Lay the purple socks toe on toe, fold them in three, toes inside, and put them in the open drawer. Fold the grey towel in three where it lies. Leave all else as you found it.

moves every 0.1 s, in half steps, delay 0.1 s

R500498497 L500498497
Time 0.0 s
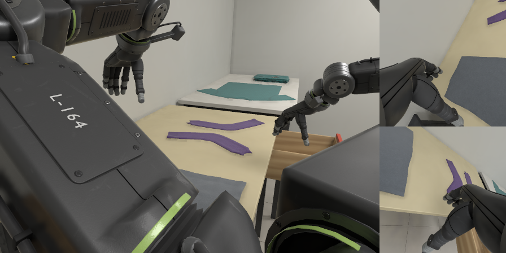C518 R573572435500600500440500580081t513490603i518589604m503590605r489590602l476588586e651515378 L467535401500600500560500420080t513510603i518411604m503410605r489410602l476412586e454505311

R500494497 L500494497
R500480497e500484503 L500482497e501484501
R500462497e499466501 L500464497e500466500
R500444497e499450501 L499444496e501450501
R500436497e500446500 L499436496e503446503
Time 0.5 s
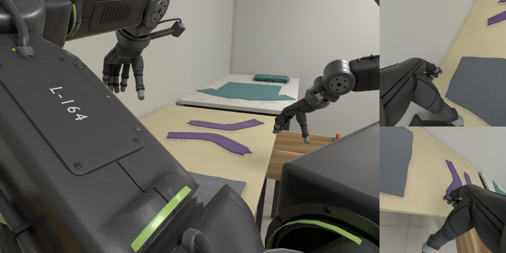C518 R573569435500600500440500580081t513490603i518589604m503590605r489590602l476588586e651513378 L467532401500600500560500420080t513510603i518411604m503410605r489410602l476412586e454503311

R500438497e499448501 L499438496e501446501
R500444497e500448503 L500444497e500448503
R500444497e500446503 L500444497e500446503
R500444497e500446503 L500444497e500446503
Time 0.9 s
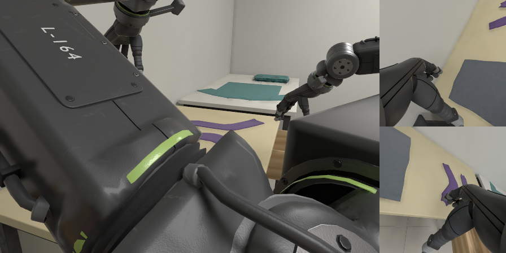C518 R573558435500600500440500580081t513490603i518589604m503590605r489590602l476588586e651502378 L467521401500600500560500420080t513510603i518411604m503410605r489410602l476412586e454491312

R499450496e499448504 L500452497e499448501
R499466496e499460504 L501468496e497460500
hold
hold
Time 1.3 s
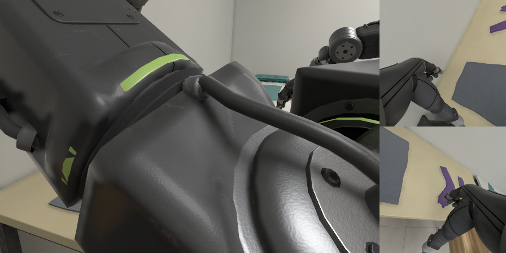C518 R573551435500600500440500580081t513490603i518589604m503590605r489590602l476588586e651494378 L467514401500600500560500420080t513510603i518411604m503410605r489410602l476412586e454484311

hold
hold
L499496496
B500499501
B500495503
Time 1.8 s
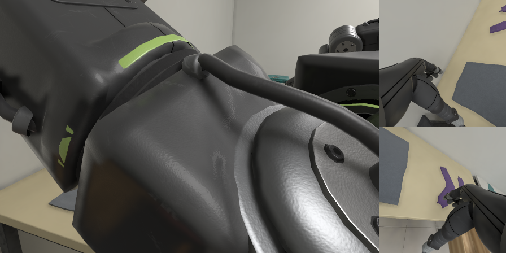C518 R573551435500600500440500580081t513490603i518589604m503590605r489590602l476588586e651494378 L467514401500600500560500420080t513510603i518411604m503410605r489410602l476412586e454484311

B501489506
B502484508
B502479511
B503473514
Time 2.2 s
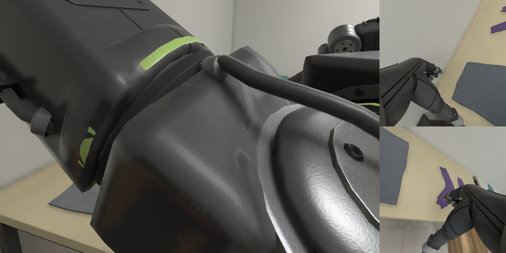C518 R574551438500600500439500579081t513490603i518589604m503590605r489590602l476588586e654494384 L468513402500600500561500421080t513510603i518411604m503410605r489410602l476412586e458484313

B503468518
B504464520
B504459522
B505455525
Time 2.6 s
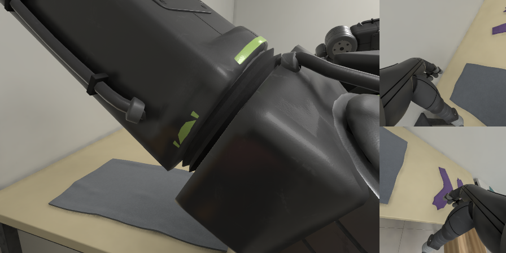C518 R576551446500600500435500576081t513490603i518589604m503590605r489590602l476588586e658494395 L472513406500600500565500424080t513510603i518411604m503410605r489410602l476412586e465484316

R503500500 B505451527
B506447529
B506443531
B507440533
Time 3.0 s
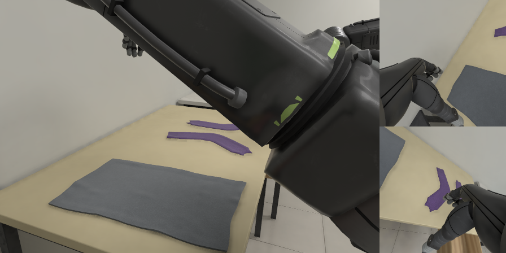C518 R579551461500600500430500571081t513490603i518589604m503590605r489590602l476588586e664494416 L478513412500600500570500429080t513510603i518411604m503410605r489410602l476412586e478484323

B507438534
B508436535
B508434536
B508432537
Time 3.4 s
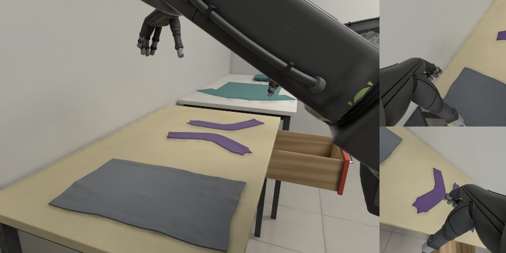C518 R581551480500600500423500564081t513490603i518589604m503590605r489590602l476588586e670494443 L485513422500600500577500436080t513510603i518411604m503410605r489410602l476412586e494484332

B508431538
B508431538
B509430538
B509430538
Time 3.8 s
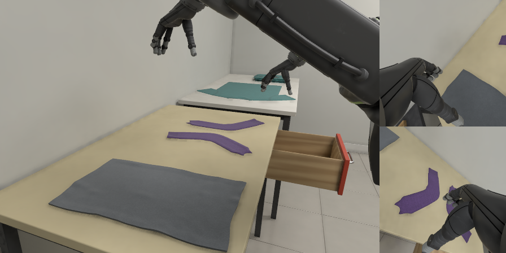C518 R581551501500600500416500555081t513490603i518589604m503590605r489590602l476588586e673494475 L492513433500600500583500445080t513510603i518411604m503410605r489410602l476412586e510484345

B508431538
B508433537
B508434536
B508436535
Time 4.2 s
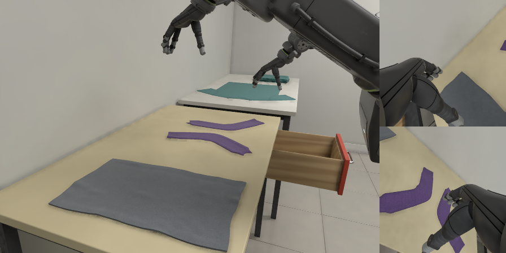C518 R578551523500600500411500546081t513490603i518589604m503590605r489590602l476588586e673494506 L498513445500600500589500454080t513510603i518411604m503410605r489410602l476412586e525484359

L500500497 B507439534
B507441532
B506444530
B506447528
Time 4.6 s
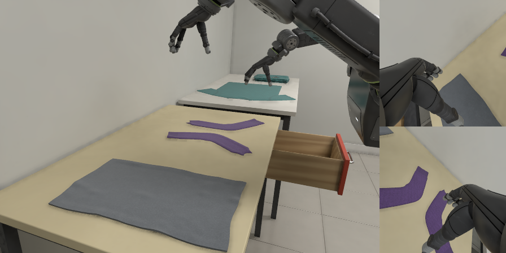C518 R574551541500600500407500537081t513490603i518589604m503590605r489590602l476588586e670494534 L501513457500600500593500463080t513510603i518411604m503410605r489410602l476412586e537484374

B505452527
B505456525
B504460522
B504464519
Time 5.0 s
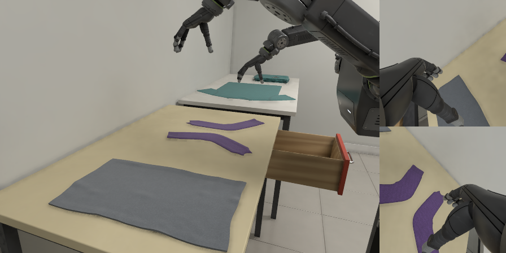C518 R569551556500600500404500529081t513490603i518589604m503590605r489590602l476588586e666494556 L504513466500600500596500471080t513510603i518411604m503410605r489410602l476412586e546484386

B503469517
B502474514
B502480511
B502485508
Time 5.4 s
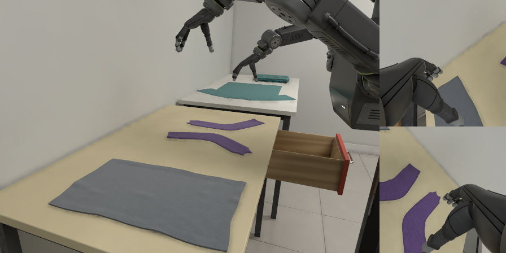C518 R566551566500600500403500524081t513490603i518589604m503590605r489590602l476588586e662494572 L505514473500600500597500476080t513510603i518411604m503410605r489410602l476412586e552484395

B501490505
hold
hold
hold
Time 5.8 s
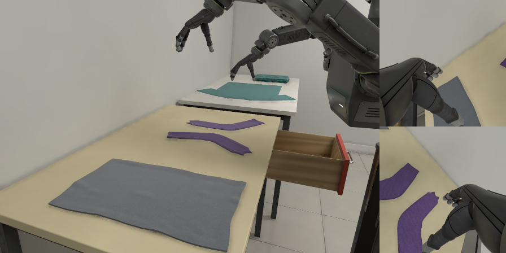C518 R565551569500600500403500523081t513490603i518589604m503590605r489590602l476588586e661494575 L505514474500600500597500477080t513510603i518411604m503410605r489410602l476412586e552484397

hold
hold
hold
Re500518508
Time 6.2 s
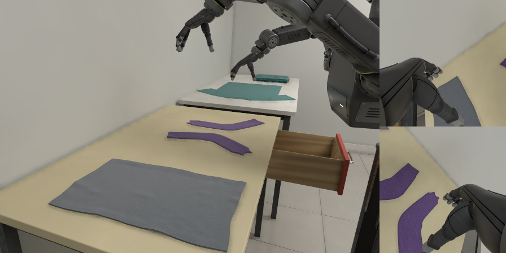C518 R565551568500600500403500523081t513490603i518589604m503590605r489590602l476588586e661494575 L505513474500600500597500477080t513510603i518411604m503410605r489410602l476412586e552484397

Re502550520
Re502580528
Re498594530
Re495584524
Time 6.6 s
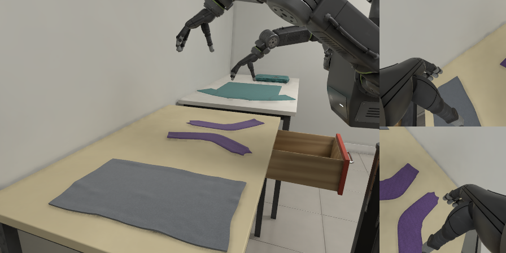C518 R565551568500600500403500523081t513490603i518589604m503590605r489590602l476588586e662500577 L505513474500600500597500477080t513510603i518411604m503410605r489410602l476412586e552483397

Re490572518
Re491560514
Re488552511
Re491540508
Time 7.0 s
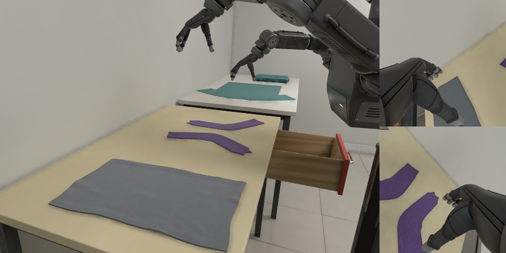C518 R565551569500600500403500523081t513490603i518589604m503590605r489590602l476588586e661512581 L505513474500600500597500477080t513510603i518411604m503410605r489410602l476412586e552484397

R494502494t500504501i500496501m500496500r500496500l500497502 L507506499t500497501i500504501m500504500r500504500l500503502
R475512488500494500500t500509501i500491501m500491500r500491500l500493504 L520526506500502500500t500491501i500509501m500509500r500510500l500507504e507490499
R449526479500490500500t500510501i500487501m500488500r500488500l500491504 L534552512500506500500t500488501i500513501m500512500r500512500l500509504e510484496
R420542469500484500500t500513500i500488500m500488500r500488500l501490504 L551580521500510500500t500488500i500512500m500512500r500512500l501510504e506492497
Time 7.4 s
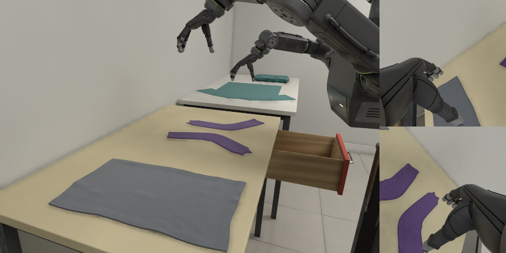C518 R563551568500600500402500522078t513494604i518584605m503585605r490585602l476585588e659518582 L506515474500600500597500477079t513507604i518416605m503415605r490415602l476415588e553483397

R399554461500482500500t500512500i500489500m500488500r500488500l501491502e385572510 L562600527500512500500t500489500i500511500m500512500r500512500l501509502e496508501
R389560457501480501500t500511500i500489500m500488500r500488500l500491501e377574502 L569612531500512500500t500489500i500511500m500512500r500512500l500509501e486520508
R385558455501478501500t500503500i500497500m500495500r500494500e377568491 L573616533500512500500t500497500i500503500m500505500r500506500e481526518
R385560455501478501500t500512499i500496500m500498500r500495500l500495500e382562481 L574614531501512499500t500489499i500504500m500502500r500505500l500505500e480528525
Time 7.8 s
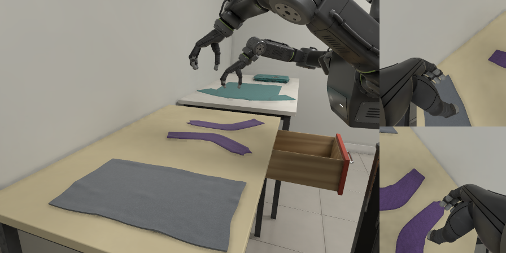C518 R548559563501600499401501512048t513509605i518569606m503570605r490570602l477572591e642529584 L515530479499600500596500471048t513492605i518431606m503430605r490431602l477428591e553483397

R385560455501478501500t500502500i500497500m500497500e385554472 L577616531501512499500t500498500i500503500m500503500e480532534
R385562455501478501500t500504500i500495500m500495500r500496500l500496500e388548464 L574614531501512499500t500496500i500505500m500505500r500504500l500504500e479534539
R385560455501478504500t500507499i500495499m500497499 L574616531500512500500t500494499i500505499m500503499r500502500
R385560455501480504500t500499500i500498500m500499500r500499500l500499500 L573614533500514500500t500501500i500502500m500501500l500501500
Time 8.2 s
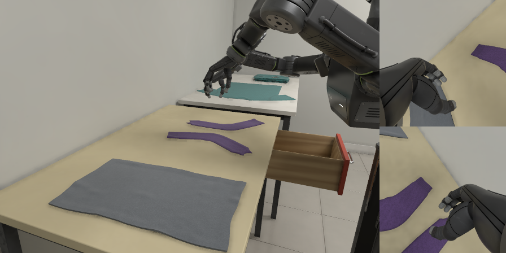C518 R529570556501600499400501499038t513514604i518564606m503565605r490565602l477566591e622539580 L527550485499600500594500465038t513486605i518436606m503435605r490436602l477434591e550488402

R385560455501480504500t500499500m500499500 L573616533500514500500t500496500i500502500m500501500
R385560455501480501500t500498500i500501500 L574616534501514499500t500501500i500499500e482556568
R385562455501478501500l500499500 L573616533501512499500l500501500
R385560455500478503500 L576614533501512499500t500501500
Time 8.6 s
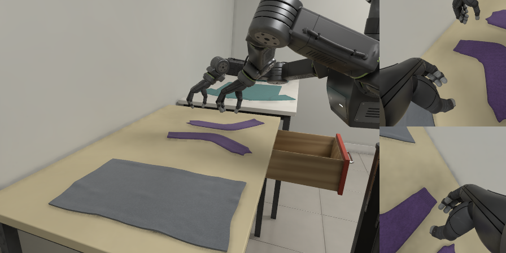C518 R509580549501600499401501487034t513516604i518562605m503563605r490563602l477565591e604545571 L539569490499600499591500458032t513483604i518439605m503437605r490437602l477435591e546496411

R390556458501480504500 L570608530501512499500
R409548466501484504500 L560592525500510500500e496564559
R433536473503488503500 L545568518500508500500e502546548
R462522484 L528538509e502526528
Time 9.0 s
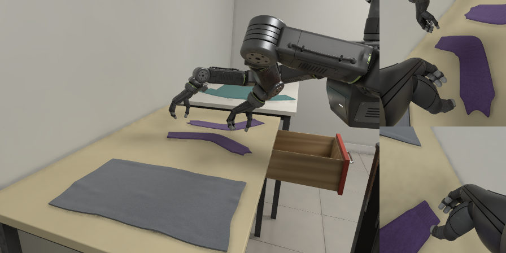C518 R490590542501600499403501475034t513516604i518562605m503563605r490563602l477564591e586548556 L551588496500600500588500452034t513484604i518438605m503437605r490437602l477436591e545507423

R485508493 L514516503
hold
hold
hold
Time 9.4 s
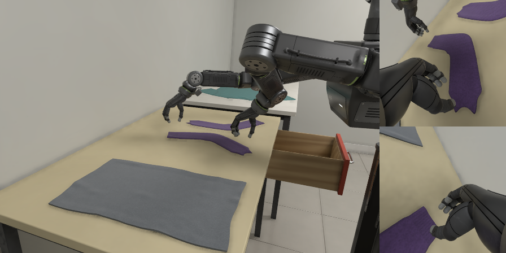C518 R485593541501600500404500472034t513516604i518562605m503563605r490563602l477564591e581547550 L554593497500600499587500450034t513484604i518437605m503437605r490437602l477436591e545511427

hold
hold
R504496496
L501498496
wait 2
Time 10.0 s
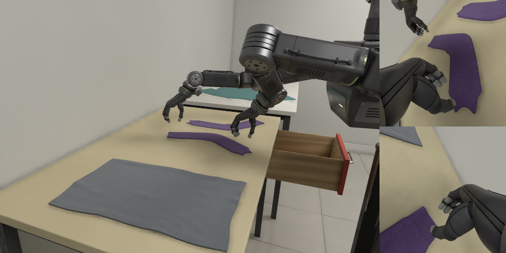C518 R485593541500600500404500472034t513516604i518562605m503563605r490563602l477564591e582548550 L554593497500600499587500450034t513484604i518437605m503437605r490437602l477436591e545511427

hold
R499522501 L501522501
R496546504 L501548504
R496570504 L501570504
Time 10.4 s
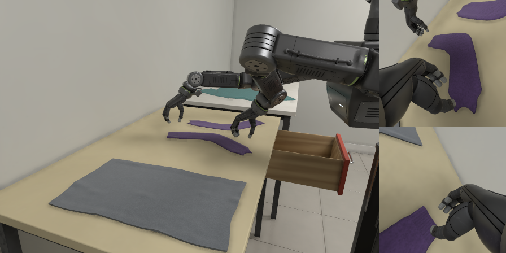C518 R485594541500600500404500472034t513516604i518562605m503563605r490563602l477564591e582548550 L554595497500600499587500450034t513484604i518437605m503437605r490437602l477436591e545511427

R499576501 L500576503
R501566501 L503566500
R503550497e493512476 L503550497e497558497
R503528497e493508479 L503528497e497544491
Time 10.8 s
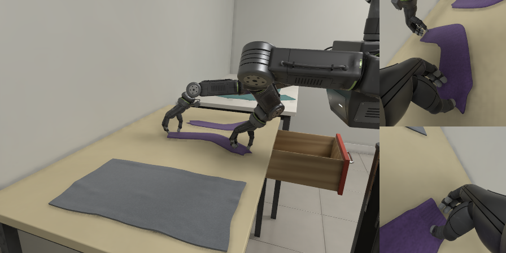C518 R484606542500600500404500472034t513516604i518562605m503563605r490563602l477564591e580552545 L554607498500600499587499450034t513484604i518437605m503437605r490437602l477436591e545521430

hold
hold
hold
Rt500500501
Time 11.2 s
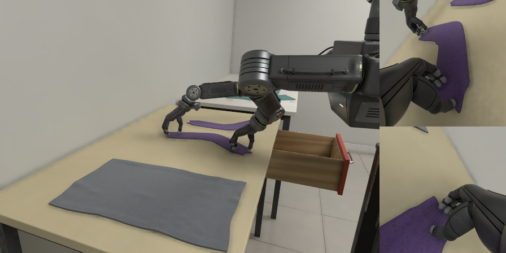C518 R484608542500600500404500472034t513516604i517562605m503563605r490563602l477564591e579553543 L554609498500600500587500450034t513484604i518437605m503437605r490437602l477436591e544526429

hold
Rt500504500i500496500m500496500r500495500l500494500 L501504499t500496500i500504500m500504500r500505500l500506500
Rt500505500
R504506499t500506499i500496500m500496500r500495500l500495500 Lt500496500i500504500m500504500r500505500l500506500
Rt500505500i500496501m500496501r500495500l500495500 Lt500496500i500504500m500504500r500505500l500505500
Rt500505500i500496500m500496501r500495500l500495500 L500504497t500496500i500504500m500504500r500505500l500505500
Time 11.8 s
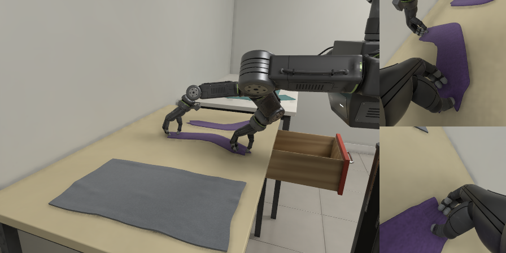C518 R484608541500600500404500472026t512520604i517559605m503558605r490558602l477558591e579553543 L554609498500600500587500450027t513480604i518441605m503441605r490442602l477442591e544526429

R504504499i500495500m500496500r500495500l500495500 Lt500496500i500504500m500504500r500505500l500505500
Rt500504500i500494500m500495500r500494500l500495500 Lt500496500i500504500m500504500r500505500l500505500
Rt500505500i500495500m500495500r500494500l500495500 Lt500496500i500504500m500504500r500505500l500505500
R503506500t500505500i500495500m500496500r500494500l500495500 Lt500496500i500504500m500504500r500505500l500505500
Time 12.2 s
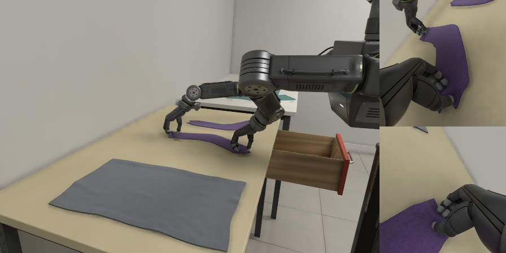C518 R484608541500600500404500472018t513524605i517554605m503554605r490552602l477553592e579553543 L554609498500600500587500450019t513477604i517444605m503445605r490448602l476448592e544526429

Rt500506500i500494500m500495500r500494500l500495500 Lt500496500i500504500m500504500r500506500l501505500
Rt500506500i500495500m500496500r500494500l500495500 Lt500496500i500504500m500504500r500506500l501505500
R503506497t500506500i500494500m500496501r500494500l500495500 Lt500495500i500504500m500504500r500506500l500505500
Rt499507499i500494499m500495500r500494500l500495500 Lt500495500i500504500m500504500r500506500l500505500
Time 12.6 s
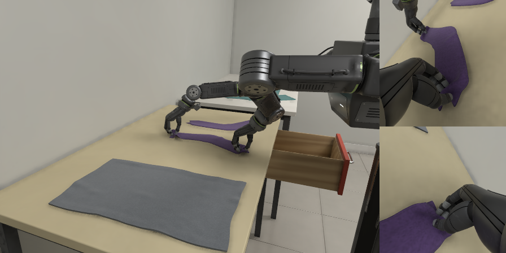C518 R484608542500600500404500472005t513529605i517547606m503547605r489544603l477546592e579552543 L554609498500600500587500450009t513472604i517449605m504451605r489455603l477455592e544526429

Rt499508499i500494499m500495500r500495499l500495500 Lt500495500i500504500m500504500r500506500l500505500
Rt500504499i500494499m500494500 Lt500495500i500505500m500504500
Rm500494500 Lt500494500i500505500m500504500
R504506499t500507498i500498499m500499499 Lt500493500i500506500m500505500
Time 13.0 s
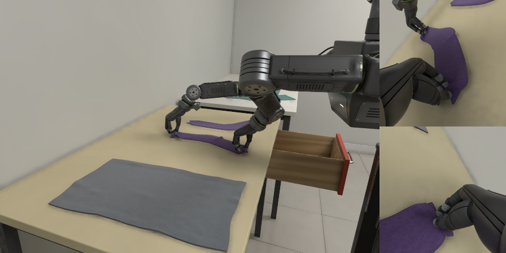C518 R484608541500600500404500472001t513529606i518543606m503543606r489538602l476540592e579552542 L554608498500600500587500450002t513468605i517453606m503455605r489462603l477460592e544526429

Rt501521493i499493497m500496497 Li500507499m500506500
Rt503533486i498487494m501493496 L503504497t500497498i500508498m500502499
Rt505540479i498482491m501490495 Lt501486496i500508497m500505498
Lt503472489i498514494m501508496
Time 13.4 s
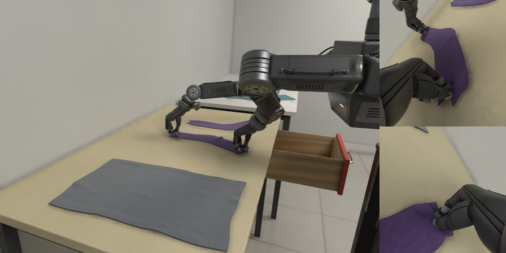C518 R484608541500600500404500472000t513530606i518541605m503542605r489538602l477540592e579552543 L554608498500600500587500450001t512469607i518455606m503456606r489462603l477461592e544526429

Rt504540479m501489494 Lt505460481i497520490m501512494
Ri497480490 Lt506458478i499523489m501513494
hold
L500506500
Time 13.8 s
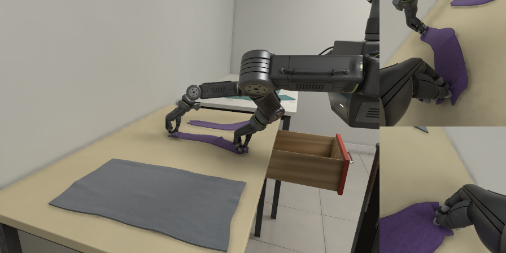C518 R485608541500600500404500472000t513532606i518543606m503543606r489538602l477540592e579553543 L554608498500600500587500450000t513466606i518454606m506455607r489462603l477461592e544526428

hold
hold
L501504499
R501506499
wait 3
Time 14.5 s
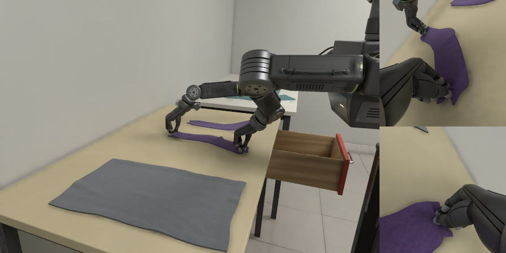C518 R485608541500600500404500472000t514533606i518544606m503541605r489538602l477540592e579552543 L554608498500600500587500450000t514467606i518455606m506455607r489462603l477461592e544526428

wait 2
R504482499 L500482500
R506454497 L499454501
R507418496 L497418503e497444486
R511390495 L497392500e499426479
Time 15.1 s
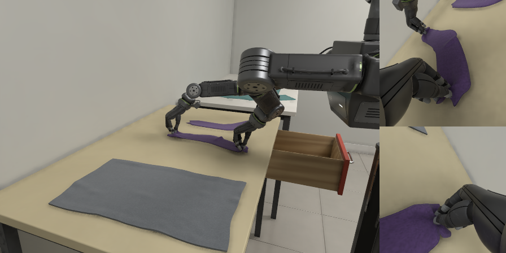C518 R484605542500600500404500472000t514533606i518544606m503540605r489538602l477540592e580552544 L553604498500600500587500450000t514466606i518455606m507455607r489462603l477461592e544524428

R517376489500504500500 L495382489501504501500e499416465
R523380483500510500500 L491386473500508500500e498418443
R530400477500516500500 L484402443500518500500e496428409
R536422471500522500500 L479424415500526500500e498440380
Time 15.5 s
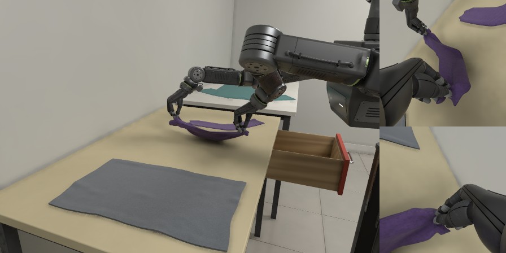C518 R487585540500600500403500475000t514533606i518544606m503540605r489538602l477540592e583547552 L552586496500600500585500448000t514466606i518455606m507455607r489462603l477461592e544511423

R542442465499526499500 L475442393500532500500e503452353
R542452463497528500500 L474456386500532500500e513464346
R537464467499524501500 L479466401499530499500
R530472477500520500500 L485474420499524499500
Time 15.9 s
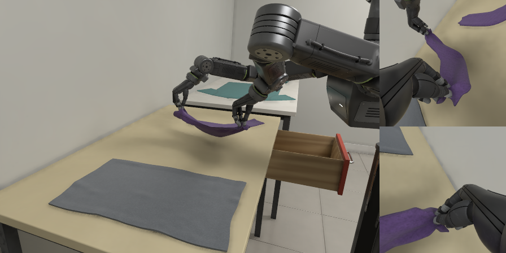C518 R493576535500600500401500490000t514533606i518544606m503540605r489538602l477540592e587544558 L548576480499600501575501434000t514466606i518455606m507455607r489462603l477461592e544502401

R520484486 L492484452
hold
hold
hold
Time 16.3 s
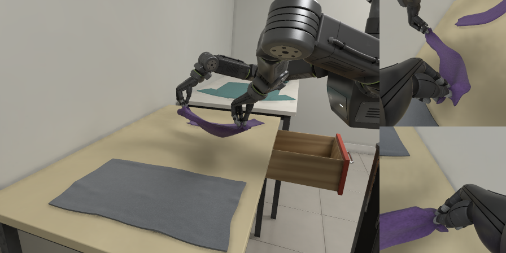C518 R496573532500600500400500497000t514533606i518544606m503540605r489538602l477540592e589544560 L546573472500600500569500428000t514466606i518455606m507455607r489462603l477461592e547500386

R501498499
hold
hold
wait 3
B501501495
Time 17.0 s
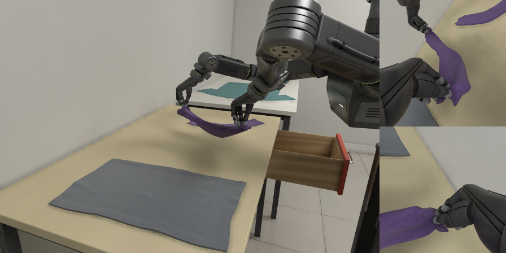C518 R496573532500600500400500496000t514533606i518544606m503540605r489538602l477540592e589544560 L546573472500600500569500428000t514466606i518455606m507455607r489462603l477461592e547500386

B503504487
B506507477
B509509467
B512511458
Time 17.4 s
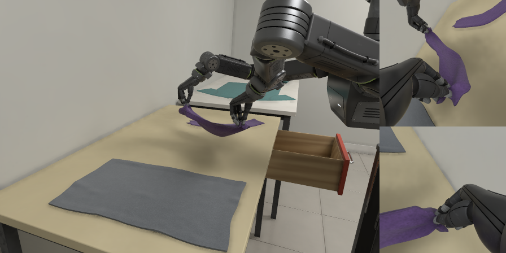C518 R498573538500600500400500501000t514533606i518544606m503540605r489538602l477540592e591544560 L545573475500600500566500425000t514466606i518455606m507455607r489462603l477461592e543500389

B514514449
B516516441
B518518434
B520519428
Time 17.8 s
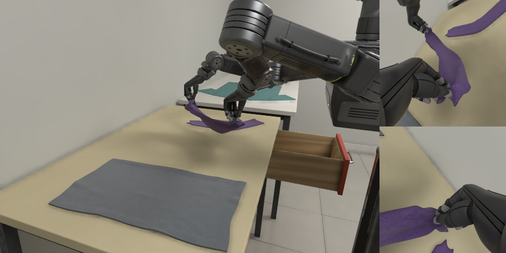C518 R506573555500600500401500516000t514533606i518544606m503540605r489538602l477540592e600544563 L542573486500600500554500416000t514466606i518455606m507455607r489462603l477461592e528500400

B521521423
B522521420
B523522417
B524522415
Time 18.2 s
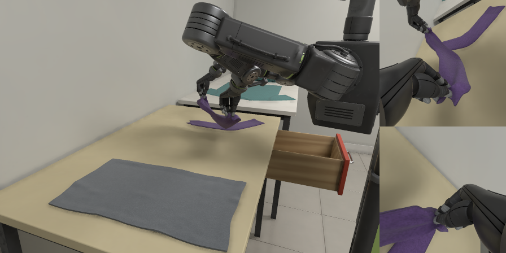C518 R521573578500600500407500538000t514534606i518544606m503540605r489538602l477540592e615544565 L542573502500600500534500406000t514466606i518455606m507455607r489462603l477461592e510500421

B524523414
B524523415
B523522417
B522521421
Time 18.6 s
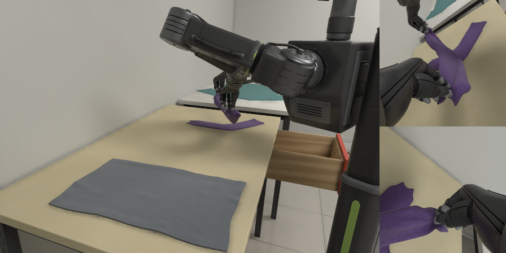C518 R546573600500600500421500562000t514534606i518544606m503540605r489538602l477540592e635544562 L546573522500600500507500400000t514466606i518455606m507455607r489462603l477461592e491500457

Rt504537479 B521520425
B519519430
B517517437
B515515445
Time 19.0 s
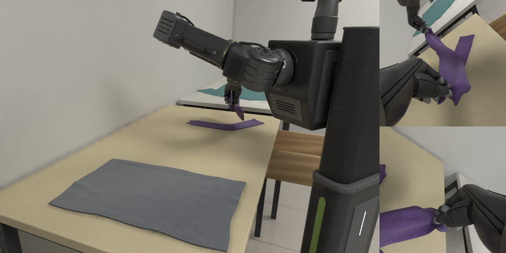C518 R567573611500600500434500575000t514534606i518544606m503540605r489538602l477540592e645544558 L551573534500600500488500401000t514466606i518455606m507455607r489462603l477461592e487500477

B513513452
B511511461
B508508470
B505505480
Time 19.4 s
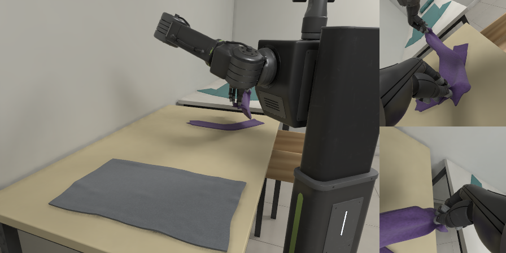C518 R582573617500600500444500583000t514534606i518544606m503540605r489538602l477540592e654544553 L557573542500600500476500403000t515466606i518455606m507455607r489462603l477461592e485500495

B503503490
hold
hold
hold
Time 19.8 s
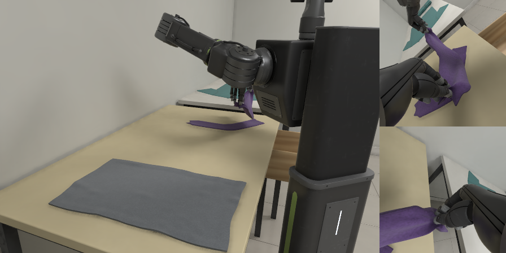C518 R585573618500600500446500584000t514534606i518544606m503540605r489538602l477540592e656544552 L558573544500600500473500404000t515466606i518455606m507455607r489462603l477461592e485500500

hold
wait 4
R495498491500506500500 L476500501500508500500
R489500486500512500500 L449500507500514500500
R481500477500520500500e491496503 L415500512500524500500
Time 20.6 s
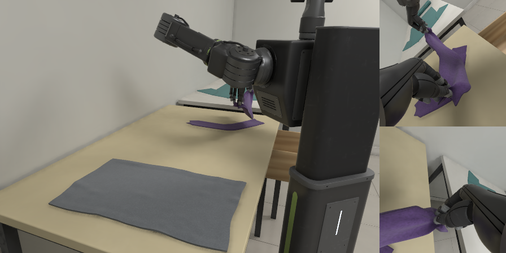C518 R585573617500600500447500585000t514534606i518544606m503540605r489538602l477540592e655544552 L556573544500600500471500404000t515466606i518455606m507455607r489462603l477461592e484500500

R475500471500526500500e491486505 L394500516501530499500
R474500464500530500500e493478507 L379500519501536499500e434520408
R477502456500532500500e493476507 L377502522500538500500e437540411
R483502442500538500500e498472507 L375504523500544500500e448548425
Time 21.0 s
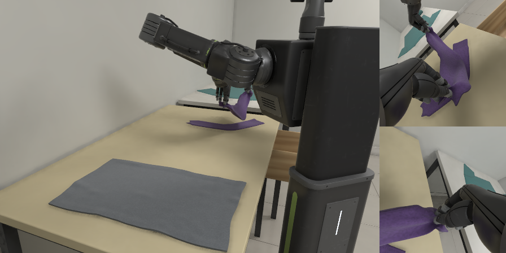C518 R580574612500600500463500593000t514534606i518544606m503540605r489538602l477540592e654541553 L536574548500600500453500412000t515466606i518455606m507455607r489462603l477461592e471503483

R490502426500542500500e501464507 L378504523500548500500
R498502405500546500500e507422510 L388504522501554501500
R506502388500548500500e508380511 L405502519501558501500m498513493
R522504379499546499500e501346504 L430502514503558500500
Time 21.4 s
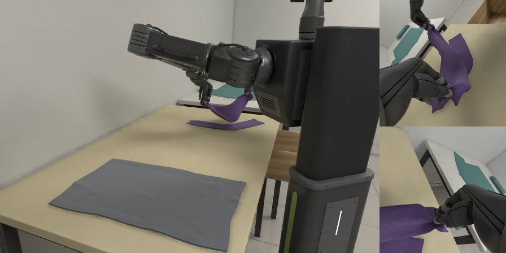C518 R578574600500600501484499599000t514534606i518544606m503540605r489538602l477540592e655536553 L519575552500600499433499426000t515466606i518455606m506455607r489462603l477461592e466509475

R535504378497546500500e487344496 L455502510501554499500
R543504378497542500500e476354487 L477502505501550499500
R548504379496540499500e466366480 L494502503500544500500
R550504379496536499500e459382475 L508504500501540501500
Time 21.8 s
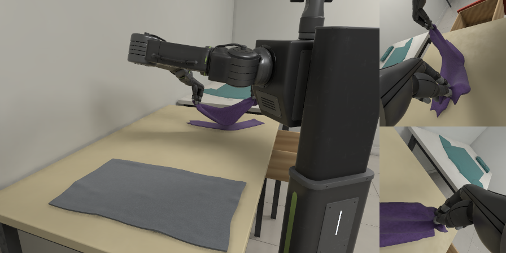C518 R583575580499600502509499600000t514534606i518544606m503540605r489538602l477540592e655512553 L511575554501600500413500450000t515465606i518454607m502460605r489462603l477461592e465515476

R549510386497534497500e451402475 L516510502501536501500
R541532422497528497500e445434483 L515532513501530501500
R529556467497520497500e438466493 L512554533500524500500
R514566526497512497500e453500506 L506566564
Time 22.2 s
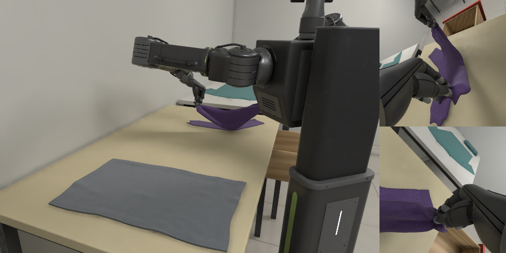C518 R590578563499600501527499596000t514534605i518544606m503540605r489538602l477540592e648494550 L512578555500600500405500469000t515465606i518454607m502460605r489462603l477461592e467518481

R503564572e471526514 L500566589
R498558599e491548520 L497560606
R497556606e495558521 L497556606
R497552595 L498552596
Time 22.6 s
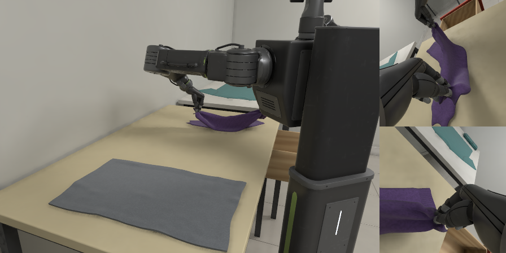C518 R590589574500600500531500595000t514534605i518544606m503540605r489538602l477540592e642497551 L512589570501600499404501473000t515465606i518454607m502460605r489462603l477461592e474525494

R497546581 L497544581
R497534561e498546513 L497536561
R498524544e505546511 L499524542
R500514525e510534507 L500514523
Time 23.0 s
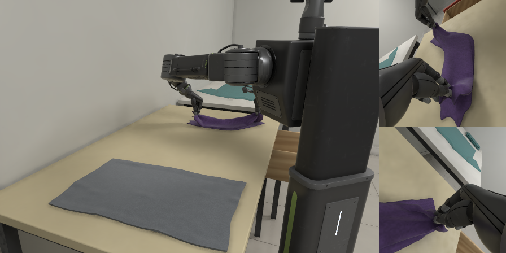C518 R590597588500600500531500595000t514534605i518544606m503540605r489538602l477540592e641505554 L512597583501600499404501473000t515465606i518454607m502460605r489462603l477461592e487533507

Re507522504 L501504510
hold
L500498497501500501500
L500498497
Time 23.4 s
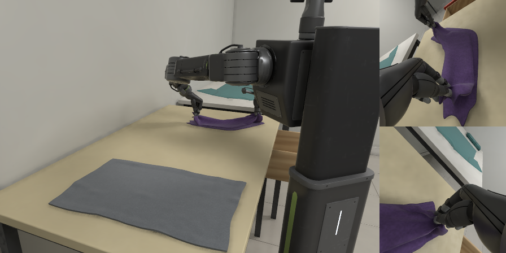C518 R590598590500600500530500595000t514534605i518544606m503540605r489538602l477540592e643509555 L512598586500600500404500473000t515465606i518454607m502460605r489462603l477461592e492535511

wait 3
R501498499 L503498497
hold
hold
Rt503531484i498482492m501495497r499504501l499503501 L503498497t502466482i498521490m502505496r500497500l499497501
Rt500508496i500502499m500512501r499514503l496514503 Lt500486494i499504498m501494499r499489501l497489502
Rt499479500i500525501m500531502r497531502l498531501 Lt498512499i500488499m500480501r499478501l499476501
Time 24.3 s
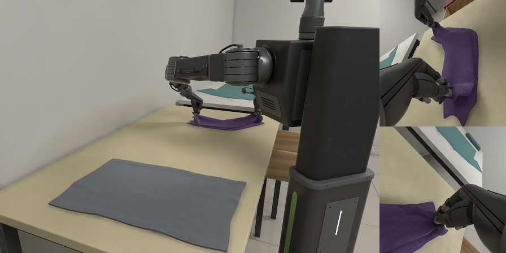C518 R590598590500600500530500595000t514534605i518544606m503540605r489539602l476540592e643509555 L512598586500600500404500473000t515465606i518453607m502460605r489462603l476460592e492535511

Rt498467500i499527500m500533501r500531500l501531498 Lt498523499i500483498m501477501r500474501l501476499
Rt499466499i499523499m500523499r501519498l503520497 Lt498526499i500482498m502480500r501483499
Rt500482498i500513498m500511498r503509498l501510497 Lt499516499i500490499m501491499r501493498
Rt500494499m500504499r501506499l502504499 Lt500505500i500497500r500498499
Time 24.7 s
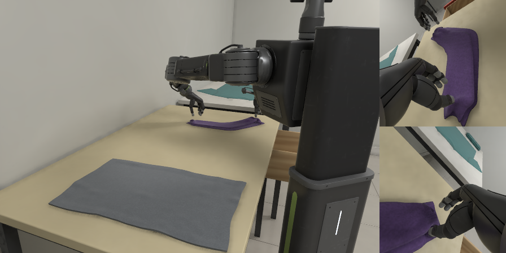C518 R590598590500600500531500595051t513508606i517570607m504573606r488571603l475573592e643509555 L512598586500600500404500473032t513482605i518437605m503437606r489436604l476435592e492535511

Rl502503499 Ll501499500
Lr500499500
Rl500501500
R499488499500498500500 L503484492
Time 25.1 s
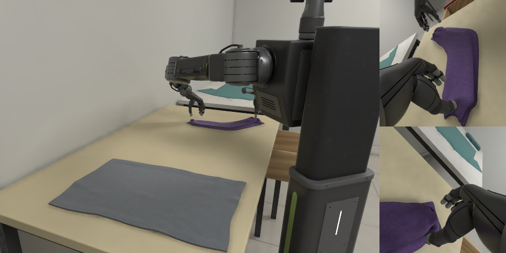C518 R590598590500600500531500595062t513502605i518577605m504577605r489577602l477578591e643509555 L512598586500600500404500473040t513487605i518434605m503434605r489434602l477432592e492535511

R493466498500496500500 L505462485
R469454497500486500500 L512448458
R432458493500470500500 L524452421e423448438
R397474491500454500500 L535468386
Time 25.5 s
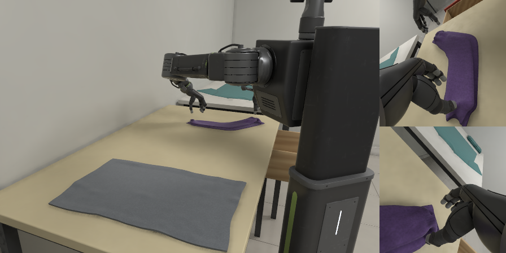C518 R587593590500600500526500596062t513502605i518577605m504577605r489577602l477578591e643507554 L513593582500600500404500473040t513487605i518434605m503434605r489434602l477432592e488532508

R377488491500446500500e445524506 L541482366499498499500
R371498490501442501500e439532506 L544490358
R373502492501442501500e436530503 L547494358
R374504490501442501500 L547494358
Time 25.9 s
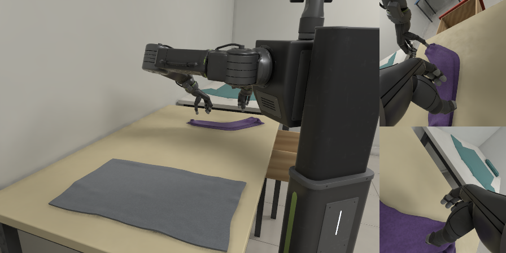C518 R567591589501600500496500600062t513502605i518577605m504577605r489577602l477578591e635509555 L519590561499600501404499472040t513487605i518434605m503434605r489434602l477432592e473524493

R374504490500442503500e439546500 L545494359499498499500
R371502490500442503500e446564499 L545494359
R373504492500442503500e441566496 L547494361e472486422
R373504492501442501500 L544494372e479490432
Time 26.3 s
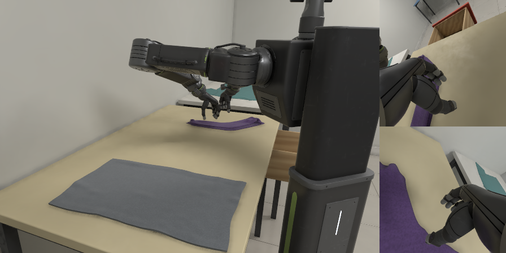C518 R546592588501600499464501593062t513502605i518577605m504577605r489577602l477578591e624515555 L526589538499600501404500471040t513487605i518434605m503434605r489434602l477432592e465520478

R374502493501442501500 L537494395e483494442
R373502492503442503500 L526496426e488500459
R373500492501442504500e409568463 L515498458e495500480
R383500493501446504500e410576453
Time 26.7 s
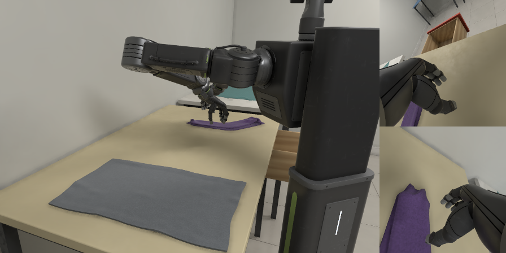C518 R524593587502600500435501576062t513502605i518577605m504577605r489577602l477578591e611523552 L532588522500600501404500471040t513487605i518434605m503434605r489434602l477432592e462518467

R407502495501456504500e415576452 L504500496499498499500
R438506496500470503500e433556453
R469504497501484501500
hold
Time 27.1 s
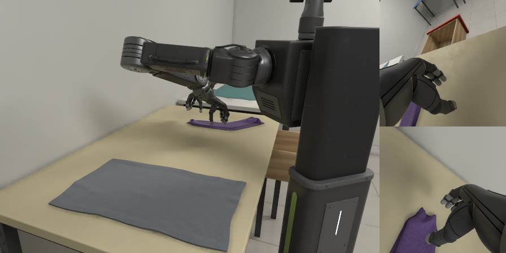C518 R509593587501600499419501558062t513502605i518577605m504577605r489577602l477578591e597534545 L532588521500600500405501470040t513487605i518434605m503434605r489434602l477432592e461518466

hold
hold
hold
hold
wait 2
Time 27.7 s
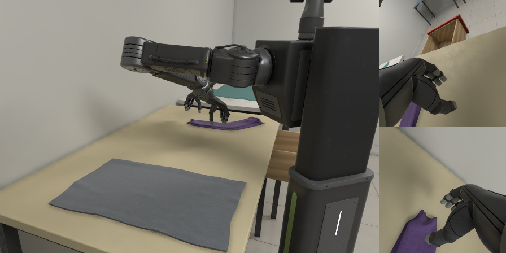C518 R508593587500600500418500557062t513502605i518577605m504577605r489577602l477578591e594536543 L532588521501600500405501470040t513487605i518434605m503434605r489434602l477432592e461518466

R506498497
hold
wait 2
B501500500
B507502500
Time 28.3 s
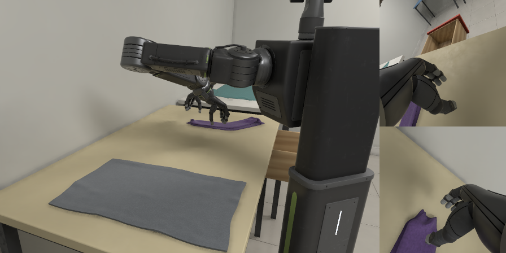C518 R508593587500600500418500557062t513502605i518577605m504577605r489577602l477578591e595536543 L532588521501600500405501470040t513487605i518434605m503434605r489434602l477432592e461518466

R503498497 B516506500
B522508500
B519507500
hold
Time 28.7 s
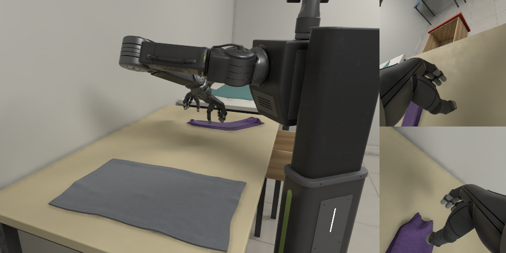C518 R505593591500600500418500557062t513502605i518577605m504577605r489577602l477578591e591536548 L529588525500600500405501470040t513487605i518434605m503434605r489434602l477432592e458518470

hold
hold
hold
hold
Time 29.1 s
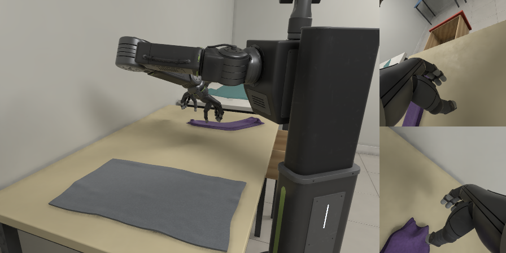C518 R503593593500600500418500557062t513502605i518577605m504577605r489577602l477578591e591535550 L527588527500600501405501470040t513487605i518434605m503434605r489434602l477432592e456518472

hold
hold
hold
hold
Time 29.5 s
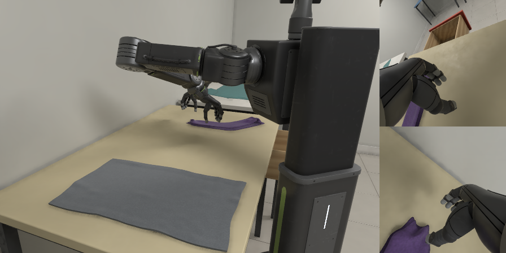C518 R503594593501600500418500557062t513502605i518577605m504577605r489577602l477578591e590536550 L527588528501600500405501470040t513487605i518434605m503434605r489434602l477432592e457518472

hold
hold
R512518480499500499500e514516506
R519538465499502499500e527534510
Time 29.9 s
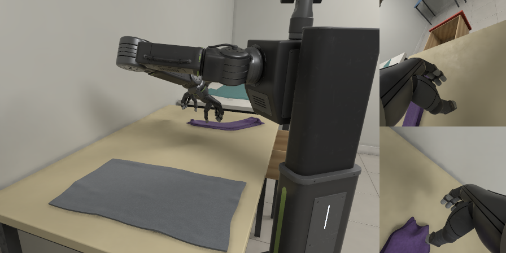C518 R503593593500600500418500557062t513502605i518577605m504577605r489577602l477578591e590536550 L527588527501600500405501470040t513487605i518434605m503434605r489434602l477432592e457518472

R523560461497502497500e527550505
R519572471497502497500
R512568483
R506554492497500497500
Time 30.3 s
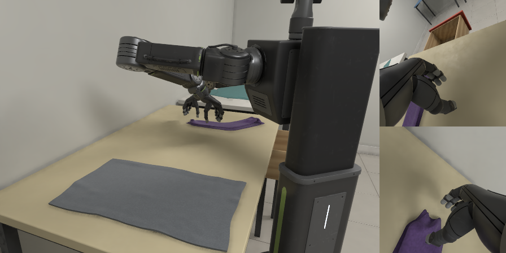C518 R506602588502600499418502558062t513502605i518577605m504577605r489577602l477578591e594542551 L527588527501600500405501470040t513487605i518434605m503434605r489434602l477432592e457518472

R501532496
R503514497499500499500
hold
hold
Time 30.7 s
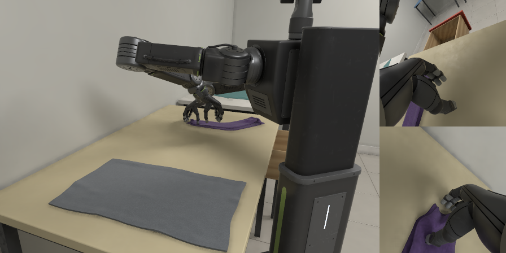C518 R506608587503600498418504558063t512502605i518577605m504577605r489577602l477578591e592546549 L527588527501600500405501470040t513487605i518434605m503434605r489434602l477432592e457518472

hold
Rt500502500i500498500m500497501r500498500l500497501
R506504497t500504500i500496500m500495501r500496500l500495501
R509504495i500495500m500495500r500496500l500495501
R511506495t500504500i500495500r500496500l500497500
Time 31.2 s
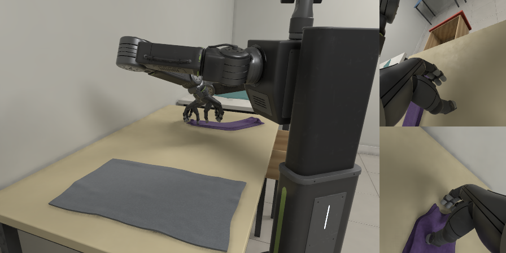C518 R506608587503600498418504558061t512503605i518575605m503577605r489575602l477574592e592546549 L527588527501600500405501470040t513487605i518434605m503434605r489434602l477432592e457518472

R513506493t500504500i500495500m500495500r500495500l500500499
R513506493t501505500m500495500r500495500l499502498
R513506493t500505500i500495500m500495500r500495500
R511506492t500505500i500495500m500495500r500495500
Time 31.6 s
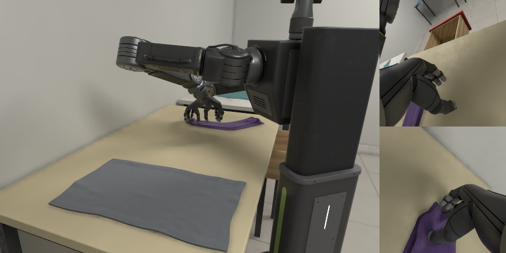C518 R507608586503600498418504558052t512507604i518571605m503572605r489569602l478569593e594546550 L527588527501600500405501470040t513487605i518434605m503434605r489434602l477432592e457518472

R511506492t500505500m500495500r500495500l500497499
R513508493t500505500i500495500m500495500r500494500l500494500
R513508493t501504500i500495500m500495500r500494500l500494500
R513508493t501504500m500496500r500494500l500494500
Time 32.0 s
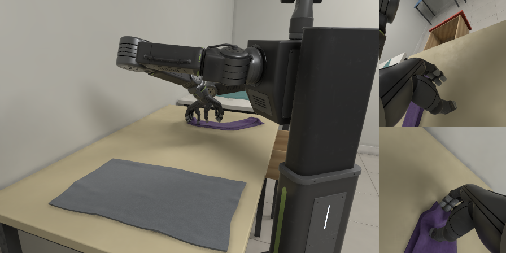C518 R508608585503600498418504558040t512513604i518569605m504564605r489562603l477566591e596546551 L527588527501600500405501470040t513487605i518434605m503434605r489434602l477432592e457518472

R513508493t501504500i500495500m500496500r500494500l500494500
R511508492t500503500i500495500m500496500r500494500l500494500
R513508493t500503500i500495500m500496500r500494500l500495500
R513506493t500502501i500495500m500496500r500494500l500495500
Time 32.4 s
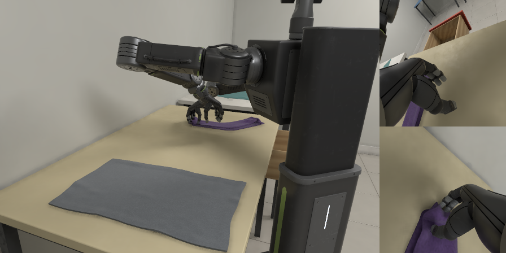C518 R510608585503600498418504558031t512519604i518566605m504559605r489554603l477559591e598546552 L527588527501600500405501470040t513487605i518434605m503434605r489434602l477432592e457518472

R513506493t501502501i500495500m500496500r500494500l500495500
R511508492t500502501i500495500m500496500r500494499l500495500
R511508492t500502501i500494500m500496500r500493499l500496500
R513508493t500502501i500494500m500496500r500494500l500496500
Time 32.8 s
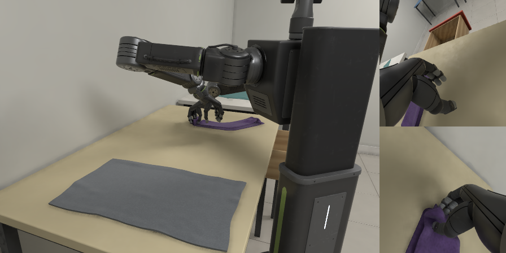C518 R511608584503600498418504558021t512524604i518562605m504555605r489548603l477553591e600546553 L527588527501600500405501470040t513487605i518434605m503434605r489434602l477432592e457518472

R511506495t501502501i500494500m500495500r501495500l500495500
Rt501502501i500494500m500495500r501494500
R506508497t500502501i500494500m500495500l500495500
Rt500502501i500494500m500495500l500495500
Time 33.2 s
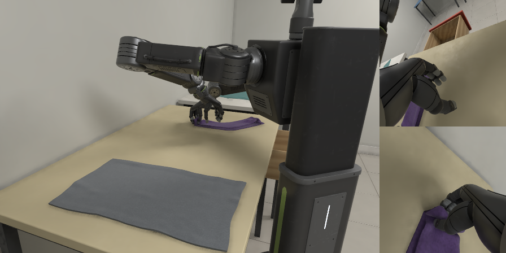C518 R512608583503600498418504558010t513530604i518555606m504550605r490542603l477548592e601546554 L527588527501600500405501470040t513487605i518434605m503434605r489434602l477432592e457518472

Rt500504501i500493500m500494500l500495500
Rt500499500i500493499m500493499l500495500
Ri500492499m500492498
Rt500499499i499492499m500497498
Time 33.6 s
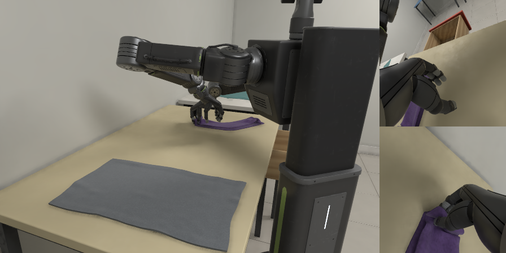C518 R512608583503600498418504558004t513531605i518548606m503546607r490539603l476541592e601546554 L527588527500600500405501470040t513487605i518434605m503434605r489434602l477432592e457518472

Ri499493499
Ri499492498
Rt501506499i499495498m500496499
Rt502518493i499489495m501493497
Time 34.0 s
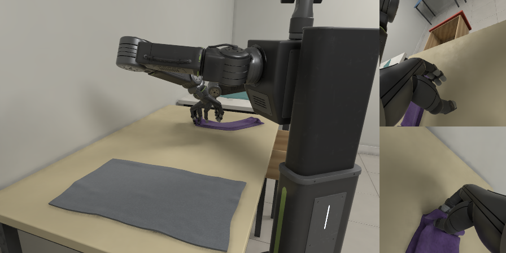C518 R512608583503600498418504558003t512529604i518544606m503546606r490539602l476540592e601546554 L527588527501600500405501470040t513487605i518434605m503434605r489434602l477432592e457518472

R504496499t504529486i498482492m501489495
R507482499501500501500t505532483i498480490m501489494
R513464496503500503500
R526440492504498504500i497479490m501489494
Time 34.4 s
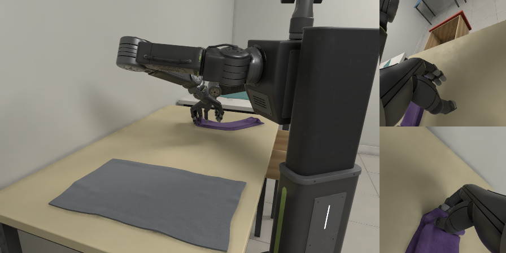C518 R512608583504600497418504558000t513531604i518545606m503544606r490539602l476540592e602545554 L527588527501600500405501470040t513487605i518434605m503434605r489434602l477432592e457518472

R537422487503494506500t504531483
R554420484501486504500
R568428482501480504500
R582448479501474501500e594470526
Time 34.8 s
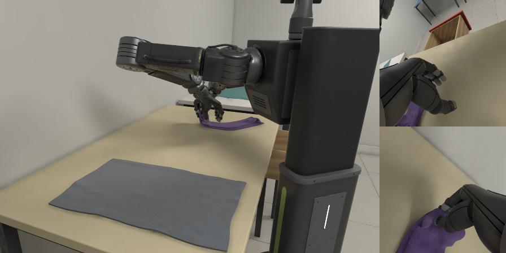C518 R517597581501600500417501555000t513532604i519545606m504544606r490539602l476540592e611540559 L527588527501600500405501470040t513487605i518434605m503434605r489434602l477432592e457518472

R592470478500472500500e601478519
R597494479499470499500m500489494e600486512
R597516482497470500500e593500505
R588540485497472500500t504532483
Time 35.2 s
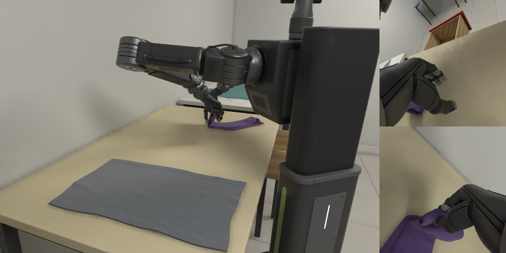C518 R533591578500600501408499540000t513532604i519545606m502542605r490539602l476540592e631536562 L527588527501600500405501470040t513487605i518434605m503434605r489434602l477432592e457518472

R575558489499476499500i497478489m503491495
R555562491499484499500
R534554495t504532482i497477489m503490495
R518534496
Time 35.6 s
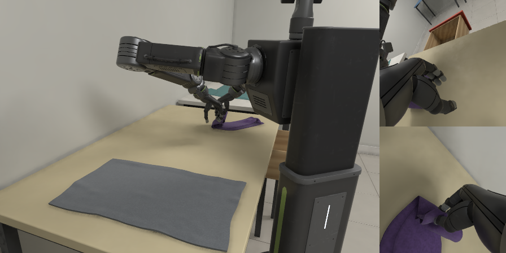C518 R544599576500600500404500529000t514533604i518546607m501542605r490538602l476540592e639539561 L527588527501600500405501470040t513487605i518434605m503434605r489434602l477432592e457518472

hold
hold
hold
hold
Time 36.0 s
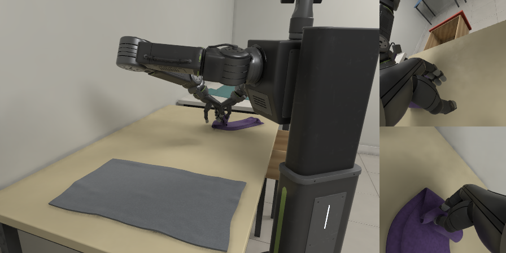C518 R546603576500600500404500528000t514533604i518546607m501541605r490538602l476540592e641542561 L527588527501600500405501470040t513487605i518434605m503434605r489434602l477432592e457518472

hold
hold
R500500500
hold
R499500499
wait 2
R501498499
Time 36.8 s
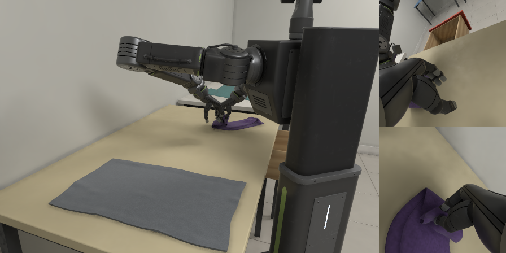C518 R546603576500600500404500528000t514533604i518546607m501541605r490538602l476540592e640542561 L527588527501600500405501470040t513487605i518434605m503434605r489434602l477432592e457518472

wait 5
R504498499t503528486i498480491m503493496r499502500l500502501 Lt500506500i500495500m500495501r500494500l500494500
R506498497t501510495i499498498m502504499r498512501l498510502 Li500494500
R507498499t499488500i500514500m501519500r499521502l499523501
R509498497t498479501i500514499m499523501r499523500l500524499 Lm500498500
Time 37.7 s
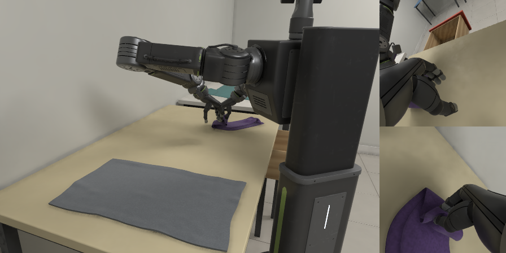C518 R546603576500600500404500528001t514533603i518548607m504545605r488545603l475546593e641542561 L527588527501600500405501470050t513492605i518429605m503430606r489429602l477427592e457518472

R521498496t498477501i500518498m500519500r501516499l502516498
R537500495t500487500i500510499m500509499r501509498l502508499
R555500494t500497500
R567500491m500499500 L507498502
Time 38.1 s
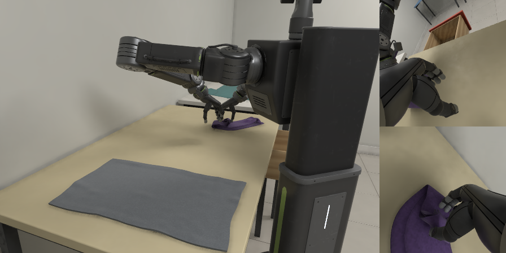C518 R550603576500600500404500528041t512512604i518566605m503566605r489565602l477567592e643541560 L527588527501600500405501470052t513493605i518428605m503428606r489428602l477426592e457518472

R572498492m500499500 L521500516499498501500
R571494490e561488486 L539502538499496501500
R561474491e555474488 L562504562500494503500
R555454491 L580506581501492501500
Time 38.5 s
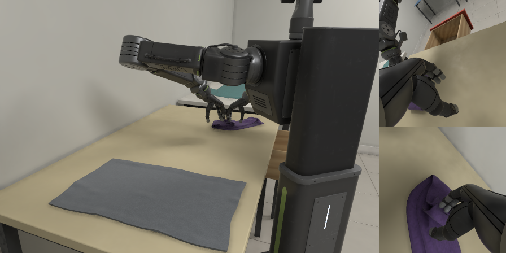C518 R562602574500600500404500528040t512513605i518566605m503565605r489566602l477568592e657540558 L532589532500600499405500468052t513493605i518428605m503428606r489428602l477426592e459517481

R570440483500498500500 L590506591503490500500
R594442468 L594504595501490499500e575488625
R614456454500496500500 L597504595501488499500
R626470446499496499500 L597504595501488499500
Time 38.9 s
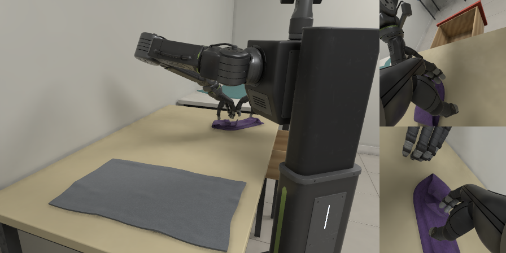C518 R573594571499600501404499528040t512513605i518566605m503565605r489566602l477568592e666535554 L545590546500600499407499464052t513493605i518428605m503428606r489428602l477426592e467515497

R628482443499494499500 L596506594503488500500
R628486443 L594506595504490499500e596510588
R628486443499494499500 L594506595504490499500
R626486443 L593504597504490499500
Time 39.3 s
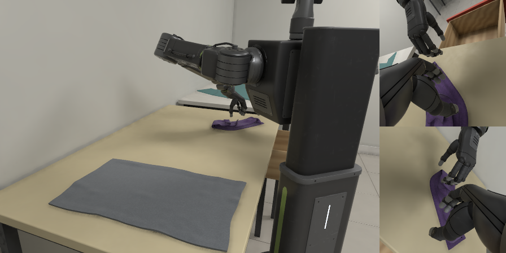C518 R598590561499600501403499525040t512513605i518566605m503565605r489566602l477568592e690530536 L563591564500600499410499457052t513493605i518428605m503428606r489428602l477426592e486516517

R608488451499496499500 L593504597503488500500
R583492459 L591504595503488500500
R549494475 L591506595503488500500e612540550
R523498486 L589506592501490499500e615540542
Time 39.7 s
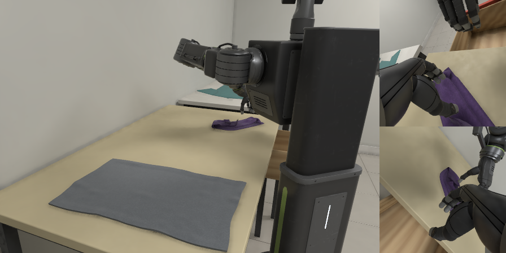C518 R612589554499600501403499523040t512513605i518566605m503565605r489566602l477568592e700528522 L577592578499600499412499453052t513493605i518428605m503428606r489428602l477426592e499520525

L578504581503492497500e603546529
L560502562504492499500e582546519
L536500537
R497498497 L515500516503496500500
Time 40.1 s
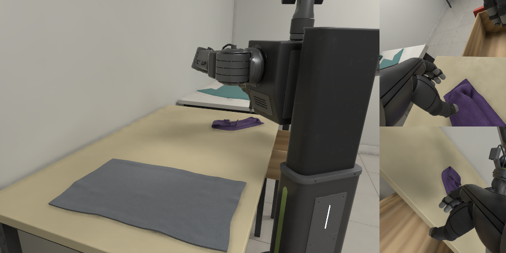C518 R614589554500600500403500523040t512513605i518566605m503565605r489566602l477568592e702527518 L590593592500600499414499448052t513493605i518428605m503428606r489428602l477426592e519529531

hold
hold
hold
hold
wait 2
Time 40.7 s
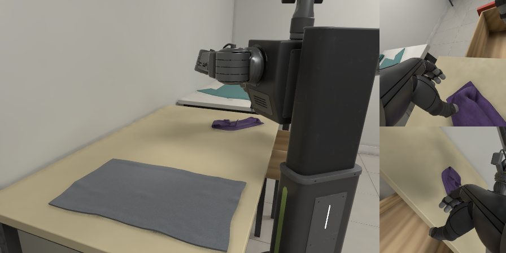C518 R614589554500600500403500523040t512513605i518566605m503565605r489566602l477568592e702527518 L591593593500600500415500448052t513493605i518428605m503428606r489428602l477426592e520530531

L496498496
R497498497
L496498496
hold
hold
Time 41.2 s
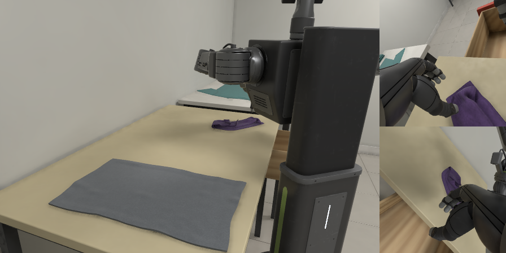C518 R614589554500600500403500523040t512513605i518566605m503565605r489566602l477568592e702527518 L590593593500600500415500448052t513493605i518428605m503428606r489428602l477426592e519530531

hold
L475498491499506504500e482514495
L445498483496512510500
L411498474493518513500
L390498467491522514500
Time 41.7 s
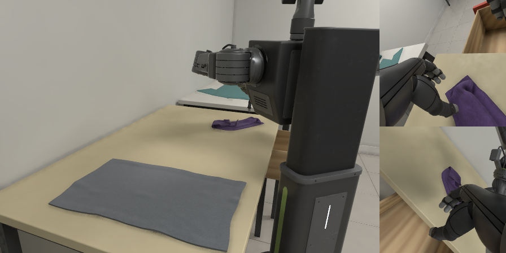C518 R614589554500600500403500523040t512513605i518566605m503565605r489566602l477568592e702528518 L585593591497600499413497451052t513493605i518428605m503428606r489428602l477426592e516531530

L376500464491524514500
L371500461493526513500e419496470
L371500461496528510500
L369500459497528506500
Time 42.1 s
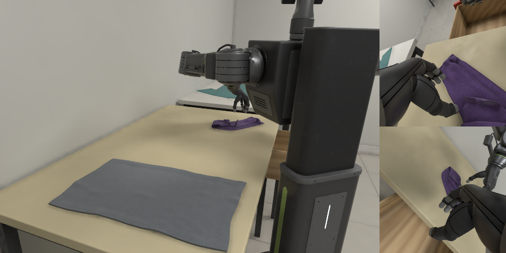C518 R614588554500600500403500523040t512513605i518566605m503565605r489566602l477568592e702528518 L565593586489599496408488463052t513493605i518428605m503428606r489428602l477426592e503531526

L368500461497528503500
L368502461499526501500e422506450
L373510461499526501500
L386524462499524501500
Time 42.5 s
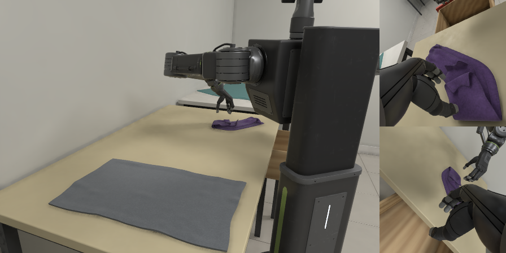C518 R614589554500600500403500523040t512513605i518566605m503565605r489566602l477568592e702527518 L543594580487599498403486478052t513493605i518428605m503428606r489428602l477426592e489531519

L426540472497518500500
L469550482
L511540492
L537522495
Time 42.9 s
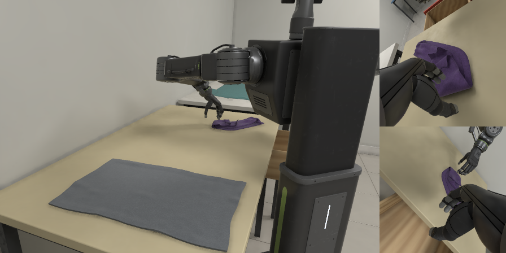C518 R614588554500600500403500523040t512513605i518566605m503565605r489566602l477568592e702527518 L532600576486599498402486488052t513493605i518428605m503428606r489428602l477426592e482535513

L554506495e524500519
L567502494e531494526
L575500494
L578502494
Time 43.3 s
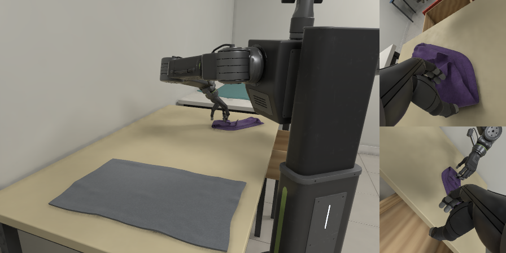C518 R614589554500600500403500523040t512513605i518566605m503565605r489566602l477568592e702527518 L541602576486599498402486488052t513493605i518428605m503428606r489428602l477426592e485536515

L579500496
L578502494
L578504494
L578500494
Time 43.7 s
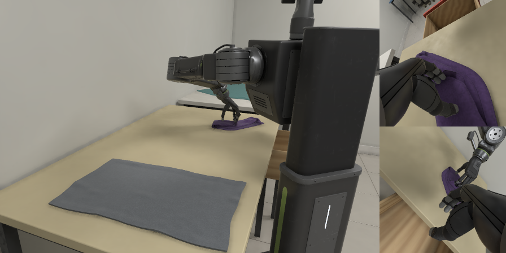C518 R614589554500600500403500523040t512513605i518566605m503565605r489566602l477568592e702527518 L554603575486599498402486488052t513493605i518428605m503428606r489428602l477426592e491536520

L578478497e543484525
L576454501501496499500
L576448518501486499500
L576456535501474499500
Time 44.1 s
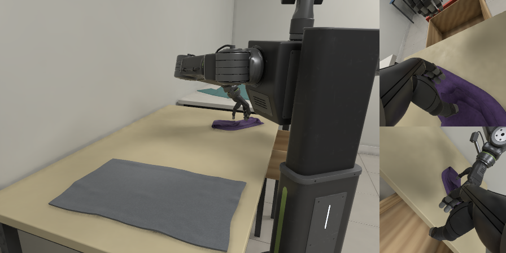C518 R614589554500600500403500523040t512513605i518566605m503565605r489566602l477568592e702528518 L567599575486599498402486487052t513493605i518428605m503428606r489428602l477426592e499534524

L574472548501464496500
L570482555504460490500
L567490558506458486500
L564492558507460485500
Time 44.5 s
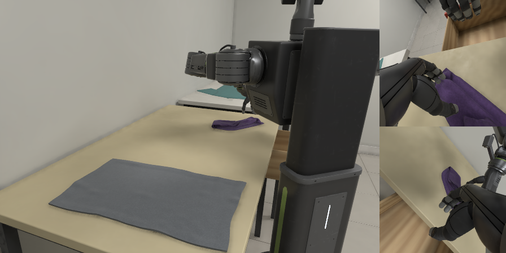C518 R614589554500600500403500523040t512513605i518566605m503565605r489566602l477568592e702528518 L580594583489599496406489468052t513493605i518428605m503428606r489428602l477426592e509531528

L554492548509464483500
L542494538509472486500
L524496522507482490500e517514500
hold
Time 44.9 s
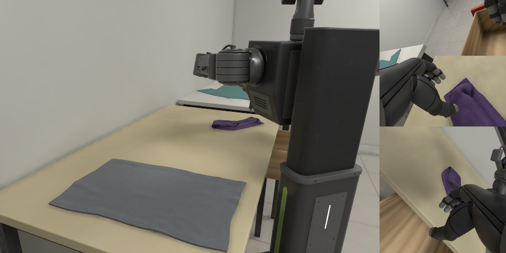C518 R614589554500600500403500523040t512513605i518566605m503565605r489566602l477568592e702528518 L589593592498600498414498450052t513493605i518428605m503428606r489428602l477426592e517533530

hold
hold
hold
L500522500501498501500
L500546503500496503500e518544496
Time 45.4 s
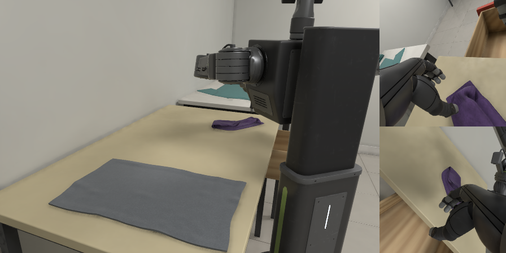C518 R614589554500600500403500523040t512513605i518566605m503565605r489566602l477568592e702527518 L590593593500600500415500448052t513493605i518428605m503428606r489428602l477426592e518534530

L500566503e526568492
L499572501497498503500e529568489
L499562499499500504500e528550492
L500548497499500504500
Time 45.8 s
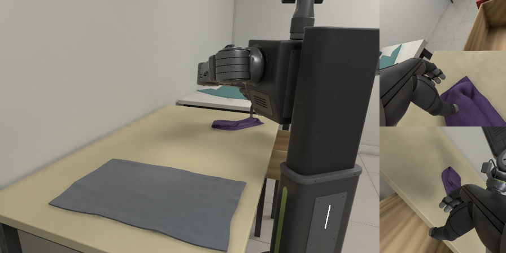C518 R614588554500600500403500523040t512513605i518566605m503565605r489566602l477568592e702527518 L590604594498600498416498446052t513493605i518428605m503428606r489428602l477426592e523544529

L499528496
hold
hold
hold
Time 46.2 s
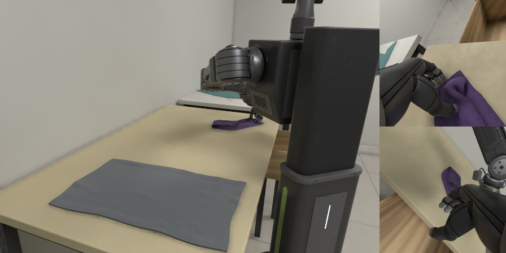C518 R614588554500600500403500523040t512513605i518566605m503565605r489566602l477568592e702527518 L590608593496600498416496446052t512493605i518428605m503428606r489428602l477426592e524546529

L499504499500500500500
hold
hold
hold
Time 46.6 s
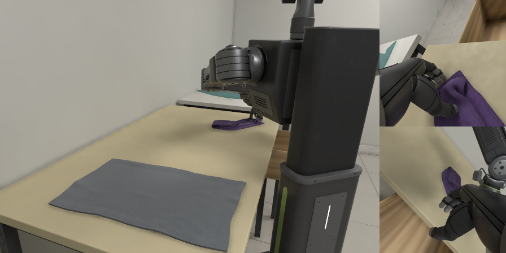C518 R614588554500600500403500523040t512513605i518566605m503565605r489566602l477568592e702527519 L591608593496600498416495446052t512493605i518428605m503429605r489428602l477426592e525546529

L496504496t500495500i500505500m500505500r500505500l500504500
L494504494
L490504493i500505500m500505500r500505500l500504500
L490504493t501495500i500505500m500505500r500505500l500504500
L490504493t501495500i500505500m500505500r500505500l500504500
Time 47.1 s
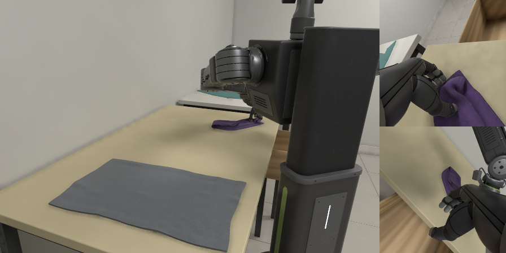C518 R614588554500600500403500523040t512513605i518566605m503565605r489566602l477568592e702527519 L590608593496600498416495446044t512490604i518433605m503434605r489433602l477431592e523546528

L490504493t500496500i500505500m500505500r500505500l500504500
L490504493t500495500i500505500m500505500r500505500l500503500
L490504493i500505500m500505500r500505500l500504500
L489504491t501496500i500505500m500505500r500505500
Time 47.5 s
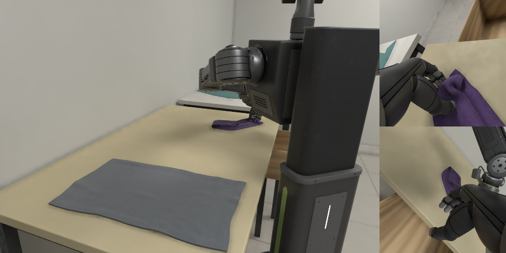C518 R614588554500600500403500523040t512513605i518566605m503565605r489566602l477568592e702527519 L589608592496600498416495446034t512486604i518439605m503439605r489439602l477435592e522546528

L489506491t501496500i500505500m500505500r500505500l500504500
L489506491t500497500i500505500m500505500r500505500l500504500
L490506493t501497501i500505500m500506500r500505500l500504500
L490506493t500498501i500505500m500506500r500505500l500505500
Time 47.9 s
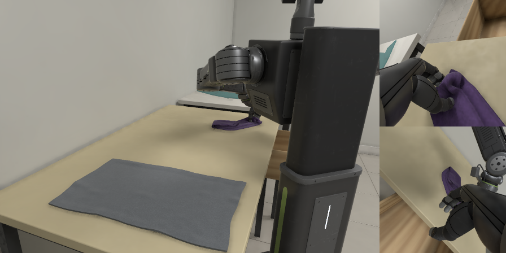C518 R614588554500600500403500523040t512513605i518566605m503565605r489566602l477568592e702527519 L587608591496600498416495446022t512480604i518445605m503445606r489445602l477440592e520546528

L490506493t500498501i500506500m500506500r500505500l500505500
L489508491t500497501i500506500m500506500r500506500l500506500
L489508491t500497501i500506500m500506500r500506500l500506500
Lt500497500i500507499m500506499r500506500l500506500
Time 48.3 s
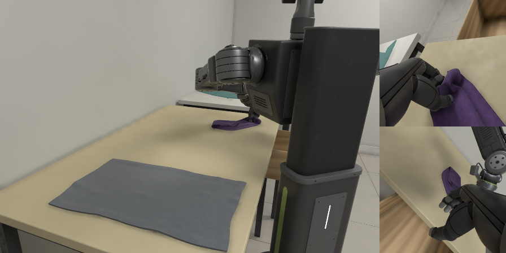C518 R614588554500600500403500523040t512513605i518566605m503565605r489566602l477568592e702527519 L586608591496600498416495446011t512475604i518451606m503453606r489452602l477446592e518546528

L494506494t500496500i500507499m500506499r500506500l500506500
Lt501496500i500508498m500506499r500506500l500506500
Lt501501500m500506499l500506500
Lt501493498i499507498m500504498l500506499
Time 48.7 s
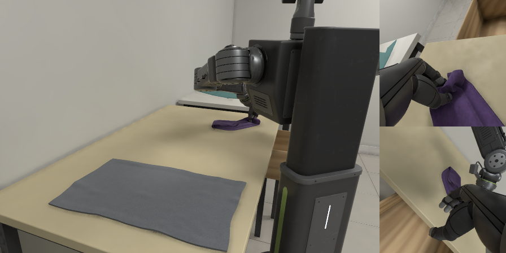C518 R614588554500600500403500523040t512513605i518566605m503565605r489566602l477568592e702527519 L586608590496600498416496446004t512472605i518455606m503457606r489459603l476454592e517546528

Lt503479493i498513495m501507496
Lt505468485i497519491m501510494
Lt505465483i497520490m501511494
Lm500512493
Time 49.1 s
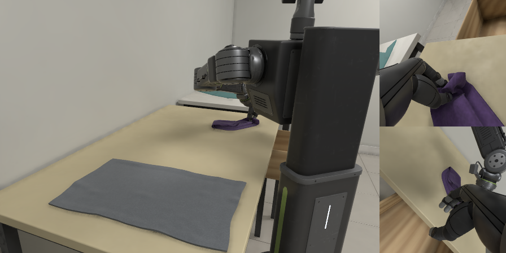C518 R614588554500600500403500523040t512513605i518566605m503565605r489566602l477568592e702527519 L586608590496600498416496446002t512472604i519457606m505458606r489461603l476460591e517546528

Li497520490
Lt505466482
Li497521489m501513493
L496492496
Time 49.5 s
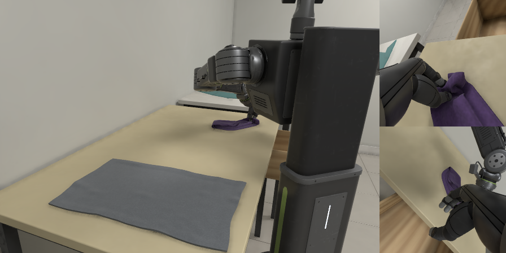C518 R614588554500600500403500523040t512513605i518566605m503565605r489566602l477568592e702527519 L586608590496600498416496446001t512471604i518457606m502458606r489460603l476460591e517546528

L490474493500500497500t505466482
L480452485501502496500t505466482
L467430477503508494500
L451420467504516496500
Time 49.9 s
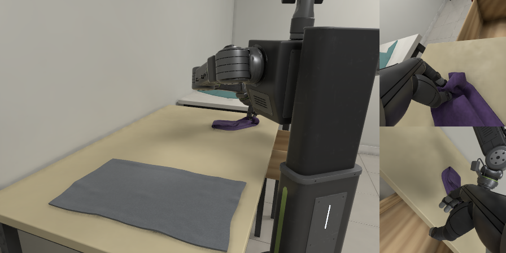C518 R614589554500600500403500523040t512513605i518566605m503565605r489566602l477568592e702527518 L584604589497600498415497447001t512471604i518457606m504457607r489460603l476460591e511543527

L437422458501526496500
L425434453501534496500e417474471
L413452453500542497500e424488467
L409472457499546499500e434496466
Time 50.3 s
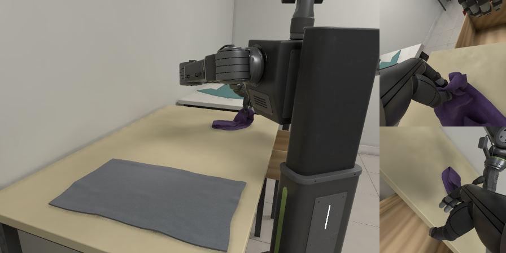C518 R614588554500600500403500523040t512513605i518566605m503565605r489566602l477568592e702527518 L575593584499600500410499457001t512471604i518457606m504457607r489460603l476460591e501540524

L406490463497548500500
L407510473497548500500
L410532481499548499500
L422548489499540499500
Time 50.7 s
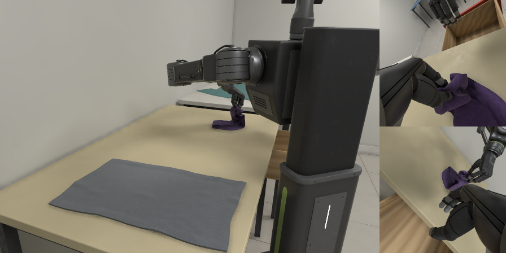C518 R614588554500600500403500523040t512513605i518566605m503565605r489566602l477568592e702528518 L558591578500600501401500485001t513470604i518457606m504457607r489460603l476460591e490541518

L444556493500526500500
L468546495
L486528497
L494512497
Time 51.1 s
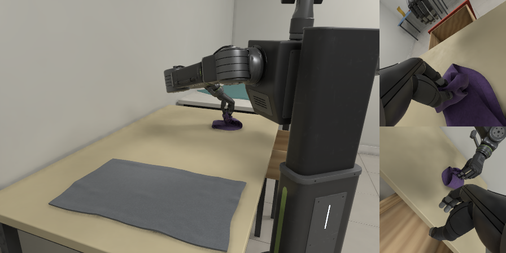C518 R614588554500600500403500523040t512513605i518566605m503565605r489566602l477568592e702528518 L550599577500600500400500500001t514470604i518457606m504457607r489460603l476460591e489546516

hold
hold
hold
R474498511500498500500t500498500i500502500m500503500r500502500l500502499 L499498499
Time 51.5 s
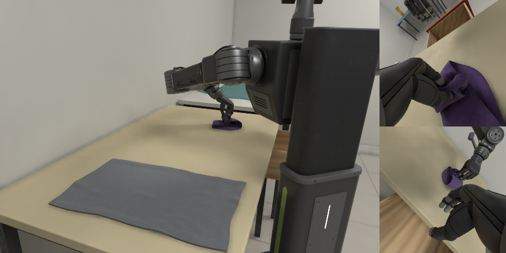C518 R614588554500600500403500523040t512513605i518566605m503565605r489566602l477568592e702528518 L549600577500600500400500500001t514470604i518457606m504457607r489460603l476460591e489546516

R447496523500496500500t500492500i500507500m500508500r500507500l500508499 L496498499t502475489i498513494m499506496r500496500l498495502
R414494541t500488500i500511500m500512500r500511500l500510498 Lt500496497i499495499m499492498r499486501l498483502
R391494552500496500500 L492500500t499514500i500481500m499479499r500478500l500478501
R379492558500494500500 L479500498t499519500i499481500m500483499r500478500l502479499
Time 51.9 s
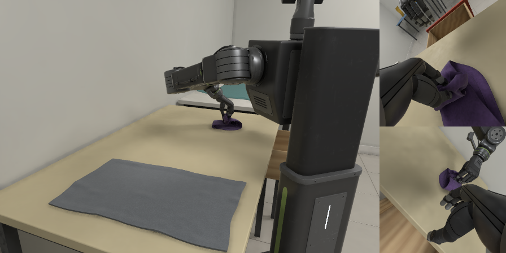C518 R605588558500600500402500521058t512504605i518575605m503575605r489575602l477576591e697529527 L549600577500600500400500500004t513470603i519453606m503452606r488452604l474449593e489546516

R373492558501494501500l500501500 L463498496t499519501i499482499m500487499r501488499
R373490558501494501500e388504600 L446498496t500508500i499492499m500493499r501494499l502494499
R373490558503494500500 L435498496i499497499
R373490561l500501500 L429498496t500499500m500498500r500499499
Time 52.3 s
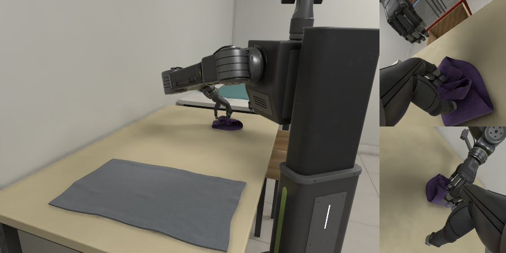C518 R585587569500600499402500518064t512501605i518577605m503578605r489578602l477578590e681531545 L543600577500600500400500500041t512488604i518434605m503435605r489435603l477433592e487546514

R373492561503496500500 L428496497i500501500e478490485
R373492561503496503500 L442478497
R374492560503494503500 L455456493
R374492560503494503500 L458442471500490500500
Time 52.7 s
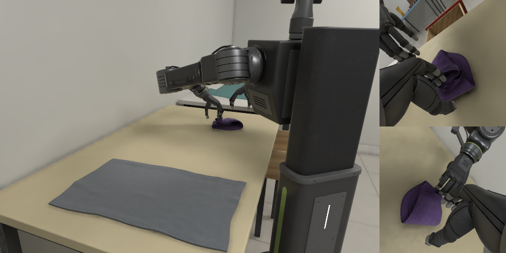C518 R563586579501600499401501515064t512501605i518577605m503578605r489578602l477579590e660531557 L532599577500600500400500500040t512487604i517434605m503434605r489434602l477433592e483545511

R374490560501494501500 L453440442500478500500
R374490560501494501500 L449456413500466500500
R376490558 L452470399499460499500
R396494550504496501500 L462484406499464499500
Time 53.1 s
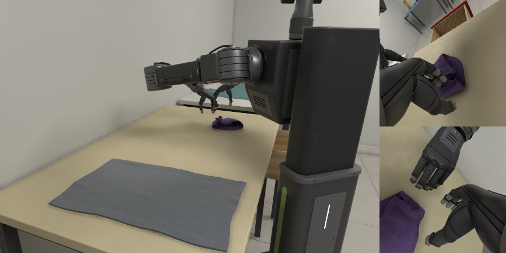C518 R540585591501600498401501511064t512501605i518577605m503578605r489578602l477579590e631534563 L523589565500600501401500484040t512487604i517435605m503434605r489434602l477433592e469540497

R420496538 L472490424497470500500e451484417
R454496525 L485496453497482500500e473486451
hold
R497498506
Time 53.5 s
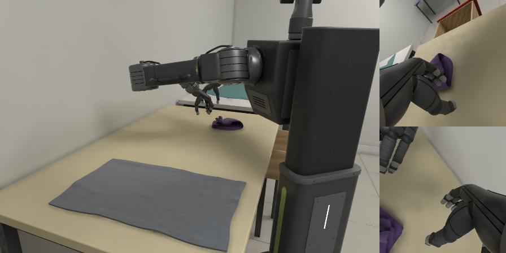C518 R529585596501600499400501509064t512501605i518577605m503578605r489578602l477579590e619535561 L519588556500600501404500471040t512487604i517435605m503434605r489434602l477433592e462538487

R501498501501500501500
hold
hold
hold
hold
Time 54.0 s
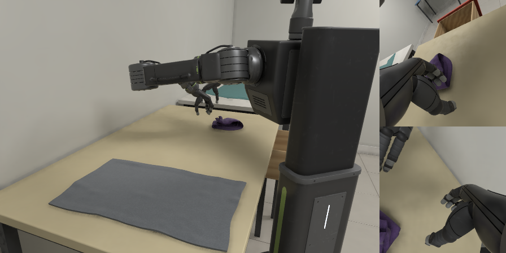C518 R529584597500600500400500509064t512501605i518577605m503578605r489578602l477579590e617535561 L519589556500600500404500471040t512487604i517435605m503434605r489434602l477433592e462537486

R504498499
R507498499 L506498500
hold
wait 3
B496498502
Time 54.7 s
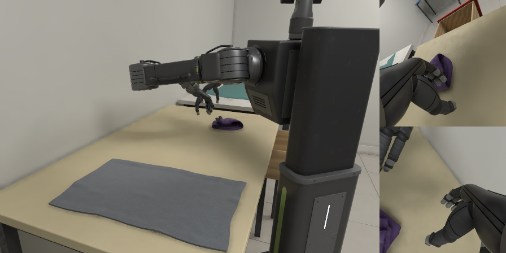C518 R529584597500600500400500509064t512501605i518577605m503578605r489578602l477579590e618535561 L519588556500600500404500471040t512487604i517435605m503434605r489434602l477433592e462537486

B485492509
B471484517
B461478523
B457476525
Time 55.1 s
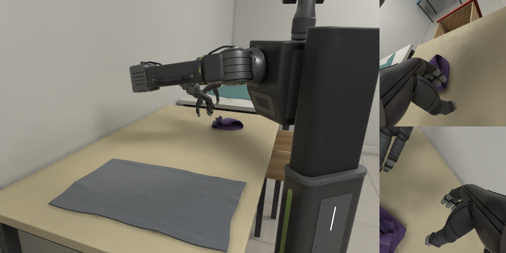C518 R530585592500600499400500507064t512501605i518577605m503578605r489578602l477579590e621535558 L520589551500600499405500469040t512487604i517435605m503434605r489434602l477433592e466537479

B461479523
B472485517
B487493508
hold
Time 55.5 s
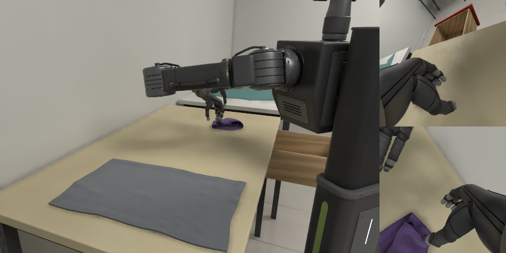C518 R536583574500600500400500501064t512501605i518577605m503578605r489578602l477579590e626535547 L529588532499600500407500463040t512487604i517435605m503434605r489434602l477433592e478538459

hold
hold
hold
hold
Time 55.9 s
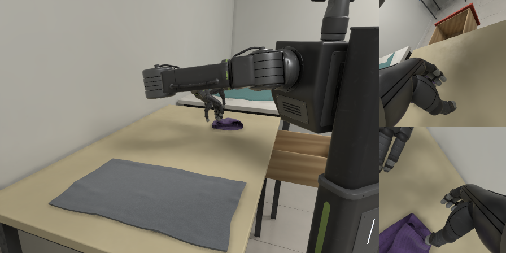C518 R535585575500600500400500500064t512501605i518577605m503578605r489578602l477579590e626535547 L528589533500600499407500462040t512487604i517435605m503434605r489434602l477433592e478538458

hold
hold
hold
hold
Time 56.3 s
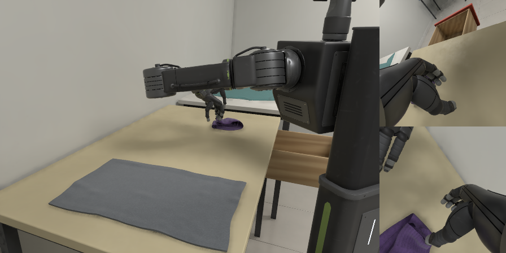C518 R535584574500600500400500500064t512501605i518577605m503578605r489578602l477579590e627535547 L529588533500600500407500462040t512487604i517435605m503434605r489434602l477433592e478537458

hold
R509518497500506494500t500498500i500502500m500502500r500502500l500501499
R514542500500512489500
R518572502500518486500t500499500i500502500
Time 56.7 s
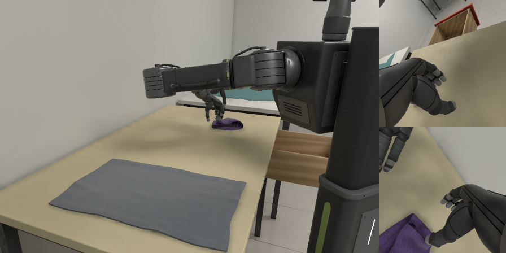C518 R535585574501600500400501501065t512500605i518578605m503578605r489578602l477579590e627535547 L529588532500600500407500463040t512487604i517435605m503434605r489434602l477433592e478537458

R521588502500518486500
R517588500499514484500
R511578500499510484500
R506560497
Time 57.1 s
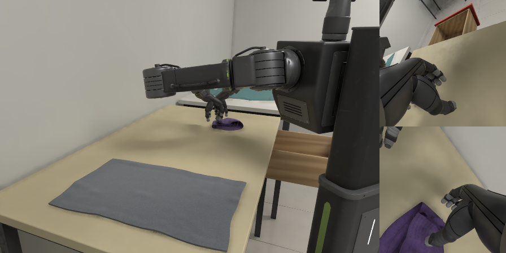C518 R538598575509600499401509511068t512499605i518579605m503580605r489579602l477578591e625540546 L529588533500600500407500463040t512487604i517435605m503434605r489434602l477433592e478537458

R503544497
R503526497
hold
hold
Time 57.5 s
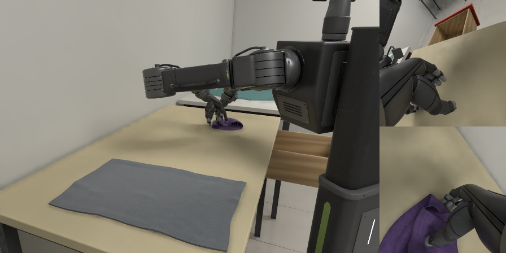C518 R539607575514599498402514513068t512499605i518579605m503580605r489579602l477578591e622544543 L529588533500600500407500463040t512487604i517435605m503434605r489434602l477433592e478537458

hold
hold
Rt501502500i500497500m500497500r500496500l500497501
R506502497t500504500i500495500m500495500r500494500l500495501
R509504497t500505500i500495500m500495500r500494500l499495501
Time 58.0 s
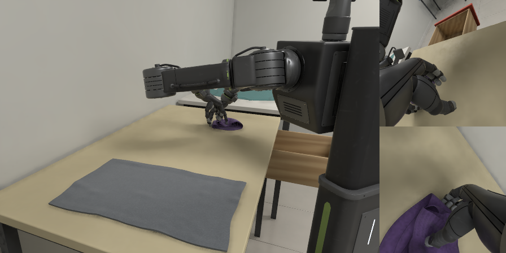C518 R539607575514599498402514513066t512499604i518578605m503578605r489577602l478575592e621544543 L529588533500600500407500462040t512487604i517435605m503434605r489434602l477433592e478537458

R511504497t500505500i500495500m500495500r500494500l499497500
R511502497t500505500i500495500m500495500r500495500l499500499
R511504497t500506500i500495500m500495500r500495500l499502498
R511506497t500506500i500495500m500495500r500495500
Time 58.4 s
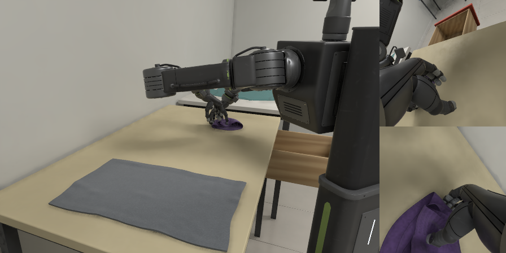C518 R540608575514599498402514513056t512503604i518572605m503572605r489570602l478568593e623544544 L529588532500600500407500463040t512487604i517435605m503434605r489434602l477433592e478537458

R511510497t501506500i500495500m500495500r500495500
R513512496t500506500i500495500m500495500r500495500l500497499
R514510497t500506500i500495500m500495500r500495500l500494500
R514510497t501506500i500495500m500495500r500495500l500494500
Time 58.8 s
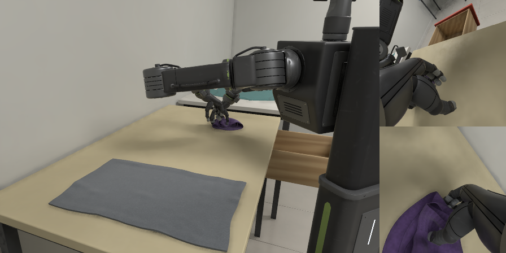C518 R541608574514599499402514513048t512507604i518568605m503566605r489564602l477568591e624544544 L529588532500600500407500462040t512487604i517435605m503434605r489434602l477433592e478537458

R514508497t501506500i500495500m500496500r500495500l500494500
R513508499t501506500i500495500m500495500r500495500l500494500
R514508497t501506501i500495500m500496500r500495500l500494500
R513508499i500495500m500496500r500495500l500495500
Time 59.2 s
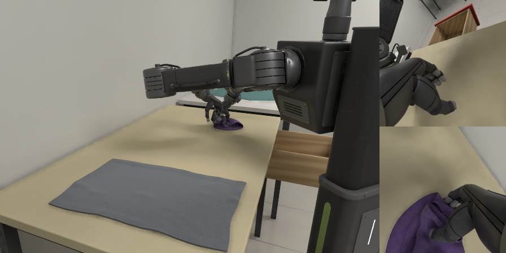C518 R543608574514599499402514513037t512512604i518562605m503560605r489558602l477560591e626544545 L529588532500600500407500463040t512487604i517435605m503434605r489434602l477433592e478538458

R514508497t501505501i500495500m500496500r500495500l500495500
R514508497t501505500i500495500m500496500r500495500l500495500
R514508497t501505500i500495500m500496500r500495500l500495500
R513510499t501504500i500495500m500495500r500495500l500495500
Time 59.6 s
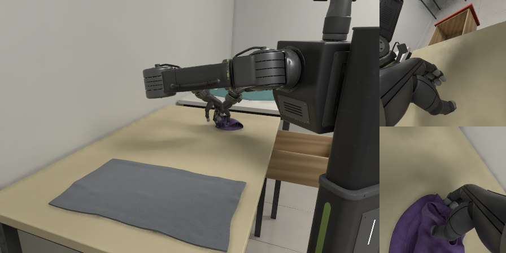C518 R544608574514599499402514513026t512517604i518557605m503555605r489552602l477554591e628544545 L529588532500600500407500463040t512487604i517435605m503434605r489434602l477433592e478538458

R513508499t501504501i500494500m500495500r500495500l500495500
R514508497i500494500m500495500r500495500l500495500
R514508497t500504501i500493500m500495500r500494500l500495500
R514510497t501506500i500492499m500494500r500494500l500495500
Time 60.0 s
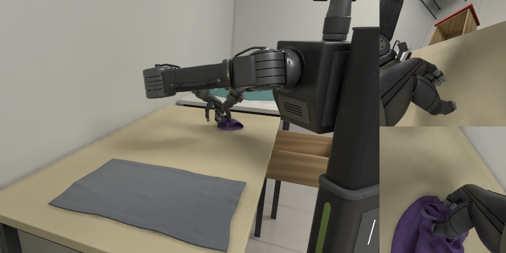C518 R546607574514599499402514513018t512521605i518552606m503550606r489547603l476548592e629544546 L529588532500600500407500462040t512487604i517435605m503434605r489434602l477433592e478538458

Rt501505500i500491499m500494500r501494499l500495500
R510510499t501502500i499491499m500493499r501493499l501495500
R507510499i499497499m500492499l501496500
Ri499498498m500492498
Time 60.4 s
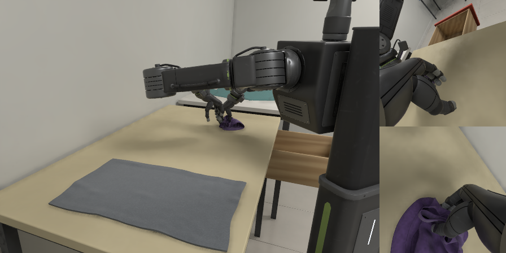C518 R547607574514599499402514513015t512519605i518548607m503546607r489542603l477542592e631544546 L529588532500600500407500462040t512487604i517435605m503434605r489434602l477433592e478538458

Rt501508499i500495498m500497498
Rt502522495i499487496m501495497
Rt504534489i499480493m501492495
Rt505540482i498476489m501489494
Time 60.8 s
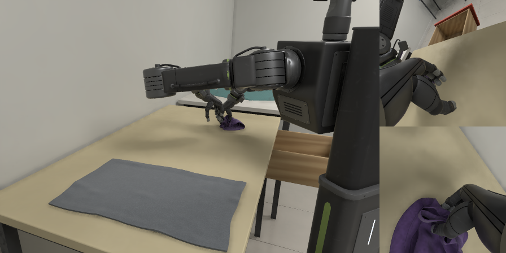C518 R547607574514599499402514513013t511519605i517546606m503544606r489540603l477540592e631544546 L529588532500600500407500463040t512487604i517435605m503434605r489434602l477433592e478538458

Rt506540482m501489494
hold
Rt506539482i498478489m503489494
R503498500t506540482
R504486499500500506500
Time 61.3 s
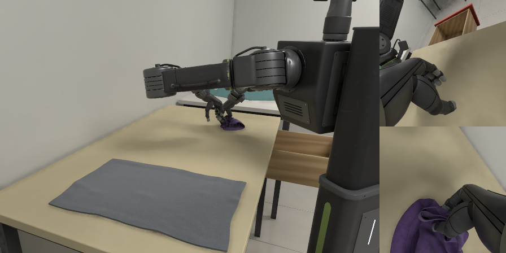C518 R547607574514599499402514513009t511521605i518544606m501542605r489540603l477540592e631544546 L529588532500600500407500463040t512487604i517435605m503434605r489434602l477433592e478538458

R508470500501500513500i497477488
R513448499501500516500m503488494
R517424498502500517500
R521410496502500517500r501494497
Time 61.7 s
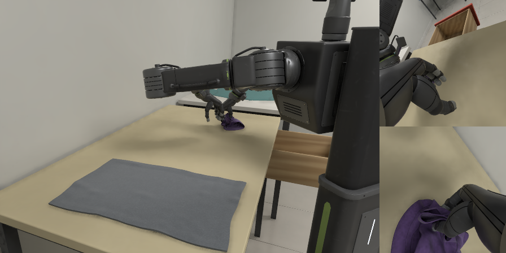C518 R548603574510600499401510513008t511522605i518543606m502542606r489541603l477540592e635542547 L529589533500600500407500463040t512487604i517435605m503434605r489434602l477433592e478538458

R526406498502500517500
R528408498r502493497e548462509
R530410499e538458508
R527424499e530462505
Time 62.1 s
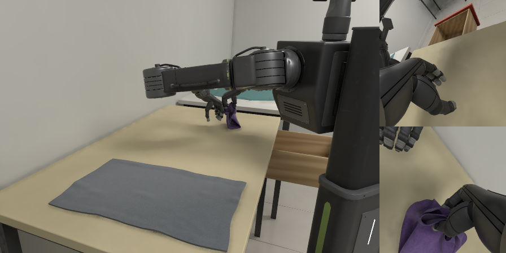C518 R551587574500600501401500513007t512523605i518543606m504542606r489540603l477540592e646535550 L529588533500600500407500462040t512487604i517435605m503434605r489434602l477433592e478537458

R523440498e520474503
R514464497e510484502
hold
hold
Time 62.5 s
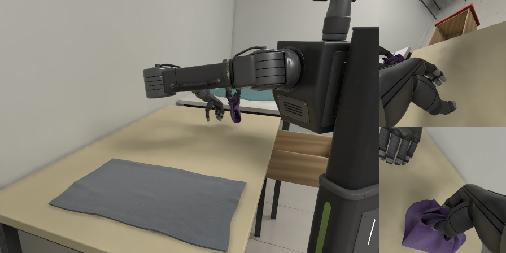C518 R555578574500600501401500513008t512522605i518543606m504542606r490540603l477540592e649532550 L529588533500600500407500463040t512487604i517435605m503434605r489434602l477433592e478537458

R501498499
hold
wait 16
R528498492
R557500484500498500500
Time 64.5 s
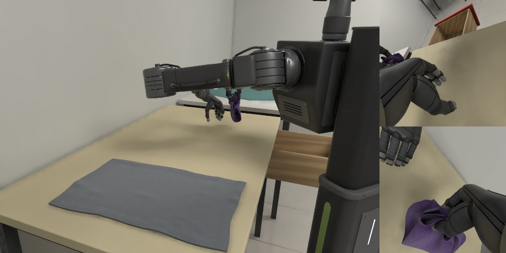C518 R555577574500600500401500513007t512522605i518543606m504542606r490540603l477540592e650531550 L529588533500600500407500462040t512487604i517435605m503434605r489434602l477433592e478537458

R594502476
R618502470499496501500
R632504467
R636504466500496500500e627498461
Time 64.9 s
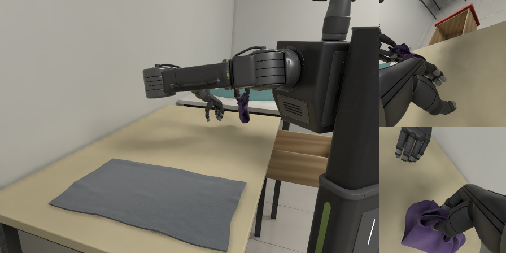C518 R567578571500600501401500512007t512522605i518543606m504542606r490540603l477540592e662532549 L529588533500600500407500463040t512487604i517435605m503434605r489434602l477433592e478537458

R638506465499496499500e624490453
R638504465499496499500
R638504465499496499500
R638504465499496499500
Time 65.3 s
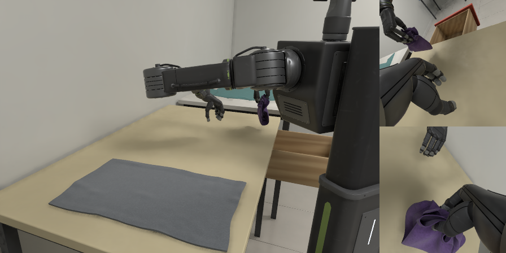C518 R589578565499600501400499510007t512522605i518543606m504542606r490540603l477540592e684531541 L529588533500600500407500463040t512487604i517435605m503434605r489434602l477433592e478538458

R636504466
R636504466499496499500
R636506466
R636506466499496499500
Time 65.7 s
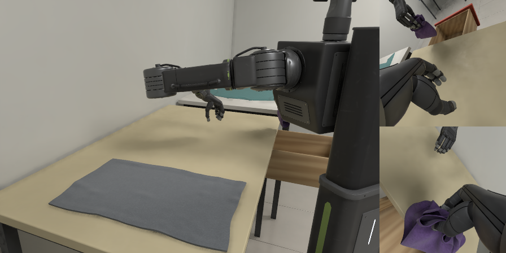C518 R615579559499600501400499508007t512522605i518543606m504542606r490540603l477540592e706529523 L529588533500600500407500463040t512487604i517435605m503434605r489434602l477433592e478538458

R636508466499496499500
R636512466499496499500
R628532469499496499500
R614558471
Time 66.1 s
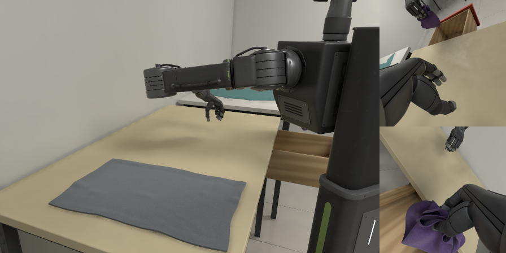C518 R635581554499600501400499506007t512522605i518543606m504542606r490540603l477540592e715526509 L529588533500600500407500463040t512487604i517435605m503434605r489434602l477433592e478538458

R587588478
R560612484499498499500
R533628491
R514634495
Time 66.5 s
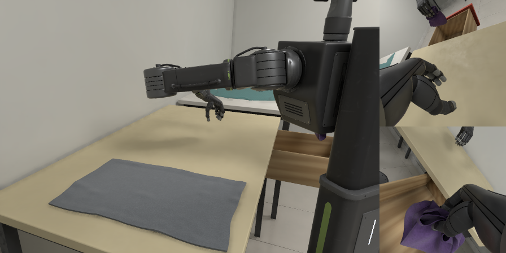C518 R651593550499600500400499505007t512522605i518543606m504542606r490540603l477540592e720524499 L529588533500600500407500462040t512487604i517435605m503434605r489434602l477433592e478538458

R504636496
R499634496
R490620496
R479602498
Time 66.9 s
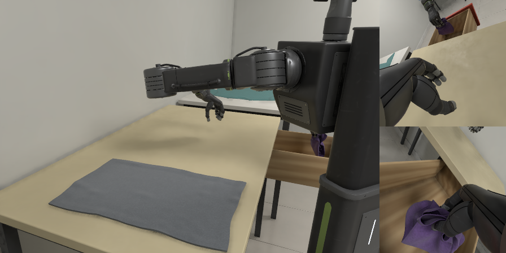C518 R652616550499600500400499504007t512522605i518543606m504542606r490539603l477540592e716529507 L529588533500600500407500463040t512487604i517435605m503434605r489434602l477433592e478538458

R466588499e459542556
R459580501
R452574499
R448570500
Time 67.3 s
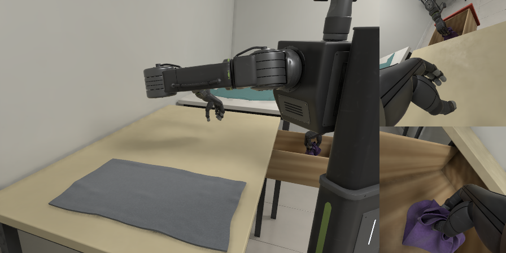C518 R648633550499600500400499504007t512522605i518543606m504542606r490539603l477540592e710537516 L529588533500600500407500462040t512487604i517435605m503434605r489434602l477433592e478537458

R449560499
R455550499
R466538499
R475526500
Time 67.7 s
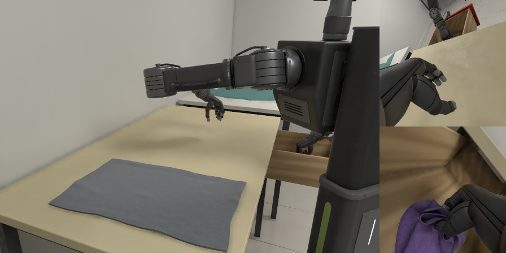C518 R640644550500600500400500504007t512522605i518543606m504542606r490539603l477540592e702545523 L529588533500600500407500463040t512487604i517435605m503434605r489434602l477433592e478537458

R486514500
R493506498
hold
hold
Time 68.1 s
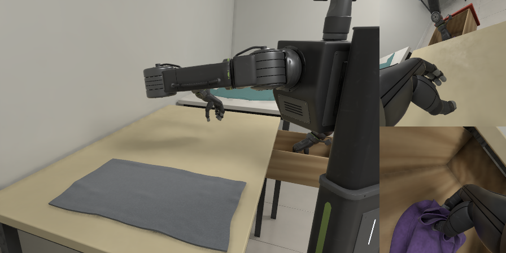C518 R636648550500600500400500504007t513522605i518543606m504542606r490539603l477540592e700548525 L529588533500600500407500463040t512487604i517435605m503434605r489434602l477433592e478537458

hold
hold
R499498499
hold
R496498499
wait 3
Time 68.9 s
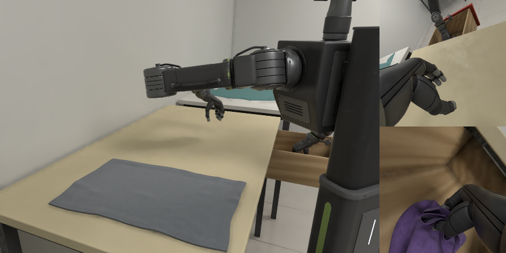C518 R636648550500600500400500504007t513522605i518543606m504542606r490539603l477540592e699548525 L529588533500600500407500463040t512487604i517435605m503434605r489434602l477433592e478537458

hold
L497500500500498500500l500499500
Rt504535485i497482491m500491495r500498498l499502501 L487500512500486500500t500499500i500501500m500502500r500504500l500504500
Rt502519494i499499498m500504498r499506500l498508501 L473502529501470499500t501491499i500504500
Rt500500499i499512500m501514499r499516500l499520500 L454502550501452499500t500498500i500502500r500502500l500500499
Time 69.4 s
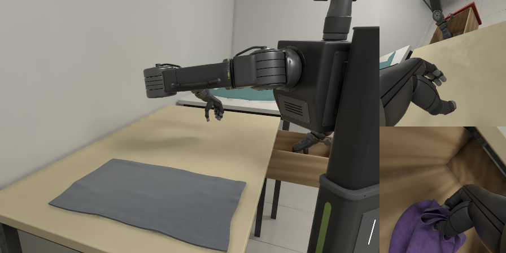C518 R636648550500600500400500504008t512522605i519544606m501542606r489540603l477541592e699548525 L528589534500600500409500459039t513487604i517435605m503435605r489436602l477434592e478537458

R499494499t500493500i499515500m502519501r500520500l500521499 L439504564500440500500t500495500i500503500m500502500r500501500l500501500
R493472498t500491500i499515499m502515499r501517499l501514499 L434504572501432501500t501484497i500509499m500506499
R487444498t500492500i500511498m501509499r501508499l501507499e507458510 L431504575501428501500t500499500i500501500m501500500
R492410500t500498500i500503499m500502499r501503499e520434503 L431504575501426501500t500505501m500501501
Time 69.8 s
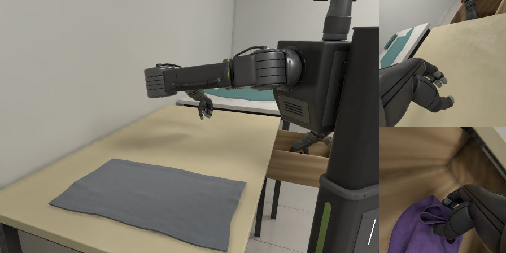C518 R635645550500600500400500504032t513517605i517561606m504561606r489561602l476562592e699547525 L518589545500600499428500431021t513475603i517442605m503439605r489438602l477436592e479537460

R501384499 L428504575501426501500m500499501
R517368498t500502500 L429504576501426501500e515488538
R527364496i500499500 L429502576504428501500
R535364496 L431502575503428503500
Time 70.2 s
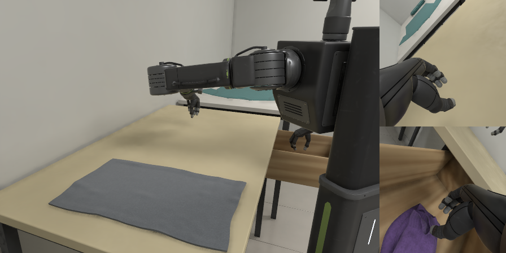C518 R636627551500600501400500504033t513517605i517562605m503562605r490562602l477564591e705535523 L507591558501600499463499407032t513483605i517439605m503438606r489438602l477436592e480537464

R538364497 L431504575503426503500
R527364502497504500500 L429504576501426501500
R507370510497510500500 L431504575501428501500
R464396526499522499500 L439502564501438501500
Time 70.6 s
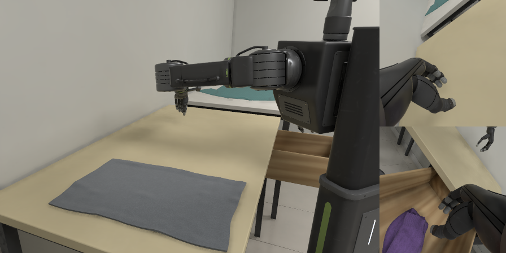C518 R641604551500600501400500506032t513517605i517562605m503562605r490562602l477564591e715529510 L495591571501600499503499400032t513483605i517439605m503438606r489438602l477436592e485536473

R424428540500532500500 L454502550503452503500
R390460550500540500500 L471500531503470503500
R376482553500542500500e430494603
R370492553501542501500e414492610
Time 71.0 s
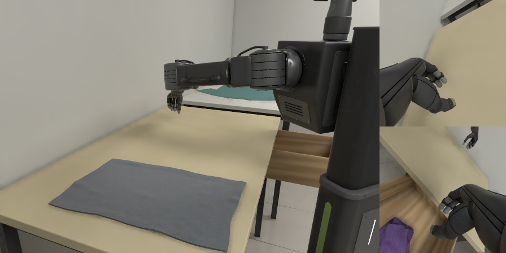C518 R629593558501600500403501524032t513517605i518562605m503562605r490562602l477564591e713527513 L488592579501600500529500404032t513483605i517439605m503438606r489438602l477436592e491536482

R369496551501542501500
R369496551503542503500
R367496553501544501500
R367498553501544501500
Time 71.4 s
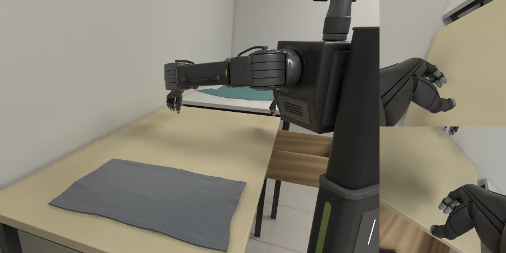C518 R608592567501600499411501546032t513517605i518562605m503562605r490562602l477564591e698526531 L487592579500600500530500405032t513483605i517439605m503438606r489438602l477436592e492536482

R367498553501544501500 L500500497
R369498551503542503500
R369498551504542501500e356514552
R369498551504542501500e354512541
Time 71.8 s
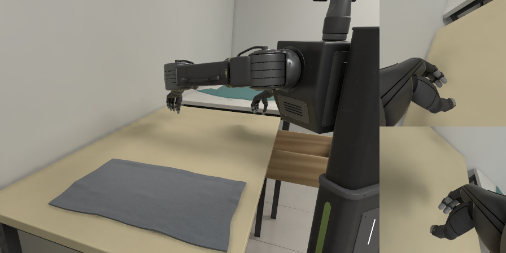C518 R586592576500600499425501567032t513517605i518562605m503562605r490562602l477564591e678528544 L487592579500600500530500405032t513483605i517439605m503438606r489438602l477436592e492536482

R367498553503544500500e345512529
R369498551501544501500e341516517
R369498551501544501500
R370498553503544500500
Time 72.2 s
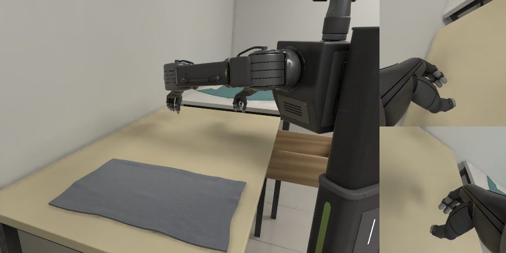C518 R564592586500600499444501583032t513517605i518562605m503562605r490562602l477564591e653530550 L487592579500600500530500405032t513483605i517439605m503438606r489438602l477436592e491536482

R375498551503542500500
R392500543503536500500
R416500531501528501500
R452500516
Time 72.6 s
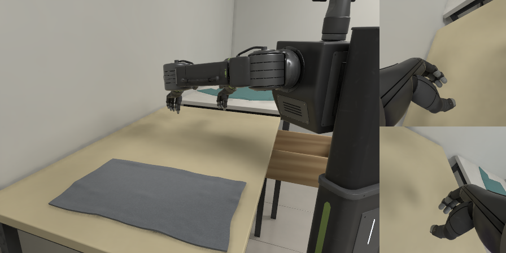C518 R544592594500600499464501593032t513517605i518562605m503562605r490562602l477564591e625533547 L487592579500600500530500405032t513483605i517439605m503438606r489438602l477436592e491536482

R479500507503508500500
hold
hold
R503500497501500501500
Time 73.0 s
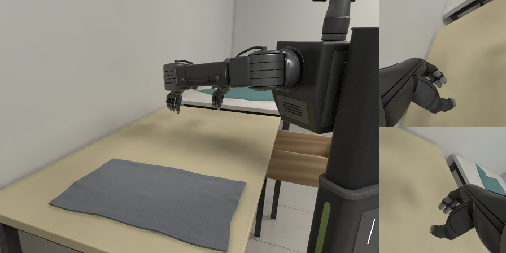C518 R539592596500600500470500595032t513517605i518562605m503562605r490562602l477564591e615534543 L487592579500600500530500405032t513483605i517439605m503438606r489438602l477436592e491536482

hold
R503498497
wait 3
R506498497
hold
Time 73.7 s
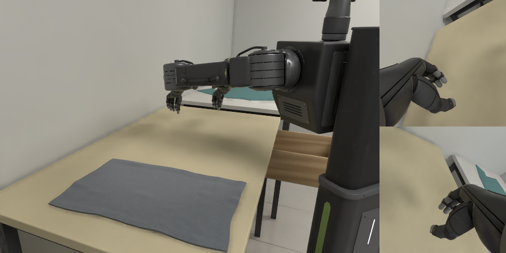C518 R539592596500600500469500595032t513517605i518562605m503562605r490562602l477564591e615534543 L487592579500600500530500405032t513483605i517439605m503438606r489438602l477436592e491536482

hold
hold
hold
B500500502
B500501509
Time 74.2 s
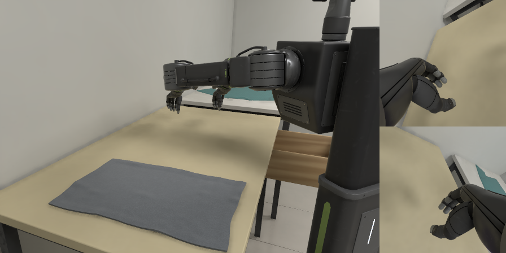C518 R539592596500600500469500595032t513517605i518562605m503562605r490562602l477564591e616534543 L487592579500600500530500405032t513483605i517439605m503438606r489438602l477436592e491536482

B499503520
B498504531
B498505542
R501496496 B497506551
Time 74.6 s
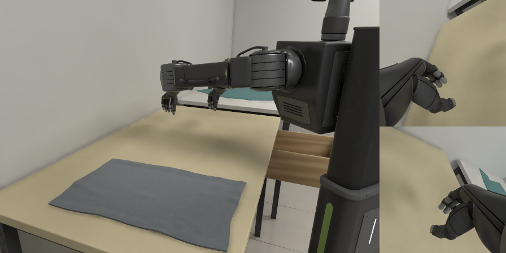C518 R531592592500600500465500594032t513517605i518562605m503562605r490562602l477564591e610534543 L480592573500600500535500406032t513483605i517439605m503438606r489438602l477436592e489536475

B497508560
B496508567
B496509573
B496509578
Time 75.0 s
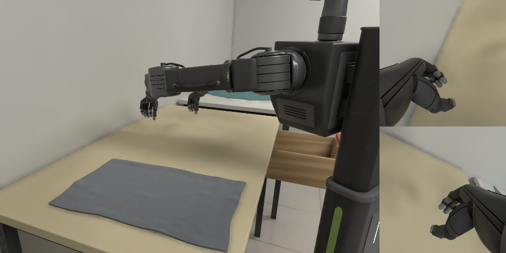C518 R504592575500600500450500586032t513517605i518562605m503562605r490562602l477564591e590534540 L457592547500600500550500413032t513483605i517439605m503438606r489438602l477436592e482536453

B496510581
B495510583
B495511584
B495510583
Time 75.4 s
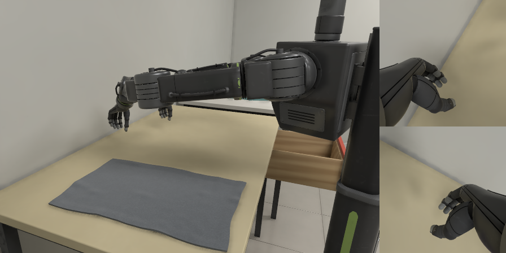C518 R472592545500600500431500573032t513517605i518562605m503562605r490562602l477564591e564534530 L432592507500600500568500427032t513483605i517439605m503438606r489438602l477436592e478536421

B496510580
B496509576
B496509571
B496508564
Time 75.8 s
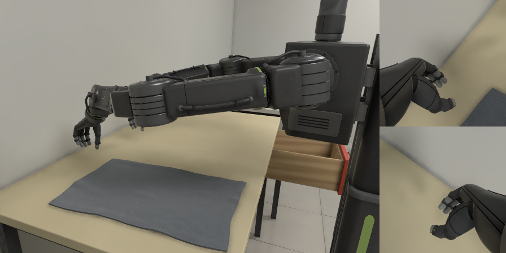C518 R448592507500600500416500555032t513517605i518562605m503562605r490562602l477564591e541534515 L418592462500600501583500445032t513483605i517439605m503438606r489438602l477436592e483536389

B497507555
B498506546
B498505537
B499503527
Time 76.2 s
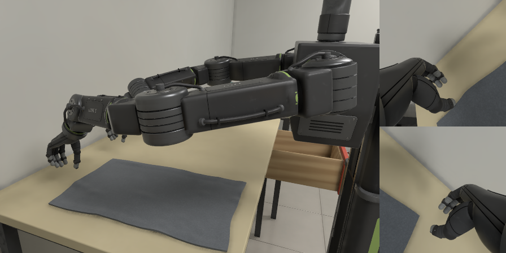C518 R436592478500600500408500540032t513517605i518562605m503562605r490562602l477564591e527534501 L414592428500600501591500459032t513483605i517439605m503438606r489438602l477436592e490536367

B499501516
hold
hold
hold
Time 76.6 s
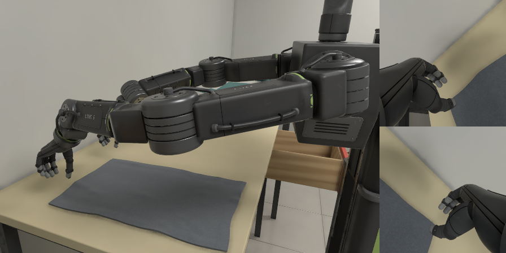C518 R434592468500600500406500535032t513517605i518562605m503562605r490562602l477564591e523534496 L414592417500600501593500464032t513483605i517439605m503438606r489438602l477436592e493536360

hold
hold
R503522500 L501522496
R501548501 L500548494
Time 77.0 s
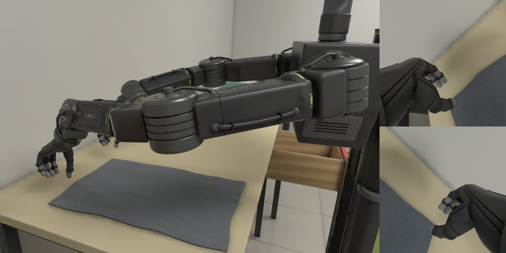C518 R434592469500600500406500535032t513517605i518562605m503562605r490562602l477564591e523534496 L414592417500600500593500464032t513483605i517439605m503438606r489438602l477436592e493536360

R501572501500502500500 L500570494
R501578501 L500576497
R503568500 L501566499
R506550500 L503550500
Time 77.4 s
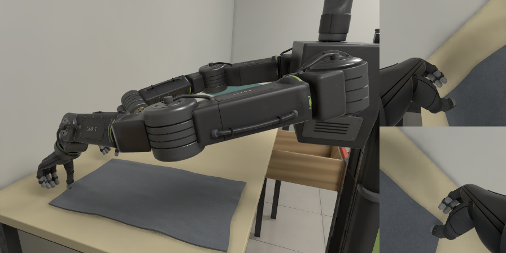C518 R433602469500600500407500536032t513517605i518562605m503562605r490562602l477564591e523540492 L414602417500600500593500464032t513483605i517439605m503438606r489438602l477436592e494541362

R504528501 L503528500
hold
R504502501 L503502500
Lt499500500
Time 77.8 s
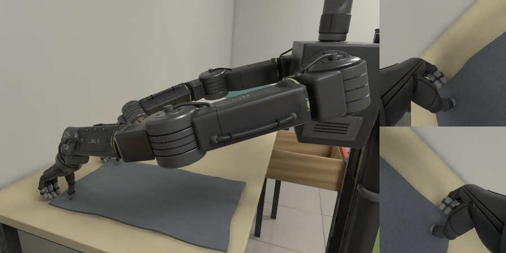C518 R433608469500600500407500536032t513517604i517562605m503562605r490562602l477564591e523544489 L414608416500600500593500464032t513483605i517439605m503438606r489438602l477436592e494545365

hold
Rt500499500
R504504501t500504500i500496500m500495500r500496500l500494500 L504502501t499495500i500504501m500506500r500505500l500504500
R507504499 L507504499
R510504499t500504500i500496500r500496500l500494500 L509504497t500495500i500505500m500506500r500505500
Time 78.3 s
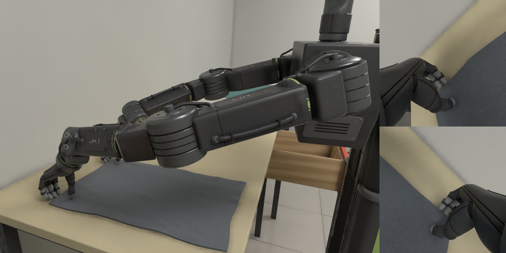C518 R434608469500600500407500536029t513518604i517560605m503559605r490560602l476561592e523544489 L414608416500600500593500464028t513482605i517440606m503441606r489440602l477439592e494545365

R510506499t500505500i500496500m500496500r500496500l500495500 L509504497t500495500i500507500m500506500r500505500l500504500
R510504499t500504500i500496500m500496500r500496500l500495500 L509504497t500495500i500507500m500506500r500505500l500504500
R510504499t500504500i500496500m500496500r500496500l500495500 L509504497t500495500i500506500m500506500r500505500l500505500
R510504499t500504500i500496500m500496500r500496500l501495500 L509504497t500495500i500507500m500506500r500505500l500506500
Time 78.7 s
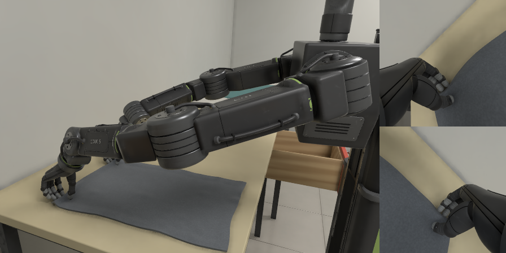C518 R435608468500600500407500536019t512524604i517555605m503554605r490555602l476554592e523544491 L415608416500600500593500464016t513476605i517448606m503448606r489447602l477443592e495545363

R510504499t500503500i500496500m500496500r500496500l501495500 L509504497t500495500i500507500m500506500r500505500l500506500
R511504500t500503500i500496500m500496500r500496500l500495500 L509504497t500495500i500507500m500506500r500505500l500506500
R511504500t500503500i500496500m500496500r500496500l500495500 L510504496t500494499i500508498m500506499r500505500l500506500
R510504499t500503500i500496500m500496500r500496500l500495500 Lt500494500i500508498m500507499r500505500l500506500
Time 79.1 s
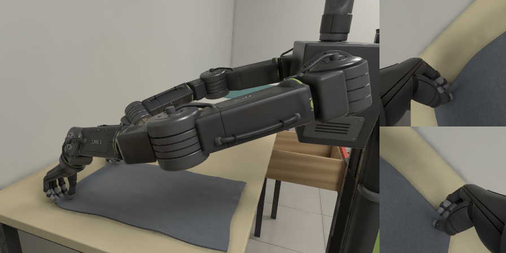C518 R436608468500600500407500536008t513529604i517550605m503549605r490550602l477547592e524544493 L416608416500600500593500464004t512472605i518455606m503456606r489454602l477452592e495545361

Ri500496500m500496500r500496500l500495500 Lm500507499r500505500l500506500
Rt500502501i500495500m500496500r500496500l500495500 Lt501486495i499509497m501506497r500507500l500507499
R504504501t500503501i500495500m500495500r500496500l500496500 L504506499t503472487i498517492m501510494
Ri500494500m500495500r500496500 Lt505463480i497523489m502513492
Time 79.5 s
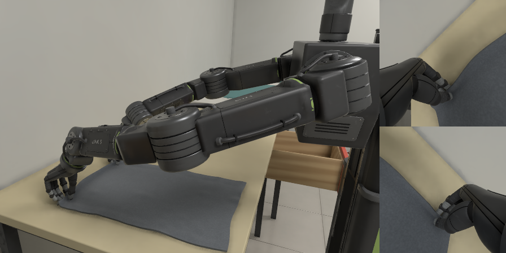C518 R437608467500600500407500536004t513531604i518548606m503547606r490545602l477542592e524544493 L417608415500600500593500464002t513471605i518456606m503457607r489460603l476459592e495545361

Rt500506500i500492499m500494500r500496500
Rt500502499i500497499m500493499r500496500
Rt500510497i499492498m500495498r500496500
Rt502525490i498485494m501491495
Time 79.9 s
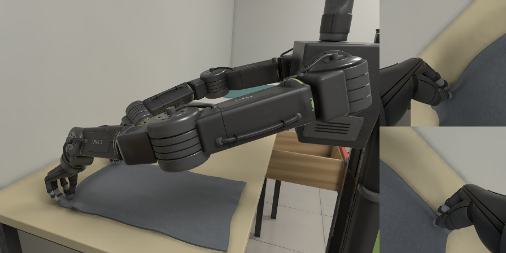C518 R437608467499600500407500536002t513530606i518545606m503544607r490540602l477540592e524543493 L417608415500600501593500464000t512470605i518458606m501457606r489461603l477460591e495545361

Rt504536482i498480490m502489493
Rt505538479i499477489m502487493
hold
R504500501 L504498499
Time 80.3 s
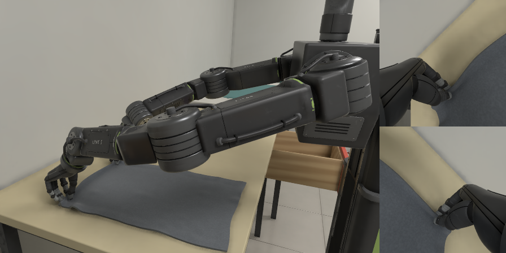C518 R437608467500600500407500536000t513533605i518545606m502544607r490538602l477540592e524543493 L417608415500600501593501464000t512470605i518458606m501457606r489461603l477460591e495545361

R509480497 L510478499
R519454493m503490494 L520454495
R536424485 L538424491
R556406477 L557408484
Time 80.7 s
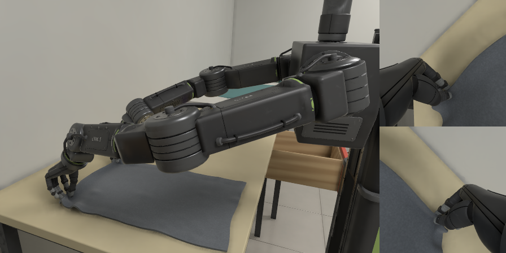C518 R438604467500600500407500536000t514533605i518545606m502541606r490538602l477540592e524542496 L418605415500600500593500464000t512470605i518458606m501457607r489461603l477460591e495543358

R573404472e509446555 L574406479
R584414466e510442548 L587416472499500499500e526458420
R594432462e509428538 L595434467e533464419
R603450460e508416528 L605452462e538472422
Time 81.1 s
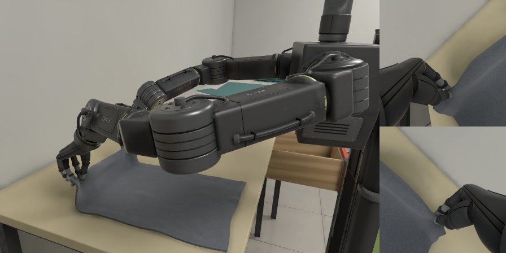C518 R450590462499600500407499536000t514533605i518545606m502541606r490538602l477540592e526534505 L430590411499600500593501464000t512470605i518458605m501457606r489461603l477460591e498537345

R611472460e505408514 L613472461e545484420
R617490460e504410499 L615490458e551490423
R617512463e502424487 L615512458
R612532464e498458483 L610532458
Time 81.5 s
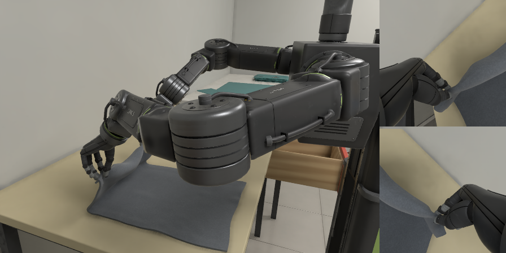C518 R467585454498600500407498536000t514534605i518545606m502541606r490538602l477540592e527519509 L448585404499600500593501464000t512469605i518458606m501457606r489461603l477460591e506533331

R605552468e493492481 L603552460
R594562471e488510473 L591564465
R575560477e488508473 L574562473
R554548484e489506474 L554548481
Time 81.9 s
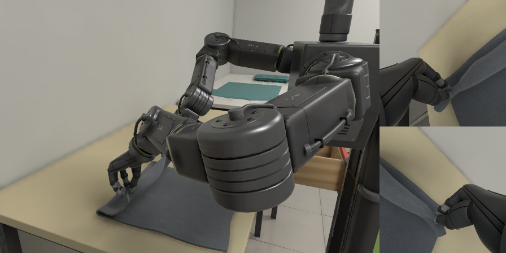C518 R484593449499600500407499536000t514534605i518545606m502541606r490538602l477540592e526515506 L464594398499600500593501464000t512469605i518458606m501457606r489461603l477460591e514534321

R533530491 L533528488
hold
hold
hold
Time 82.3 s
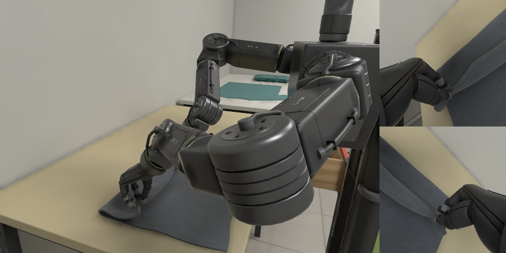C518 R489598447500600500407500536000t514534605i518545606m502541606r490538602l477540592e525516502 L469599396500600500593500464000t512469605i518458606m501457606r489461603l477460591e518536318

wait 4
R501500501
hold
hold
hold
Rt504534481i497478490m502491495r499501500 Lt505466482i497520490m503512494r500499500l500499501
Rt501520490i498489495m501500497r499508501l499506501 Lt503479491i499507497m502504497r500493501l498494501
R501498501t499497498i499506499m501509499r499520502l498516501 Lt500500498i500490501m501489499r499482502l498483501
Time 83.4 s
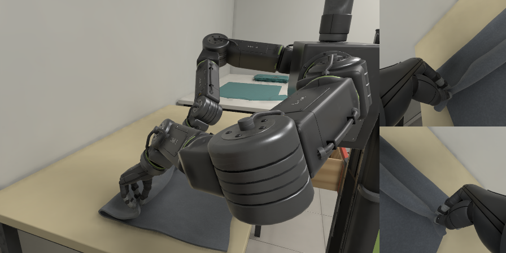C518 R489599447500600500407500536000t514534605i518545606m502541606r490538602l477540592e525516502 L469599395500600500593500464000t513470605i518458606m502457607r489461603l476460592e518536318

Rt499484499i499515499m500518500r500518500l500521500 Lt499513499i500482500m500485499r500481500l500479500
Rt499481500i500515499m501517500l501515500 Lt499515500i499483500m501487499r501487499
Ri500512499m501513500r501507499l501507499 Lt500514500i500487498m501489499r501494498
Rt500494501i500504500m501505500r500505500l501504499 Lt500505500i500495499m500494499r501496499l501496499
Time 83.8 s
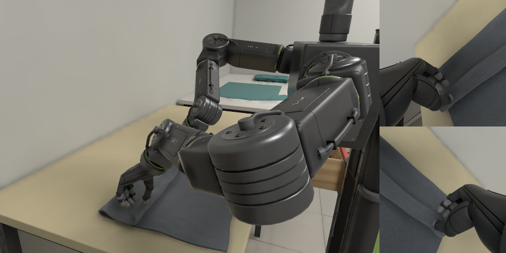C518 R489599447500600500407500536023t513522604i517558606m503557605r489557602l476560592e525516502 L469599395500600500593500464023t512478604i518442606m503444606r489442603l475440592e518536318

Rt500499500m500501500 Li500499499m500497500
Rt500501500 Li500501500r500498500
hold
R506494500 L506494500
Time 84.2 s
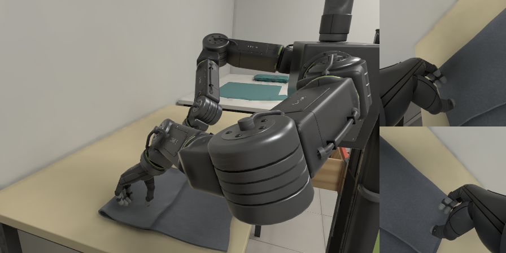C518 R489599447500600500407500536033t513517604i517562606m503562605r489562602l477564592e525516502 L469599395500600500593500464033t512484604i518438605m504438605r490439602l476436592e518536318

R516478496 L514480497
R526462489e502458484 L524464491
R530450477e501442469 L529450478
R528454465e500434453 L526452469500502500500
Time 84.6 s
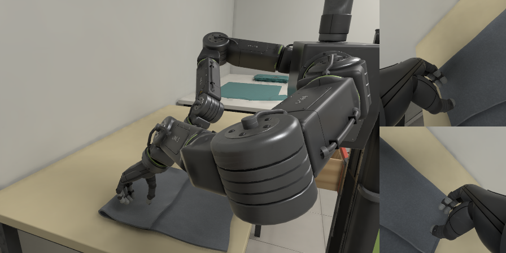C518 R490596446500600500407500536032t513517604i517562606m503562605r489562602l477564592e525514502 L471596395500600500593500464033t512483604i518439605m504438605r490438602l476436591e519535317

R509478461500502500500e495456446 L506476466
R494500467e492484452 L492500472
R488510481e494500470 L486510483500502500500
hold
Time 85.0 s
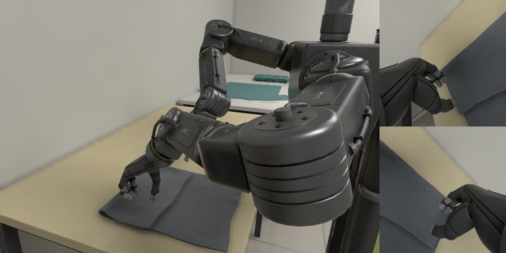C518 R492591440500600500407500537032t513517604i517562606m503562605r489562602l477564592e524506493 L472592389500600500593500464033t512483604i518439605m504438605r490438602l476436591e524532313

R500502500
hold
hold
hold
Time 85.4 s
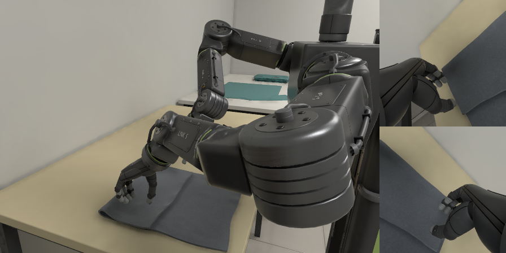C518 R492592439500600500407500537032t513517604i517562606m503562605r489562602l477564592e524506492 L472592389500600500593500463033t512483604i518439605m504438605r490438602l476436591e525532312

B495500501
B483499501
B468497502
B454496502
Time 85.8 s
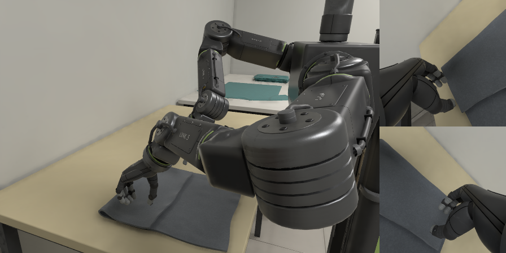C518 R493593438500600500407500537032t513517604i517562606m503562605r489562602l477564592e526506492 L473593388501600500593499463033t512483604i518439605m504438605r490438602l476436591e527532312

B444495503
B440495503
B440494503
B445495503
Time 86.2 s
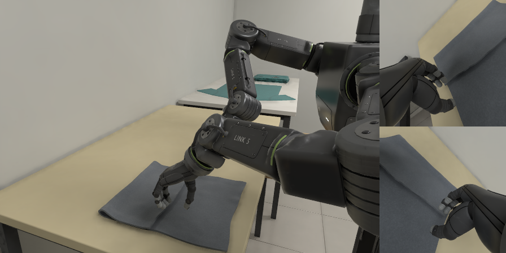C518 R519592432499600500407499536032t513517604i517562606m503562605r489562602l477564592e553506486 L499592382500600500593500464033t512483604i518439605m504438605r490438602l476436591e556532306

B455496503
B468498502
B483499501
hold
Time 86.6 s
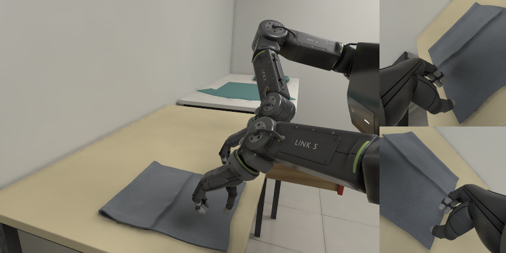C518 R535592429499600500406499535032t513517604i517562606m503562605r489562602l477564592e565506483 L516592378500600500593500465033t512483604i518439605m504438605r490438602l476436591e569532303

hold
hold
hold
hold
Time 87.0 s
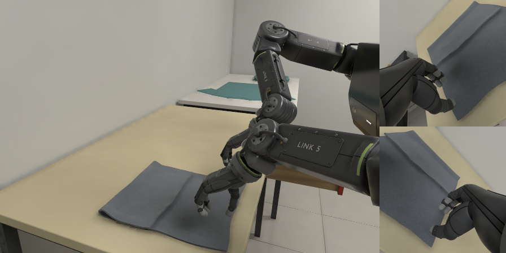C518 R534593429500600500406500535032t513517604i517562606m503562605r489562602l477564592e566506483 L515593378500600500594500465033t512483604i518439605m504438605r490438602l476436591e570532303

hold
hold
hold
R507524502 L506522497
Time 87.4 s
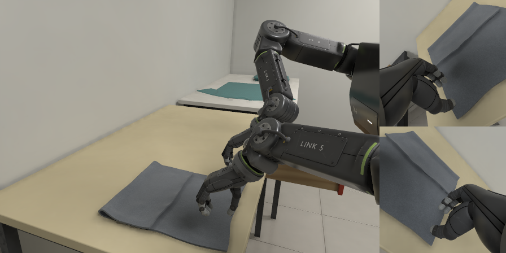C518 R535592429500600500406500535032t513517604i517562606m503562605r489562602l477564592e567506483 L516592378500600500594500465033t512483604i518439605m504438605r490438602l476436591e570532303

R513548502 L511546495
R514572503 L513568493
R510578502 L509576497
R506570503 L504568499
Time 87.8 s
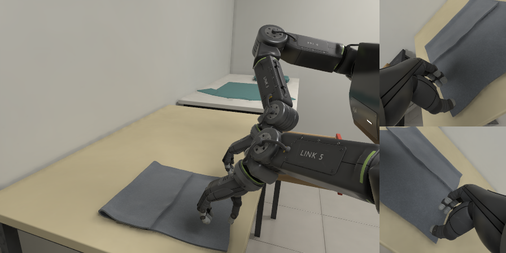C518 R536598429500600500406500535032t513517604i517562606m503562605r489562602l477564592e565510482 L517598377500600500594500465033t512483604i518439605m504438605r490438602l476436591e571534303

R504552501 L503552500
R504530501500500500500 L503528500
L504512501
hold
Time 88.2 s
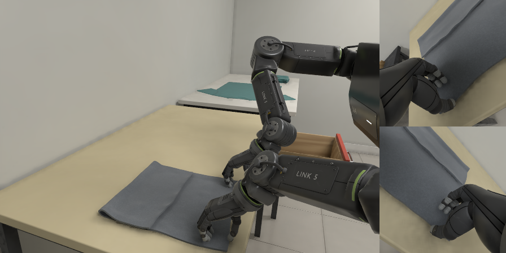C518 R536608429500600500406500535032t513517604i517562606m503562605r489562602l477564592e564518480 L517608377500600500594500465032t512483604i518439605m504438605r490438602l476436591e569537304

Lm500501500
Li500500501
Ri501499500m500499501 Lt501497500r500504500l501505500
R501504501t500505500i500494500m500496501r500494500l500495500 L501502501t501487498i500505499m500503500
R499504501 L497504503t502475493i500512497m500506499r500504500l500505500
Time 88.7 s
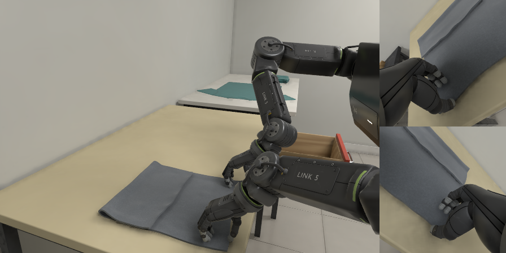C518 R537608429499600500406499535033t513517604i517562606m503562605r489562602l477564592e564518480 L517608377499600500593501465032t512483604i518439605m504438605r490439602l477437591e569537304

R497504503i500494500m500495500r500494500l500495500 L496504504t503469488i499517495m500510498r500503500l500503500
R496504504t500504500i500494500m500495500r500494500l500495500 L496502504t503476489i499515495m500509497r500504500l500504500
R496504504t500504500i500494500m500495500r500494500l500495500 L496500504t502486493i500512496m500508498r500505500l500505500
R496502504t500504500i500493500m500495500r500494500l500495500 L494502503t502486493i500513496r500504500
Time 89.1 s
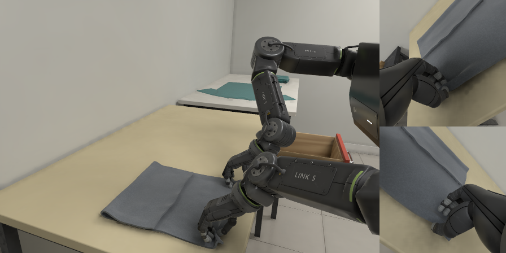C518 R535608429499600500407499536021t513523604i517556606m503556605r489554603l477557592e564518480 L517609377500600500593500464000t514460599i517448603m504447603r490445602l477444592e569538305

R496504504t500504500i500493499m500495500r500494500l500495500 L493502504m500506499r500504500l500503500
R496504504t500504500i500493499m500495500r500494500l500495500 L493502504t502485492i499514496m500506499r500503500l500503500
R496504504t500504500i500494500m500496500r500494499l500495500 L493502504t502484491m500507498r500503500l500503500
R494502506t499505500i500495500m500496500r501494499l500495500 L491502503t502483491i500515495l500503500
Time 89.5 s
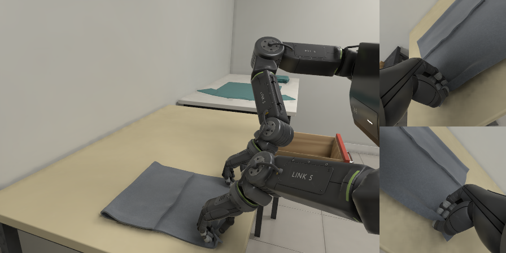C518 R534608430499600500406499535010t513527605i517549605m503550605r489547603l477551592e564518481 L515609378500600500593500465000t514461599i517449604m503449603r490450602l477448592e568538305

R496502504t499505500i500494500m500496501r501494500l500495500 L493504504t502482491m501507498r500502500
R497504503t500506499i500494499m500496500r500495500l500495500 Lt502481490i499515494r500502500l500502500
Rt500506499i500494498m500495500l500495500 Li498516494m501508498r500502500l500502500
Rt500504499i500494498m500495500l500495500 Lt502480489m500508497
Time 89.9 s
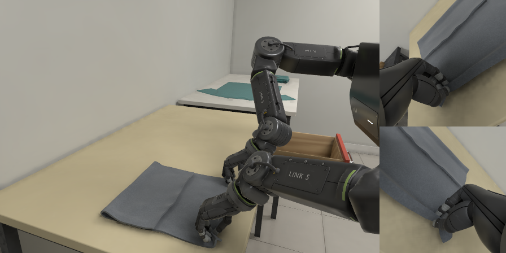C518 R533608430499600500406499535004t513528606i517543606m503545605r489539602l476544592e564518481 L514608378500600500593500464000t514461600i517450604m504450604r490453602l477451592e567538306

Ri500499500m500495500 L500504500r500501500
Rt500506498m500499499 Li501517493r500501500l500501500
Rt501520494i499492497m500496498 Lm501508497r500501500
Rt503531486i499485493m501493496 Li499517493r500501500l500501500
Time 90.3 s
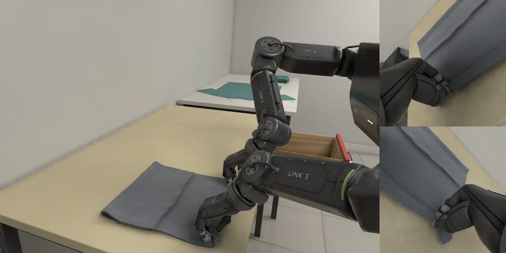C518 R533608430500600500406499535004t513527606i518543606m503543606r489538602l476540592e564518481 L514608378500600500593501464000t514461601i518450605m503451604r490454602l477452592e567538306

Rt505538480i498481490m501491495 Lt500479488m501507497r500501500l500501500
Li496517493r500501500
Ll500501500
Lr500501500
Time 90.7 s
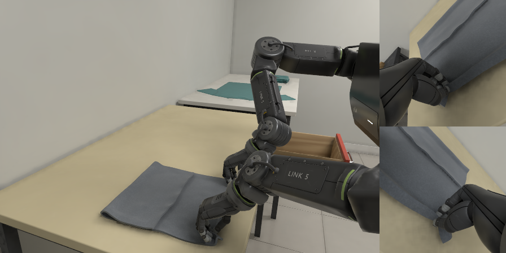C518 R534608430500600500406500535001t513529605i518543606m504543605r489538602l476540592e564518481 L514608378499600500593501464000t515460601i518450605m503454603r490455602l476454592e567538306

Lt501479488
R500496503 L500496503
R493476504 L497476506
R481452507m500490495 L486452511i496518492l500501500
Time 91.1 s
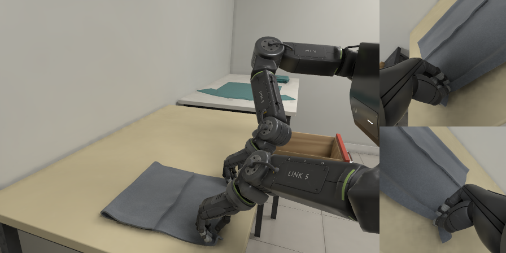C518 R533608430500600500406500535001t513530605i518543606m504543605r489538602l476540592e564518481 L514608378500600500594500465000t517460601i521450605m504454604r490456602l476454592e567538306

R466426511 L470424518t500478487m500507497
R454414516e514442520 L457410522
R440410521 L443408527i491516493r500501500
R430418526 L430416531
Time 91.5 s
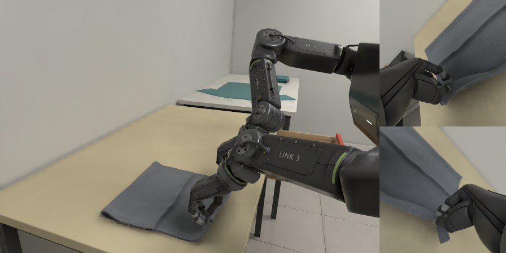C518 R527597432500600500407500536001t513530605i518543606m503543606r489538602l476540592e566512484 L508597381500600500594500465000t518460601i526451605m504456603r490456602l476455592e565536307

R417428529 L420428535i492517493
R410442534 L412440538i494519492e442486555
R402458536e500514514 L406458541e441488562
R399474539e494532508 L399472542l500501500
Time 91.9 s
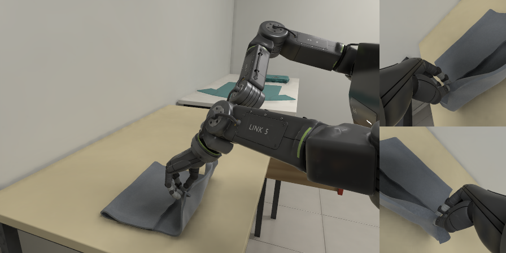C518 R511584437500600500406500535001t513530605i518543606m503543606r489538602l476540592e568506488 L492584387501600500593499464000t518459601i526451605m503456603r490457602l476455592e555532316

R397492543 L396490542t499478487i491517493m501505498r500501500
R397508543 L396506542
R400526543 L399522539i492518492m500506498
R404542539 L405540536i494520492l501501500
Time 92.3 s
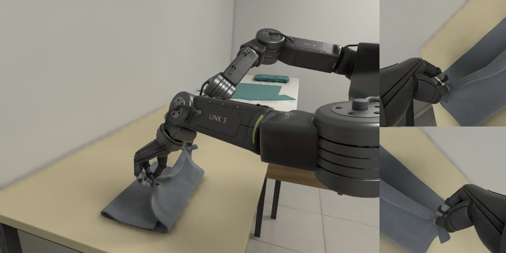C518 R495584443501600500406501535001t513530605i518543606m503543606r489538602l476540592e567511488 L477584394501600500593499464000t516459601i522450606m504456603r490458602l476456592e548533325

R412556538 L410556534i496521491r500501500
R423562532 L422564528t502478487
R440558527e491586450 L437560521t503477486m501506497l500501500
R459546520e495574457 L456544515i500523490
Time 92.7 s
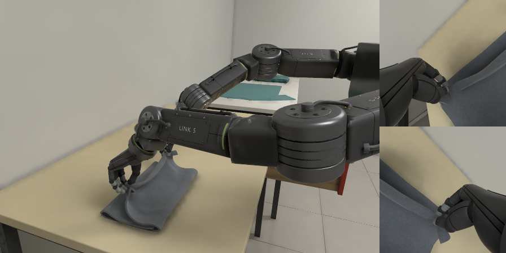C518 R480593450501600500406501535001t513530605i518543606m503543606r489538602l476540592e564523482 L462592399501600500593499464000t513459602i516449606m502457604r490459602l477457592e541537341

R480528514 L477526508r500501500
R494514506
hold
hold
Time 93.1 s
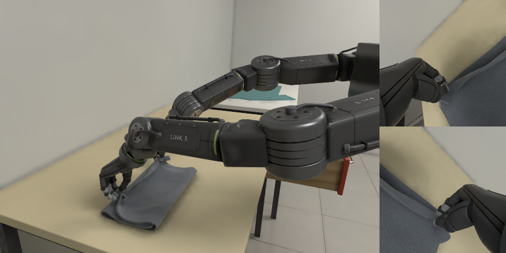C518 R476597452500600500406500535001t513530605i518543606m503543606r489538602l476540592e564532477 L457597400500600500593500464000t515458601i516448607m503457604r490460602l477458592e539540348

hold
hold
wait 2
R507498502
hold
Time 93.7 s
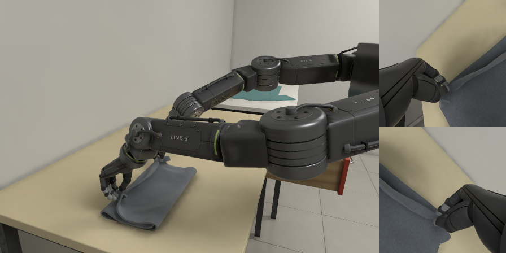C518 R476597451500600500406500535001t513530605i518543606m503543606r489538602l476540592e564532477 L457597400500600500594500465000t515458601i516448607m503457604r490460602l477458592e539540348

hold
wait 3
Rt504536481
Rt503529486i498486494m501495497r499505502l499504501 Lt501484491i500519493m501502499r499495501l498496501
Rt500504498i500508501m500513501r498520504l496518503 Lt499508502i501499499m501486503r498482503l496486503
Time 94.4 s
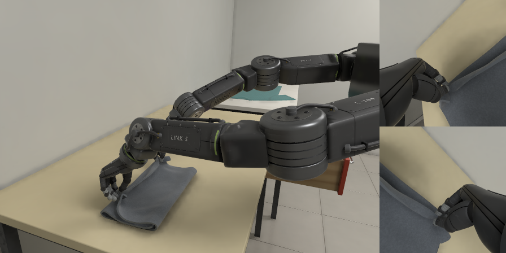C518 R476597451500600500406500535001t513530605i518543606m503544606r489538602l476540592e564532478 L457597400500600500594500465000t515458601i516448607m503457604r490460602l477458592e539540348

Rt499476501i500527502m500527501r499535501l499531501 Lt498535504i501478500m500470503r499467502l499467500
Rt499467500i501535500m500529500r499534499l501534496 Lt498541504i500473499m500466502r500469500
Rt499468499i499528498m500521499r501519498l503522495 Lt498538500i500476498m501475499r502481498l502480496
Rt500484498m500514498r502510498l503509497 Lt499518498i500489498m501488498r502491498l502490496
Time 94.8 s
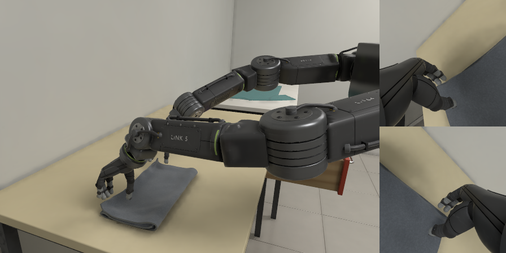C518 R476597452500600500406500535052t513507606i519572608m503571607r487574604l475573592e564532478 L457597400500600500594500465052t513491606i518425607m503427607r488427604l475426592e539540348

Rt500495499m500507499r502505498l501506498 Lr501494498l502494497
Rl500505498 Lt500501500m500499500r500496499
hold
Ll500499500
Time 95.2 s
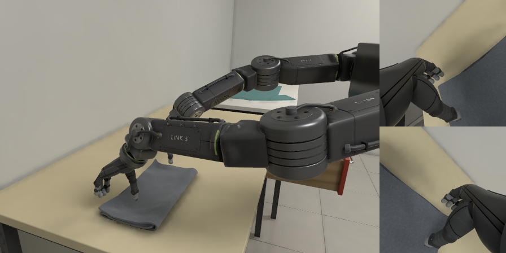C518 R476597451500600500406500535070t513498604i518581605m503580605r489581602l477580590e564532478 L457597400500600500594500465070t512502604i518419605m504419605r490419602l477419589e539540348

R496484504 L497488503
R481464510e498512480 L487472507
R471438525e500506483 L477446511
R468420545e497500489 L474426514
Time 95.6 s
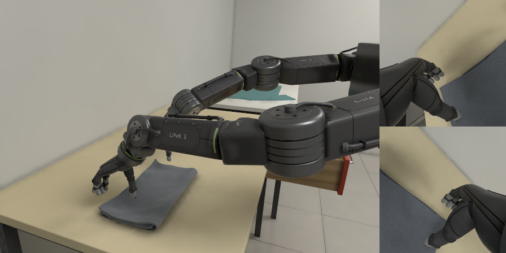C518 R474594452500600500406500535070t513498604i518581605m503580605r489581602l476581589e563532477 L456595401500600500593500465070t513502605i518419605m504420605r490419602l477418589e539540349

R476410570e497482514 L487412510
R488412589 L508406500e496452487
R500422589 L526412492e503458466
R506438578 L533428488e508468462
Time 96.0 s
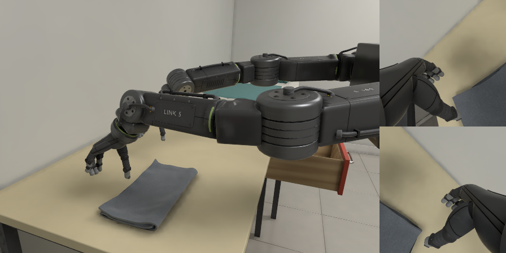C518 R470580463500600500407500536070t513498604i518581605m503581605r489581602l476581589e564530479 L453581402500600500594500465070t513502605i518419605m504420605r490419602l477418589e537534352

R507460554 L527452491e506482475
R506480530 Le502488490
L507492499
hold
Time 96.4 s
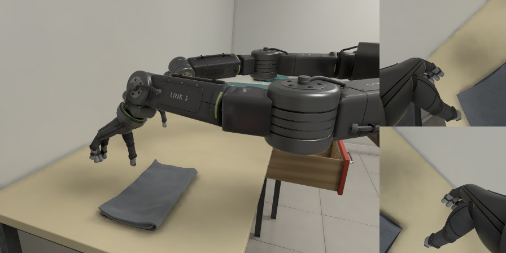C518 R470574472500600500406500535070t513498604i518581605m503581605r489581602l476581589e565525487 L457574400500600500594500465070t513502605i518419605m504420605r490419602l477418589e539529345

hold
hold
hold
R504498501
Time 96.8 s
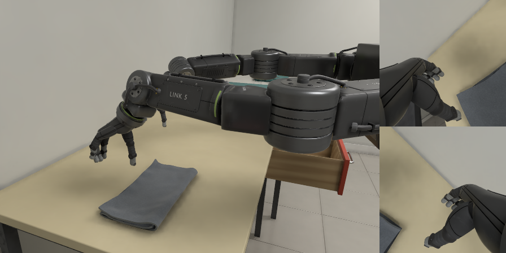C518 R470574472500600500406500535070t513498604i518581605m503581605r489581602l476581589e565526487 L457573400500600500594500465070t513502605i518419605m504420605r490419602l477418589e539529345

hold
hold
hold
hold
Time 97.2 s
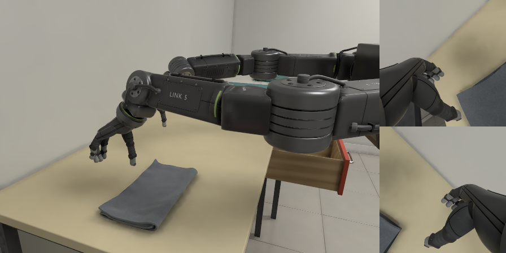C518 R470574472500600500406500535070t513498604i518581605m503581605r489581602l476581589e565526487 L457573400500600500594500465070t513502605i518419605m504420605r490419602l477418589e539529345

done
